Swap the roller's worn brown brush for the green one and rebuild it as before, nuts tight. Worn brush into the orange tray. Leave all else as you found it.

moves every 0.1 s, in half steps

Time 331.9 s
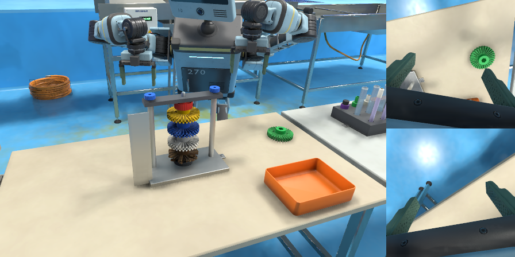C528 R450599529500600500600500493110e400559586 L556582519500600499600500493110e617548561

hold
R500494500e499516492 L499492502e499514492
R502478501e501534483 L499478502e496528479
R500462500e505538476 L500462500e491526475
R500452500e511528476 L500454500e486512479
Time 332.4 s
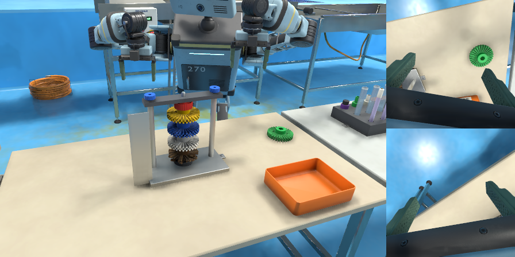C528 R450594529500600499600499493110e400565583 L555577519499600499600501493110e616551558

R500456500e515516481 L500454500498500499500e485498486
R500466500e510496490 L500466500e491484495
R501480498e505488496 L500480497e497482500
R498494499
L498502499502500501500
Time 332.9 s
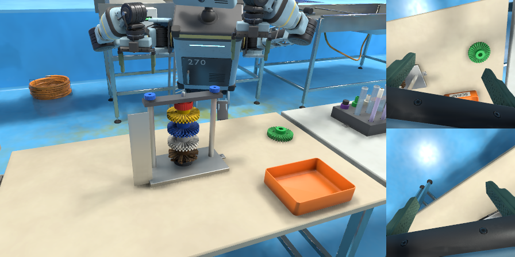C528 R450586529500600499600499493110e403565581 L556569519500600499600500493110e614549557

R500502500
hold
hold
R510494497500510500460e505486496 L495496496501508498460
R518490493500522500460e509472495 L490494490500518497460e484482501
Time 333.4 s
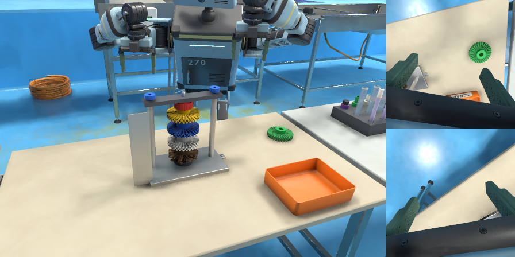C528 R451585529500600500599500488102e403564580 L555569518500600500599500489095e613549556

R526486489499530502460e515460494 L482492484498526499460e480474503
R531486489500536500467e519452492 L479488481500530500500e475472503
R535482487500540500500e522448494 L477486477502532501500e469472501
R534484486500540500500e525448494 L477488477500532500500e468470503
R533484487500540500500e525448497 L477490477500532500500e468474503
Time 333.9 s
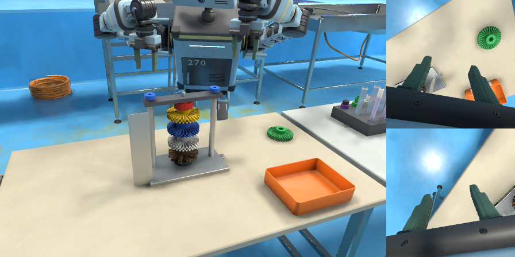C528 R459582526500600500591500458062e409552579 L550567513500600500593500464062e606542557

R534484488500540500500e528458494 L477490480500532500500e466484499
R535482487500540500500 L481490483500528500500
R534484486500540500500 L485494486500520500500
R534484486498540499500 L492496491500510500500
R534484488498540499500
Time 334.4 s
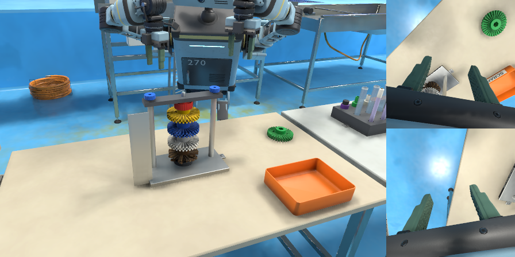C528 R469577522500600500566500425062e417544576 L545565509500600500583500445062e598539556

R534482488500540500500
R535482487500540500500
R535484487499540502500e536478490
R533486487499540502500
R533484487500540500500
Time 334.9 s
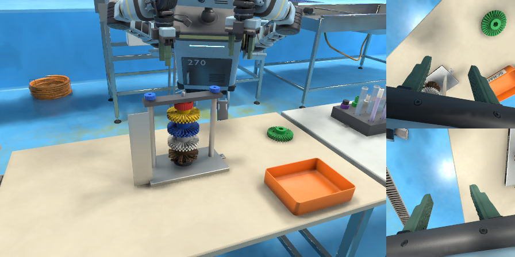C528 R478573519499600500533500406062e426540572 L545565509500600500584500445062e598539556

R535484487500540500500
R535484487498540499500
R534484488498540499500
R533484487500540500500
R534484486500538500500
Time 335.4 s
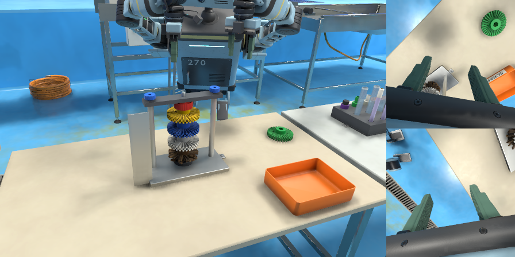C528 R488568515500600500496500400062e436537570 L545565509500600500584500445062e598539556

R535484487500538500500e544484496
R534484488500538500500e544482499
R529486489499534502500
R522488491499526502500
R511494496498514499500
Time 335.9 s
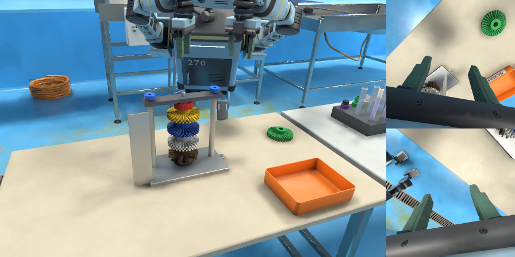C528 R495565513500600500467500406062e447533569 L545565509500600500584500445062e598539556

hold
R500500500500500500500
R500500500
hold
hold
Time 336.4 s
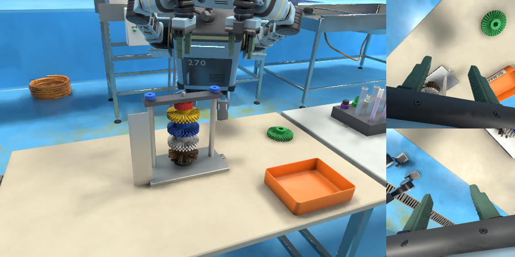C528 R496565513500600500466500406062e448533569 L545565509500600500584500445062e598539556

B501498501
B503495503
B506492506
B508488508
B510484510
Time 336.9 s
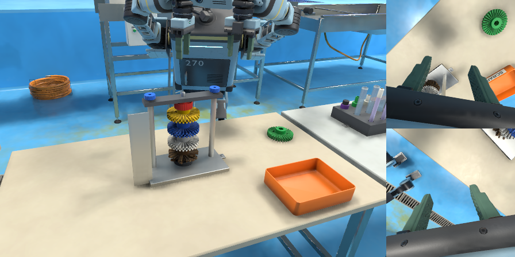C528 R494565510500600500468500405062e446533566 L544565507500600500585500447062e596539555

B512481512
B515479514
B517476516
B518473518
B520470519
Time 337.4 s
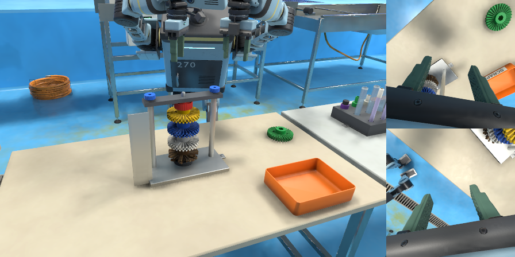C528 R489565501500600500474500403062e438533554 L539565501500600500588500452062e589539552

B522468521
B523467522
B524466523
B525464524
B526462525
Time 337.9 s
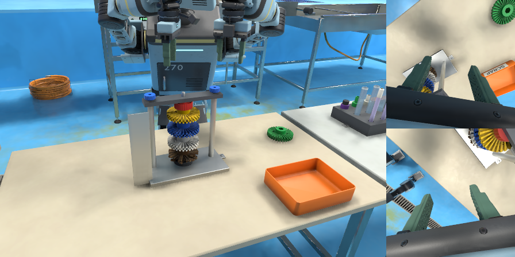C528 R484565486500600500482500402062e428533535 L533565491500600500591500460062e579539546

B526462525
B527461526
B527461526
B526462525
B526462525
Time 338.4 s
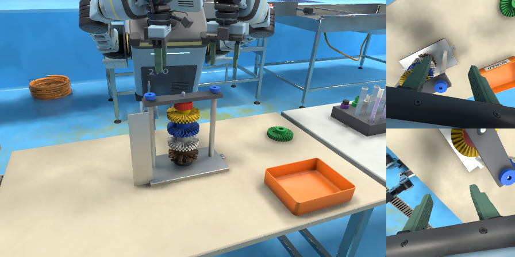C528 R479565471500600500491500400062e419533514 L528565480500600500595500468062e568539539

B526463525
B525464524
B523466522
B522467522
B521469521
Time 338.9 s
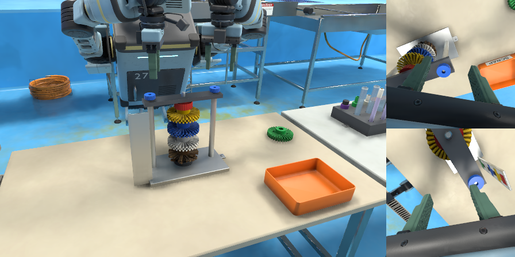C528 R475565455500600500501500400062e412533493 L524565468500600500597500477062e558539531

B520471519
B518474517
B516476515
B514479514
B512482512
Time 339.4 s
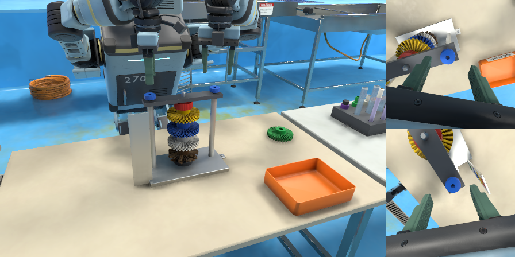C528 R474565444500600500507500400062e408533477 L521565460500600500599500483062e552539525

B510486510
B508489507
B505492505
B503496503
hold
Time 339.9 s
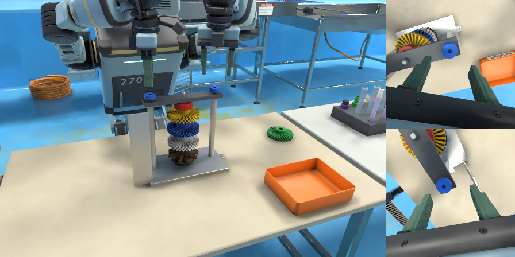C528 R474565440500600500509500400062e407533471 L520565457500600500599500485062e549539522

hold
hold
hold
hold
hold
hold
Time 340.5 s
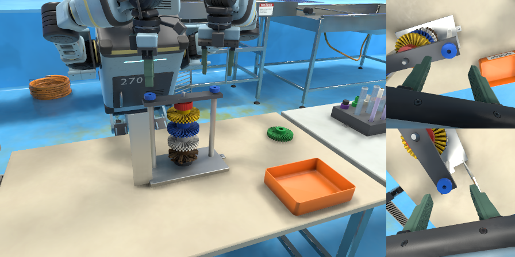C528 R474565440500600500509500400062e407533471 L521565457500600500599500485062e549539522

R498512506500500500486 L498514503500500500486
R496528512 L497530508
R495546514 L497548508
R493556515 L497558508
R496552512 L498554506
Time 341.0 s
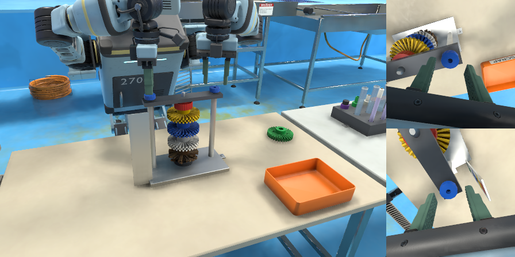C528 R473574443500600500509500400048e402537468 L520574459501600500599499485048e554544523

R499536504 L499536502
R500518500 L499518502
hold
hold
R500500500500500500460 L500500500500500500460
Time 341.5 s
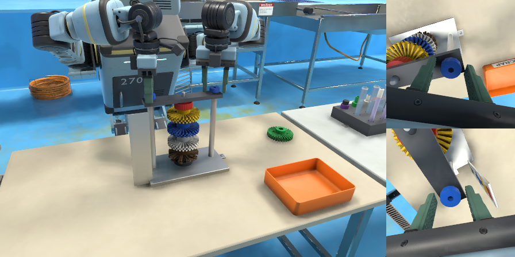C528 R473579443500600500509500400048e401539467 L520579459500600500599500485048e556547523

R500500500500500500460 L501500498500500500460
R500500500500500500461 L501500498500500500460
L500500500500500500466
hold
hold
R500500500500494500500 L500500500500494500500
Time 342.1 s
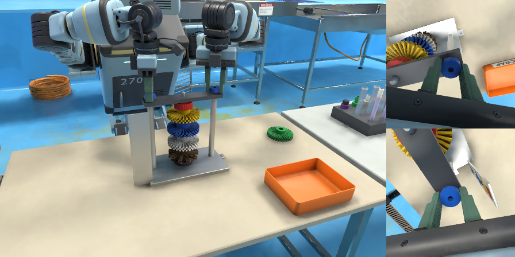C528 R473579443500600500509500400030e401539467 L520579459500600500599500485030e556547523

R500500500500466500500 L500500500500466500500
R500500500500432500500e501502498 L500500500500432500500
R500500500500406500500 L500500500500408500500
R500500500500394500500 L500500500500394500500e501486508
R500500500502388501500 L500500500500388500500
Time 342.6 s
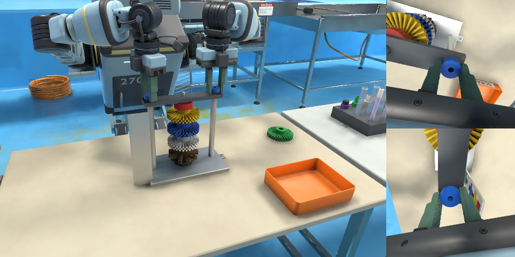C528 R473579443500600500567500425030e401541466 L520579459500600500588500547029e556545524

R500500503502388501500 L500500500498388499500
R500500503502386501500e502510497 L500500500498386499500
R499500502502388501500 L498500499500386497500
R499500502502386501500 L498500499500386497500
R499498502502388501500e504508498 L498500499500388497500e495482504
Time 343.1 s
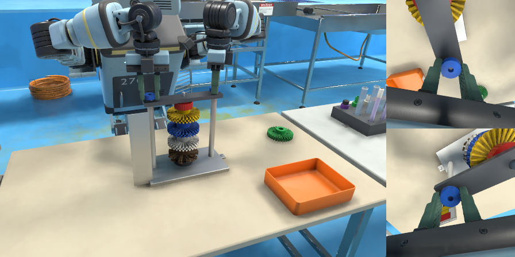C528 R473578443501600499600500510030e401545464 L520579460499600500514500599029e556542525

R499498502502388501500 L498500499501388498500
R499498502502386501500 L498500499501388498500
R498498503500386503500e504508498 L500500497501388498500e492482504
R498498503500388503500 L500500497501388498500
R497498500502388501500 L500500497501388498500
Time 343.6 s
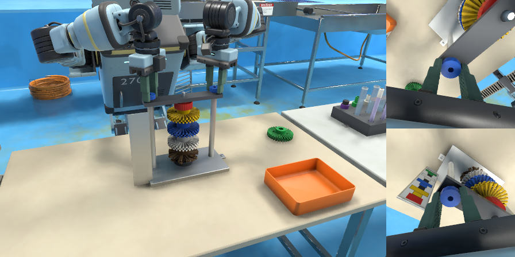C528 R473578443501600499532500595030e402547464 L520579460499600500415500553029e555538527

R497500500502388501500e501506498 L501500496501388498500
R497500500502388501500e502494501 L501500496501386498500
R497498500500390503500e496488505 L501500496501386498500
R497498500500388503500 L501500496501386498500
R497498500502386501500e500500500 L501500496500388497500e488478506
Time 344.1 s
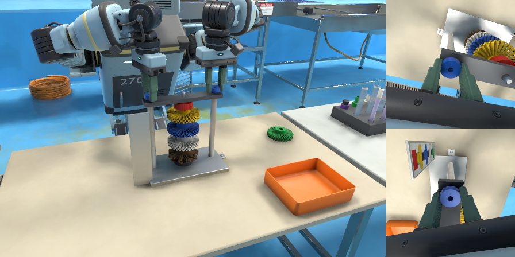C528 R473578444501600499443501582030e402548464 L520579460499600500407500463029e553534528

R497498500502386501500 L502500497500388497500
R498498499502386501500 L504500495500386497500
R498498499500388503500e499490504 L504500495500386497500
R498498499499388502500 L505498496501386498500
R498498499499388502500e499496502 L504498498502388497500e481476505
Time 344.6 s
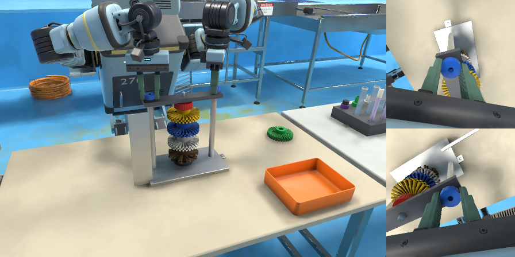C528 R473578444501600500400501491030e402548464 L519579460499600500485499401029e551528530

R498498499502388501500e502498501 L504498498502388497500
R498498499502398501500e499486504 L504498498502398497500e494498498
R498498499500418500500 L504498498502416497500e506516492
R500500500500452500500 L503498500501450498500
R500500500500482500500
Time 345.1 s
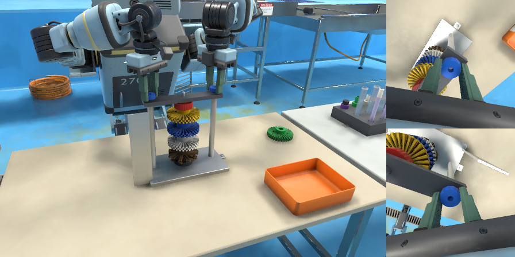C528 R473578444500600500445500416030e402546464 L519579459500600499569500428029e550528531

hold
hold
R500500500500500500514 L503500500501500498515
hold
hold
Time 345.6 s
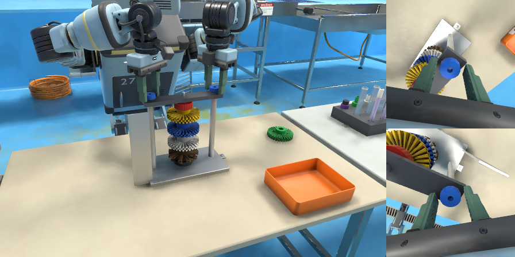C528 R473578444500600500447500415044e402547464 L520579459500600499570500429044e550528531

hold
R500500500500520500500 L500500500502520501500
R500500500500554500500 L500500500502556501500
R501500498500586500500e499486504 L500500500500586500500
R500500500500602500500 L500500500500602500500
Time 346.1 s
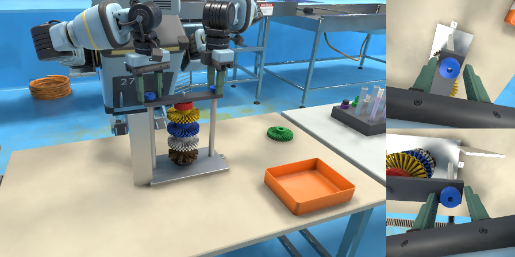C528 R473578443500600500415500448044e401546464 L520579459500600500531500405044e551530530

R499498502500610500500 L500500500500610500500
R500500500499612502500e499490504 L500500500500612500500
R501500498499612502500 L500500500500614500500
R500500500500612500500e498484506 L500500500499612502500
R500500500498614499500 L500500500500612500500
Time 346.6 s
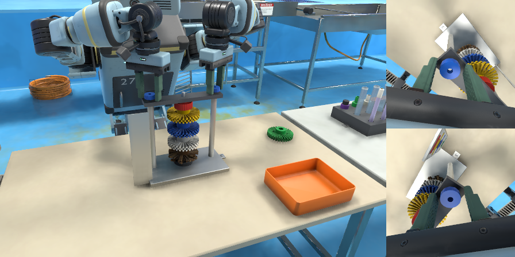C528 R473578443500600500408500538044e401542465 L520578459500600500441500419044e553535528

R500498500498612499500 L500500500500612500500e504512495
R500500500500612500500e498486506 L500500500502614501500
R500500500500612500500 L500500500502612501500
R500500500500612500500e500484507 L500500500500610500500
R500500500500612500500 L500500500499612502500
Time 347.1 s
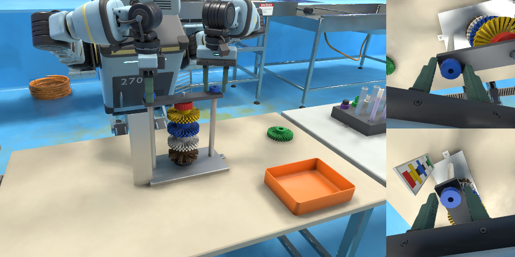C528 R473578443500600500486500599044e401539467 L520578459500600500400500509044e555539526

R500498500500612500500e498482509 L500500500499614502500
R500500500500614500500 L500500500500614500500
R500500500500612500500e500482510 L500500500500612500500
R500502500500612500500 L500500500502614501500e499510494
R500498500500612500500 L500500500502612501500
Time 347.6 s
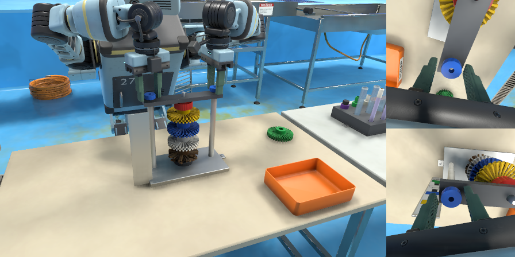C528 R473578443500600500585500553044e401534469 L520578459500600500468500595044e555543525

R500498500498612499500 L498500499500610500500
R500500500500614500500e500480513 L500502500500614500500
R500500500500612500500 L500500500500614500500
R500500500499612502500 L500500500500612500500e501508498
R500500500500612500500 L500500500502610501500
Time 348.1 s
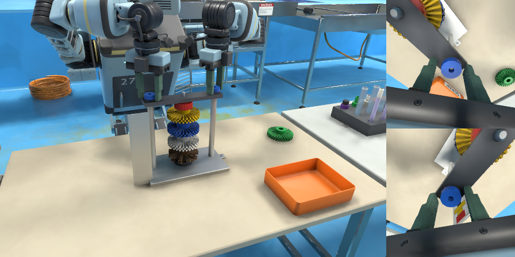C528 R473578443500600500589500454044e401529472 L520579459500600500566500575044e556546524

R500500500500614500500e502478517 L500500500502614501500
R500500500500612500500 L500500500500614500500
R500498500497606500500 L500500500500606500500e499494502
R500500500498598499500e495506494 L500500500500598500500e501484506
R499500502500570500500 L500498500500570500500
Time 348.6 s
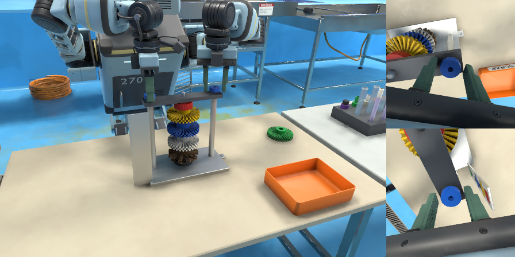C528 R473578444500600500513500401044e402526474 L520578459500600500599500489044e556546523

R498502499500534500500 L500500500502534501500
R500500500500510500500
hold
R500500500500498500460 L499500502500500500460
R501500498500498500460 L498502499500500500460
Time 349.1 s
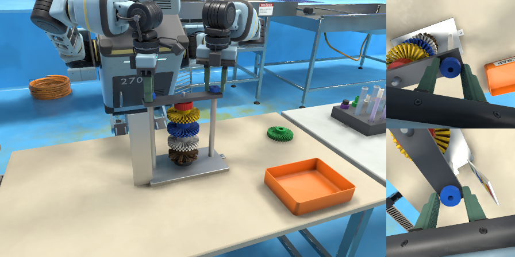C528 R473578443500600500504500400031e402526474 L520578459500600500598500481031e556546523

R500500500500500500462 L500502500500500500465
R500500500
R500500500500478500500 L500500500500478500500
R500500500500440500500 L501500498498440499500
R500500500500410500500 L501500498498410499500
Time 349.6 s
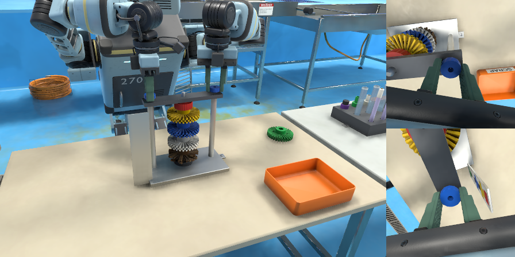C528 R473578443500600500532500405029e401528473 L520578459500600500600500509030e556546524

R500500500502394501500 L500500500498394499500e499486504
R500500500502388501500 L500500500500388497500
R499500502502388501500e496516492 L500500500500388497500
R499500502502388501500 L500500500501388498500
R500500503502388501500 L500500500501388498500
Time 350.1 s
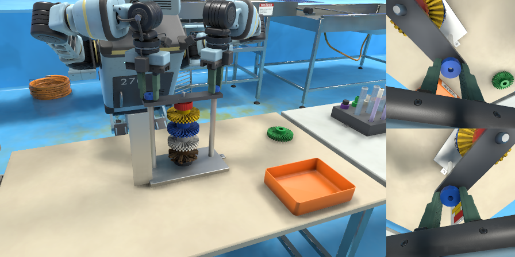C528 R473578443500600499598500479029e400533470 L520578459499600500544500590030e556543525

R499500502502386501500e502516491 L498500499500386497500e495482506
R499500502502386501500 L500500497500386497500
R498500503502388501500 L500500497501388498500
R498500503502388501500e500514493 L500500497500388500500
R498500503502388501500 L500500497500388500500
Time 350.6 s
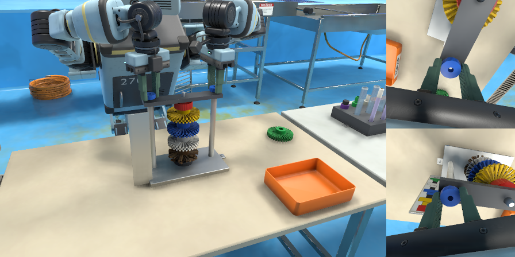C528 R473578443501600499567500574029e400538467 L520578460499600500444500583030e555539526

R498500503500388503500 L500500497501388498500e492480507
R496500502500388503500 L500500497500386497500
R496500502500386503500e504510495 L500500497500386497500
R497500500500388503500 L501500496498386499500
R497500500500388503500 L501500496498388499500
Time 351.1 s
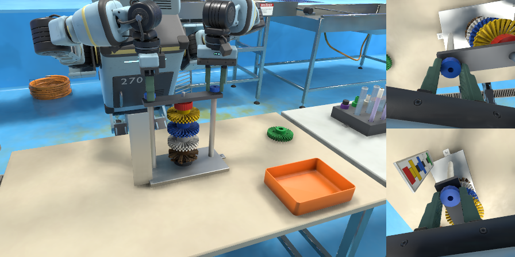C528 R473578444501600500480500598029e401542465 L520578460500600500400500503030e553535528

R496500499500388503500e504508498 L501500496500388497500
R496500499499388502500 L502500497500388497500
R496500499499386502500 L502500497500386497500e488476509
R497500498499388502500 L502500497500386497500
R497500498499390502500e504504498 L502500497500388497500
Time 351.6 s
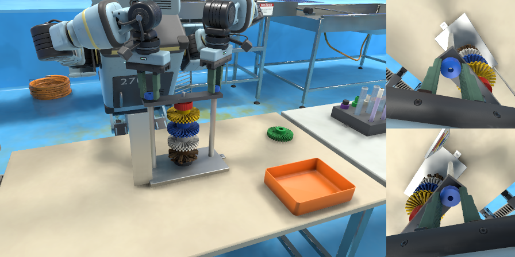C528 R473578444501600501402501522029e402545464 L520578460499600500456500410030e551530530

R498500499499388502500 L502500497500386497500
R498500499499386502500 L502500497501386496500
R498500499500386500500e502508497 L504500498502386497500
R498500499500392500500e498490503 L504500498501392498500e490488503
R500500497500398500500e496486505 L501500498501398498500e502508497
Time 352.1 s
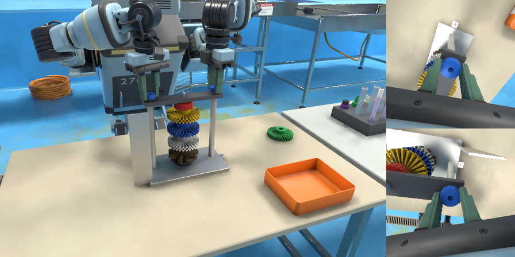C528 R473578444500600500424500435029e402546464 L520578459500600500545500411030e548525531

R500500497500422500500 L503500500501422498500
R501500498500462500500 L503500500500460500500
R500500500500490500500
hold
hold
R500500500500500500515 L503500500500502500514
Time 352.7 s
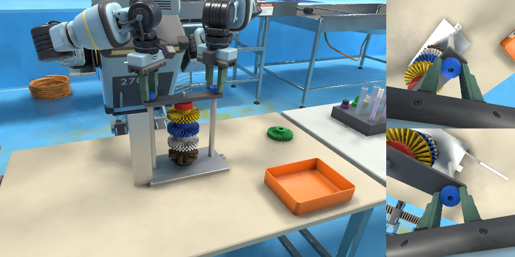C528 R473578444500600500452500412029e402546464 L520578459500600500574500433030e549526531

hold
L501500498
hold
R500500500500522500500 L498500499501522498500
R500500500500562500500 L500500500500560500500
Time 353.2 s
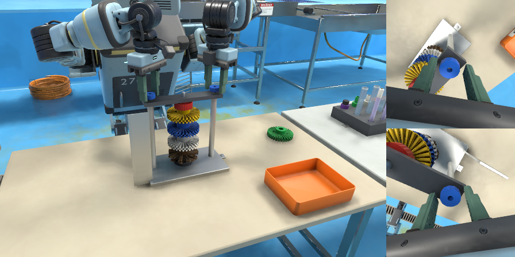C528 R473578444500600500450500413044e402546464 L520578459500600500572500431044e549527530

R501500498500592500500e499488504 L500500500500590500500
R501500498500606500500 L502500501500606500500
R500500500499610502500 L499500502500612500500
R499500502499614502500e496488505 L499502502502614501500
R500500500500614500500 L500502500502612501500
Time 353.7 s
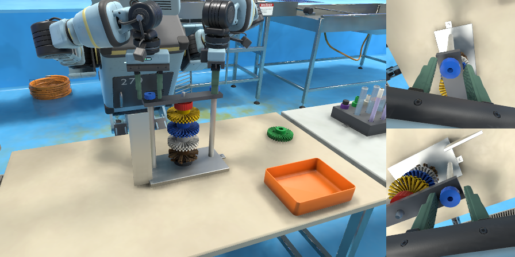C528 R473578444500600500400500495044e401543465 L520578459500600500481500402044e552532529

R500500500498612499500e496484505 L501500498500612500500
R500500500500612500500 L500500500499612502500
R500498500500612500500e500484507 L500500500499612502500
R500500500500612500500 L500500500500612500500
R500500500500612500500e500484507 L500500500500612500500e502510494
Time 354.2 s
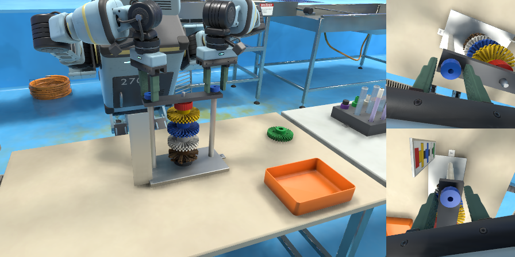C528 R473578444500600500445500583044e401540466 L520578459500600500406500466044e554537527

R498500499500612500500 L498500499500614500500
R500500500499610502500e501482508 L500500500500612500500
R500500500500612500500 L500500500500610500500
R500498500498614499500e501480508 L500500500502612501500
R500500500500612500500 L500500500502612501500
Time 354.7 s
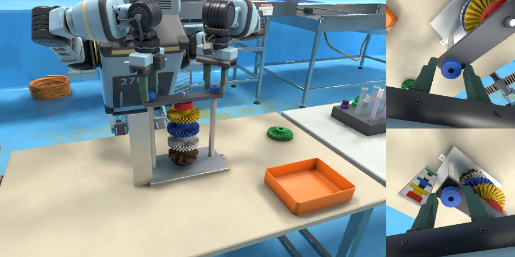C528 R473578443500600500545500589044e400535469 L520578459500600500424500565044e555541526

R500500500500610500500e503482510 L498500499500612500500
R500500500500612500500 L500500500500612500500
R499500502500612500500e501480511 L499500502502612501500e502508497
R500500500500612500500 L500502500502614501500
R500500500500612500500 L500500500499614502500
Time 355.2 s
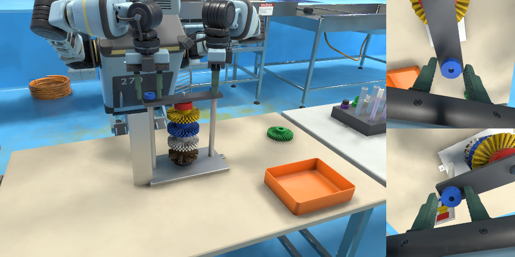C528 R473578444500600500600500507044e401530471 L520578459500600500517500599044e555544524

R500500500500614500500e505480514 L500500500499614502500
R500500500499614502500 L500500500500612500500
R500498500497614500500e507476518 L500500500500612500500e498506496
R500500500498612499500 L500500500502612501500
R500500500500608500500 L500500500500610500500e499492502
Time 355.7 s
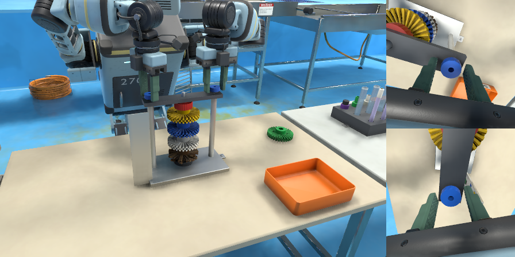C528 R473578444500600500556500417044e402525475 L520578459500600500594500535044e556547523

R500500500500604500500e498508493 L500500500500604500500
R500500500500578500500 L500498500500578500500
R498502499500538500500 L500502500500538500500
L500502500
hold
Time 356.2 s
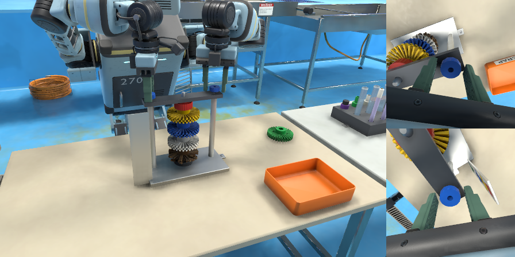C528 R473578443500600500503500400044e402526474 L520578459500600500598500479044e556547523

R500500500500498500460 L500500500500498500460
R500500500500498500460 L500500500500498500460
R500500500500500500460 L500500500500500500460
R500500500500500500490
R500500500500478500490 L500500500500478500500e497490500
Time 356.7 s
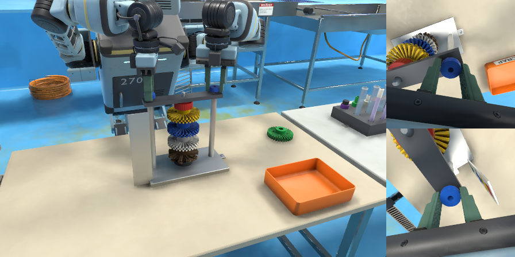C528 R473578443500600500503500400031e402526474 L520578459500600500598500480031e556547523

R500500500500438500490 L500500500500438500500
R500500500500406500500e491532478 L500498500500406500500
R500500500500394500500 L500498500500394500500
R502500501501390498500 L500498500500390500500
R502500501503388500500 L500498500500388500500
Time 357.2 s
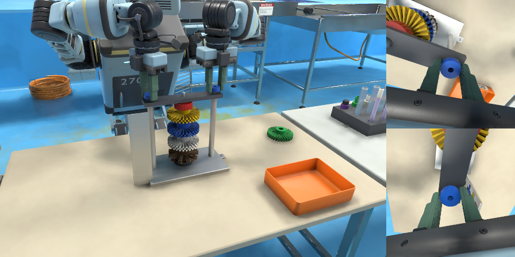C528 R473578443500600500574500433031e401532470 L520578459500600500583500557031e556544525

R500500503502386501500e499516492 L500498500501386498500e495482506
R500500503502388501500 L498498499501388498500
R499500502502388501500 L498498499501388498500
R499500502502388501500e500514493 L498498499501388498500
R498500503502390501500e502504497 L500498497501390498500
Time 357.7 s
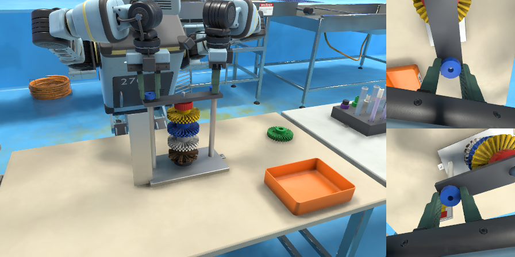C528 R473578443500600499595500531031e401537467 L520578460500600500492500600031e555540526

R498500503502392501500 L500498497501390498500
R498500503502390501500e501510496 L500498497500390500500
R498500503502388501500 L500498497498390499500e494480508
R496500502500388503500 L500498497498388499500
R496500502500388503500e502514494 L500498497498386499500
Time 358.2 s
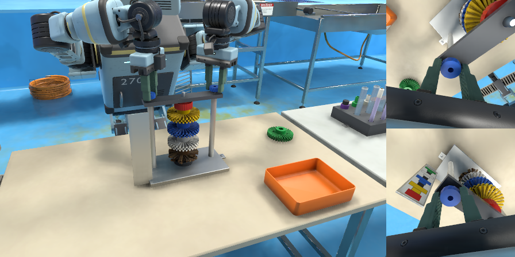C528 R473578443501600499533500594031e401540466 L520578460500600500416500555031e554536528

R496500502500388503500 L501498496500386497500
R497500500500388503500e504506498 L501498496500388497500
R496500499500386503500 L501498496500386497500
R496500499500388503500 L502498497500386497500e488478506
R496500499500388503500 L502498497500388497500
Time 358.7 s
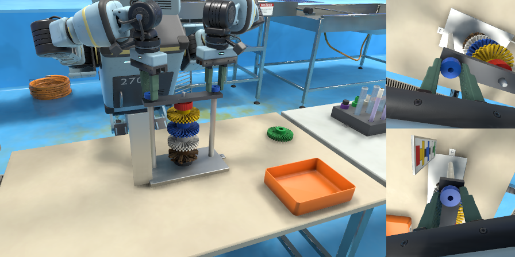C528 R473578444501600500427500568031e401543465 L520578460499600500416499445031e552532529

R497500498500388500500e504510495 L502498497500388497500
R497500498502388501500 L502498497500388497500
R497500498499390502500 L502498497501388496500
R498500499500390500500e501506498 L502498497502388497500e480474507
R498500499502388501500 L504498498501388498500
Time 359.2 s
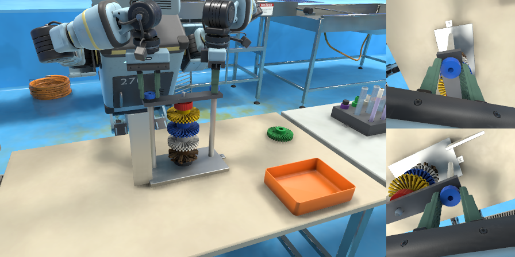C528 R473578444501600500402501481031e402547464 L519578460500600500495500400031e549526531

R500500497500390500500e502498501 L504498498501390498500e489488501
R500500497500396500500 L504498498501396498500e504510495
R500500497499418502500 L503498500501416498500
R501500498499456502500 L503498500501456498500
hold
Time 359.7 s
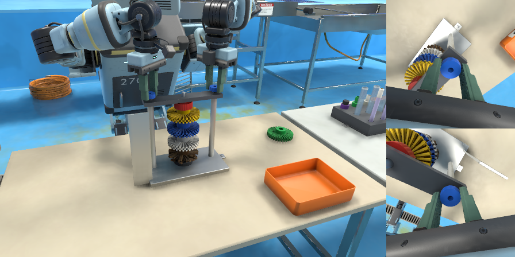C528 R472577444500600500453500412031e402547464 L520578459500600500574500433031e548525531

hold
R500500500500500500513 L503498500501500498513
hold
hold
hold
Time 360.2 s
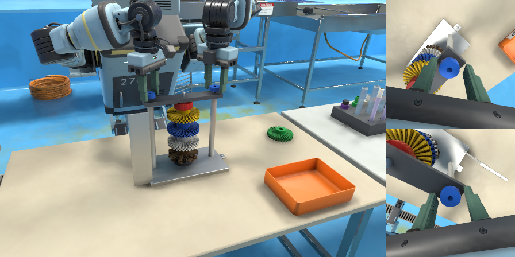C528 R473578444500600500454501411044e402547464 L520578459500600500575500434044e548525531

R500500500499506502500 L498502499500506500500
R500500500499538502500 L498502499500538500500
R500500500500576500500e498488503 L500500500502576501500
R500500500500600500500 L502500501502600501500
R500498500498608499500 L500500500499608502500
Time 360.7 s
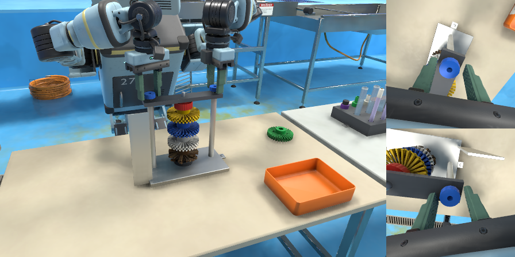C528 R472577444500600500418500443044e402546464 L520578459500600500536500407044e550528530

R501500498498612499500e498488503 L500502500499612502500
R500500500500612500500 L500500500500612500500
R500500500500614500500 L500500500500612500500
R500500500500614500500e498486506 L500500500500612500500
R500500500500612500500 L500500500500614500500
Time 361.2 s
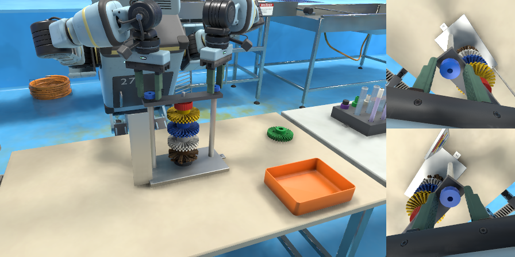C528 R473578444500600500410500543044e401543465 L520578459500600500438500422044e553534528

R500500500500612500500 L500500500500612500500
R500500500500612500500e498486506 L500500500500610500500e505512494
R500500500500614500500 L500500500502614501500
R500498500500612500500e500482507 L500500500502614501500
R500502500499612502500 L500502500500612500500
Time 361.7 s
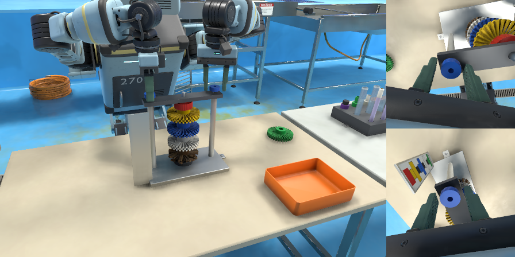C528 R473577444500600500491500600044e401539467 L520578459500600500401500515044e554538526

R500500500499612502500 L498500499499612502500
R500500500498612499500e498482509 L499500502500612500500e504510495
R500500500498612499500 L500500500500612500500
R499498502500612500500 L500500500502612501500
R500500500500612500500e503482510 L500500500502612501500
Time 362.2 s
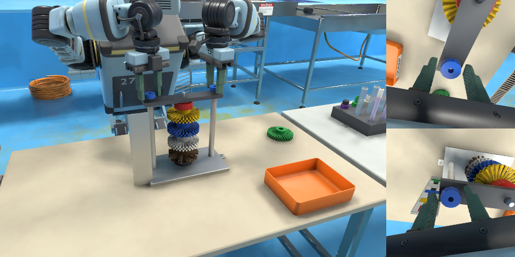C528 R473577444500600500575500566044e401535468 L520578459500600500454500589044e555542525

R500500497500612500500 L500500500499612502500
R500498500500612500500e501480511 L500500500500612500500e501506498
R500500500498614499500 L500500500500614500500
R500500500498612499500e500480513 L500500500502612501500
R500500500500612500500 L500502500502612501500
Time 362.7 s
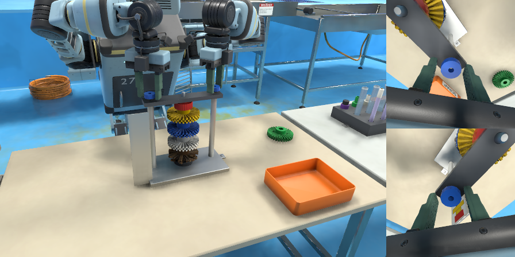C528 R473578443500600500591500458044e401530471 L520578459500600500562500579044e556545524

R500498500500612500500e503478515 L500500500500612500500
R500500500500612500500 L500498500500614500500e500500500
R499500502500606500500e500494503 L500500500500606500500e499488504
R500500500500598500500 L498500499500598500500
R500502500500564500500 L500500500500564500500
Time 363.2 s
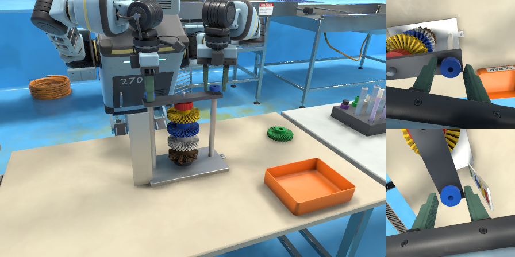C528 R472577443500600501514501401044e402527474 L520578459500600500600500490044e555546524

L500500500500524500500
R500500500500504500500
R500498500500500500460 L500500500500500500460
R500500500500500500460 L500500500500498500460
R500500500500500500460 L500500500500498500463
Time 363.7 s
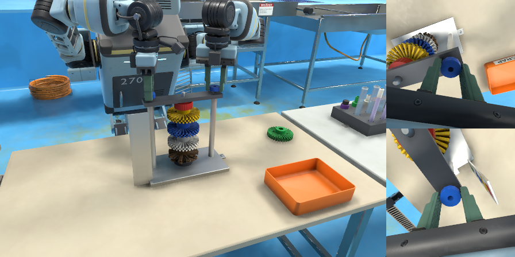C528 R473577444500600500504500400031e402526474 L520578459500600500598500480030e555546523

hold
R500500500500494500500 L500500500500496500500
R500500500500462500500 L500500500500462500500
R500500500500422500500 L500500500500422500500e499490504
R500500500500398500500 L500500500500400500500
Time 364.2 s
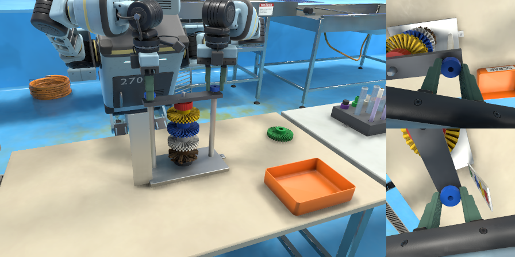C528 R473577443500600500523500403031e401528473 L520578459500600500600500499029e555545524

R500500500500390500500e496516489 L500500500500390500500
R500500500500390500500 L500500500500388500500
R499500502500388500500 L500500500500388500500e498484506
R499500502500388500500e497516490 L500500500500388500500
R499500502502390501500 L498500499498388499500
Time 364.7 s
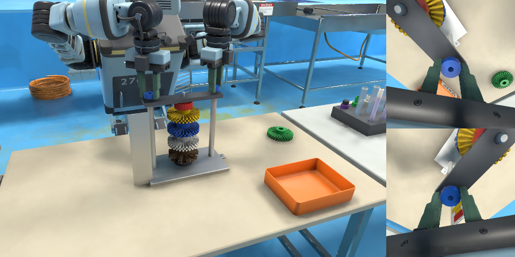C528 R473577443500600500595500469031e401533470 L520578459499600500553500585029e555541525

R499500502502388501500e499516492 L498500499500388497500
R499500502502386501500 L498500499500388500500
R499500502502388501500e500516493 L498500499500388500500
R499500502502388501500 L500500497498388499500
R499500502502388501500e502514494 L500500497498388499500e494482505
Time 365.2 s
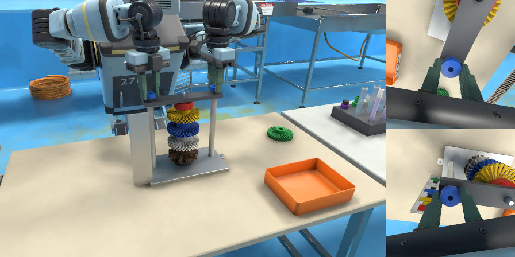C528 R473577443500600499575500566031e401538467 L520578460500600500453500588029e554538527

R497500500502388501500 L500500497498388499500
R497500500502386501500e501510496 L500500497498386499500
R497500500500388503500 L500500497498388499500
R497500500500390503500 L501500496500388497500
R497500500502388501500e504514495 L501500496501388498500e488478506
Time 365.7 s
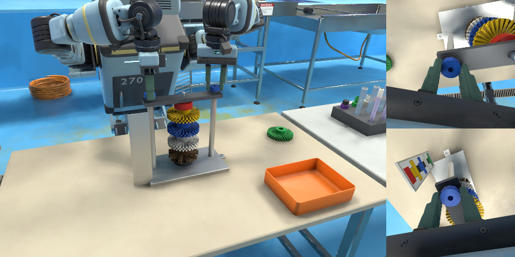C528 R473577444501600500480501598031e401542466 L520577460499600500400499504029e553534528

R497500500502388501500 L502500497500386497500
R497500500502386501500 L502500497500386497500
R497500500500386503500e504506498 L502500497500386497500
R498500499500388503500 L502500497501388496500
R498500499502388501500 L502500497502388497500
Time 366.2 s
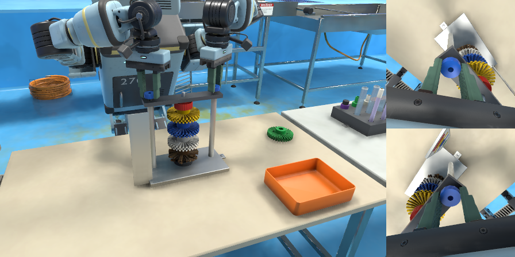C528 R473577444501600500405501532031e401545464 L520577460499600499446499416029e550528530

R498500499502388501500e502508497 L502500497501386498500e481476505
R498500499502388501500 L504500498501386498500
R498500499500388500500e504502498 L504500498501388498500
R498500499499390502500e499490504 L504500498501392498500e500502497
R498500499499400502500 L504500498501400498500e506512492
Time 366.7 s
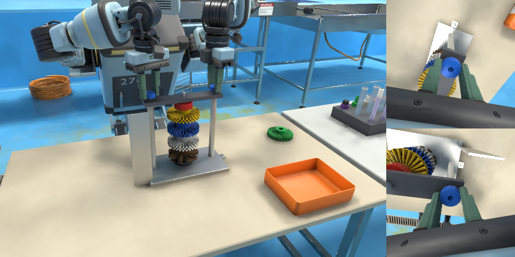C528 R473577444501600500431500427031e402546464 L520577459500600500554500416029e547524532

R500500500500438500500 L503500500501436498500
R500500500500476500500 L503500500501474498500
hold
hold
R500500500499500502514 L503500500500500500515
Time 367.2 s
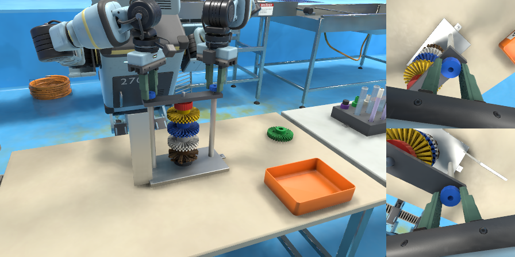C528 R473577444501600500454500411031e402546464 L520577459500600500576500435029e548525531

hold
hold
R500500500500500500500
R500500500500502500500 L500500500501504498500
R500500500500522500500 L500500500501524498500
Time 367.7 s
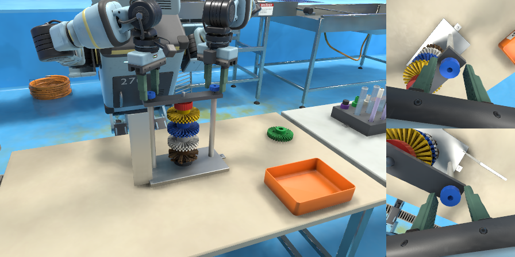C528 R473577444500600500454500411045e402546464 L520577459500600500575500434044e548525531

R500500500500548500500 L498500499502550501500
R500500500500578500500e498488503 L498500499502578501500e515526491
R501500498500600500500 L500502500500600500500
R500500500500610500500e496488505 L502502501499610502500
R500500500500612500500 L500500500499612502500
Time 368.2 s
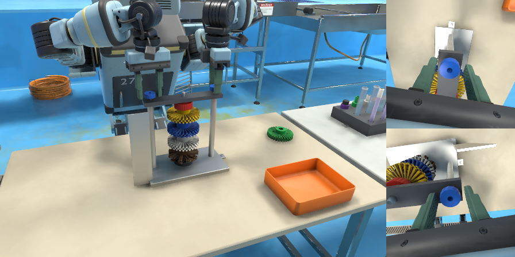C528 R473577443500600500406500466045e402544465 L520578459500600500510500401044e551530529

R500500500500612500500e498484506 L500500500500612500500
R500500500498614499500 L500500500500612500500
R500500500498612499500 L500500500500612500500
R500500500500610500500e498486506 L500500500500612500500
R500500500500610500500 L498500499500610500500
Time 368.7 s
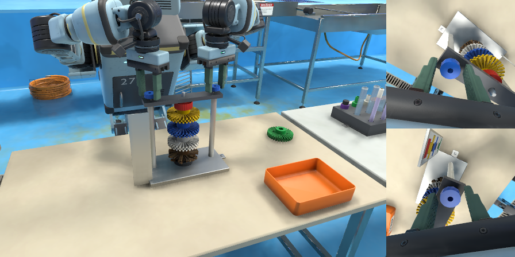C528 R473577443500600500423500564045e401540466 L520577459500600500420500441044e554536527

R500498500500610500500 L500500500500608500500e502510494
R500500500500610500500 L500500500500610500500
R500500500500612500500e501482508 L500500500502612501500e502510497
R500500500500612500500 L500500500502612501500
R500498500500612500500e500480510 L500500500500612500500
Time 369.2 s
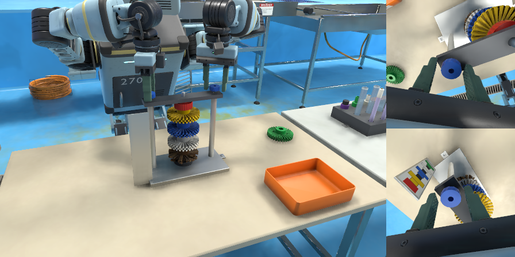C528 R473577443500600500515500599045e401536468 L520577459500600500407500538044e554539526

R500500500500596500500 L499502502500596500500
R500500500500574500500 L500500500500574500500
R499502502500544500500 L500500500500544500500
R500500500500516500500 L500500500500516500500
L500500500
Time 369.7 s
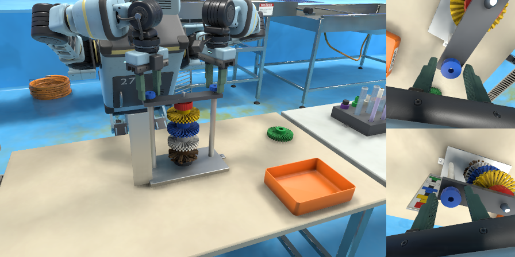C528 R473577444500600500566500575045e401534469 L520577459500600500442500581044e555541525

R500500500500500500460 L500500500500500500460
R500502500500498500460 L500500500500500500460
R500500500500498500460 L500500500500500500464
R500500500500500500470
R498500499500498500500 L501500498500496500500
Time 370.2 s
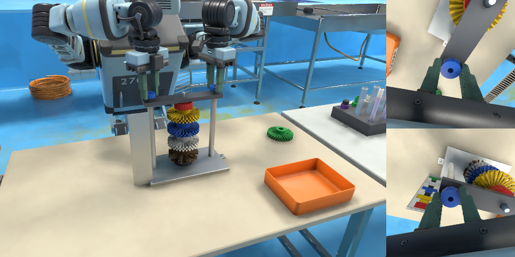C528 R473577444500600500566500575029e401534469 L520577459500600500442500582030e555541525

R498500499500466500500e500500500 L501500498500464500500
R500500500500424500500 L501500498500424500500
R500498500500398500500 L501498498500398500500e497482508
R500498500502390501500 L501498498500388500500
R500498500500390500500e500514493 L501498498498386499500
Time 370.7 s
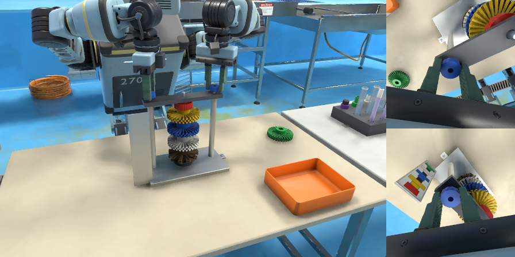C528 R473577443500600500504500600029e401537468 L520577459500600500404500528030e554538526

R500498500500388500500 L501498498498388499500
R500498500502388501500e504512495 L501498498500386500500
R500496500502388501500 L501496498500386497500
R500496500502388501500e502510497 L501496498500386497500
R499496502502388501500 L501496498500386497500
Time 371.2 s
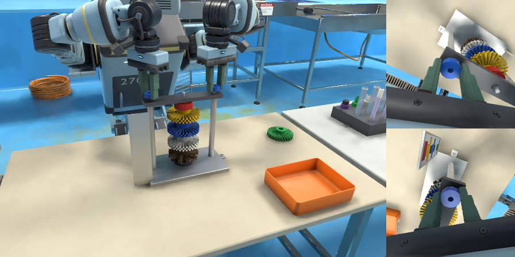C528 R473577443501600500422501562029e401541466 L520577459500600500420500439030e553535528

R499496502502386501500 L501496498500384497500e487474507
R499494502502388501500 L501494498500386497500
R499494502502388501500e506506499 L501494498500386497500
R499498502502388501500 L501496498501386498500
R499500502500390500500 L500498500500390500500
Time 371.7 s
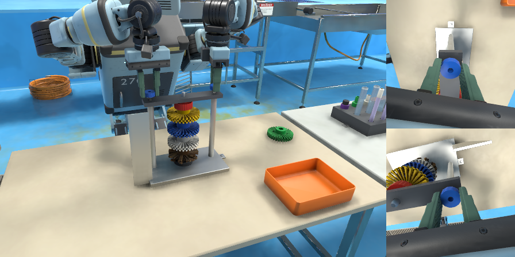C528 R473576443501600500411501454029e402544465 L520577459500600500523500403030e550529530

R499500502500396500500e502506497 L501498498498396499500
R499500502499432502500 L501498498498430499500
R499500502500472503500 L500498497500470500500
R499502502502494501500
hold
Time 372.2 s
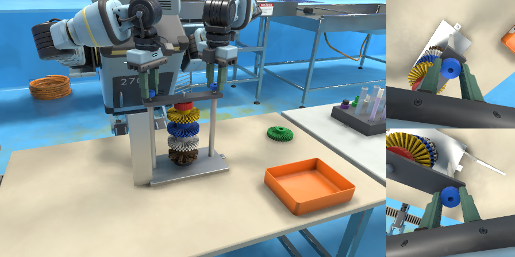C528 R473576443500600500446500416029e402545465 L520576459499600501569501427030e549527530

R499500502 L501500498498500499500
R499490502 L501488498
R496476502 L501474498
R485470506 L506464505
R467478513 L516466512500502500500
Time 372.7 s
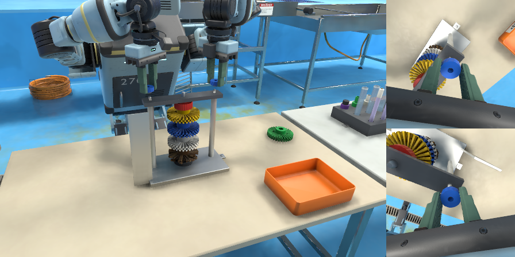C528 R471572444500600500446500416029e401543465 L520572460500600500569500427030e548525531

R443498519500498500500 L536488525
R422520526e412512490 L555520537500504500500
R421550527502498501500e405526490 L566550543e572530540
R428574525502498501500e413540491 L566570543502504501500
R443592519502496501500e425550493 L559584538502504501500e568548537
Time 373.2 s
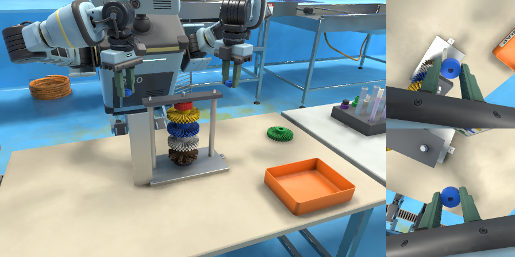C528 R453580450500600499447500415029e380548463 L534579469500600500567500425030e562530541

R456600514e441552495 L556588535e563558533
R467606513502498501500e452556496 L553588536500502500500
R477606510500496500500e464552498 L552588535500504500500
R481608508e471552498 L550590533e524526518
R482608507500498500500e476554499 L550590533500504500500e538544536
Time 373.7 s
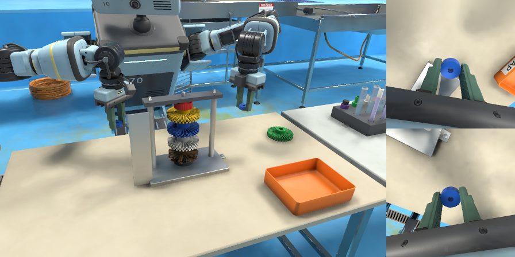C528 R445609453500600500450500414029e368563461 L549604479500600501564501423030e576542550

R484608505500498500500e479552501 L552586535
R485608506500496500500e483550502 L553592536500502500500
R489596504e488544503 L550592533500502500500
R493576502e493538502 L547588531500504500500
R497552500e496526502 L536580522
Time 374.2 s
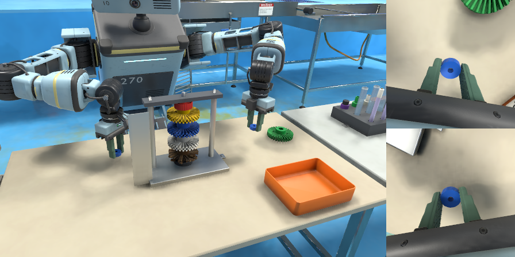C528 R441635454500600500451500413029e364575462 L562627488500600500562500422030e584555560

R497536500e500516500 L522572514
R498516499 L508550503
R500506500 L502534501
L500516500
hold
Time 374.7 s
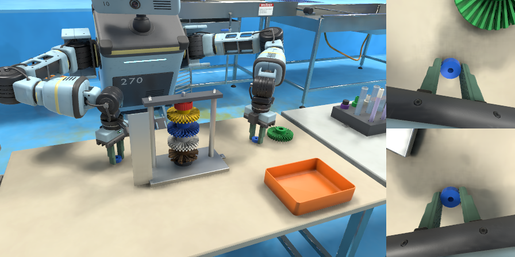C528 R441639454500600500451500413029e364577462 L565640490500600500562500421030e585560560

hold
R500502500500500500521 L500502500500500500520
hold
hold
L498500499
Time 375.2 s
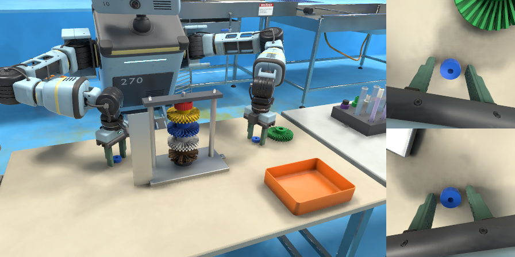C528 R441640454500600500451500413050e364577462 L565640490500600500562500421050e585561560

L498494499
L500480500
L497458500500500500512
R500500500 L490432497502502501500
L478412493500504500500
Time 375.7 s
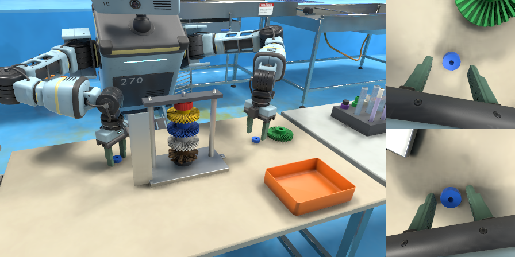C528 R441640454500600500451500413050e364577462 L564632489500600500561500421062e585558561

L460404490500506500500e488456493
L449406488501508498500e482452484
L445406486501508498500e480460477
L444406485502508501500e481470475
L445406486502508501500e478468473
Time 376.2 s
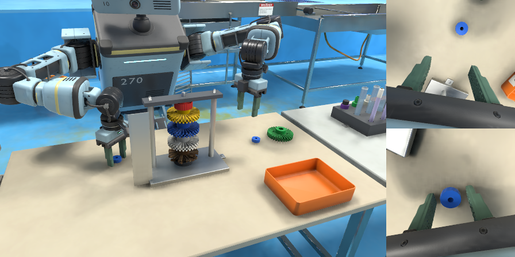C528 R441640454500600500451500413050e364577462 L551606486500600500556500417062e581547557

L444408485500510500500
L442408483500510500500
L439412481500508500500
L435420473500508500500
L430430464500510500500
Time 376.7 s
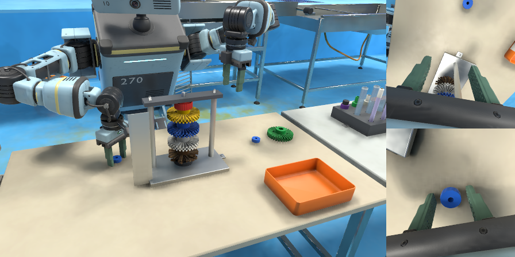C528 R441640454500600500451500413050e364577462 L536583481500600500550500413062e571536547

L421440455500510500500
L415452447500510500500
L415468440500510500500e419476435
L417482434500510500500e416486435
L417494431498510499500e413498436
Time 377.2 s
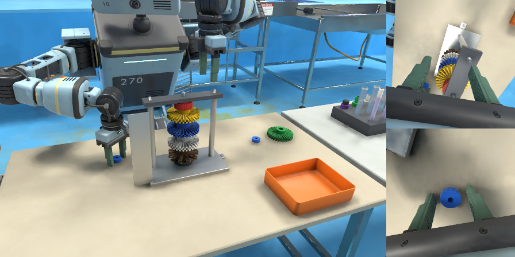C528 R441640454500600500451500413050e364577462 L513570465500600501540501408062e551529530

L421508432497510500500e415506440
L434522442499508502500
L450530454
L471538472500502500500
L488540486
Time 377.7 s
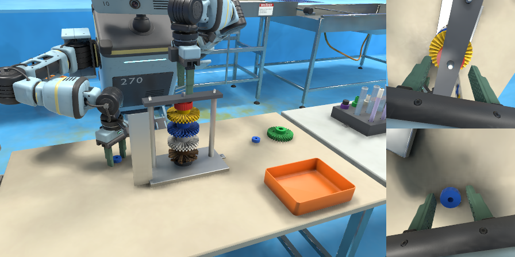C528 R441640454500600500451500413050e364577462 L497576451500600501535501406062e534533517

L496538495
L498528499
L500514500
hold
hold
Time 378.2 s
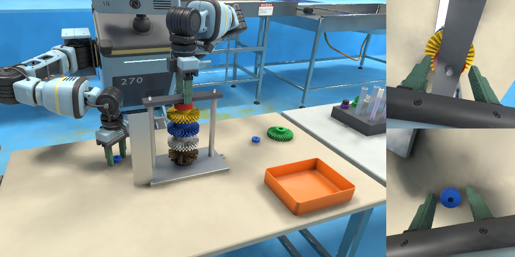C528 R441640454500600500451500413050e364577462 L496582451500600501535501406062e535536516

L500502503500502500500
L499504504500502500460
L499504502500502500460
L500502500500500500460
L500500500500500500460
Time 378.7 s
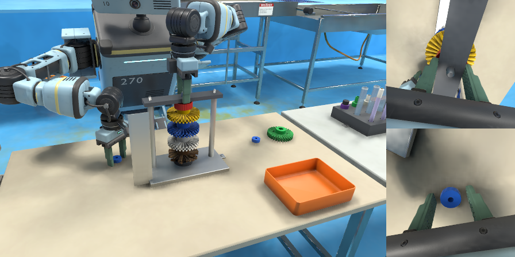C528 R441640454500600500451500413050e364577462 L496583451500600501533500406040e536536517

L500500500500500500490
L500500500500500500490
R500498500 L500496500500500500490
R501486498 L500484500
R503468500500500500528 L500466500
R510442500498504496500 L501446506
R520422503495508491500 L505434514
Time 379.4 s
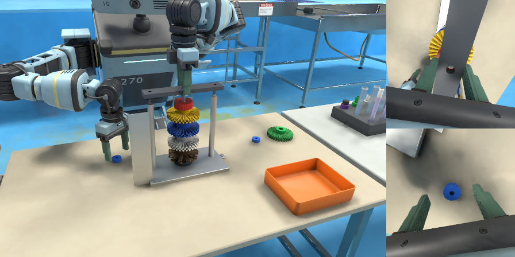C528 R442631454502600499450500414077e364574462 L496574452500600501533501406040e534534517

R539418505491512483500 L514452534
R555424507486516479500e512466497 L526484555
R565428507481520475500e518464496 L541510574
R565428507481520475500 L555524585
R562428508481520475500 L563540586
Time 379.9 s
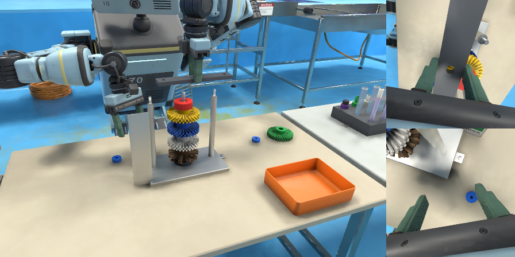C528 R457610456521596482436500423078e368566461 L506574470500600500533500406040e550529529

R561428506478520476500 L566548578
R559430505477520477500 L569556571
R562428505479520479500 L570562566
R562428505477518480500 L571564562
R561430506475518481500e556454503 L573566559e562538568
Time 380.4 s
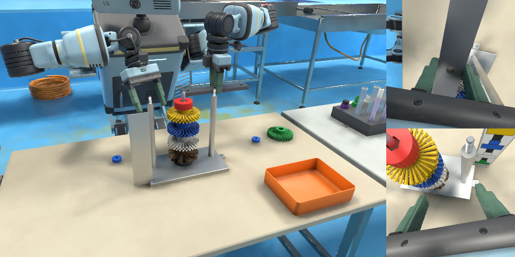C528 R472593458534586461424500435078e379557460 L523588486500600500533500406040e571538546

R561432506475520481500 L572568558e556542568
R561434506475520481500 L570566556e555554570
R559446505475518483500 L571566555500498500500e550566569
R556460503477516487500 L571568555
R545484497485512491500 L571568555
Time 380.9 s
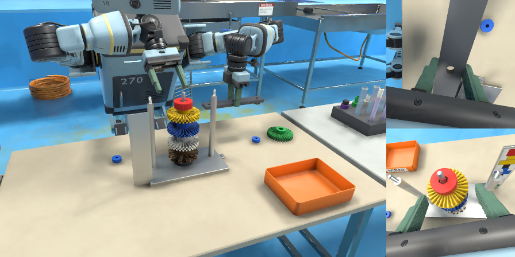C528 R490577459537567436414500450078e397546463 L544609503500600500534500406040e585553566

R534508486491506495500 L571568555
R527530468 L571568555
R527540458498500499500 L569566555
R521536463 L571568555500500500500
R513524477 L567568551
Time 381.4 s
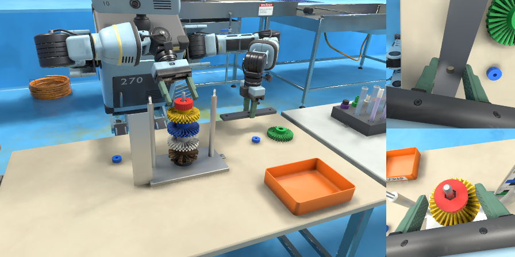C528 R496584452537565433413500452078e403551463 L561625517500600500534500406040e590566589

R506512489 L546568538
R502504497 L526562522500500500500
L511548509
L503532502
L500514500
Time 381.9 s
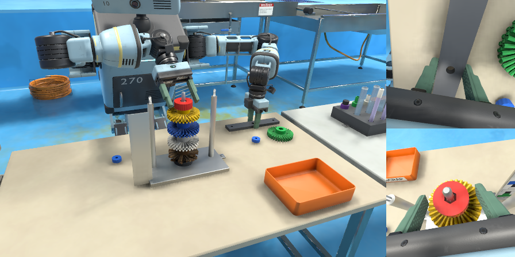C528 R497585450537564433413500451078e403552463 L568641523500600500534500406040e589572596

hold
hold
R500502500
R501504498500500500460 L498500499500500500522
R501502498500500500460
R500500500500500500460 L500500500
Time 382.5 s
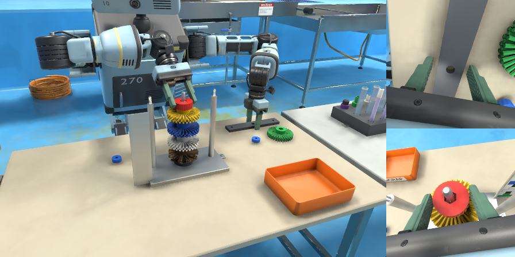C528 R497586450537564433413500451055e403552462 L568641523500600500534500406062e589572596

R500500500500500500460
R500500500500500500490
R500500500500500500490
R500498500500500500490 L500498500
R500486500 L500486500
R500468500 L500468497
R500440500 L490448493501506498500
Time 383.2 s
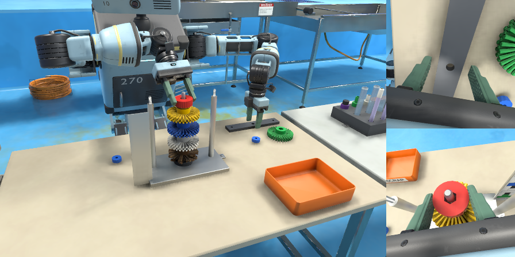C528 R497582450537564433413500451054e403551463 L568637523500600500534500406062e589571596

R497422500e502480507 L481434485502514494500e501474476
R482426501e484462511 L468440476504524488500
R462448501e461462508 L458456466504530485500
R430472502e434480500 L454466462502532484500
R408496502e412504493 L454466462501534483500
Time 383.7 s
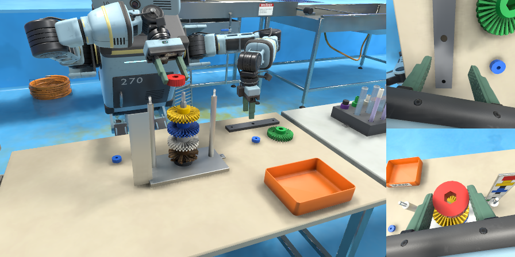C528 R491567450537564433413500451054e395543464 L561625517509600502516500401062e589563583

R396510498e398514495 L452468461501534483500
R392520493e396522501 L452468461501534483500
R397532486e394528507 L453466459499534482500
R405544480 L453468459498534483500
R414554471 L452468458497534485500
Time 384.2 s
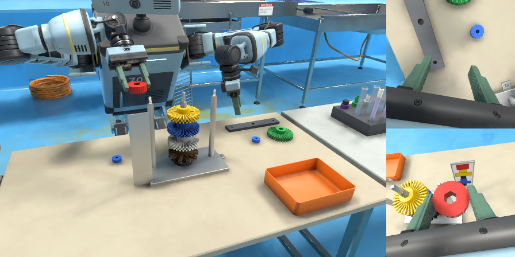C528 R464572448538564433413500451054e367550465 L548615506526597496484500401062e585554563

R421562465 L453468459495534484500
R430574459 L452466458494534485500
R440580457 L450466457494534485500e465466448
R450584454500498500500 L451466455491534485500e463464454
R457586451 L451468455491534485500e463470456
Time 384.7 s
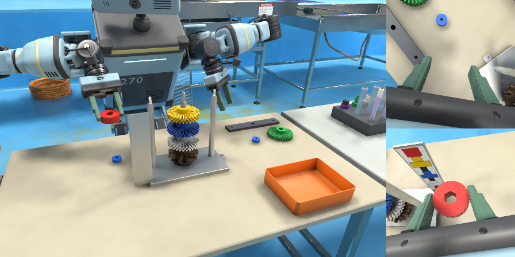C528 R445591437537564433413500451054e346565470 L535606494536591481454500411062e576545548

R459588451 L450466457491532485500e466472462
R461586450 L450466457490532487500e466474466
R461586450 L450466457487534487500e466476472
R459588451 L449466455487534487500e468478473
R461588452 L449466455487534490500e470482477
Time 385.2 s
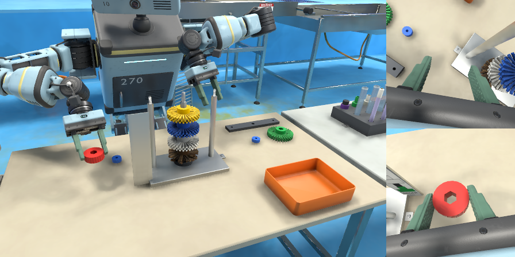C528 R433617422538564434413500451054e337576476 L520596481539582459426501433062e566538539

R463586456 L447466454486534492500e477498475
R475578471 L446468456485534491500e484512472
R487564485 L446468456485534491500
R496546495 L446466456485534493500
R498530499 L444466455484534495500
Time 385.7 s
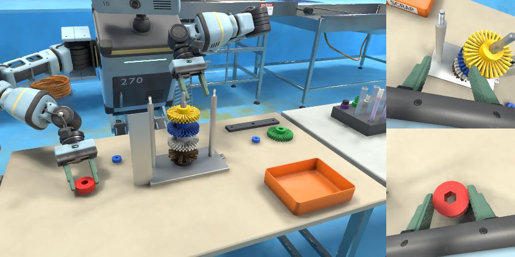C528 R428636415538564433413500451054e336583477 L505587468529573437409500459062e560538532

R499514502500498500500 L448474450484534495500
R500504500 L453486443485530496500e485504483
L472508438490520497500e489512481
L491528440496512499500e495524481
L502534451e499526484
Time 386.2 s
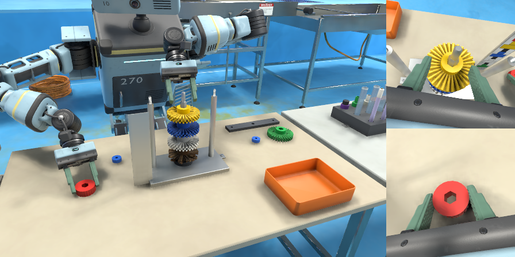C528 R428638415539564434413500450054e336583477 L496585455516565425402501479062e557541527

L505524471
L503512487
L501504496497500500500
hold
hold
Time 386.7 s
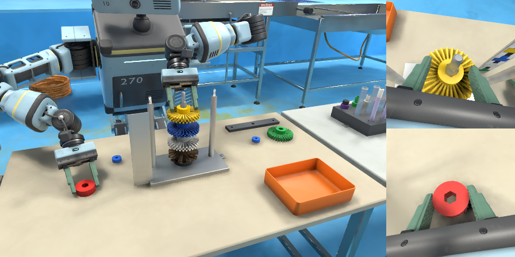C528 R428638415539564434413500450054e336583477 L497589449515564425402500481062e556544525

L499502502
R500502500500500500524 L498502503500500500460
L499502502500500500460
L500502500500500500460
L500502500502500501460
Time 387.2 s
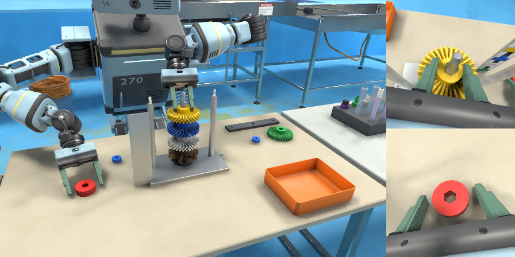C528 R428638415539564434413500450078e336583477 L496589449515564424402500481039e556544525

L500502500503500500490
L500502500501500498490
R500496500 L500498500500500500490
R499486502 L500486500
R498470506500500500478 L500466500
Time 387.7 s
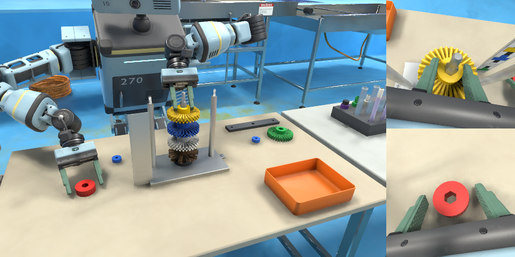C528 R428637415539564434413500450078e336583477 L496589449515564425402500481039e556543525

R505446516 L500436500
R518428529 L500410500e493456520
R540428543 L503400500e494456521
R557434554 L510408503e503480515
R565438557500502500500 L540434508500502500500e529502525
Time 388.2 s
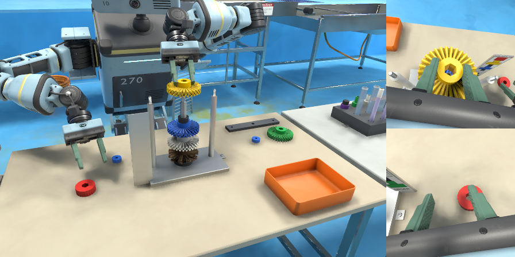C528 R433622423539564434413500450056e338577475 L497569449515564425402500481039e556535530

R565440557 L571464512500504500500
R568438560e560468461 L593478516500506500500
R568440560 L604488519500508500500
R569440558 L608500520499508502500
R570442556 L607512522499508502500
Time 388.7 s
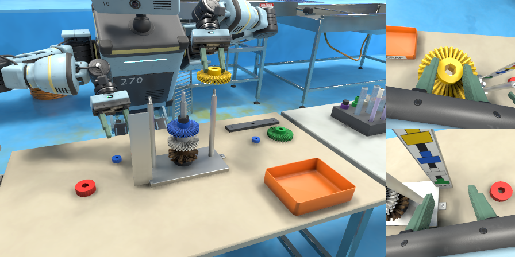C528 R452604441538564433413500451056e355570465 L522561454510564424401500487039e573542545

R573446553 L603526521500508500500e556540575
R575448553500502500500 L599536518500508500500
R581452549 L593552516500508500500
R587460544 L586564516500508500500
R593470536e612466498 L579576515500508500500
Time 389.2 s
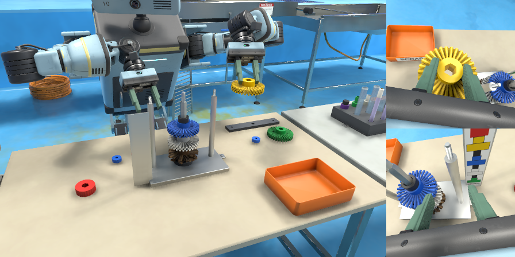C528 R473591455537564433413500451056e382561460 L548573460504564423400500494039e585555565

R594480529 L572584515500506500500
R583500511 L563588513500506500500e515540549
R570516491500500500500 L560590511500506500500e512534547
R550532471 L558592509500506500500
R535538461 L559594512500508500500
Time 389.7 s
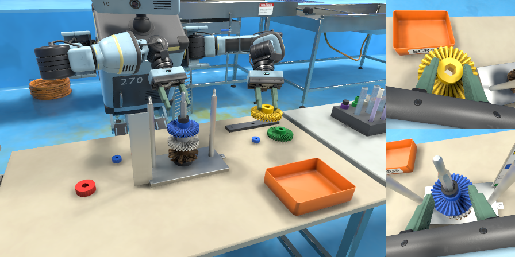C528 R493591457537565433412500452056e403559461 L564594463500564423400500500039e589567578

R522534464 L557592511499508502500
R514522475 L559592512499506502500
R506512489 L559592512500506500500
L554592511500506500500e501516506
L538584506500504500500
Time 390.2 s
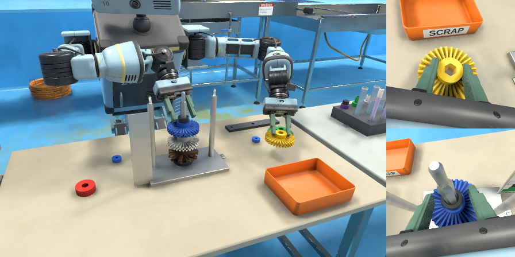C528 R497597450537564433413500452056e404563461 L581623467494564424400500507039e590574584

L520566503
R498498499 L506550502
L502532501
hold
L500504500
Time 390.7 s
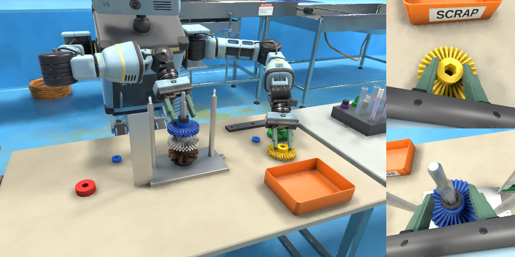C528 R497597450537564433413500452056e404563461 L584634467494564423400500508039e590577583

hold
hold
R500500500500500500460 L500502500500502500523
R500500500500500500460
R500500500500500500460
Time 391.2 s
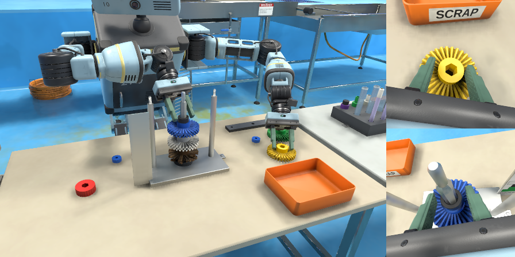C528 R497597450537564433413500452048e404563460 L584634467494564423400501509050e590577583

R500500500500500500460
hold
hold
R501492498 L500492503
R501478498 L501478506
R500454500 L491456505500498500500
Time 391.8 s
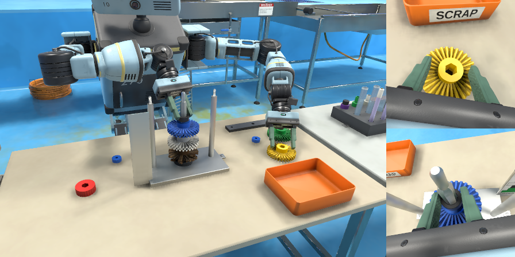C528 R497595450537564433413500452033e404562461 L584632468494564424400501509062e590576584

R500426500 L473438509
R500404500 L449432511500496500500
R500396500 L424440510500492500500
R492408494e491450511 L407448507500492500500
R476434482500498500500e474466505 L398450505500492500500
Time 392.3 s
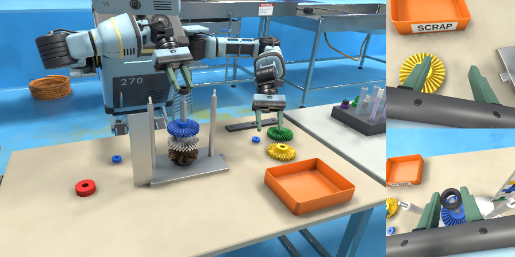C528 R497572450537564433413500451033e404550463 L568616470498564423400501504062e590573586

R454464465500496500500e445488496 L400454506502490501500
R431486449500494500500 L400454506502490501500
R416496438500494500500 L399452503500492500500
R412502435500494500500 L399454503500492500500e489474429
R413504436500494500500 L400456502500490500500e480466411
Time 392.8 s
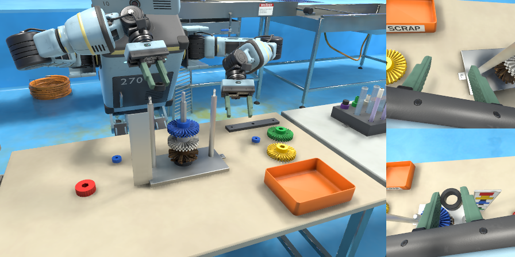C528 R481567438540564435415500448033e383552461 L544605471503564423400500496062e589569572

R412506435500492500500 L398458498501490498500
R415518437500492500500 L398464492501492498500
R419528435500492500500e413528519 L395466485500492500500
R429550438500492500500e423536519 L395474480500490500500
R440566444500490500500 L396480471500490500500
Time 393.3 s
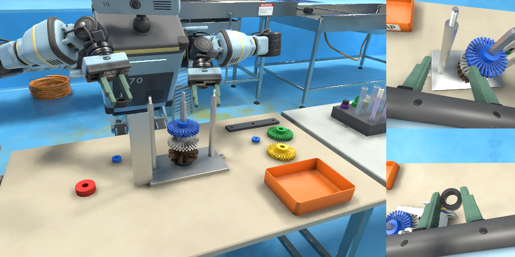C528 R457573418545564438419500441033e359561465 L513594468511564424401500486062e577559542

R454586452500490500500 L405492463500492500500
R469598461500492500500 L423506456500494500500e423490420
R486602472500492500500 L452520448500496500500
R499604479500492500500 L479536441500498500500
R505608481500494500500 L497540448
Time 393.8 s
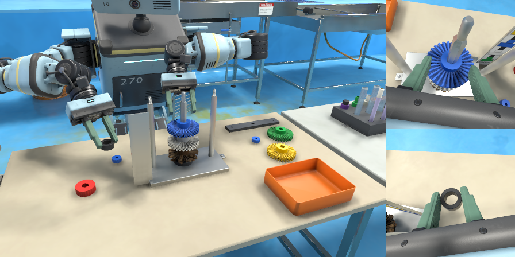C528 R450599408550564442425500434033e351574467 L496597455515564425402500481062e560559523

R507610485500494500500 L504534462
R505608486500492500500e503542502 L504518478
R505608486500492500500e506540502 L502506491
R506602489500494500500e509540502
R505584494e509534502
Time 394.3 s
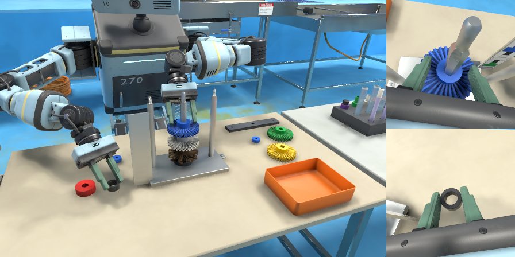C528 R451626405553565445428500430033e353586468 L496601449515564425402500481062e559562521

R502560497
R500540500
R499522502
R500508500
hold
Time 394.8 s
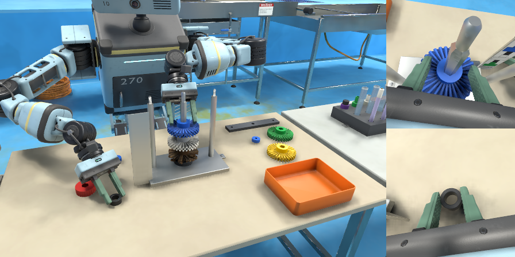C528 R452637404554564446429500430033e354590468 L496601449515564425402500481062e559562521

hold
L501502498
R500504500500500500524 L503504500500500500460
L503502500500500500460
L500502500500500500460
R500500500 L500502500500500500460
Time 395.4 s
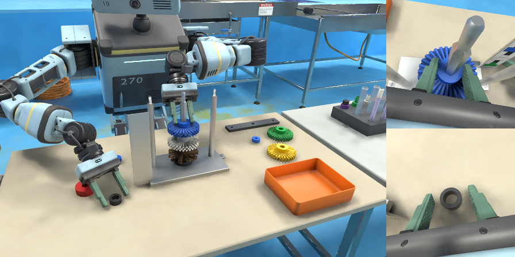C528 R452638404554564446429500430056e354591468 L497602449515564425402500481039e559562521

R499498502 L500500500
R499486502 L500486500
R496468502 L500468500
R494438505e496488499 L500436500e498460506
R492412507500502500500e486460499 L500408500e497446508
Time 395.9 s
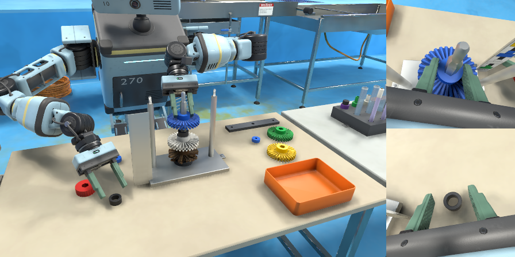C528 R451631405554564446429500430056e352589468 L497595449515564425402500481039e559559522

R495398506500504500500 L500392500e490440510
R497392500500504500500 L500392500e491446511
R500390497500506500500 L499394502e487448510
R501390498500506500500 L500408507500502500500e492454514
R504390505500506500500 L498438529500506500500
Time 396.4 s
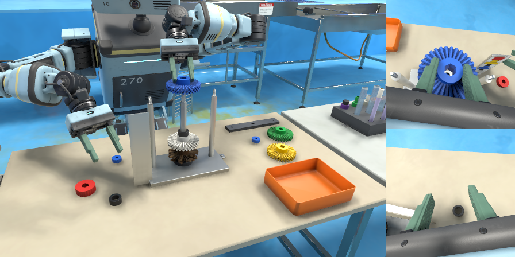C528 R450602405552564443426500433056e351575467 L496567450514564425402500482039e557544525

R503392510500506500500 L501474551500512500500
R507394523500508500500 L510506576500522500500
R514400538500508500500 L520532589500528500500
R522418560500508500500e517452498 L532554583500530500500
R524436577500508500500 L542570567502532501500
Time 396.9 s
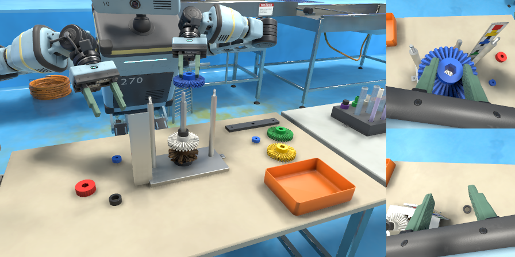C528 R454574416547564439421500439056e355563466 L501572471497564423400501504039e571549538

R529460590500508500500 L549582551502532501500
R534484597502506501500 L555588540502530501500e571574605
R541502597500506500500 L556590528502528501500
R547518594500506500500 L556588523500526503500
R554532584500506500500 L557588518499524502500
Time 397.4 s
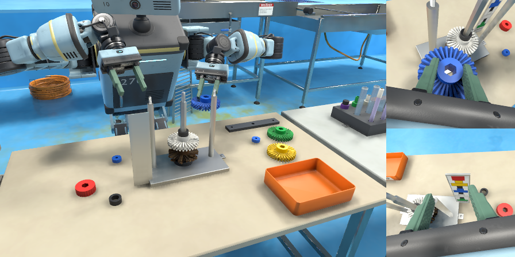C528 R464573442543564436417500444056e364557464 L516595480476564427405500531039e587568565

R562546573500508500500e580490481 L559590518500524500500e520536596
R569558561502508501500 L559590518500526500500
R571564552502506501500 L559590518500526500500
R571572539500506500500 L558590519500526500500
R571574529500506500500 L555586517500524500500
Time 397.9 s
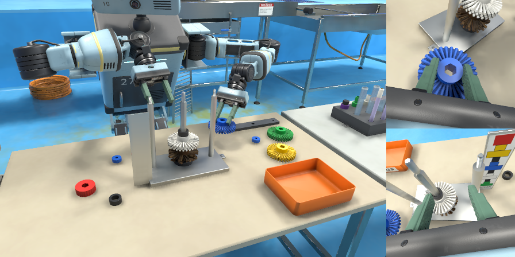C528 R480587456539564434414500449056e388558460 L530618484462564434413500550039e590576587

R569578515500504500500 L540580510498516499500
R562574498500504500500 L521568506498508499500
R548566477 L506550502500504500500
R535554464 L502530501
R522540464 L499516502
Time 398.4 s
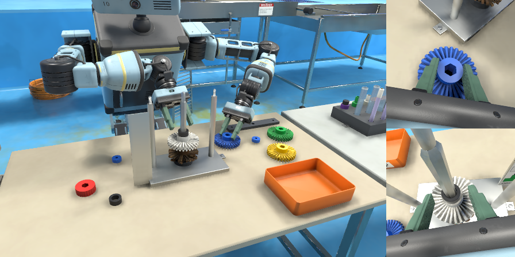C528 R496607453536565433412500452056e404568460 L536634486456564437418500557039e590580590

R514524475
R507510488
hold
hold
hold
R498500499500500500460 L500500500500500500523
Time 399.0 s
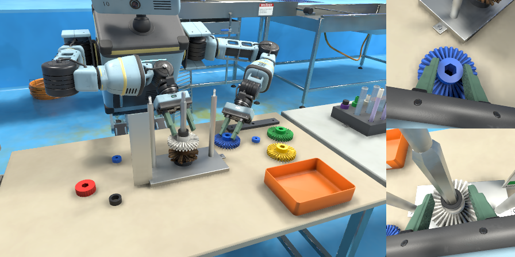C528 R497609450537564433412500452056e405570460 L536634486457564437418501557040e590580590

R498500499500500500460
R500500500500500500460
R500500500500500500463
hold
hold
R500492500 L500494500
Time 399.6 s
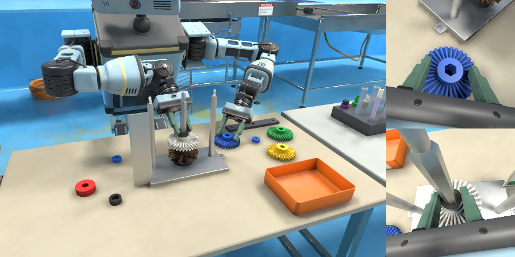C528 R497609450537564433412500452033e404570460 L536634486457564437418501557062e590580590

R500480500 L502482501
R502454501 L499464502500498500500
R500426500 L493446500500494500500e500480503
R500408500 L479444491502488501500
R500408500 L463458479503480500500
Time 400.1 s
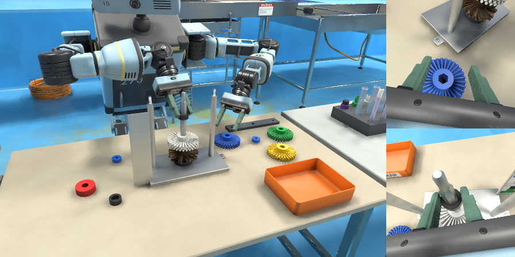C528 R497592450537564433413500452033e404562461 L533623485461564434414500551062e590577590

R500408500e500446510 L449470468501474498500e499514442
R500402500e499442512 L442470461498468499500
R496402499e497444513 L436470458500464500500
R481422498 L434468457500462500500
R458450498500498500500 L434470457500464500500
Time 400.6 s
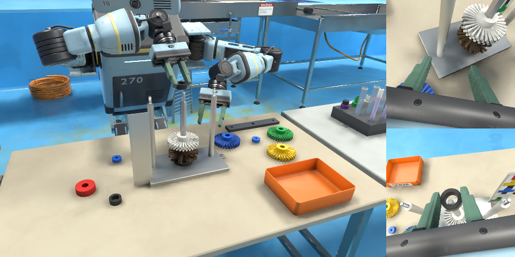C528 R496570450537565433413500452033e403549463 L519616476480565426404501527062e587581567

R430476499498494499500 L434470457500464500500
R407496497500492500500 L436468458498464499500
R396514494500492500500 L435468460498462499500e426484370
R399528488500492500500 L438472460500464500500e419472382
R405542483500490500500 L445484453501468498500
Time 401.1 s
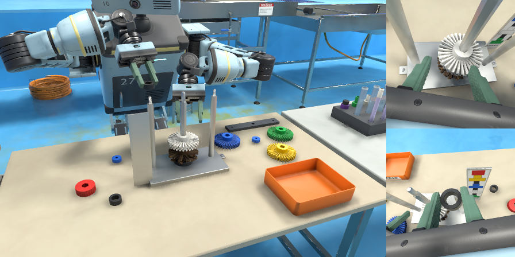C528 R469571448542564436417500445033e377553462 L500607463507564424400500491062e571579532

R414556477503490500500 L459502446501474498500
R430570469502490501500 L480520444500486500500
R444584465502490501500 L496532449500494500500
R462592464500490500500 L506530462
R472596461500490500500 L505522474
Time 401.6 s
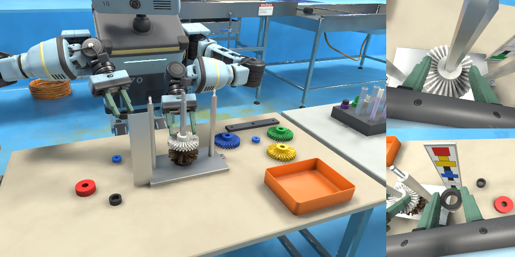C528 R454592439548564441422500437033e353568466 L497612450515565425402501480062e559582521

R482598458500492500500e464546518
R486598459500492500500 L501504498
R488600460500492500500
R487600457500492500500 L500500500
R486598459500492500500
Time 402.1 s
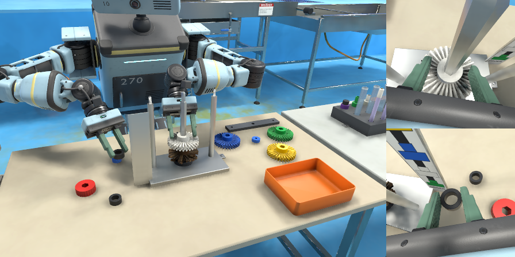C528 R451616429552565444427500432033e346581470 L497613449515564425402500481062e559583521

R490596464500494500500
R493584477500496500500
R496566489
R498546496
R500528500
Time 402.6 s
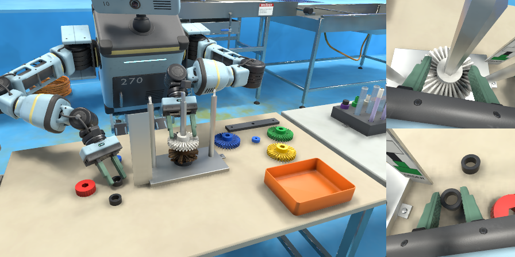C528 R449637423554565446429500430033e345589472 L497613449515564425402500481062e559583521

R502514501
R500504500500500500500
hold
hold
R500504500500500500524 L500500500500500500460
L500500500500500500460
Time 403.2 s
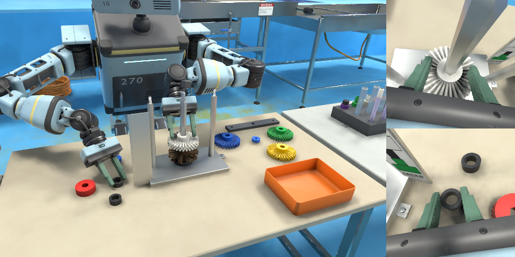C528 R449638423554564446429500429039e346590472 L496613449515564425402500481052e559583521

L501500498500500500460
R500500500 L501500498500500500460
L500500500500500500490
L500500500500500500490
R500496500 L500496500500500500490
R499486502 L500484500
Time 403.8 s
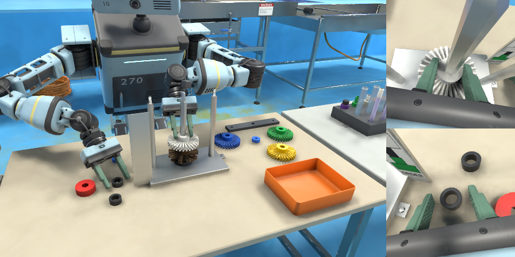C528 R449638423554564446429500429057e346590472 L497613449515565425402500481039e559583521

R498470506 L498462499e498476496
R499450517500502500500 L498432499e501456496
R506438535500504500500e497470498 L500408500e496446492
R519442557500506500500 L498394499e492440494
R533452576500510500500 L498388499e489438494
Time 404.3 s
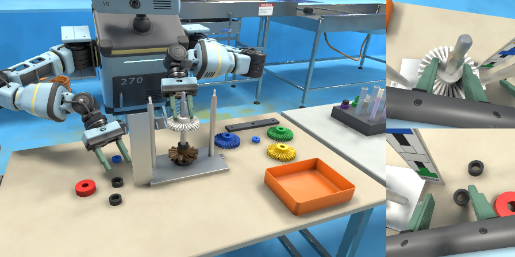C528 R450625430553564444427500431057e345585471 L497594449515565425402501481039e558571520

R542460583500512500500 L498386499e490436497
R547464579500512500500 L500390500
R557466577500514500500 L501394498
R565468570500514500500 L506414499
R576472558500514500500 L522448501
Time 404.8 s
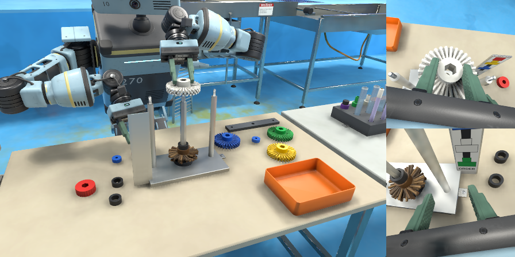C528 R464616452546564438420500441057e365586462 L497566449515565425402500481039e555556520

R585476547500514500500 L539476505497502500500
R594486532502512501500 L566494506498506499500
R596494516500512500500 L590498508500508500500
R586506496500510500500 L605500510502508501500
R573520478500506500500 L607504512500508500500e571526572
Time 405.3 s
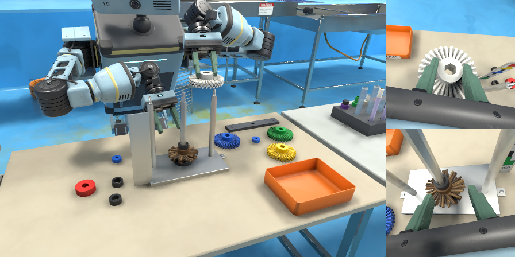C528 R486612460539564434414500450057e399586460 L513563451512564424401500485039e569560531

R551534463500504500500 L604514509500508500500e564528577
R534540458e516510505 L598532510500508500500e559534578
R521534466 L584558509499510502500
R513520477 L568580507499510502500
R503512490 L552598505500510500500
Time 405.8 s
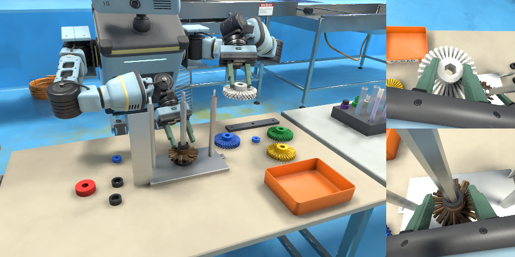C528 R497621451537565433412500452057e404588461 L541575454504564423400500494039e583570551

L538604504500510500500
L528608504500508500500
L522608504500508500500e511538541
L520610503500508500500e508534536
L519610502500508500500e506536532
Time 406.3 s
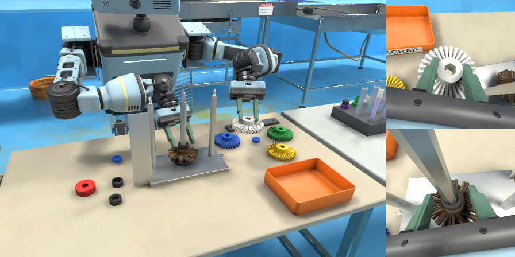C528 R497621450537564433412500452057e404588461 L548601455499564423400500502039e586583564

L518610503500508500500e502536527
L516606502500508500500
L512592501
L506574502500502500500
L502550501
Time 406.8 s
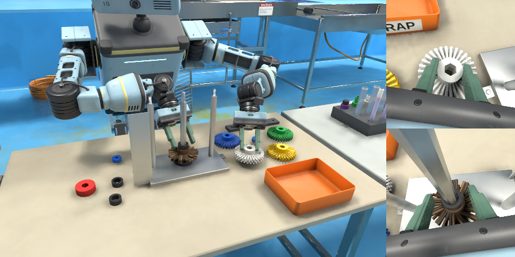C528 R497621450537564433412500452057e404588461 L552629456494564423400501508039e586592568

L500528500
L500512500
hold
hold
R502500501500500500460 L500502500502500501523
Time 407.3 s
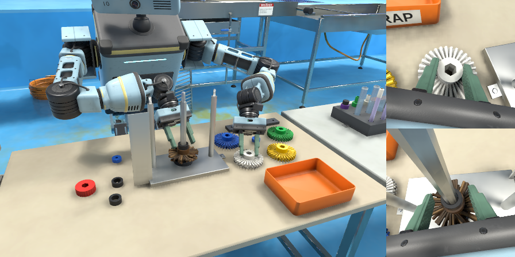C528 R497621450537564433412500452057e404588461 L552634456494564423400501509039e586593568

R502500501500500500460
R500500500500500500460
R498500499500500500462
hold
hold
R500498500 L500496500
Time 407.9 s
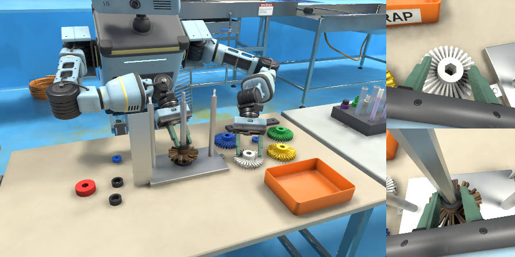C528 R497621450537564433412500452033e404589461 L552634456494564424400500508062e586593568

R500486500 L500484503
R500466500 L498468509
R502440501 L492448517
R502416501 L482440524500496500500e507474508
R500400500 L457448533500492500500e503482500
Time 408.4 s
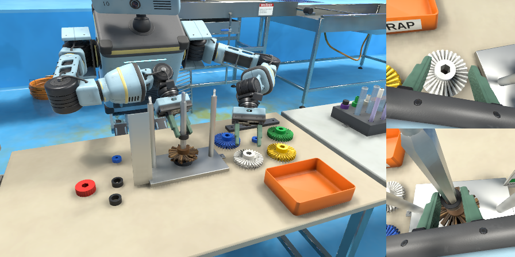C528 R497609450537565433412500452033e405582461 L550624459494564424400500507062e587589570

R501394498 L432462539500490500500e499496489
R501394498 L414470537500488500500e492508468
R501394498 L403476531500486500500e483516444
R501394498 L397484522500486500500e469520418
R498402499 L395492515501486498500
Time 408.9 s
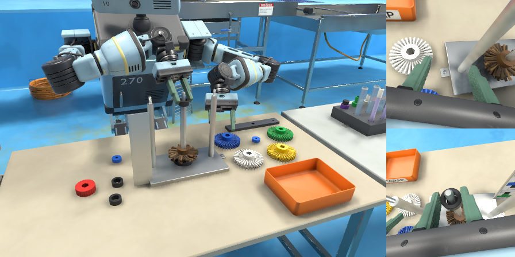C528 R497580450537565433412500452033e407566461 L527616467503564423400500496062e583591559

R488418496 L392496506501488498500
R470440487 L394500494500488500500
R443466476500498500500 L400502479500486500500e414518391
R420490469500496500500 L413502469501486498500
R407500464500496500500 L440506459500490497500
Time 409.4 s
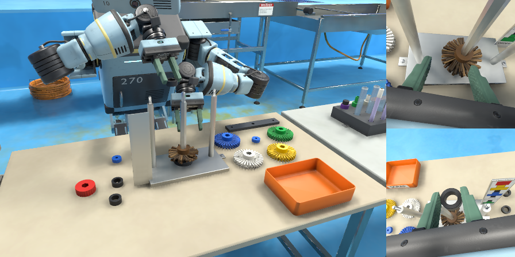C528 R486567446538564434413500450033e397560460 L500616464513564424401500483062e564597530

R402502463500496500500 L467518454
R404500464500496500500 L492532448500498500500
R402500463500496500500 L503542447
R401500462500496500500 L506536456
R401502462502496501500 L505522471
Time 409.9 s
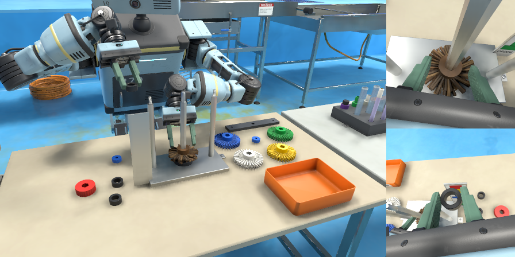C528 R462567436541564435415500447033e369566461 L496623452515564425402501480062e557601525

R402500463502496501500 L503510487499500502500
R404500464500496500500
R410500466500496500500
R418500469500496500500
R440500477
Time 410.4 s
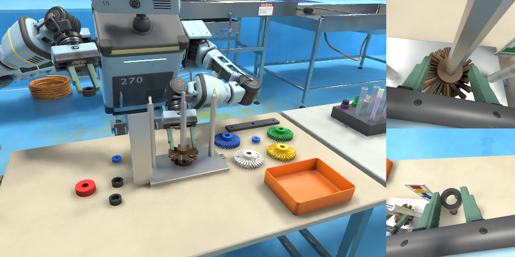C528 R435567425543564437417500444033e345571470 L497625449515564425402500481062e556602525

R464500485
R485500493
hold
hold
R500500500500498500500 L500500500500500500460
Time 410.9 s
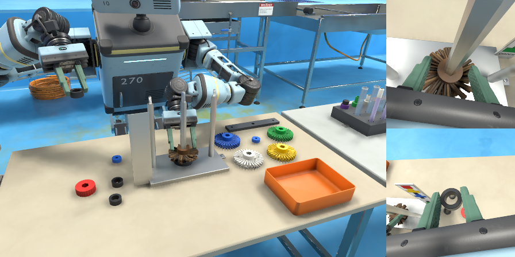C528 R430567424543564437418500443033e341571473 L497625449515564425402500481062e556602525

L500500500500500500460
L500500500500500500460
L500500500500500500460
L500500500500500500490
L500490500500500500490
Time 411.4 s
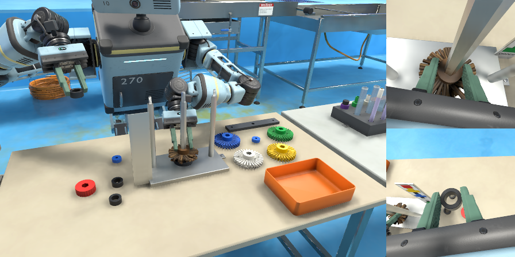C528 R430567423544564437418500443033e341571473 L497625449515564425402500481039e556602525

L500476500500500500490
L500448500e503468487
R500500500 L500418500
L500398500
L500388500
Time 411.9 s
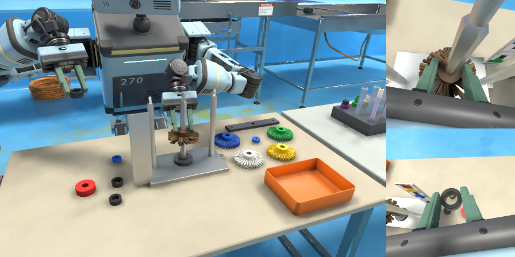C528 R430567423544564437418500443033e341572473 L497609449515564425402500481039e557593522

L500386500
L498388499e498414483
Re498494503 L501386498e497400488
L500386500e492414491
L504394498
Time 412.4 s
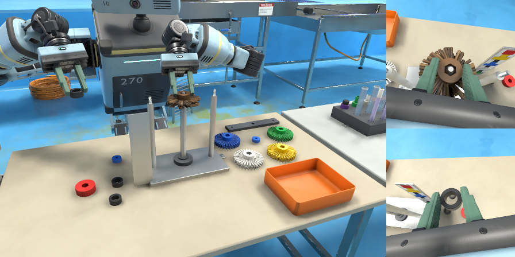C528 R430567423544564437418500443033e341571473 L497575449515564425402500481039e555571517

L508404496
L527432491498500499500
L552466482
L579496473
L595514465
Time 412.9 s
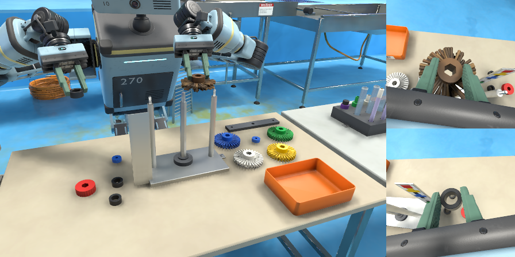C528 R430567423544564437418500443033e341571473 L507563446515564425402500481039e558565520

L602524462
L601534464
L598542467500502500500
L594550469
L590558468
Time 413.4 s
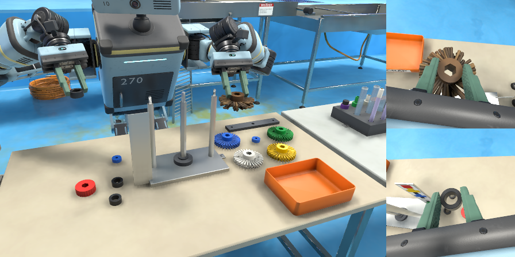C528 R430567423544564437418500443033e341571473 L537575436514564425402500482039e570574531

L588564467
L584564469
L586568470499500502500
L585570472
L582568472
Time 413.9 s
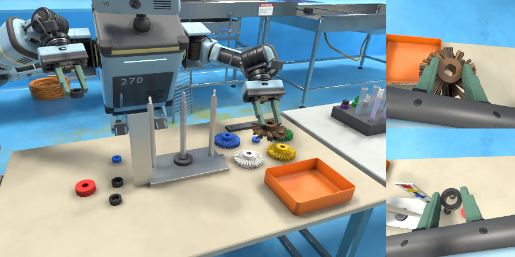C528 R430567423544564437418500443033e341571473 L560593428514564425402500482039e575583538

L583568471
L583568471
L580566471
L576562473
L561552479
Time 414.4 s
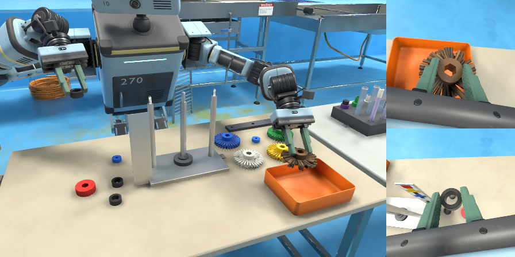C528 R430567423544564437418500443033e341571473 L582612421514564425402500482039e573589538

L542534484
L520516490498502499500
L507506498
L502500501500500500500
hold
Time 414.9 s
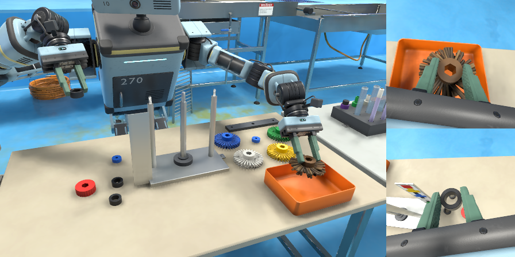C528 R430567423544564437418500443033e341571473 L587615420514564424402500482039e572591537

hold
hold
L502508507
L503520512
L504546511
L502564504
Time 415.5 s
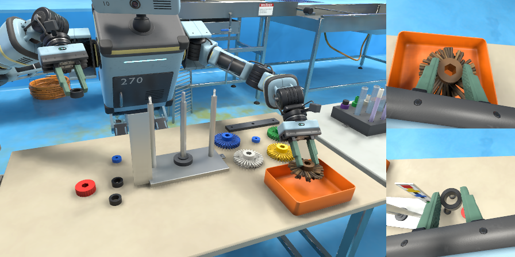C528 R430567424544564437418500443033e341571473 L587622422514564425402500482039e573593539

L500568500
L500554500
L500538500
L500524500
L500512500
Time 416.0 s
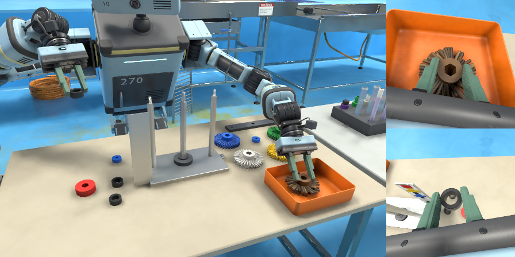C528 R430567423544564437418500443033e341571473 L587633421514564424402500483039e571599539

hold
L500504503502500501500
hold
hold
L500504500502500501524
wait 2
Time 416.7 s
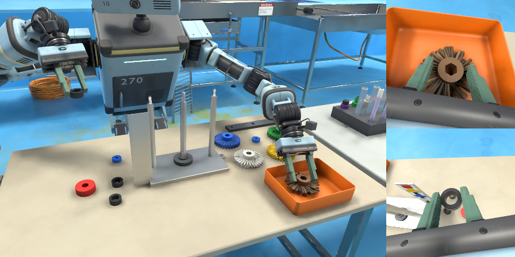C528 R430567423544564437418500443033e341571473 L587634422513565425401500483062e571599539

hold
L500496500
L502484501
L500468503
L498442509
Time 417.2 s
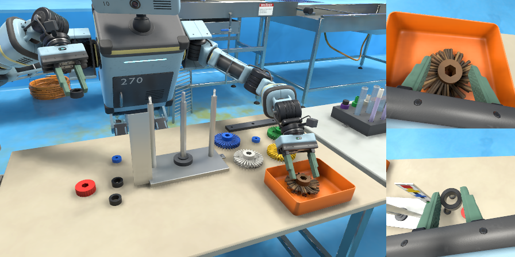C528 R430567423544564437418500443033e341571473 L587631422513565425401500483063e572597540

L498424516
L499438537500498500500
L504466561500496500500
L506494588500494500500
L505508605500494500500
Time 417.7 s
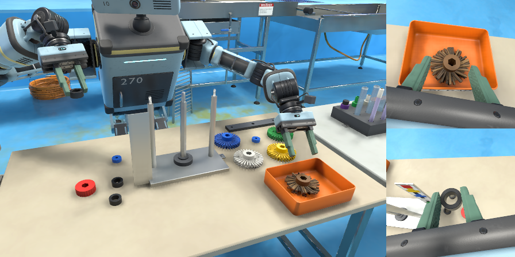C528 R430567423544564437418500443033e341571473 L587618435516564425402500480063e580594552

L505516612502494501500
L505516612500494503500e536482608
L506516610500494503500
L505516612502494501500
L505516612500492500500
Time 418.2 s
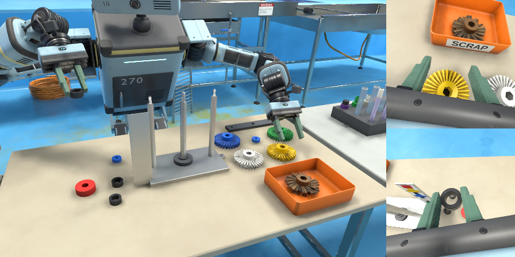C528 R430567423544564437418500443033e341571473 L588621464520564426403500474063e588590581

L505516612500492500500
L505516612502494501500
L506514613502494501500
L507514606500494500500
L506512598500494500500
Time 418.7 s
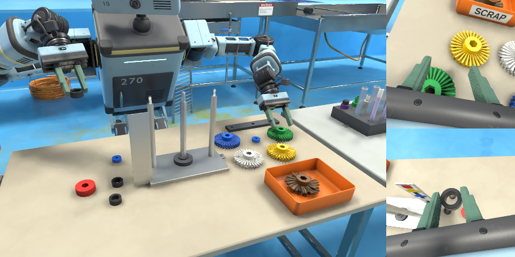C528 R430567423544564437418500443033e341571473 L589624491524564427405500468063e587574609

L504510574502496501500
L502506547502498501500
L501506521
hold
hold
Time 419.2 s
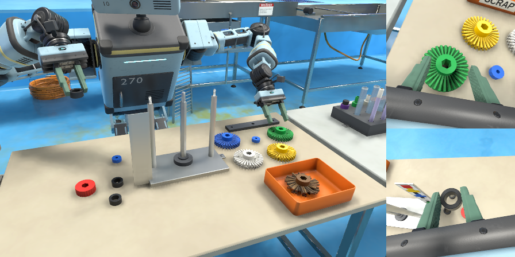C528 R430567423544564437418500443033e341571473 L589626505526564428406500466063e583564617

hold
L502508497
L506518492
L511528486
L513532483
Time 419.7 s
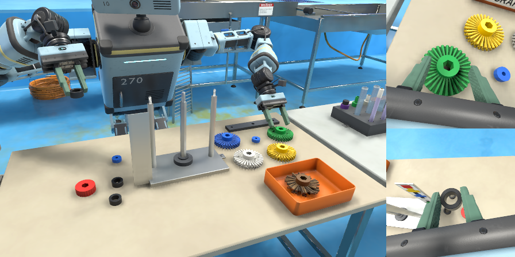C528 R430567423544564437418500443033e341571473 L591631503526565428406500466063e584567615

L511526483
L507518485
hold
L500502497
hold
L500500500500500500460
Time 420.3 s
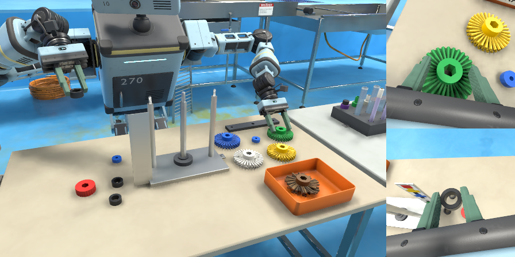C528 R430567423544564437418500443033e341571473 L592634501526565428406500466063e586571612

L500500500500500500460
L500500500500500500460
L500500500500500500460
L500500500500500500490
L500500500500500500490
L500500500500500500490
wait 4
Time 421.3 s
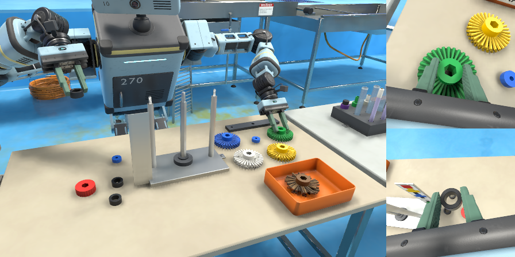C528 R430567423544564437418500443033e341571473 L592634501526565428406500466038e586571612

L500486500
L497466498
L482440491500502500500
L463422482500504500500
L448416473500506500500
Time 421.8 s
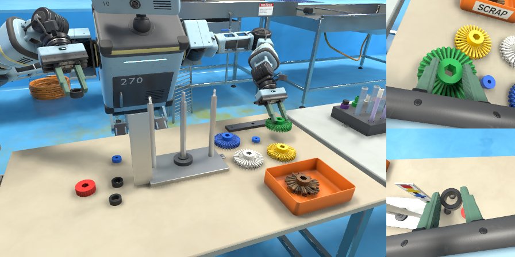C528 R430567423544564437418500443033e341571473 L588622499525565428406500467038e585569613

L437414467500506500500
L434416464500506500500
L432416463498506499500
L432418463498506499500e515532431
L434416464500506500500e512530416
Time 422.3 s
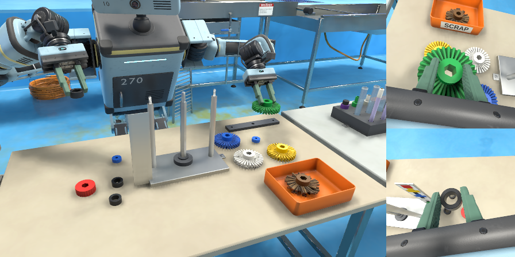C528 R430567423544564437418500443033e341571473 L571600489521564427404500472038e589577600

L432414463500508500500e507526402
L430418464500508500500
L428422460500506500500
L423428459500506500500
L417438457498506499500
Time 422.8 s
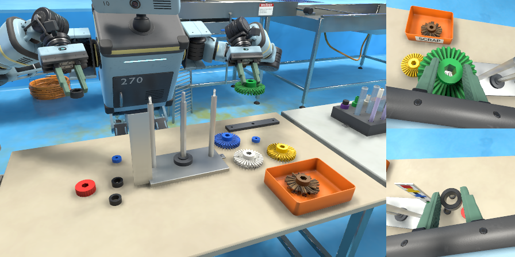C528 R430567423544564437418500443033e341571473 L552578479516565426402500478038e588581569

L414444454498506499500e465474382
L410454453500506500500
L407462451500506500500
L405474450498506499500
L401482449498506499500
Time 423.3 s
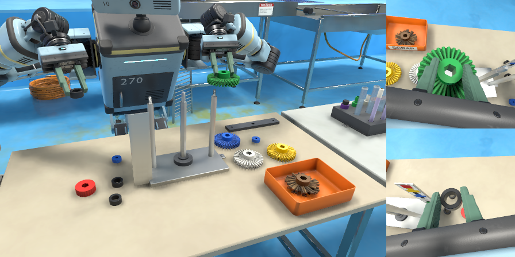C528 R430567423544564437418500443033e341571473 L525566464512564424401500484038e576574539

L399488448500506500500
L401494449500506500500
L404498451499508502500
L411500455499506502500
L436500466500504500500
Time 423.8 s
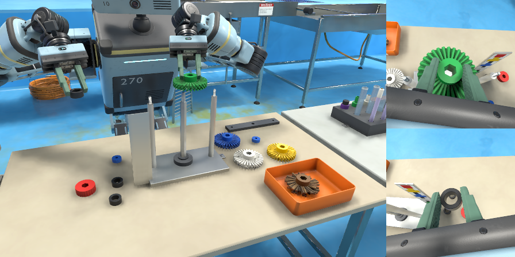C528 R430567423544564437418500443033e341571473 L502565452508565424401500489038e558570519

L459500478
L482498491497502500500
hold
hold
hold
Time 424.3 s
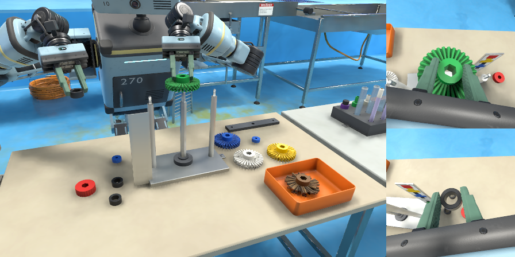C528 R430567423544564437418500443033e341571473 L496565449507564423400500491038e553569516

L502512501
L503522502
L503530502
L502536501
L502542501
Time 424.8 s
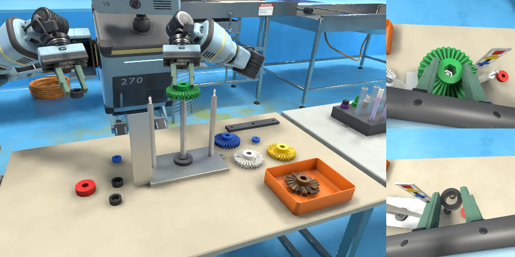C528 R430567423544564437418500443033e341571473 L497572449507564424400500491038e555573517

L500540500
L500536500e508516506
L500528500
L500516500
hold
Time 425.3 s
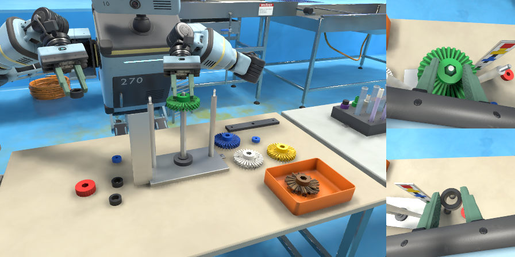C528 R430567423544564437418500443033e341571473 L497580449507564423400500491038e556577519

hold
hold
R512500504 L500512500
R530502510500502500500 L500530500
R555502520 L500560500
R576502528499504502500 L500584500
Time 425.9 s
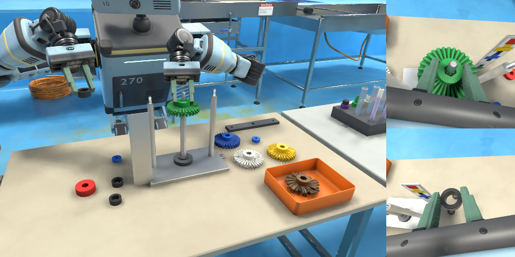C528 R434567425544564437418500443033e346570470 L497584449507564423400500490038e557581520

R592502535499504502500 L500600500
R598502537500504500500 L500604500
R598502537500504500500 L500604500
R598504537500504500500 L500602500502500501500e506550522
R599504538498504499500 L500588500e505540519
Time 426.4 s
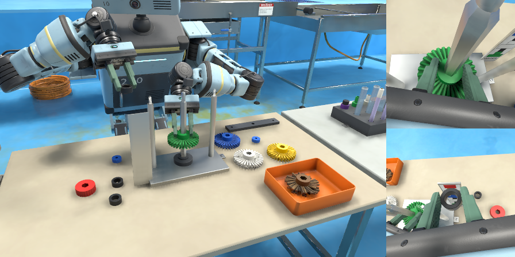C528 R459568435541565435416500446033e371567460 L497612449507564424400500491038e559597525

R598504537498504499500e600476488 L500568500e502532517
R598502537501504498500 L500546500e499526512
R599502538501504498500 L500530500e500514507
R593504536500504500500 L500514500
R584502532500504500500 L500504500500500500524
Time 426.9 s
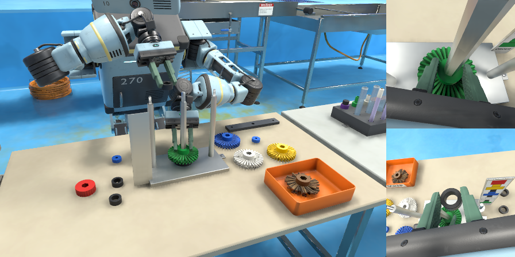C528 R488569446538564434413500450033e399561460 L497626449507564424400500491038e559602528

R560502523
R537500514 L500502500
R518500506498500499500 L498494509
L499484522
L500466540
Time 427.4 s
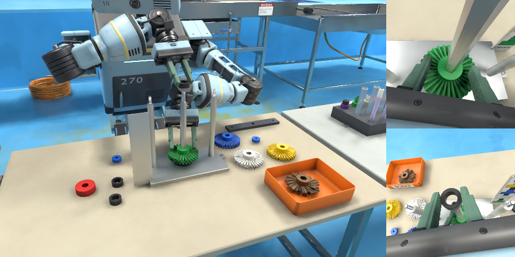C528 R497569450537564433412500452033e409560462 L496624451507564424400500491062e560602528

L502456557
L512466557500502500500
L528482549500504500500
R500500500 L554494544500506500500
L575500540500508500500e571482582
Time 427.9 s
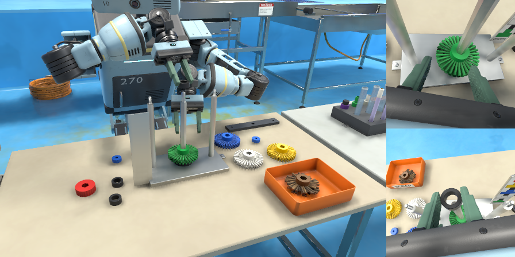C528 R497569450537564433413500451033e408560462 L502617465505564423400500493062e568600536

L592502531502508501500e576472598
L599500516502508501500e568470605
L602502505500508500500e553468601
L602506495500508500500
L602514485500508500500
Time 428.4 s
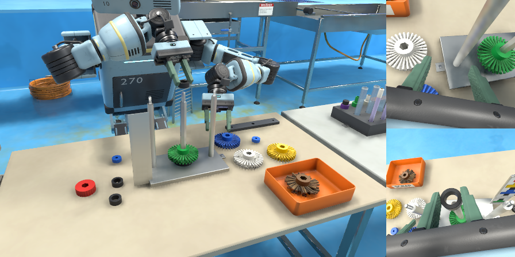C528 R497569450537564433413500451033e408560462 L529618469499564424400500501062e585592564

L595524477500508500500
L589530470500508500500
L576530467500508500500
L552524475
L533518483500502500500
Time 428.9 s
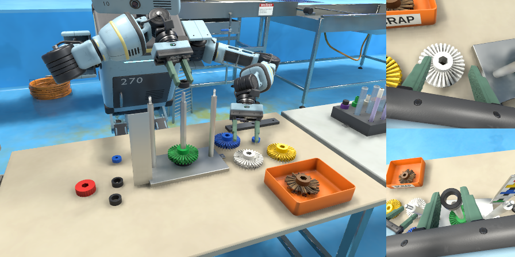C528 R497569450537564433413500452033e408560462 L551625463494565424400500508062e587590574

L515508491
hold
L500500500
hold
R500502500 L500502500
R500512500 L499508494
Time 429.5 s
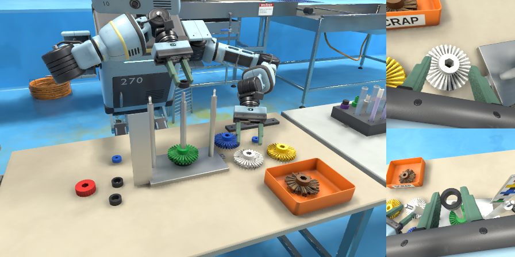C528 R497569450537564433413500452033e408560462 L553626461494565424400500508062e587590574

R499522502 L499518489
R500530500 L497528480e495508484
R500538500 L498534476
R500546500 L497528478
R500554500 L498520483500500500460
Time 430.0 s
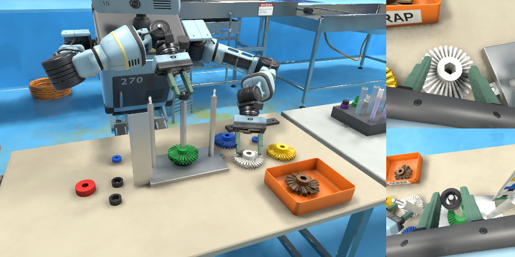C528 R497579450537564433413500452033e407565461 L552633456494565424400500508062e586593569

R500562500 L500508490500500500460
R500574500 L500502497500500500460
R498590499 L500500500500500500460
R498600499 L500500500500500500490
R500604500 L500500500500500500490
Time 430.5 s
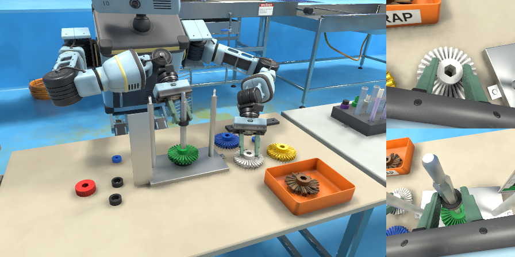C528 R497602450537564433412500452033e405577460 L552634455494565424400500508039e585594568

R500600500 L500500500500500500490
R499584502
R499566502
R500544500
R500528500
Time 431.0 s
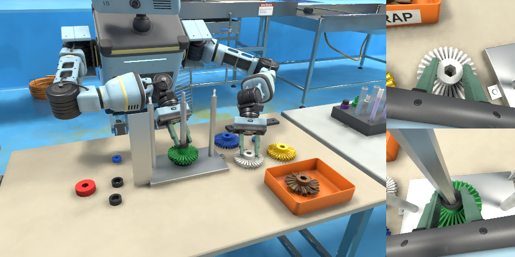C528 R497620450537564433412500452032e404589461 L552634455494565424400500508039e585594568

R500512500
hold
R500502500502500501500
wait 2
R500502500500500500524 L500486500
R499502502 L500466500
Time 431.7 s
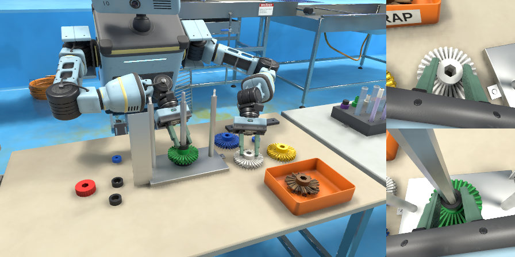C528 R497621450537564433412500452032e404589462 L552634455494565424400500508039e585594568

R494492508 L497436500498498499500
R488482519 L493412500
R479466534 L491398498500494500500e505462486
R470458542 L488392499500492500500e503458480
R457466533500498500500 L487390497500492500500e499460474
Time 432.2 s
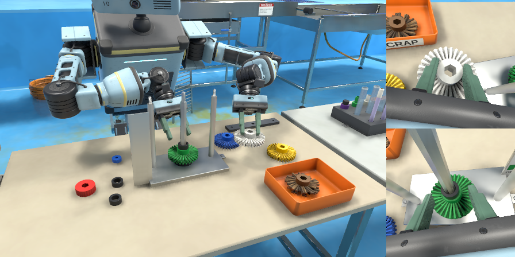C528 R494616455537564433413500452056e402587461 L551613455496564424400500505039e587586565

R445482516502494501500 L487390497500494500500e494462468
R429500494502490501500 L485392496500494500500e494458468
R420512476500488500500 L482392497500492500500
R415522463500488500500 L472394496500490500500
R417526451500486500500 L458398496500490500500
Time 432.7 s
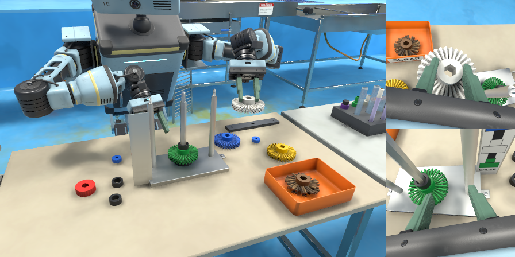C528 R476614455542564436417500445056e379587460 L546583455501564423400500498039e584574555

R423532443500486500500e377496529 L439414494501490498500
R426534438500486500500 L423428492501490498500
R430534436500488500500 L410450489500490500500
R432536435502488501500 L400470489498490499500e448460430
R439534438500488500500 L397488489498492499500
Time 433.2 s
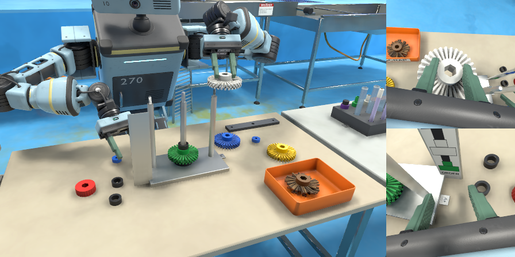C528 R454624437550564442425500434056e349586469 L524564452509565424401500488039e573562536

R443530443500490500500 L395500490500492500500
R459522458500492500500 L397510489500492500500
R475512473500494500500 L406512491500494500500
R490506490 L432508493500496500500
L460504497
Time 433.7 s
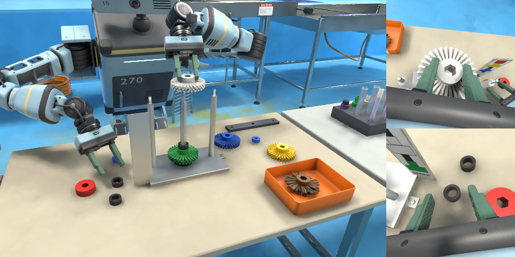C528 R445629427554564446429500429056e340585474 L500565449514565425402500482039e556558520

R502500501 L481502498
hold
R500500500
hold
R500502500 L500502500
R502510497 L500510500
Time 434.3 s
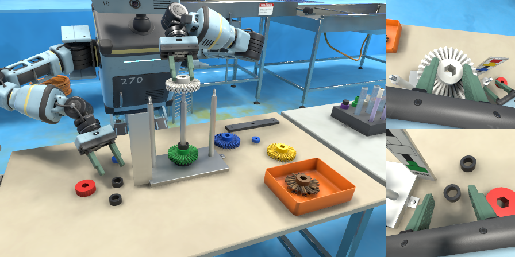C528 R445629427554564446429500429056e340585474 L496566449514565425402500481039e554558519

R508518493 L502520501
R513528487 L502530501
R517534485 L502536501
R515528484 L500540500
R513518487 L500540500
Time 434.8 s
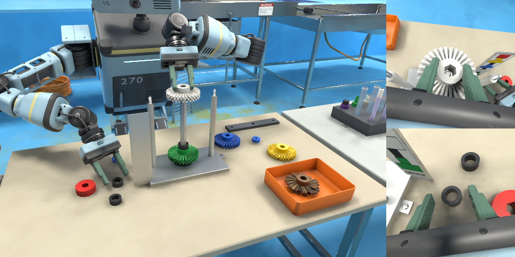C528 R448636424554564446429500429056e345588472 L496574449514565425402500481039e556562519

L500536500
R503502500 L500528500e508510503
R500500500 L500516500
L500504500
hold
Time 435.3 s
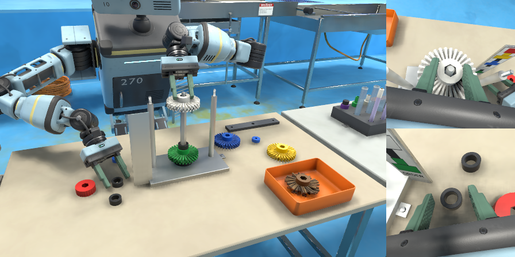C528 R449637423554564446429500429056e345590472 L497580449514565425402500481039e557565519

R500500500500500500460
R500500500500500500460
R500500500500500500460
R500500500500500500460
hold
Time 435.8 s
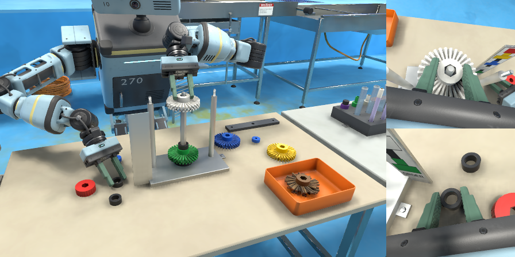C528 R449637423554564446429500429033e345590472 L497580449514565425402500481039e557565519

hold
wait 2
L500514500
R500498500 L500530500
R500488500 L500558500
R502472501 L500582500
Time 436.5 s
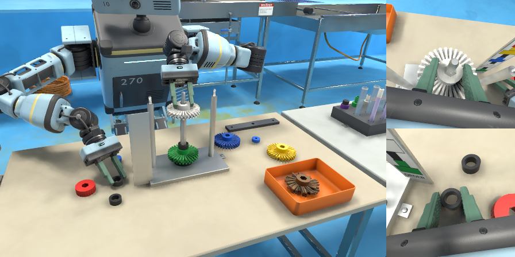C528 R449636423554564446429500429033e345589472 L497589449514565425402500481039e558569520

R505446509500502500500 L500600497
R511424519500504500500 L500600497e505552506
R516416528500506500500 L500586500e507542508
R522410537500506500500 L500570500
R524412541502506501500e523460483 L500548500
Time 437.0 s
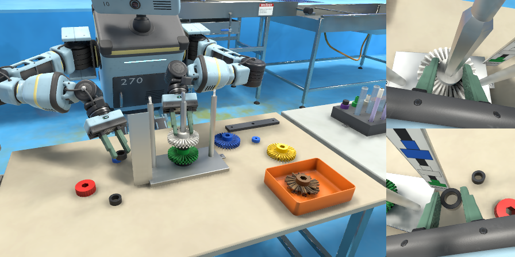C528 R453615430552564443426500433033e347582470 L497612449514564425402500481039e559582521

R526408542500508500500e530452480 L500528500
R526410542500508500500
R524412541500508500500 L500506500500500500524
R524408541500508500500
R527410541500508500500 L500504500
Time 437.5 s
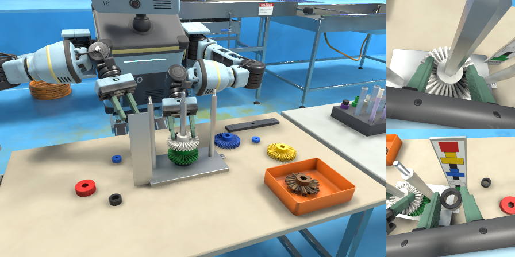C528 R459592441548564440422500438033e357569465 L497614449514564424402500481054e559584522

R536412538500508500500 L498496509
R546420535500510500500 L499486522
R560428531500510500500e590438488 L498470539500502500500
R575436524500510500500 L504462554500504500500
R589454515500510500500 L522478557500512500500
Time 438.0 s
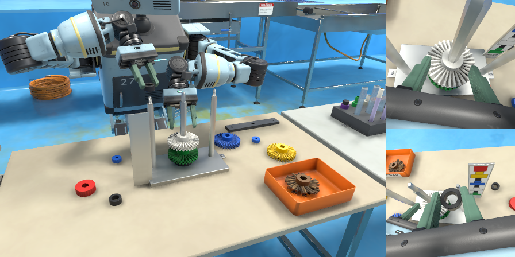C528 R475570451542564436416500446033e378554461 L497607458512564424401500484063e561582523

R595472507500510500500 L540500553500522500500
R592490498500510500500 L558520549502530501500e586502599
R585500492498508499500 L565528547502534501500
R562504492 L566532548502536501500
R538506494498502499500 L566534548502536501500
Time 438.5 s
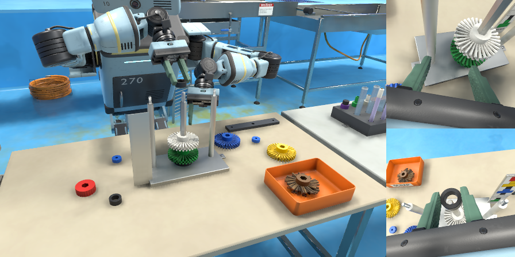C528 R496569450537564433413500451033e403549463 L513614472490565424401500513063e582583550

R517504498 L569530548499536502500
R506500499 L567532547499536502500e535482635
L566532548500534500500
L566528546500534500500
L560528541500530500500
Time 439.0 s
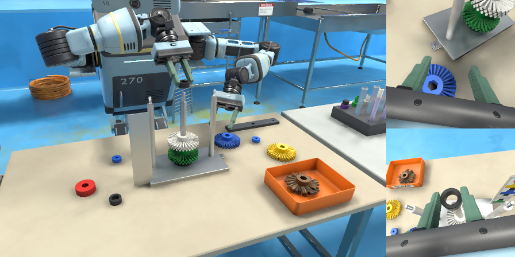C528 R497569450537564433412500452033e405549464 L529622484468565431409500541063e590579585

L553522536499528502500
L542520530500524500500
L531514522500516500500
L517508513500510500500
hold
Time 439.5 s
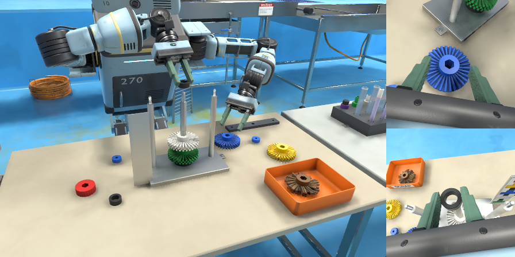C528 R497569450537564433412500452033e405549464 L539626491457564437418500557063e589577597

hold
hold
R499512502 L497510498
R499524502 L493520492
R499532502 L491530485
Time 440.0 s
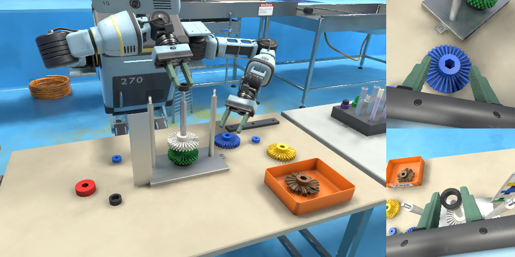C528 R497571450537564433412500452033e405551463 L539628490456564437418500557063e589578596

R500536500 L489532481e502508468
R500544500 L488526483e502504471
R500552500 L491518485500500500460
R500562500 L493510492500500500460
R500574500 L497504498500500500460
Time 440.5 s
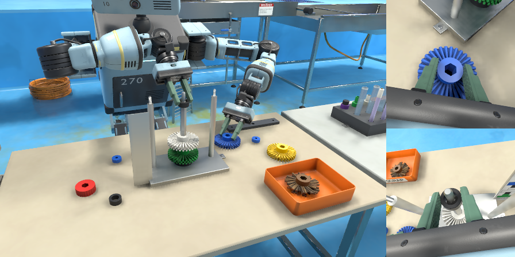C528 R497586450537564433412500452033e405558461 L536634486456564437418500557039e590579589

R500588500e498540493 L500500500500500500460
R500594500
R500582500
R500564500
R500542500
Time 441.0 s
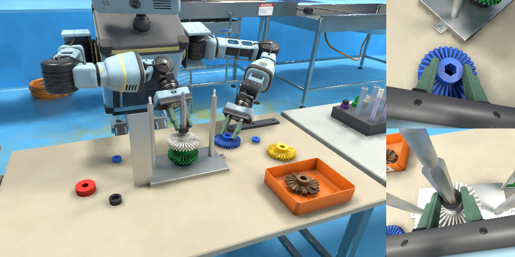C528 R497607450537564433412500452032e404568460 L536634486456564437418500557039e590579589

R500528500
R500514500
hold
hold
R500502500502500501524 L500486500
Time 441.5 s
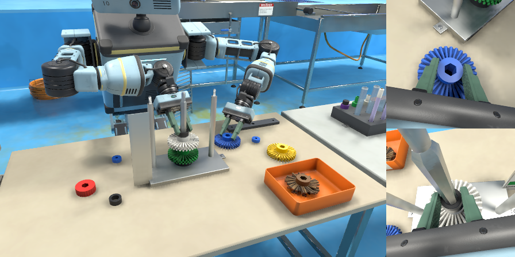C528 R497609450537564433412500452032e404571460 L536634486456564437418500557039e590579589

R499500502 L496466499500498500500
R495492509 L484438495500494500500
R489480521 L470418490500488500500
R476464537 L455408486500482500500
R464456550 L446408481500478500500
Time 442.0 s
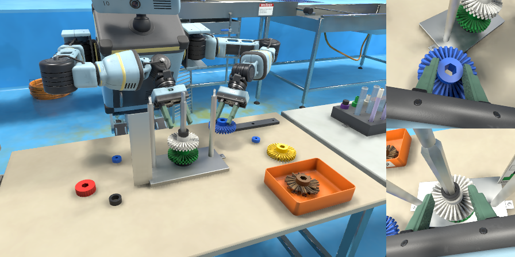C528 R493604456537564433412500452056e404568460 L529615484463564433412500548039e590576587

R449466549500498500500 L443406482500476500500
R436484537500494500500 L443408482500474500500e493468424
R418494515500492500500 L442406481500474500500e485458411
R406498491500490500500 L442408481501476498500e479448403
R407500464500490500500 L443408479501476498500e470438404
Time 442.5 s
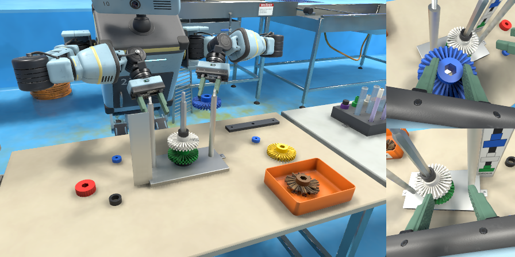C528 R473600460542564436416500446056e386566459 L514590479479565427404500527039e587567566

R413502443502490501500 L444408477500474500500
R422504430500492500500 L443410469500472500500
R431512422500492500500e385512535 L445416460500470500500
R442524415500490500500e408512538 L449426441498468499500
R450536414500490500500e426522534 L457444424498466499500
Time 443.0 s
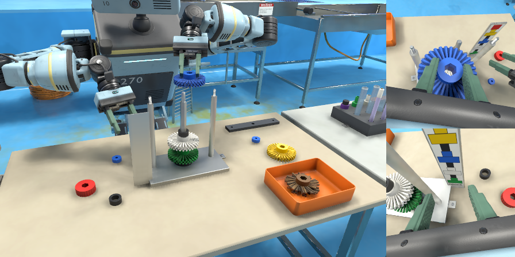C528 R455604440547564439421500439056e354569466 L499567467500564424400500500039e572548540

R460548414500490500500e449526527 L471468410500468500500
R469558416500490500500 L484490409500474500500
R479560419500492500500 L495498428497482500500
R484568422500492500500 L500506454497488500500
R490568427500492500500 L503506480
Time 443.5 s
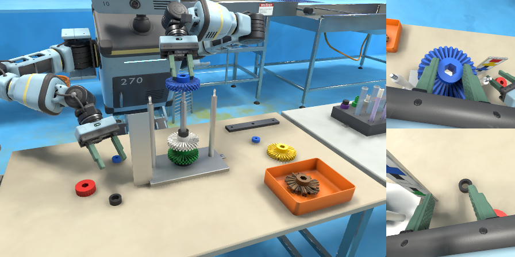C528 R448620417552564444426500432056e346576470 L496565449515564425402500481039e556543525

R492564435500492500500 L502504494
R495548454500494500500
R499530472
R500514487
hold
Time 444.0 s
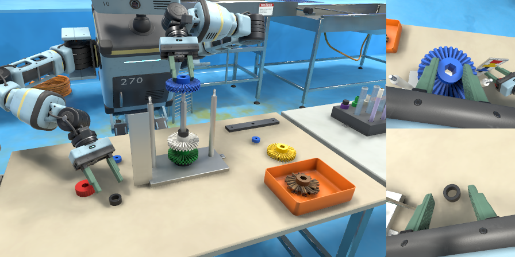C528 R448629408554564446429500430056e348580469 L496566448514564425402500481039e556543525

hold
hold
R505508496 L500510503
R509520492 L499522504500502500500
R513530487 L500530503e506506502
R515534484 L502534501e506512499
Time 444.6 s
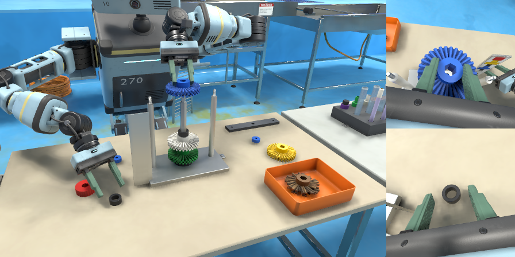C528 R449633407554564446429500430056e351582468 L496570449514564425402500482039e557545525

R517526485 L499540502e504518495
R513518487 L499544502e504518495
R508508493 L500536500e501514496
L500528500e502514497
L500516500
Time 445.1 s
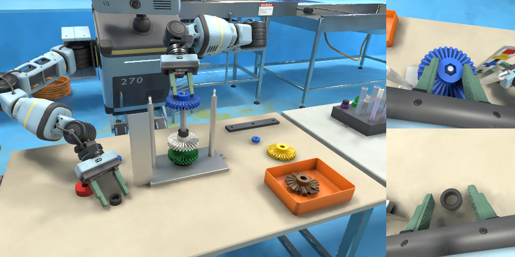C528 R452638404554564446429500430056e355584466 L496579449514564425402500482039e558549524

hold
hold
R500500500500500500460
R500500500500500500460
R500500500500500500460
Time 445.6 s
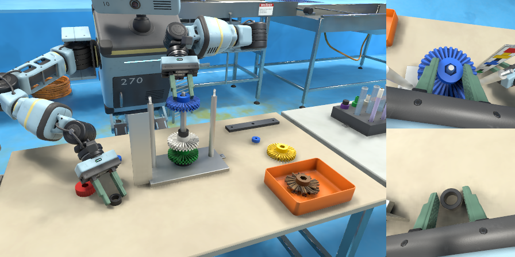C528 R452637404554564446429500430040e355584466 L496580449514564425402500482039e558549524

R500500500500500500461
hold
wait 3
R500486500 L500514500
R499468502 L500530500
R498442506 L500558500
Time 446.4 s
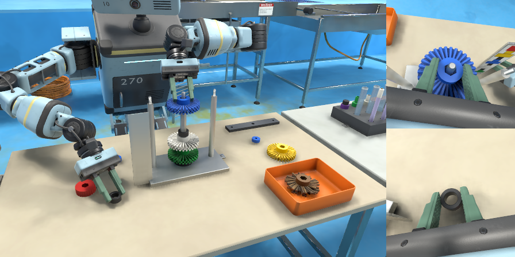C528 R452635404554564446429500430033e354583466 L496582449514564425402500482039e558551524

R495418514500504500500 L498576499
R491404521500506500500 L500578497
R489398527500506500500e481450508 L500564497e502530491
R488400529500506500500e483448509 L500546497
R490400530500506500500 L498528499
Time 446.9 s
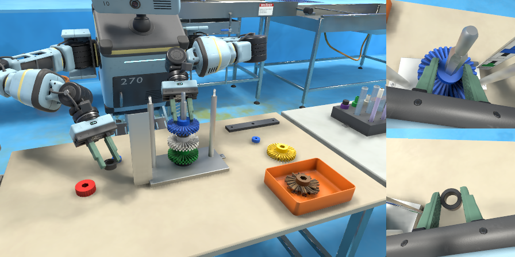C528 R450612409552564443426500433033e349571468 L496599449514564425402500482039e559560522

R490400530502508501500 L498516499
R496402532502508501500 L498506499501500498524
R508404536500508500500 L500506497503500500500
R520406540500508500500 L500504500
R537416546500508500500e539450489 L500496513
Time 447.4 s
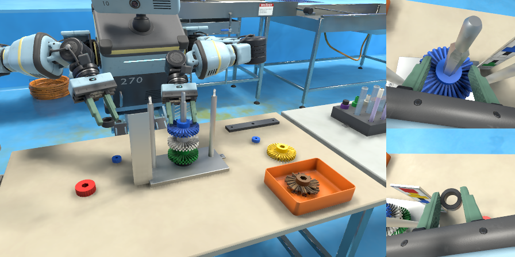C528 R450583420547564439421500439033e349560469 L496602449514564424402500482063e559561522

R552428550500508500500e554446486 L499484527
R570444554500510500500e573450480 L501464544
R580462554500510500500e584458479 L509454560500502500500
R588478553500508500500e596458483 L537468561500504500500
R593488549500506500500 L565488553500506500500
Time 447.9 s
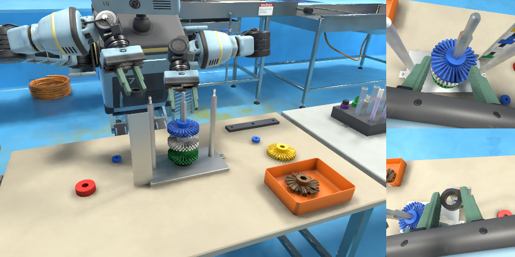C528 R468569435542564436416500446033e369547465 L499594461513564424401500483063e565556528

R595496547500506500500 L587506541500508500500
R596498549498506499500 L599516536502508501500e580522607
R591500545498506499500e605480505 L605524530502508501500e573526619
R581500542500506500500e597478512 L605530525500510500500e563534622
R560496531500504500500 L602534515500510500500e548534615
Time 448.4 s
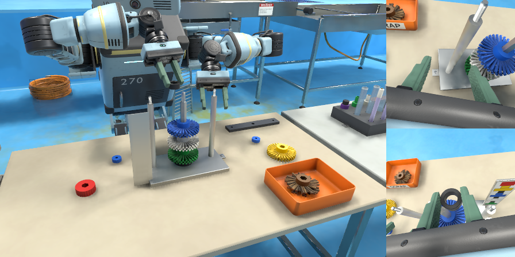C528 R493568447538564433413500451033e397541465 L525598471507564424400500491063e584563557

R537504518500502500500 L600544511500508500500e536536608
R517500508 L602544505500508500500e524530599
L600546501500508500500
L600546498500508500500
L600548498500508500500
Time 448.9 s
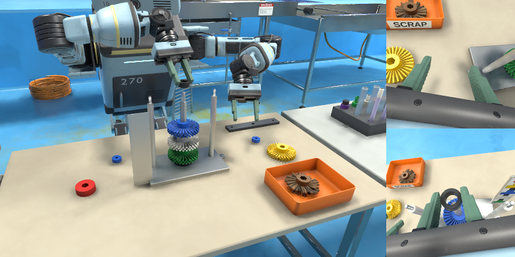C528 R497569450537564433413500451033e403540466 L553611473501564424400500499063e590571582

L600548498500508500500
L600550498500508500500
L597548499500508500500
L588544500500508500500e500502513
L564530499498506499500e500496503
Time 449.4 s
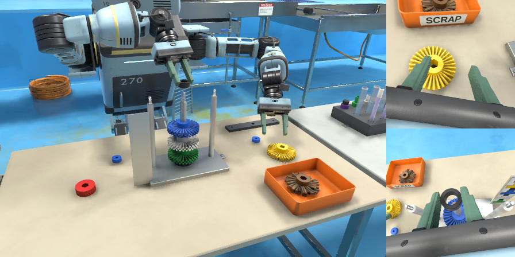C528 R497569450537564433413500451033e403540466 L576622473495565424400500506063e590574590

L541518499498504499500
L520508500
hold
L500500500
hold
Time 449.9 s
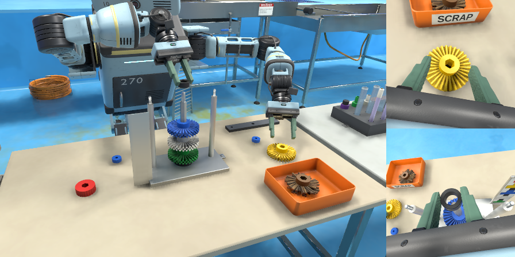C528 R497569450537564433413500451033e403540466 L584626473494564424400500508063e590574590

R500502500 L498502499
R500512500 L499510494
R499522502 L499518489
R499530502 L497528480
R500536500 L497532478
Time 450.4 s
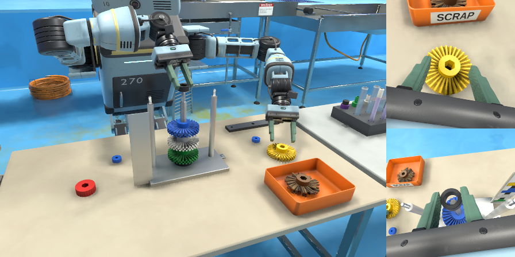C528 R497573450537564433413500451033e403542466 L584630471494564424400500508063e590575587

R500544500 L497528478
R502552501 L498518483500500500460
R500560500 L499510492500500500460
R500568500 L500502497500500500460
R498566499e503526492 L501500498500500500460
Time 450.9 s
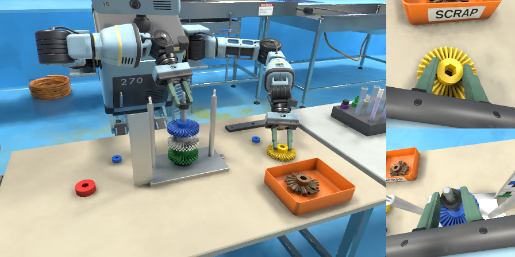C528 R497586450537564433413500451033e403550463 L583634467493564424400500509039e590576582

R500556500 L501500498500500500490
R500542500 L500500500500500500490
R500528500 L499500502500500500490
R500512500
hold
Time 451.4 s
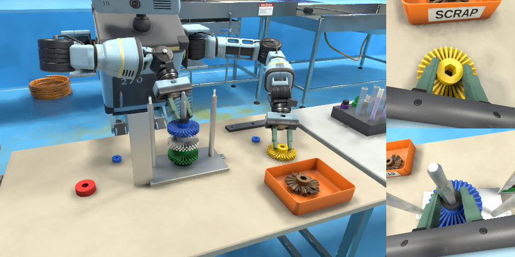C528 R497597450537564433413500452033e404554462 L583634467493564424400500509039e590575582

R500502500
hold
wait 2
R500502500502500501524 L500484500
R499500502 L497466498
R494490508 L484438495500498500500
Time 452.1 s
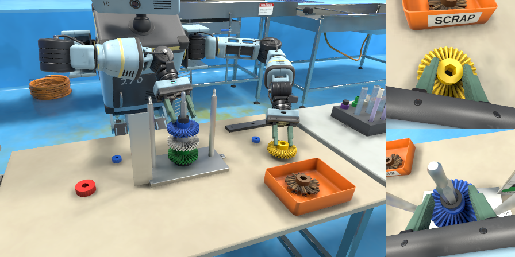C528 R497597450537565433413500451057e404554462 L583629467494564424400500508039e590575583

R487480520500500500522 L468418496500496500500
R476464537 L453406492500494500500
R468456548 L443406489500494500500
R455468539 L439408488500494500500
R443490522 L439406488500494500500e498468470
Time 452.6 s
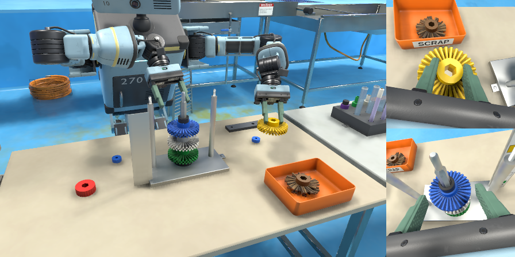C528 R490589459537564433413500451078e400549463 L571607464497564423400500503039e590569581

R426514501 L438406485500494500500e492460464
R413530481 L438406485500492500500
R410544466 L437410487501492498500
R412548457 L434408487501494498500
R418552452 L430416486500494500500
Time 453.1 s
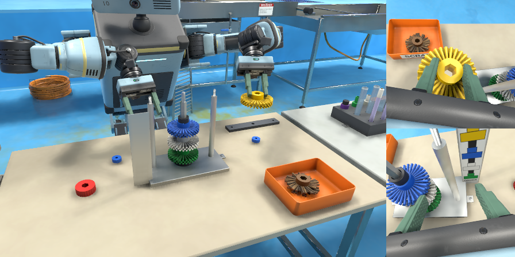C528 R466599452537564433413500451078e376555461 L552579460503565424400500496039e587559570

R422554447e398538518 L424422484500492500500e474446442
R424554444500498500500e403536524 L415434483500492500500e464442435
R423556443e407538529 L406444481500492500500e458446430
R424556444e416538534 L402460480500492500500e452452428
R425556443e422534539 L397472479498492499500e442452425
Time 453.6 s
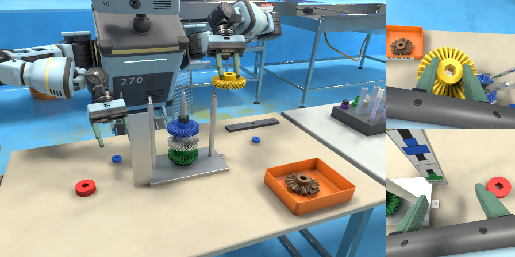C528 R447612438538564433413500451078e350565468 L530565455508565424401500489039e578545552

R427554444 L395486480498492499500e436458426
R426554446 L392498480500492500500e430466424
R429554448 L397508479500494500500e428472430
R435548450 L405512480500494500500
R451536462 L430510486
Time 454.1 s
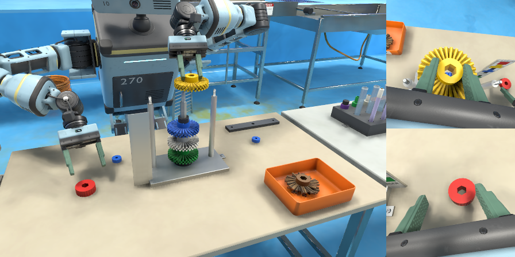C528 R429627423538564433413500451078e335572478 L502565449513564425402500482039e559536532

R471520478500498500500 L455506493500498500500
R489510491 L481502498
hold
R500500500
hold
R500500500 L500502500
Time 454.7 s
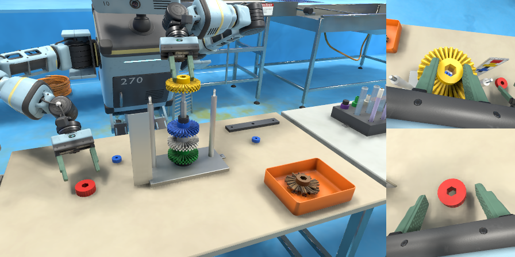C528 R425630420538564434413500450078e333573480 L496566448514564425402500482039e555535529

R502508497 L500510503
R506518492 L502520504
R509530485 L502530504500498500500
R510534480 L502536501
R510528480 L500540500
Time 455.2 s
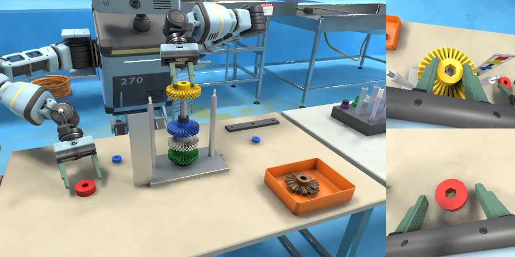C528 R426634418538564434413500450078e336576477 L497571449515564425402500481039e556538528

R509520485 L499540502e502514494
L502536501e502510497
R501502498 L500528500
L500516500
R500500500
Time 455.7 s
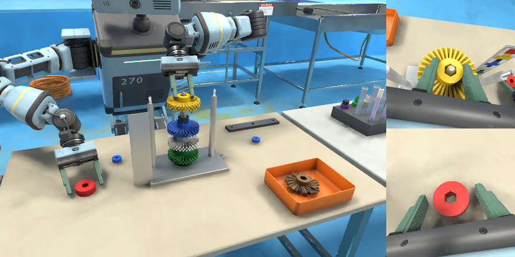C528 R428638415538564434413500450078e338577475 L497580449515564425402500481039e556541527

hold
R500500500500500500460
R500500500500500500460
R500500500500500500460
R500500500500500500460
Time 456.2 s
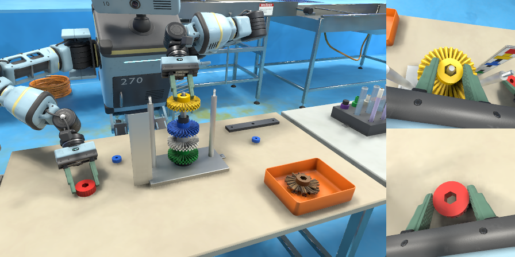C528 R428638415538564434413500450055e338577475 L497580449515564425402500481039e556541527

R500500500500500500490
R500500500500500500490
R500500500500500500490
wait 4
L500512500
L500524500
L500536500
R500498500 L500542500
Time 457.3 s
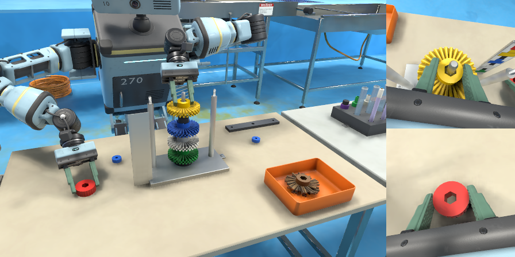C528 R428638415538564434413500450054e338577475 L496586449515564425402500481039e557543526

R500486500 L500536500
R502470501 L500526500
R510446507
R521424516 L500508500500500500523
R532412524e510456493
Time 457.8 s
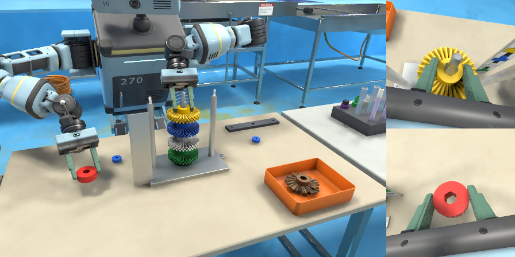C528 R430624417538564434413500450054e337573476 L496589449514563424402499481048e557546525

R540410530e516454489 L500506500
R543410533 L500498510
R544410534 L497486523503500500500e503482510
R543410536 L499470544503496500500e504468518
R542408534 L507464560504492501500
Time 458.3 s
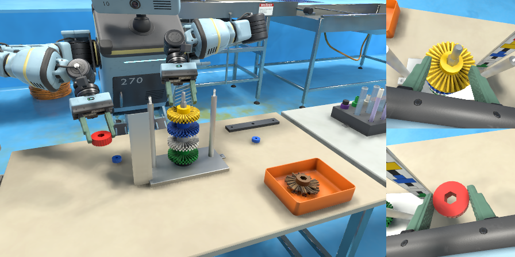C528 R442600427538564434413500450054e343561473 L496585456516565425402500479062e557543526

R543410536 L525486562509482502500
R546412533500502500500 L544512554513472503500
R551416532 L552526547516468505500
R559420535e559440489 L556532545518466506500e518502516
R568428537e570440491 L556534545517466508500
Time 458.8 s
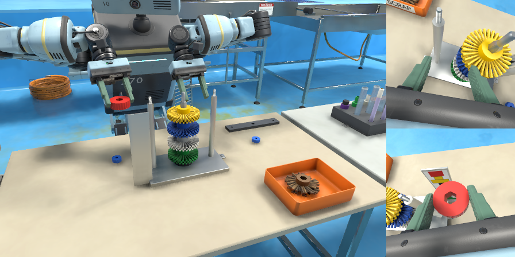C528 R455577437538564433413500451054e356547470 L508590470530575441411500454062e562541531

R577436534e581460484 L556532545515466507500
R587452531e591478479 L554534544515466507500
R592466531 L554534544515466509500
R596480529 L554534544514466511500
R600490527 L553532546511466511500
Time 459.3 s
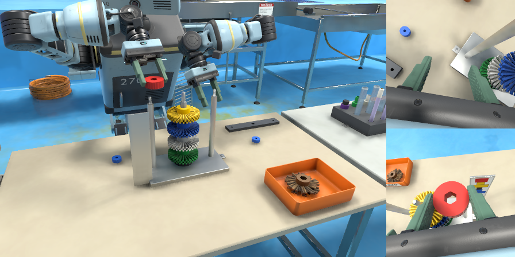C528 R479567446538565434413500451054e380538466 L523599482538584462430500429062e569546537

R599502523 L550532546511466511500
R587508519498502499500 L550532543510466513500
R564508512 L550534543512466514500
R541506509e540494508 L550532546509466515500e535520547
R519502505 L549532545509466515500
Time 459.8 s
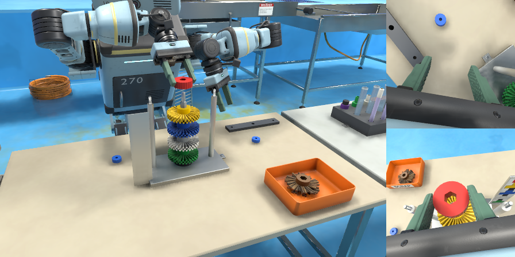C528 R497569450537564433413500451054e401537468 L536608495536592482456500410062e578552548

L546530543506466515500
L548532542506466515500
R498500499 L548532542505466516500
L548532542505466516500
L547532541504466518500
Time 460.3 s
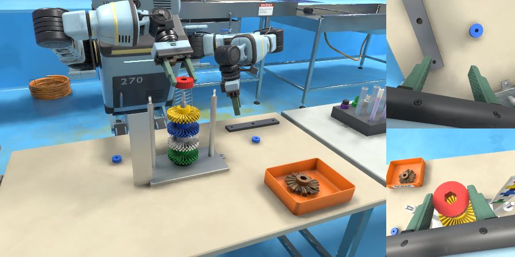C528 R497569450537564433413500451054e402536468 L549616506524597497486500401062e586560564

L547532541502468517500
L545530540501468516500
L545530540501466516500
L545530540499466517500
L546532538497466518500
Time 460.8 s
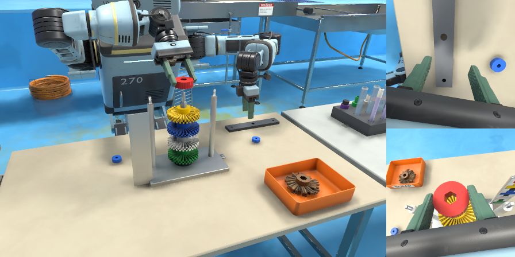C528 R497569450537564433413500451054e402536468 L562625517508600502518500402062e590568584

L546530535496468515500
L535522530499476512500
L523514520498484509500
L511508509
L503502502499496502500
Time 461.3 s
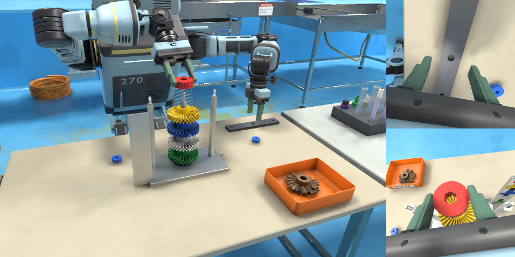C528 R497569450537564433413500451054e402536468 L568629523500600500534500406062e589572597

hold
hold
R499510502 L500512500
R499522502 L498524499
R499532502 L498536499500498500500
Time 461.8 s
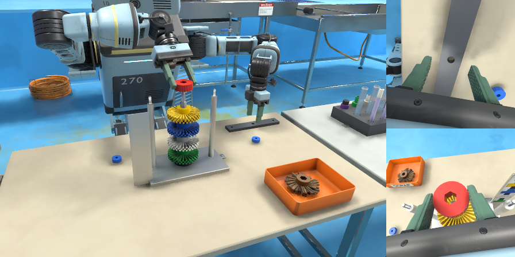C528 R497572450537564433413500451054e402537468 L568633523500600500535500406062e589572597

R500536500500502500500 L500542497501496498500
R500540500 L500538497
R502542501 L500528500
R499536502 L499516502
R499528502
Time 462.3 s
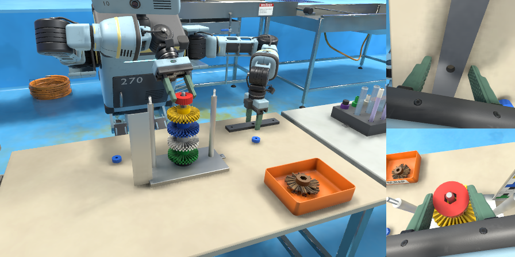C528 R497582450537564433412500452054e403542466 L568641523500600501536500407062e589573596

R500516500
hold
hold
L500498500499500502460
L501500498500500500460
L503500500500500500460
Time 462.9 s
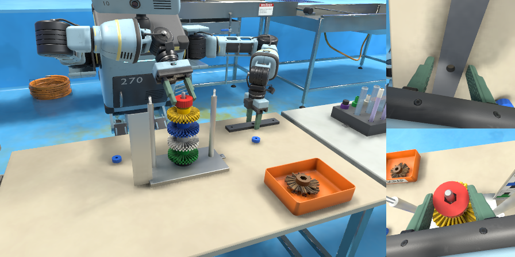C528 R497583450537564433412500452054e403543465 L568640523500600500536500407046e589573596

L500500500500500500460
L500500500500500500490
L500500500500500500490
L500500500500500500490
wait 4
R500504500
R500508500
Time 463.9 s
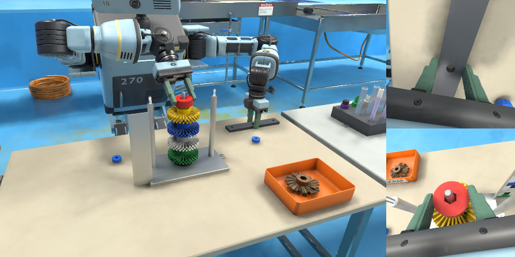C528 R497584450537564433412500452054e403543465 L568640523500600500536500407040e589573596

R500512500
R500510500 L500498500
R501506498 L500484500
R500502500500500500524 L495466496
R498500499 L479446484e503482480
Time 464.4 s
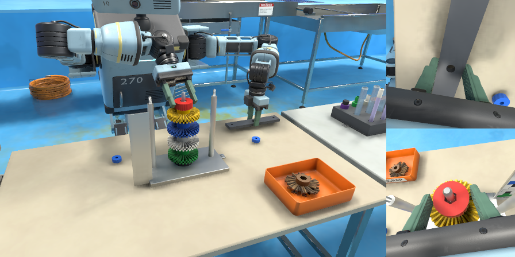C528 R497585450537564433412500452070e403545465 L567636522500600500536500407040e589573596

R497500500 L460428470e504474455
R494492508 L443426456e503470434
R490482520500500500472 L433430449e497466422
R479470534502498501500 L430432446e491464413
R464472543506496502500 L427432444500502500500e487462412
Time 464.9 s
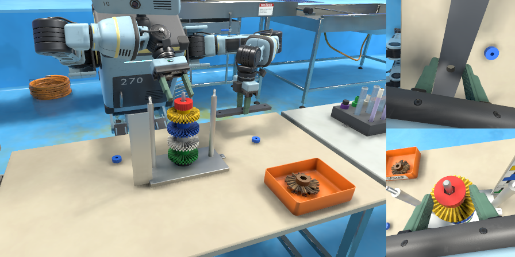C528 R494581456537565434413500451053e402542465 L551617509500600500536500407040e589565578

R453498532512490507500 L427432444e478456410
R446530514520486513500 L427432444e473456414
R440556502525482517500 L428434442e465452415
R438562498527480518500 L430434444e459456418
R435568496527480518500 L429432445e454458422
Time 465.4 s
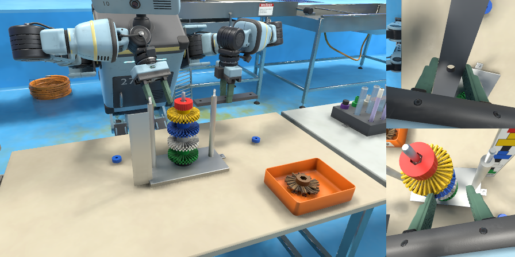C528 R478592458536581453421500439050e386546463 L532598494500600501535501406040e581553555

R435566496525480519500 L427432444e446456423
R436566494524480521500 L428432442e439452428
R435566496526480522500 L429436441498502499500
R434564494523480523500 L430440436
R432564493522480524500e462524504 L431442429
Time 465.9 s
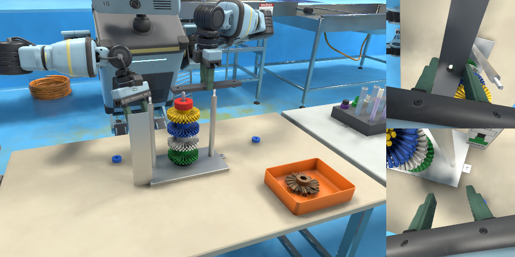C528 R463607456526594476433500426050e371556462 L515583479500600500534500406040e565541535

R434564494522480524500 L433450423
R434562494519480525500 L437458418
R434560494518480526500 L443466413
R436556494516480525500 L452478415
R454544495512486517500 L469490436
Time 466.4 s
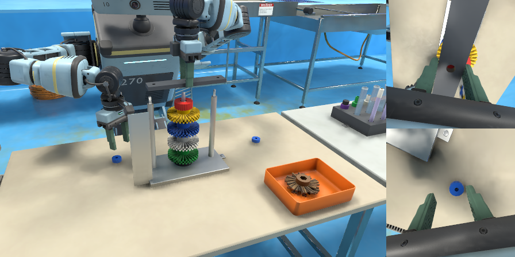C528 R443625454504600498449500414050e365563462 L497572455500600501534501406040e540537518

R470528497509492512500 L483496457
R486512499504496508500 L496498479
hold
L501500498500502500500
L500500500
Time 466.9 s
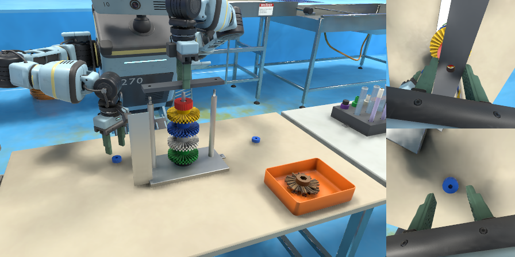C528 R441628454500600500451500413050e364565462 L496572451500600500534500406040e533537515

R500500500 L500500500500500500500
L500502500
L500512500500498500500
L498524499
L498528499500498500500
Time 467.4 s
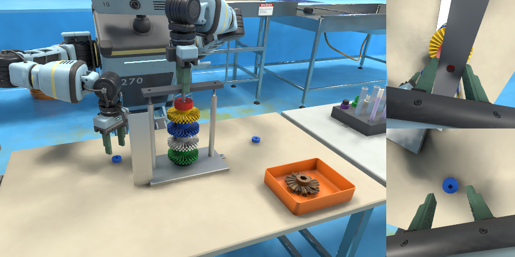C528 R441628454500600500451500413050e364565462 L496575451500600500535500406040e534539515

L500526500
L500516503
hold
hold
hold
L500508500
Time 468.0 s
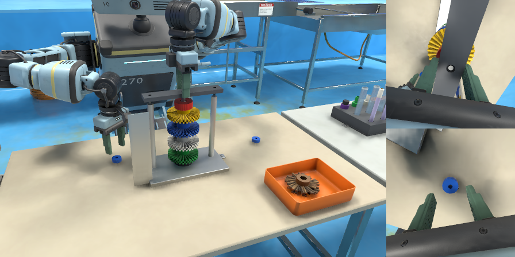C528 R441628454500600500451500413050e364565462 L496578451500600500535500406040e536540515

L500516500
L500520500
L500518500
L500510500
L500504500500500500522
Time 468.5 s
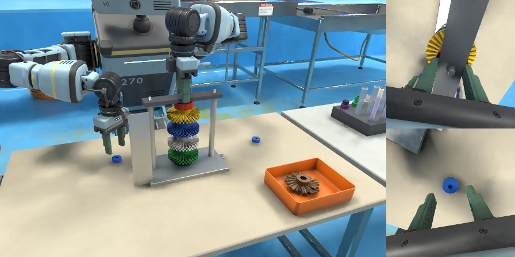C528 R441628454500600500451500413050e364565462 L496582451500600500535500406040e537542514

hold
hold
hold
L500498500
L501486498
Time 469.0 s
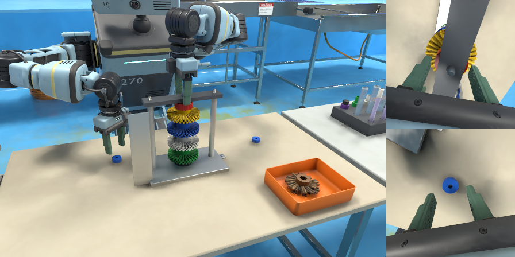C528 R441628454500600500451500413050e364565462 L496583451500600500535500406062e537542514

L502472501500500500488
L510454510500498500500
L523444523
L548454542500496500500
L568474560500492500500
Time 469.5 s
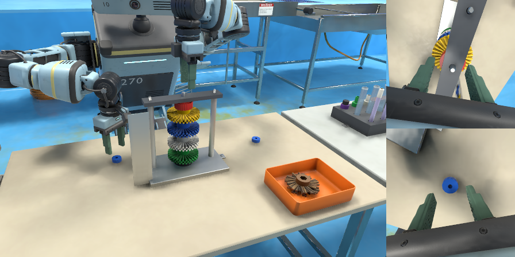C528 R441628454500600500451500413050e364565462 L501572456500600500537500407050e541537519

L578490565500492500500e586488559
L580500567502492501500
L581514565502490501500
L583526559501490498500
L581540552501490498500
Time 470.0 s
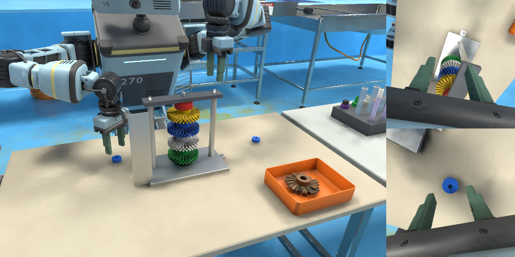C528 R441628454500600500451500413050e364565462 L521572472500600499544500410050e564538536

L576552546502490501500
L572564538502492501500
L570574531500492500500
L563582523501492498500
L558586517500492500500
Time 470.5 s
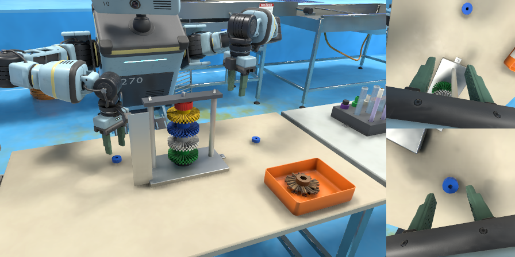C528 R441628454500600500451500413050e364565462 L542591484500600500552500415050e578549550

L555588514500492500500e528536536
L555590514500492500500
L555588514500492500500
L555590514500492500500
L551586512500492500500
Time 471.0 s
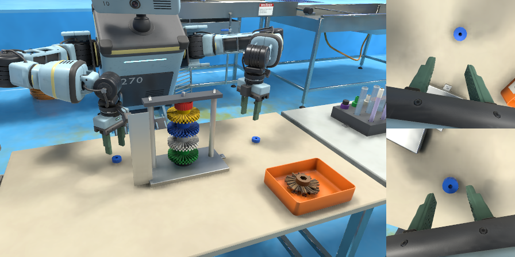C528 R441628454500600500451500413050e364565462 L557615488500600500558500419050e585560559

L547578511500492500500
L534556508500494500500
L521534506
L509514502
L503504500
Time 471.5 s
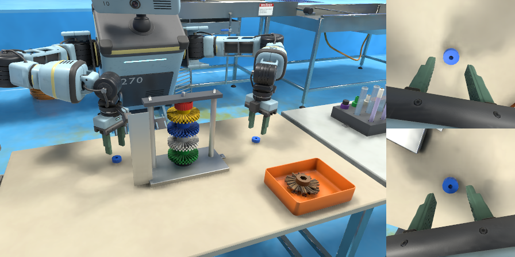C528 R441628454500600500451500413050e364565462 L565629490500600500561500421050e587566563

hold
L500500500
R500502500 L500500500
R500512500 L500510500
R499524502 L500524500
R499538502 L500538500
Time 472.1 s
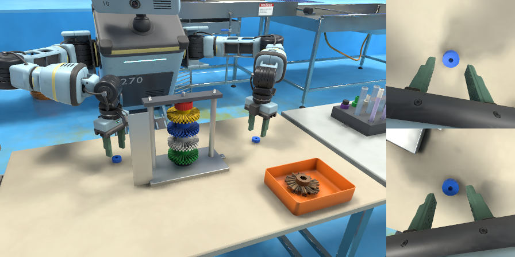C528 R441630454500600500451500413050e365566462 L565631490500600500561500421050e587567563

R499546502 L500546497e499512494
R499542502e501514498 L501540498e497508490
R500530500 L500528500
R500514500 L499514502
L499506502
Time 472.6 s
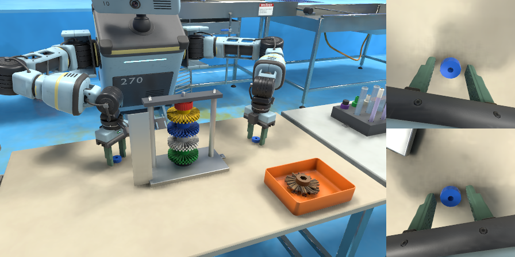C528 R441639454500600500451500413050e365570462 L565640490500600500561500421050e586570562

hold
R500498500500500500460 L500500500500500500460
R500498500500500500460 L500500500500500500460
R500500500500500500460 L500500500500500500460
R500500500500500500471 L500500500500500500469
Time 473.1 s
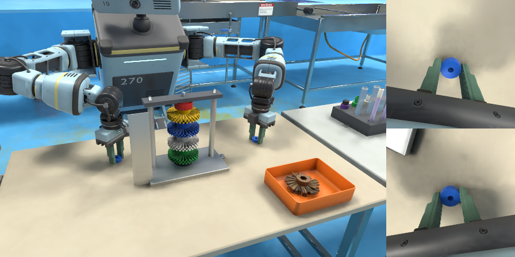C528 R441639454500600500451500413029e365570462 L565640490500600500561500421031e586570562

hold
hold
R501486498 L500486500
R501466498 L498470499
R504434498500502500500 L489444491
R507408498500504500500e503456502 L477424485
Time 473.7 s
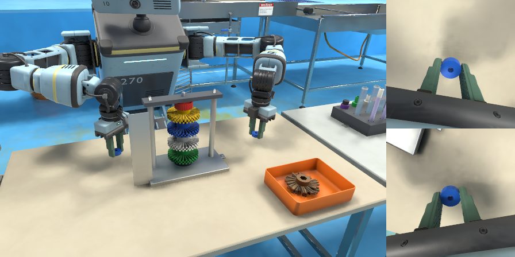C528 R441629454500600500450500413029e365567462 L563631488500600500561500421030e586568562

R511392496500504500500e508444506 L464414478e489464471
R515388494500504500500e514446505 L455412470e482458461
R518386493500506500500e518446506 L450410467e479456459
R515392494500506500500e521450506 L450416469
R518390493500506500500e522452507 L452414468500502500500
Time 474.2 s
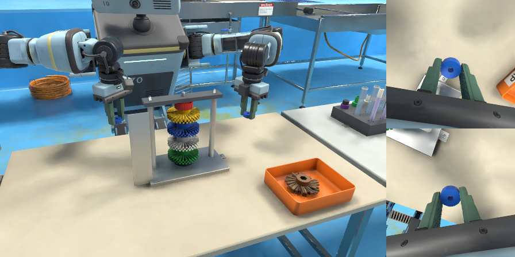C528 R445599453500600500446500416029e368552464 L551608480500600500561500421030e582557552

R520390493500506500500e531448509 L450414467
R527392491500506500500e541448509 L450414467
R535394487500508500500e553446510 L452412468
R552404482500508500500 L450414467
R567416476499508502500 L448416465
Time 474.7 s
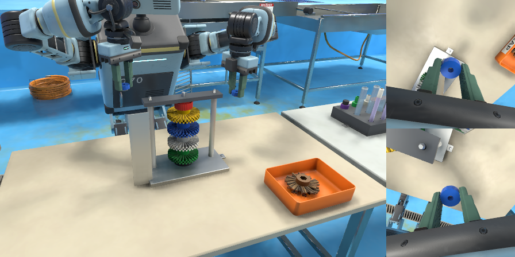C528 R456571449500600500441501419029e381539466 L537584471500600500561500420030e571546540

R579438473499506502500 L447418464
R583460471500506500500 L445422463
R567480476 L442430463498502499500
R543494483498502499500 L442442463
R520500490e522494507 L455464470
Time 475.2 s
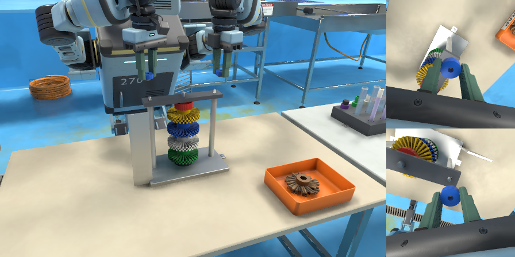C528 R472563444500600500438500422029e404535469 L523566461500600500560500420030e555536528

R505502496498502499500 L467482480
R501500498 L485494491500500500500
R500500500
hold
hold
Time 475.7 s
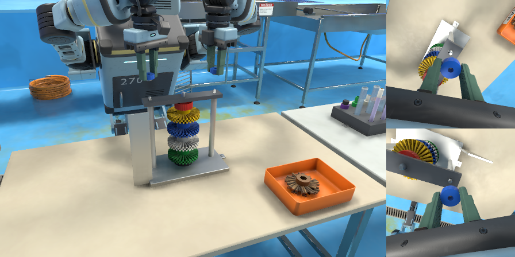C528 R473563443500600500437500422029e404534470 L520564459500600500560500420030e550534525

R500512500 L500512500
R500524500 L500524500
R498538499 L501538498
R498546499 L500546500
R500544500 L500544500
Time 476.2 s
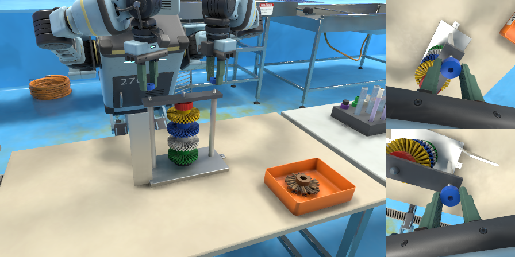C528 R472571443500600500437500422029e402537468 L520572459500600500560500420030e553538525

R500536500 L500534500
R500526500 L500526500
R500518500500506500500e496500499 L500520500500506500500
R500512500500536500500e499494502 L500514500500536500500
R498508499500568500500e498490503 L500506500500570500500
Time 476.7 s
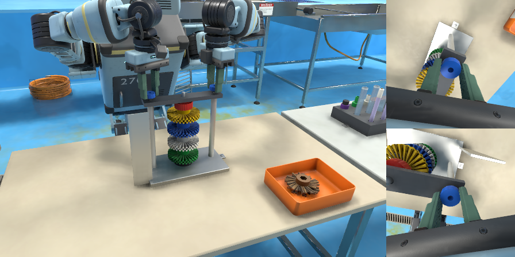C528 R473577444500600500424500434029e401539466 L520578459500600500545500411030e555541525

R498504499500594500500e499488504 L500506500500594500500
R498504499499608502500 L500506497502608501500
R497504498499614502500e500486507 L500506497502614501500
R497504498500612500500 L500506497500612500500e502510497
R497504498499614502500 L500506497500614500500
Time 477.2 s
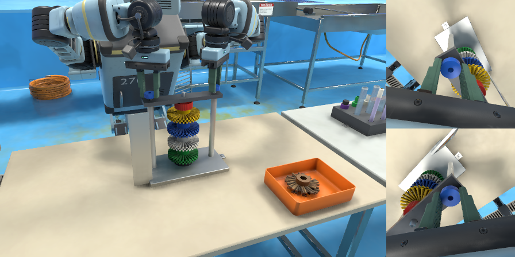C528 R473577444500600500404500527029e401536468 L520578460500600500450500413030e555544524

R497504498499614502500e501484508 L500506497502616501500
R497504498500614500500 L500506497502614501500
R497504498499616502500e501480511 L500506497500614500500
R497504498499616502500 L498506496500614500500
R496504499499614502500e500478513 L498506496502614501500
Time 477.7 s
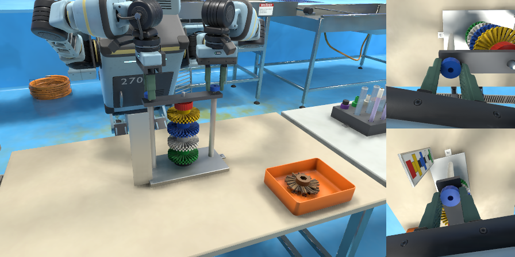C528 R473577444501600500465500594029e401531471 L520578460501600500401501489030e555547523

R494504498499614502500 L498506496500616503500e501506498
R496504499500614500500 L498506496500616503500e501488506
R496504499499614502500 L498506496500614503500
R496504499500612503500e504478518 L498506496502612501500
R496504499502612501500 L497506498502614501500
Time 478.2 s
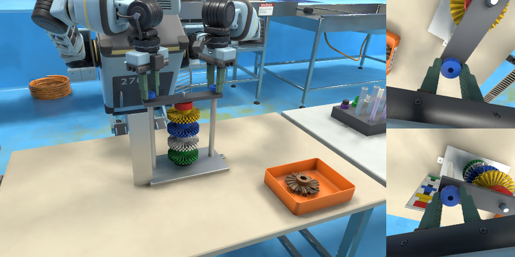C528 R473577443501600500564500577029e402526474 L520578460501600500441500581030e556546523

R496504499499612502500e507478518 L497506498500614503500
R496504499500608503500 L497506498502608501500e500496503
R496504499502608501500e502492507 L497506498502606501500
R496504499500604500500e496504495 L497506498502604501500
R497504500502604501500 L497506498502604501500
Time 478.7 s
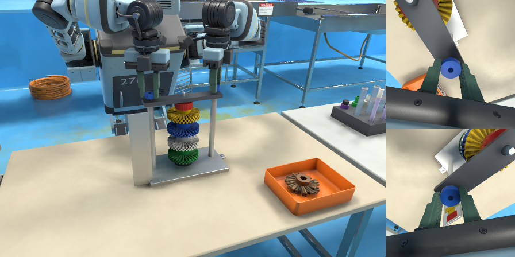C528 R473577443501600500599499488029e403523477 L520578459500600499535500594030e556547523

R497504500500604500500e498502499 L497506498502604501500e500506497
R497504500500602500500 L497506498502604501500e497492500
R497504500500602500500e498504496 L497506498502604501500e499490502
R497504500500604500500 L497506498502604501500
R497504500500602500500 L497506498502602501500e500502500
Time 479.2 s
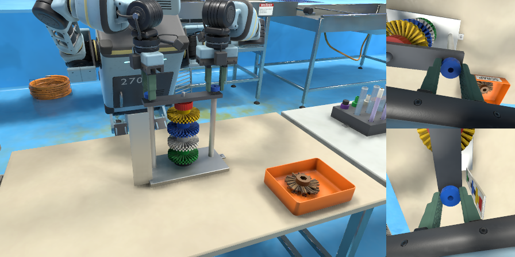C528 R473577443500600500539500408029e403523477 L520578459500600500599500516030e556546523

R498504499500594500500e496506495 L498506499502596501500e500492503
R498504499500578500500e492522481 L498506499502580501500
R498504499500546500500 L498506499502546501500
hold
hold
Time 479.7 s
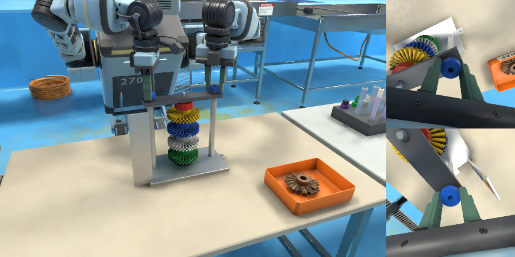C528 R473577444500600500494500400029e402525475 L520578459500600500596500470030e555546524

R498504499500500500515 L498506499500502500514
hold
R498502499 L498506499502500501500
hold
R500498500500498500500 L500498500500498500500
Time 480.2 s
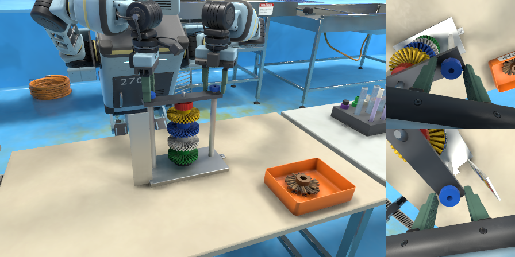C528 R472578443500600500495500400044e402525475 L520579459500600500595500470044e555546523

R500500500500470500500 L500498500500470500500
R500500500500430500500e496526479 L500498500500432500500
R500500500500404500500 L500500500500404500500
R500500500502394501500 L500500500500394500500e500484507
R500500500502390501500 L500500500500390500500
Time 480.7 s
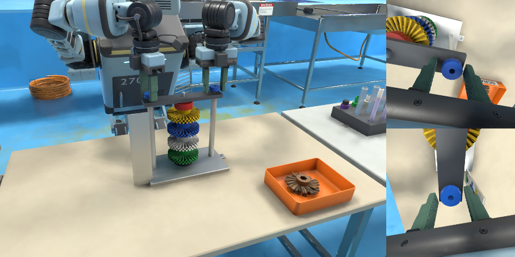C528 R472577443500600500563500423044e401530471 L520579459500600500591500542044e555544524

R500500500500388500500 L502498501498388499500
R500502500500386500500 L500500500500386500500
R500502500500388500500e500516490 L500500500500388500500
R501500498500390500500 L500500500501388498500
R500498500500388500500 L500500500500386500500e495480506
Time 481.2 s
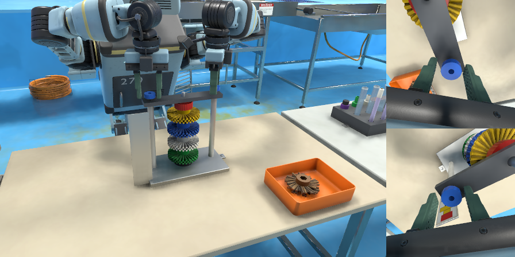C528 R472577443500600500599500516044e400536468 L520578459500600500509500600044e555541526

R500500500502390501500e502514494 L500500500500390500500
R500500500502392501500e501506498 L500498500500392500500
R502500501500390500500 L500500500498390499500
R500500500500388500500e501510496 L500500500500390497500
R500500500500388500500 L500500500500390500500
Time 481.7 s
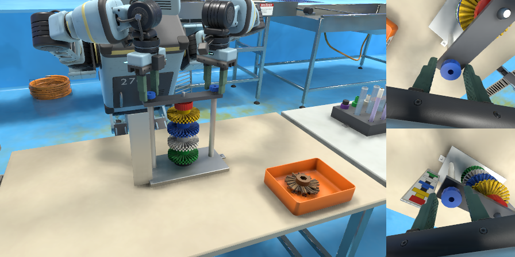C528 R472577443500600500537500593044e401539467 L520578459500600500420500559044e554536527

R500500500500388500500e502512494 L500500500500386500500
R500502500502388501500 L500500500500388500500
R500500500502388501500e504512495 L500498500500388500500
R500500500500388500500 L500498500501388498500
R500500500500388500500e502508497 L500500500500386500500
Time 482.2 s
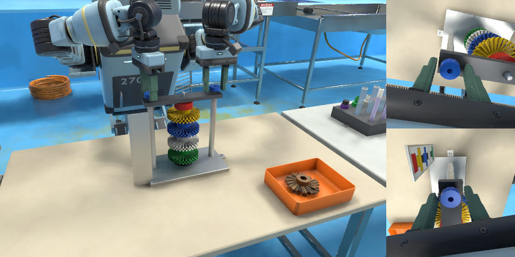C528 R472577443500600500447500585044e401542465 L520578459500600500404500470044e552532529

R500502500500386500500 L500500500498386499500
R500498500500388500500 L502500501501388498500e485476509
R500500500500388500500 L500498500501388498500
R500500500500388500500e502508497 L500498500500388500500
R500500500500388500500 L500500500498388499500
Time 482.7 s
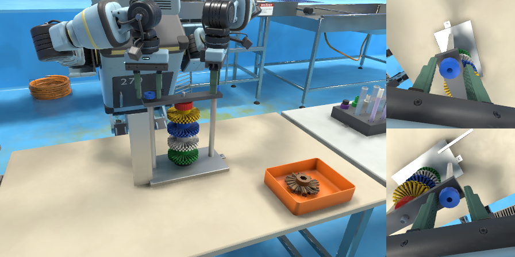C528 R472577443500600500401500486044e402546464 L520578459500600500489500401044e548526531

R502500501500388500500 L500500500498388499500
R500502500502392501500e502500501 L500500500500392500500e494494501
R500500500502396501500 L500500500500398500500e512518494
R500498500500426500500 L500500500500426500500e519528489
R500500500500468500500 L500500500500466500500
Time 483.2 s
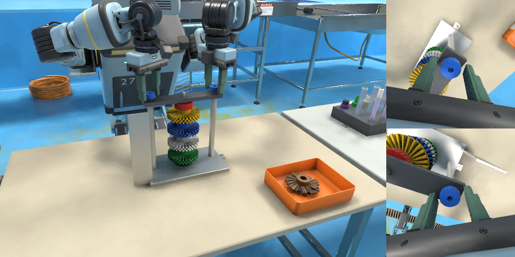C528 R472577443500600500444500417044e402547464 L520578459500600500567500425044e549527530

R500500500500492500500
R500500500500500500460 L500500500500500500460
R500500500500500500460 L500500500500502500460
R500500500500500500460 L500500500500500500460
L501500498500500500470
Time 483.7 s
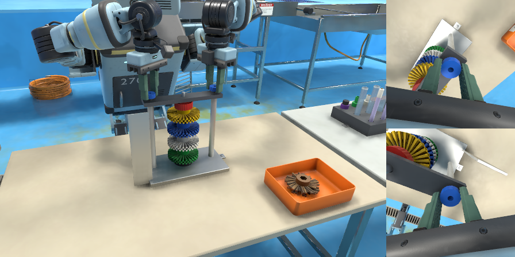C528 R473577444500600500445500416031e402547464 L519578459500600500567500426029e549527530

R498500499500502500500
R498500499500528500500 L501500498500528500500
R498500499500570500500e496494502 L501502498500570500500
R498500499500600500500 L501502498500598500500
R498500499500610500500e498488503 L501502498500608500500
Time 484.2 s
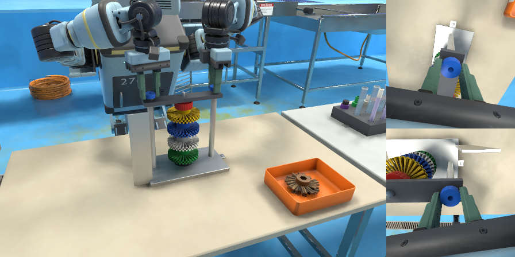C528 R473577444500600500410500456031e402546464 L519578459500600500521500402029e551530530

R498500499500614500500 L501502498500614500500
R497500498499614502500e496486505 L501502498502614501500
R497500498499614502500 L501502498502614501500
R497500498499614502500e495484506 L502502497502614501500
R497500498499616502500 L501502496502616501500
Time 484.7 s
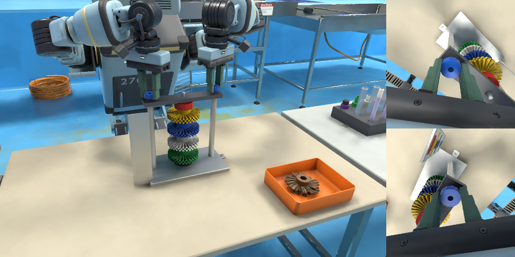C528 R473577444500600500416500555031e401543465 L520578460500600500426500433029e553535528

R497500498499616502500 L501502496500614500500e502512494
R497500498499614502500e497484508 L501502496500614500500
R497500498499614502500 L501502496500614500500
R496500499499614502500e497482508 L499502494500614500500
R496500499499614502500 L499502494500612500500
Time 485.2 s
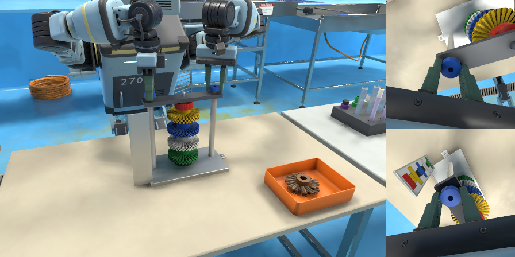C528 R473577443501600500505500600031e401539467 L520578460500600500405500531029e555539526

R496500499499616502500e498480509 L498502496499614502500
R496500499499616502500 L498502496499614502500
R496500499499614502500 L496502495500614500500
R496500499499614502500e500480510 L496502495500614503500e499510494
R496500499499614502500 L495502496500614503500
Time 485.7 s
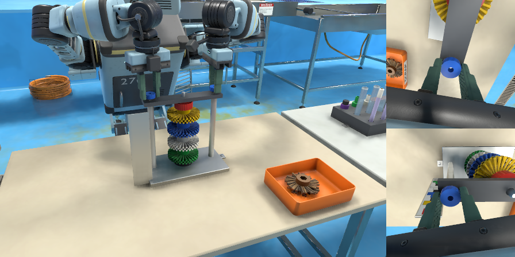C528 R473577443501600500589499545031e401535469 L520578460501600500478500598029e555543525

R496500499499614502500e500478513 L495502496500614503500
R497500500499616502500 L495502496500616503500
R497500500499614502500e505478514 L494502498502614501500
R497500500500612500500 L496502499502614501500
R497500500500614500500e503476515 L496502499503614502500
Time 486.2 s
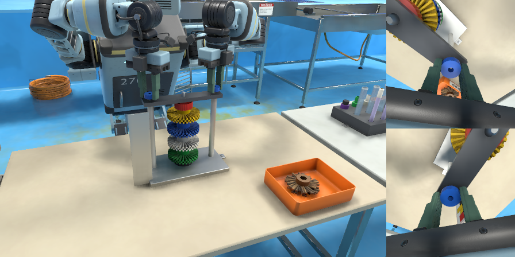C528 R473578443501600500589499454031e401530472 L520578459500600499566500575029e556546524

R497500500500614500500 L496502499503614502500
R497500500500612500500 L496502499502614501500e496504495
R497500500500610500500e504492505 L497502500502612501500e499490502
R498500499500608500500 L497502500502610501500
R498500499500578500500 L497502500501578498500
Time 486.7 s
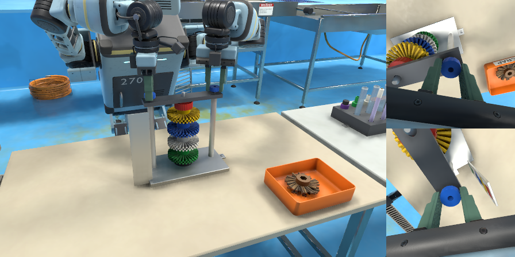C528 R473578444500600500499500400031e402526474 L520578459500600500597500474029e556547523

R498500499499538502500 L497502500501538498500
Le497494500
hold
R498500499500500500500
R498500499500500500513 L500502500500498500515
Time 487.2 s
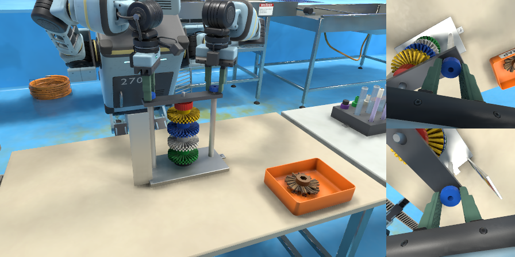C528 R473578444500600500490500401031e402525475 L520578459500600500594500465029e556546523

hold
L500500500501500498500
hold
hold
R500500500500472500500 L500500500500472500500
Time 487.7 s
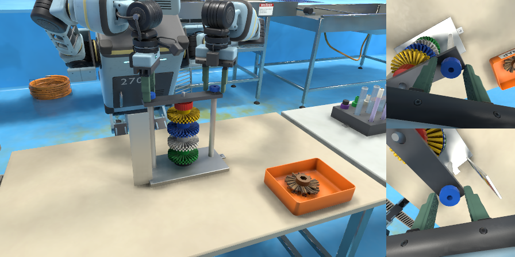C528 R472578443500600500492500400044e402525475 L520578459500600500595500467044e555546523

R500500500500430500500 L500500500500430500500
R500502500500400500500e497516488 L500500500500400500500
R500502500502392501500 L500500500500392500500
R500500500502388501500 L500500500500388500500
R500500500500388500500e497520488 L500500500500386500500e500484507
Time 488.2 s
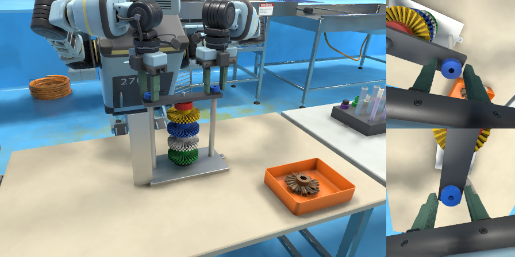C528 R472578443500600500576500435044e401530471 L520578459500600500582500557044e555545524

R500500500500388500500 L500500500498388499500
R500500500500388500500e497516490 L500498500498388499500
R500500500502386501500 L500500500500386500500
R500500500502386501500 L500500500500386500500
R500502500500390500500e499516492 L500500500500388500500
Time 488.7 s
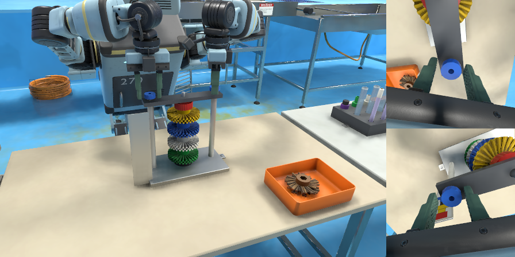C528 R472578443500600500597500523044e401535468 L520578459500600500502500600044e555541526

R500500500500390500500 L500500500500388500500
R500500500500388500500e502514494 L500500500500388500500e496482505
R500500500502388501500 L500500500500388500500
R500500500502386501500e502514494 L500500500500386497500
R500502500500386500500 L500500500501388498500
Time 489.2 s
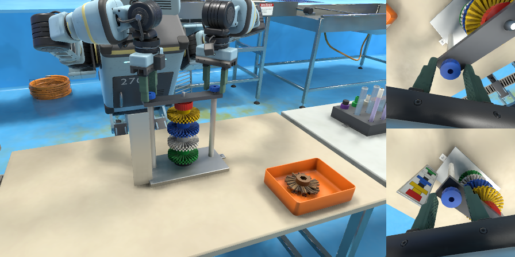C528 R472578443500600500519500598044e401539466 L520578459500600500410500543044e554537527

R500500500500386500500e501510496 L500500500500388500500
R500500500500388500500 L500500500498388499500
R500498500502388501500 L500498500498386499500e491478508
R500500500502388501500 L500500500500388500500
R500502500500388500500e501510496 L500500500500388500500
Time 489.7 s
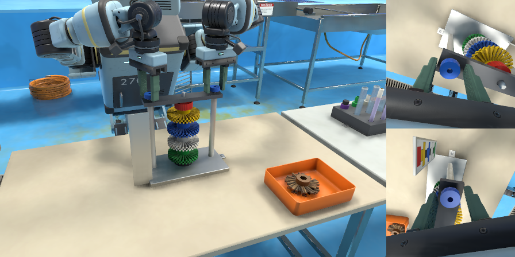C528 R472578443500600500425500566044e401543465 L520578459500600500418500443044e552532529

R500500500500388500500 L500500500500388500500
R500500500500388500500 L500500500500388500500
R500502500500388500500e502510497 L500500500501388498500e485478506
R500500500500388500500 L500500500501388498500
R500498500502388501500e500506500 L500498500500388500500
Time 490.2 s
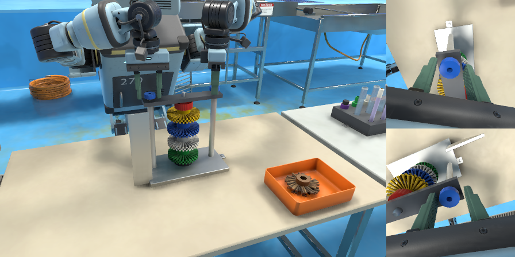C528 R472578443500600500405500468044e402546464 L519578459500600500508500400044e549527530

R500500500502388501500e500492503 L502500501500388500500e495490504
R500500500500394500500e499492502 L500500500500392500500
R500500500501422498500 L500502500501422498500
R500500500500462500500 L500500500501464498500
hold
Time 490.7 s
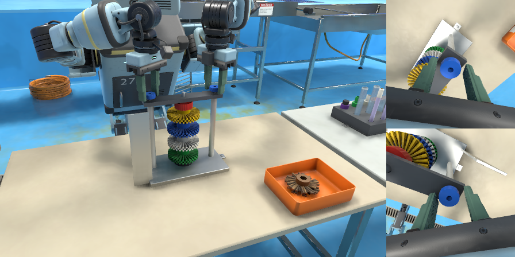C528 R472578443500600500446500416044e402546464 L519578459500600501568500426044e547524531

R502500501500500500460 L502500501500500500460
R500500500500500500460 L500500500500500500460
R500500500500500500460 L500500500500500500460
R498500499500502500469
hold
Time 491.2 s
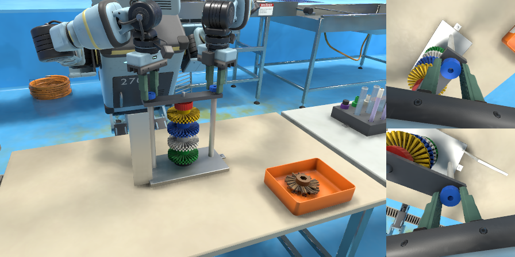C528 R473578444500600500445500416031e402546464 L520578459500600501568501426031e547524531

R498500499500528500500e498492503 L500500497500528500500e518524493
R498500499500568500500 L500500497499570502500
R500500497500598500500e496488505 L500500497499598502500
R500500497500608500500 L500500497499608502500
R498500496500612500500e496488505 L500500497499612502500
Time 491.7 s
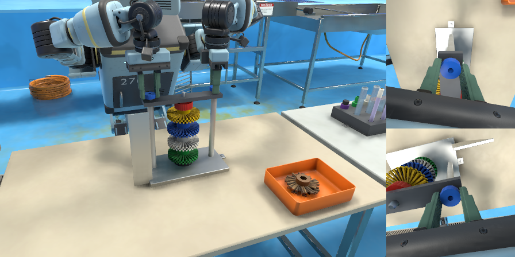C528 R473578444500600500403500475031e402544465 L520578460500600500501500400031e551530529

R497500498498614499500 L500500497499614502500
R497500498497612500500e496484505 L500500497500614503500
R497500498499614502500 L500500497502614501500
R497500498500614500500e498484506 L500500497500614500500
R497500498500614500500 L500500497499614502500
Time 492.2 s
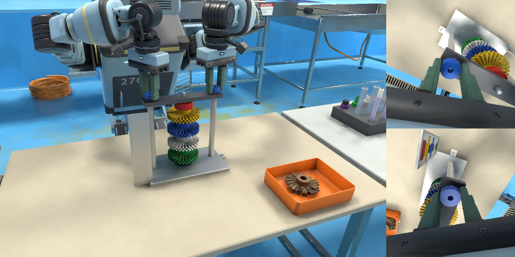C528 R473578444500600500423500564031e401540466 L520578460500600500419500441031e553535528

R497500498499610502500e500484507 L500500497499612502500
R495500496499610502500 L500500497500610500500e502508497
R494500498499610502500 L500500497499610502500e501502498
R494500498499612502500 L498500496500612503500
R496500499499612502500e498482509 L500500497502612501500
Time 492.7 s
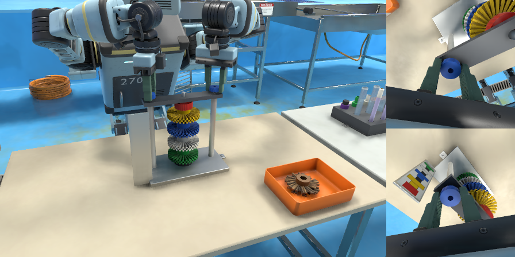C528 R473578443501600500514500599031e401537468 L520578460500600500408500538031e554538527

R496500499499612502500 L498500496500612503500
R496500499499612502500e501478511 L498500496500614503500
R496500499499612502500 L497500498500614503500
R494500501500614503500e503478512 L497500498500614503500e502510497
R494500501500614503500 L497500498500614503500
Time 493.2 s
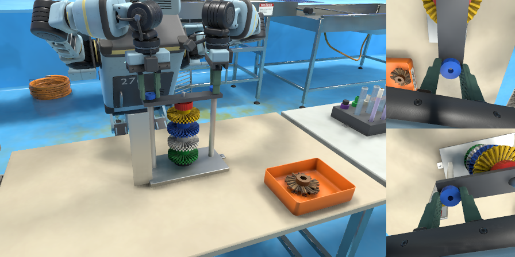C528 R473578443501600500596499528031e401532470 L520579460500600500496500600031e555542525

R496500502500612503500e506478515 L497500498502614501500
R497500500499612502500 L497500498502614501500
R497500500499612502500e506478515 L497500498502614501500
R497500500502614501500 L497500498502614501500
R497500500500612500500e507476518 L497500498502614501500
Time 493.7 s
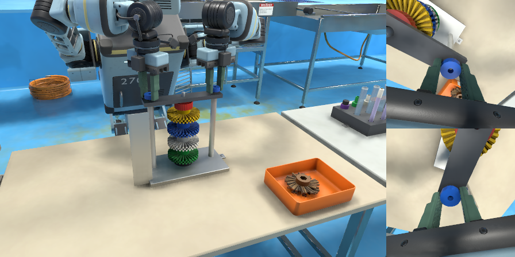C528 R473578443501600500572500431031e401527474 L520579460500600500585500553031e556546524

R497500500500614500500 L497500498502616501500
R497500500500610500500e505490509 L497500498502612501500e498498499
R498500499500608500500e498506496 L497500498502610501500
R498500499500584500500 L497500498500584500500
R498500499500540500500 L498500499500540500500
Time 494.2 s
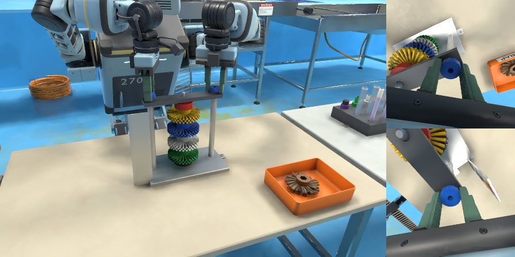C528 R473578444500600500493500400031e402525475 L520579460500600500595500469031e556547523

hold
hold
R498500499500500500514 L498500499500500500513
hold
hold
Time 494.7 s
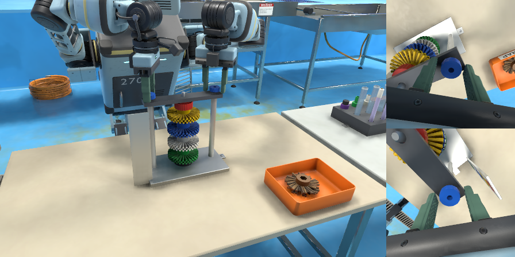C528 R472578443500600500491500400045e402524475 L520579459500600500594500467044e556547523

hold
R500500500500492500500 L500500500500494500500
R500500500500456500500e497518485 L500500500500458500500
R500502500502418501500 L500500500500420500500
R500502500500398500500 L500500500500396500500
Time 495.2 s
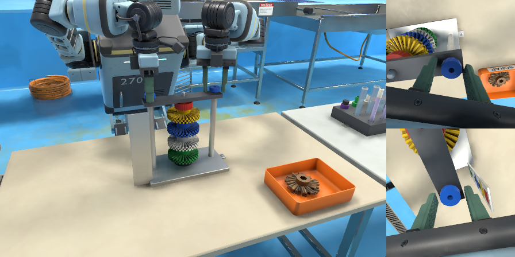C528 R472578443500600500531500405045e401528473 L520579459500600500600500506044e556546523

R500500500500392500500 L500500500500390500500e500484507
R500500500500388500500 L500498500500388500500
R500500500500386500500 L500498500498386499500
R500500500502386501500 L500500500498388499500
R500500500502388501500e502516491 L500500500500388500500
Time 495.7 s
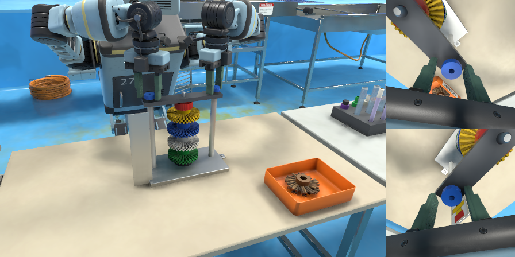C528 R472578443500600500598500479045e400534469 L520579459500600500545500589044e555543525

R502500501500390500500 L500502500500388500500
R500500500500388500500 L500500500500388500500
R500502500500390500500e500514493 L500500500500390500500e497484508
R501500498500392500500e501504498 L501500498500392500500
R500500500500392500500e501502498 L500500500498392499500
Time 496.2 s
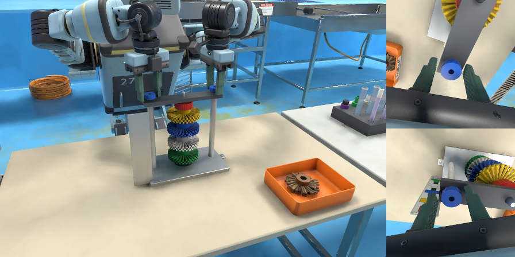C528 R472578443500600500569500573045e400538467 L520579459500600500447500585044e555539526

R500500500502390501500 L500498500498390499500
R500500500502388501500 L500500500501388498500
R500500500500388500500e501510496 L500500500500386500500
R500500500500388500500 L500500500500388500500
R500500500500386500500 L502500501500388500500e492480507
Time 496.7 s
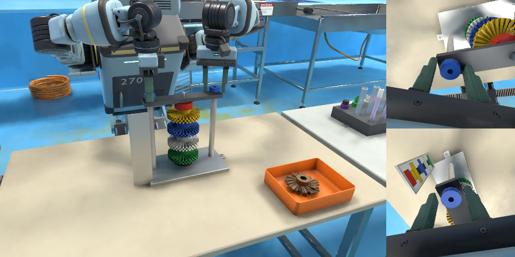C528 R472578443500600500472500596045e401541466 L520579459500600500400500497044e553535528

R500502500500388500500 L500500500500388500500
R500500500500388500500e501510496 L500500500501388498500
R500500500502388501500 L500500500501388498500
R500500500500386500500 L500500500498386499500
R500502500500388500500e500510497 L500500500498388499500
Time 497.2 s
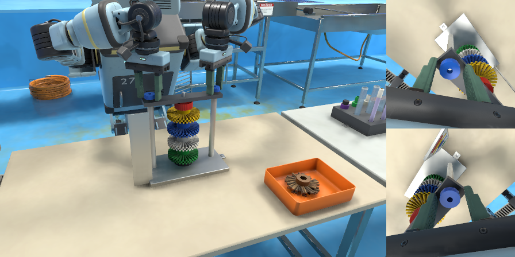C528 R472578443500600500403500524045e401545464 L520579459500600500453500412044e551530529

R500500500500388500500 L500500500500386500500
R500498500500388500500 L500498500500386500500e484476508
R500500500502388501500e500502500 L500498500500388500500
R500500500502390501500 L500500500501392498500e500500500
R500500500500398500500 L500500500501400498500e509516495
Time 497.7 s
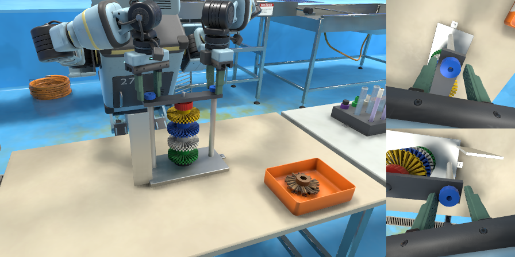C528 R472578443500600500423500436045e402546464 L519578459500600500543500410044e549526531

R503502500500436500500 L501502498500436500500
R500500500500474500500 L500500500500474500500
hold
R499500502500500500460 L499500502500500500460
R500500500500502500460 L500500500500500500460
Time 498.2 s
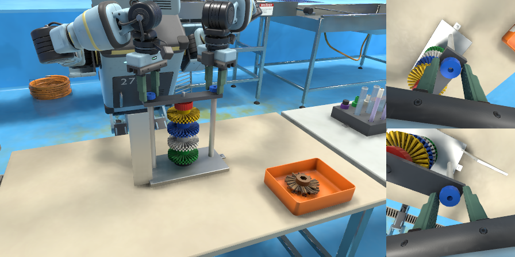C528 R472578443500600500445500417041e402547464 L519579459500600500567500426037e549527530

R500500500500502500460 L500500500500500500463
hold
R500500497500504500500 L501500498500506500500
R500500497500538500500e498492503 L501500498500540500500
R500500497500580500500 L501500498500580500500
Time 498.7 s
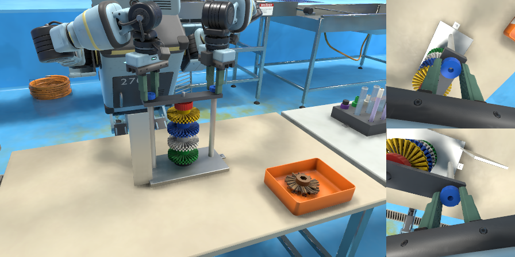C528 R473578444500600500436500423029e402547464 L519579459500600500558500418030e550528530

R500500497500604500500 L501500498500602500500
R500500497498612499500e495486504 L501500498500610500500
R498500496497616500500 L501500498502614501500
R498500496499614502500 L501500498502614501500
R498500496499614502500e495486506 L502500497500612500500
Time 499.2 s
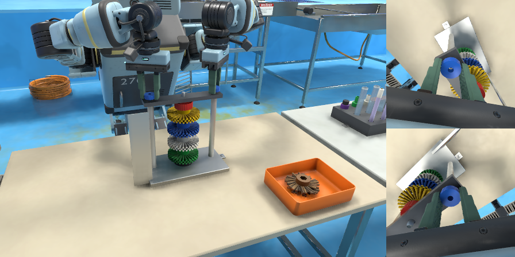C528 R473578444500600500403500523029e401544465 L519579460500600500453500412030e553533528

R497500498499614502500 L502500497500612500500
R495500496499614502500e496484505 L501500496500612500500e504514495
R495500496499616502500 L501500496499614502500
R495500496499614502500e498484506 L501500496499614502500
R495500496499614502500 L501500496499614502500
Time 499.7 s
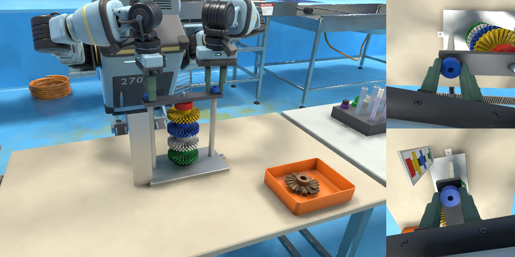C528 R473578444501600500471500596029e401541466 L520579460500600500400500496030e554538527

R494500498499616502500e497482508 L499500494499614502500
R494500498499614502500 L498500496499612502500
R496500499499614502500e498480509 L498500496500612503500e501512496
R496500499499614502500 L498500496500614503500
R494500501499612502500e500480510 L496500495499612502500
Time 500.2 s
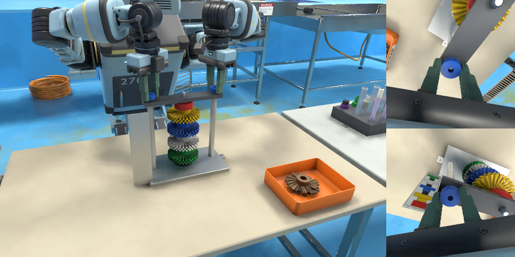C528 R473578443501600500568500573029e400536468 L520579460500600500446500584030e555542525

R494500501499614502500 L495500496499614502500
R494500501500616503500e503478512 L495500496500614503500
R496500502500616503500 L495500496502614501500
R496500502500614500500 L495500496500614500500e498506496
R496500502500612500500 L496500499502614501500
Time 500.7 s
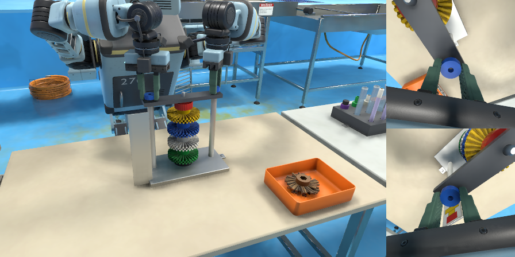C528 R473578443501600500597499477029e400532470 L520579459500600500547500589030e556545524

R496500502500614500500e506474515 L496500499502614501500
R497500500500614500500 L496500499502612501500
R497500500500614500500 L496500499499614502500
R497500500500614500500 L496500499499614502500e501506498
R497500500500610500500e504490508 L497500500502608501500e502490504
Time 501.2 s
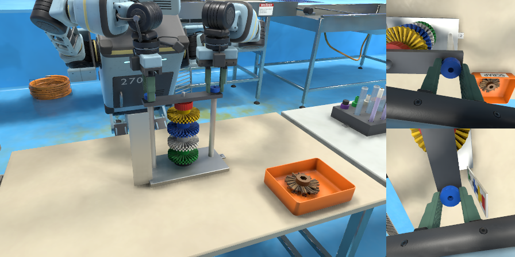C528 R473578443500600500530500404029e401526474 L520579459500600500600500505030e556548523

R498500499500602500500 L497500500502600501500
R498500499500566500500 L497500500502568501500
R498500499500526500500
hold
hold
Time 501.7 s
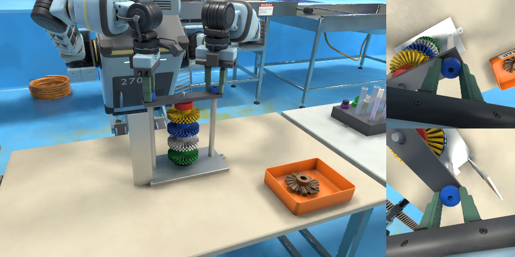C528 R473578444500600500490500401029e402525475 L520579459500600500594499466030e556547523

R498500499500500500515 L498500499502500501514
hold
hold
hold
R502500501500496500500 L502500501500496500500
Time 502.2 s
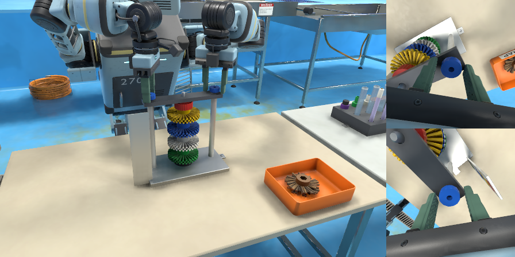C528 R472578443500600500490500401044e402525475 L520579459500600500594500466044e555547523

R500500500500470500500 L500500500500472500500e500494503
R500500500500440500500 L500500500500440500500
R500500500500414500500e495526481 L500500500500412500500
R500502500500396500500 L500500500498396499500
R500500500500388500500 L500500500498390499500e500482507
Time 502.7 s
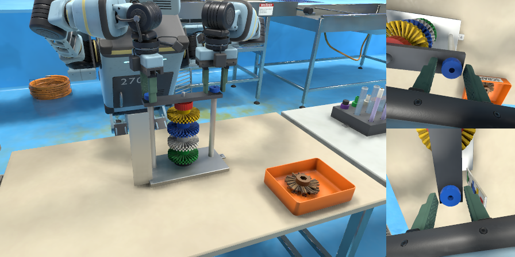C528 R472578443500600500557500418044e400530471 L520579459500600500594500534044e556545524

R500500500500388500500 L500500500500388500500
R502500501502388501500 L502500501500386500500
R500500500502388501500 L500500500500386500500
R500500500500388500500e500512493 L500500500500388500500
R500500500500386500500 L500500500500388500500
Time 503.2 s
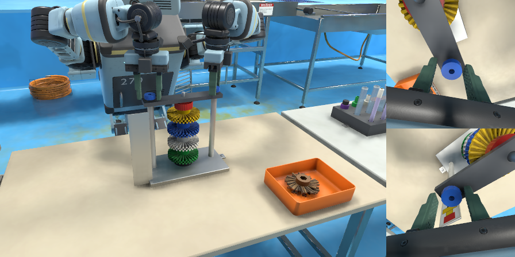C528 R472578443500600500600500508044e400536468 L520579459500600500517500599044e555542525

R500500500500390500500 L500500500498392499500
R500502500500392500500e501512496 L500500500500392500500e498482506
R500500500500390500500e501502498 L500500500500390500500
R500500500500390500500 L500498500500388500500
R500500500502390501500 L502500501501388498500
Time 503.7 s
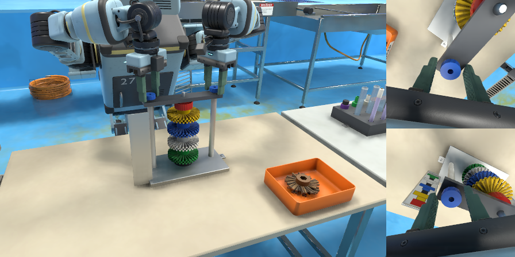C528 R472578443500600500554500584044e400539467 L520579459500600500432500573044e554538527

R500502500502388501500e504512495 L500500500501388498500
R500500500500388500500 L500500500498388499500
R500500500500388500500 L500500500498388499500e494480508
R500500500500386500500 L500500500500386500500
R500500500500388500500e502508497 L500500500500388500500
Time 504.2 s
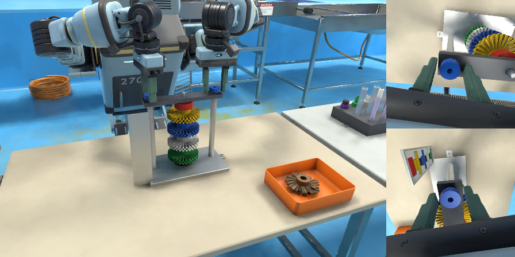C528 R472578443500600500445500584044e401543465 L520579459500600500405500468044e553533528

R500500500500388500500 L500500500500388500500
R500500500500390500500 L500500500501390498500
R500500500500400500500e501512496 L500498500501400498500
R500500500500414500500 L500500500500414500500e500498500
R500500500500446500500 L500500500498446499500
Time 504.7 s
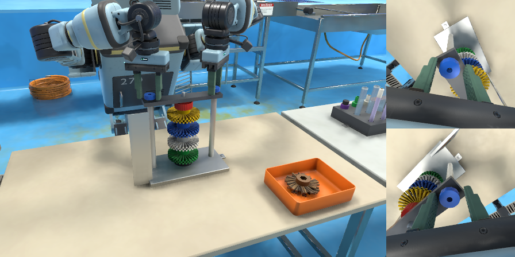C528 R472578443500600500400500510044e401545464 L520579459500600500466500406044e551530529

R500502500502480501500 L502502501500480500500
R500500500 L500500500
R500500500500500500460 L500500500500500500460
R500500500500500500460 L500500500500500500460
R500500500500500500464 L500500500500500500460
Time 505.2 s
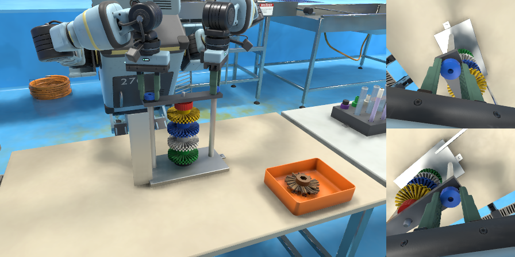C528 R473578443500600500400500505029e402546464 L520579460500600500470500405030e551531529

hold
R497500500500504500500 L498500499500504500500
R497500500500534500500 L498500499500534500500
R497500500500570500500e498488503 L498500499500570500500
R497500500500596500500 L498500499500596500500
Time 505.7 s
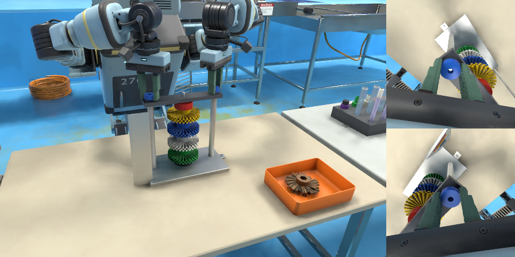C528 R473578443500600500404500530029e401545464 L520579459500600500448500415029e552532529

R498500499499610502500 L498500499500610500500
R497500500499612502500e498484506 L498500499500612500500
R497500500499614502500 L498500499499614502500
R497500500499614502500 L498500499500614503500e504512495
R498500499499614502500 L498500499502614501500
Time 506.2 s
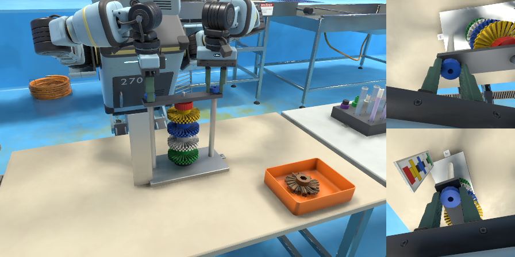C528 R473578443500600500476500597029e401542465 L520579459500600500400500501029e554537527

R497500498499612502500e498486506 L498500499500612500500
R497500498499612502500 L498500499500612503500
R497500498499612502500e498480509 L498500499500612503500
R498500499499614502500 L498500499502614501500
R498500499499614502500 L498500499502614501500
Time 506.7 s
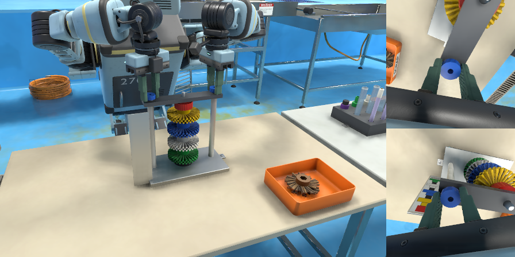C528 R473579444500600501578500562029e401538467 L520579459501600499459501591029e555541526

R497500498499614502500e498480509 L498500499502614501500e501512496
R497500498497612500500 L498500499502612501500
R497500498497606500500 L500500497502606501500
R498500496500594500500e500482510 L501500498502594501500
R496500495500584500500 L500500497500582500500
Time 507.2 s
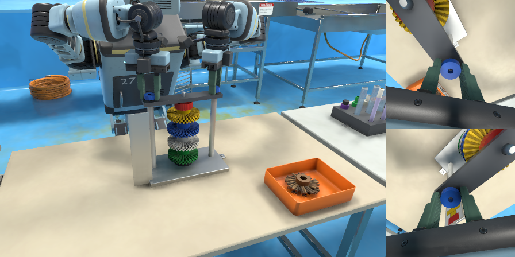C528 R473579444501600500599499484032e400534469 L520579460500600500541500591031e556544524

R497500498499576502500 L500500497500574500500
R497500498499574502500 L497500498500574500500
R497500498500572500500 L497500498500574500500e498502499
R496500499500572500500e504484508 L497500498500574500500
R497500500500552500500 L497500498500552500500
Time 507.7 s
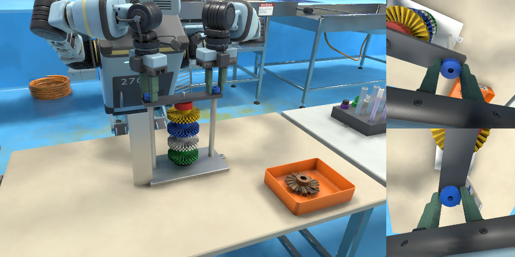C528 R473579443500600500564500423032e400531471 L520579459500600500590500543031e556546524

hold
hold
L497500500499518502500
L497500500499534502500e499484504
L498500499500526500500
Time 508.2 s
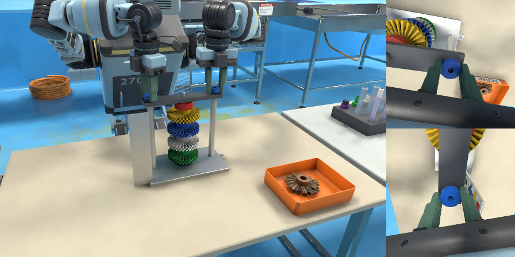C528 R473579443501600500561500421031e400530471 L520579459500600500597500526029e556545524

hold
hold
R497500500502502501529 L498500499500504500531
hold
hold
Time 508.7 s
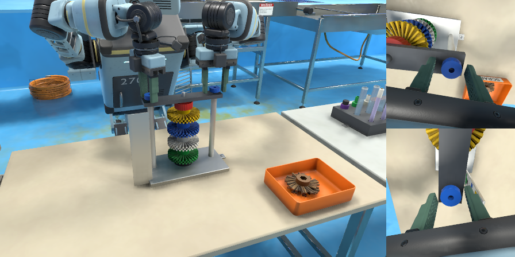C528 R472579443500600500560500420045e400530471 L520579459500600500597500524049e556544524

hold
hold
hold
R501498498
R500488500 L500490500
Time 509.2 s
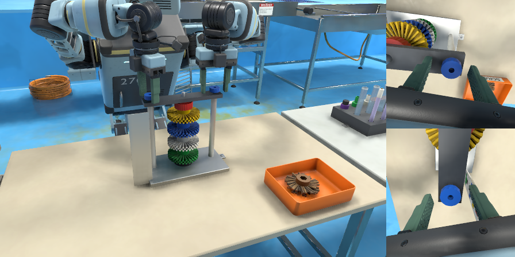C528 R472578443500600501560500420060e401530471 L520579459500600500597500524060e556544524

R499476502 L499476502
R495458506 L501458508
R486450512 L504448521
R465458529 L510458543
R446476544e432490500 L514476567
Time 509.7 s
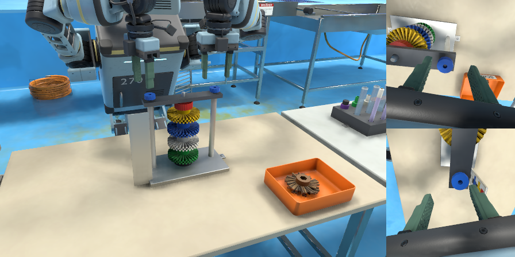C528 R467568448500600500560500420060e397526473 L521569466500600500597500524060e556540527

R433486554e416506494 L519488583
R428492558e414512494 L522492590e557496564
R430494555e420506502 L521494587e551498562
R439494549e432510503 L517496579e541502554
R455498536e454514500 L513498558e528504539
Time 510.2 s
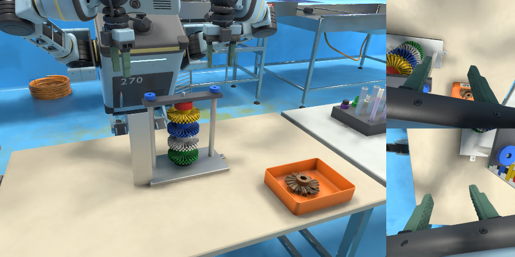C528 R449566461500600500560500420060e376528473 L526567488500600499597500524060e570539543

R471500521e472514496 L509500535
R487500510e490508497 L505500514
L500500503
R500500500500500500500
hold
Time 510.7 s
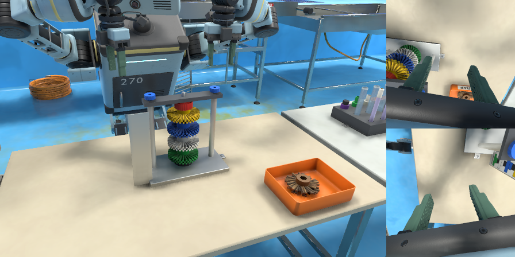C528 R447566463500600500560500420060e372530472 L527567491500600500597500524060e572540546

hold
hold
L500500500
hold
hold
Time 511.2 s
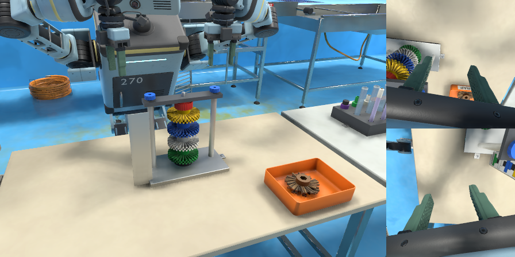C528 R447566463500600500560500420060e372530472 L527567491500600500597500524060e572540546

hold
hold
hold
hold
hold
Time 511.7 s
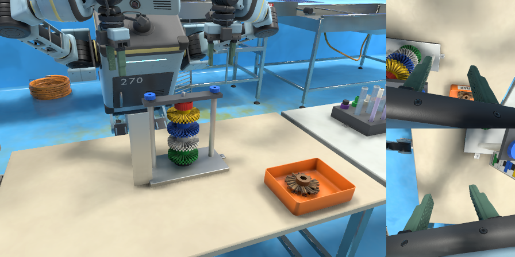C528 R447566463500600500560500420060e372530472 L527567491500600500597500524060e572540546

done
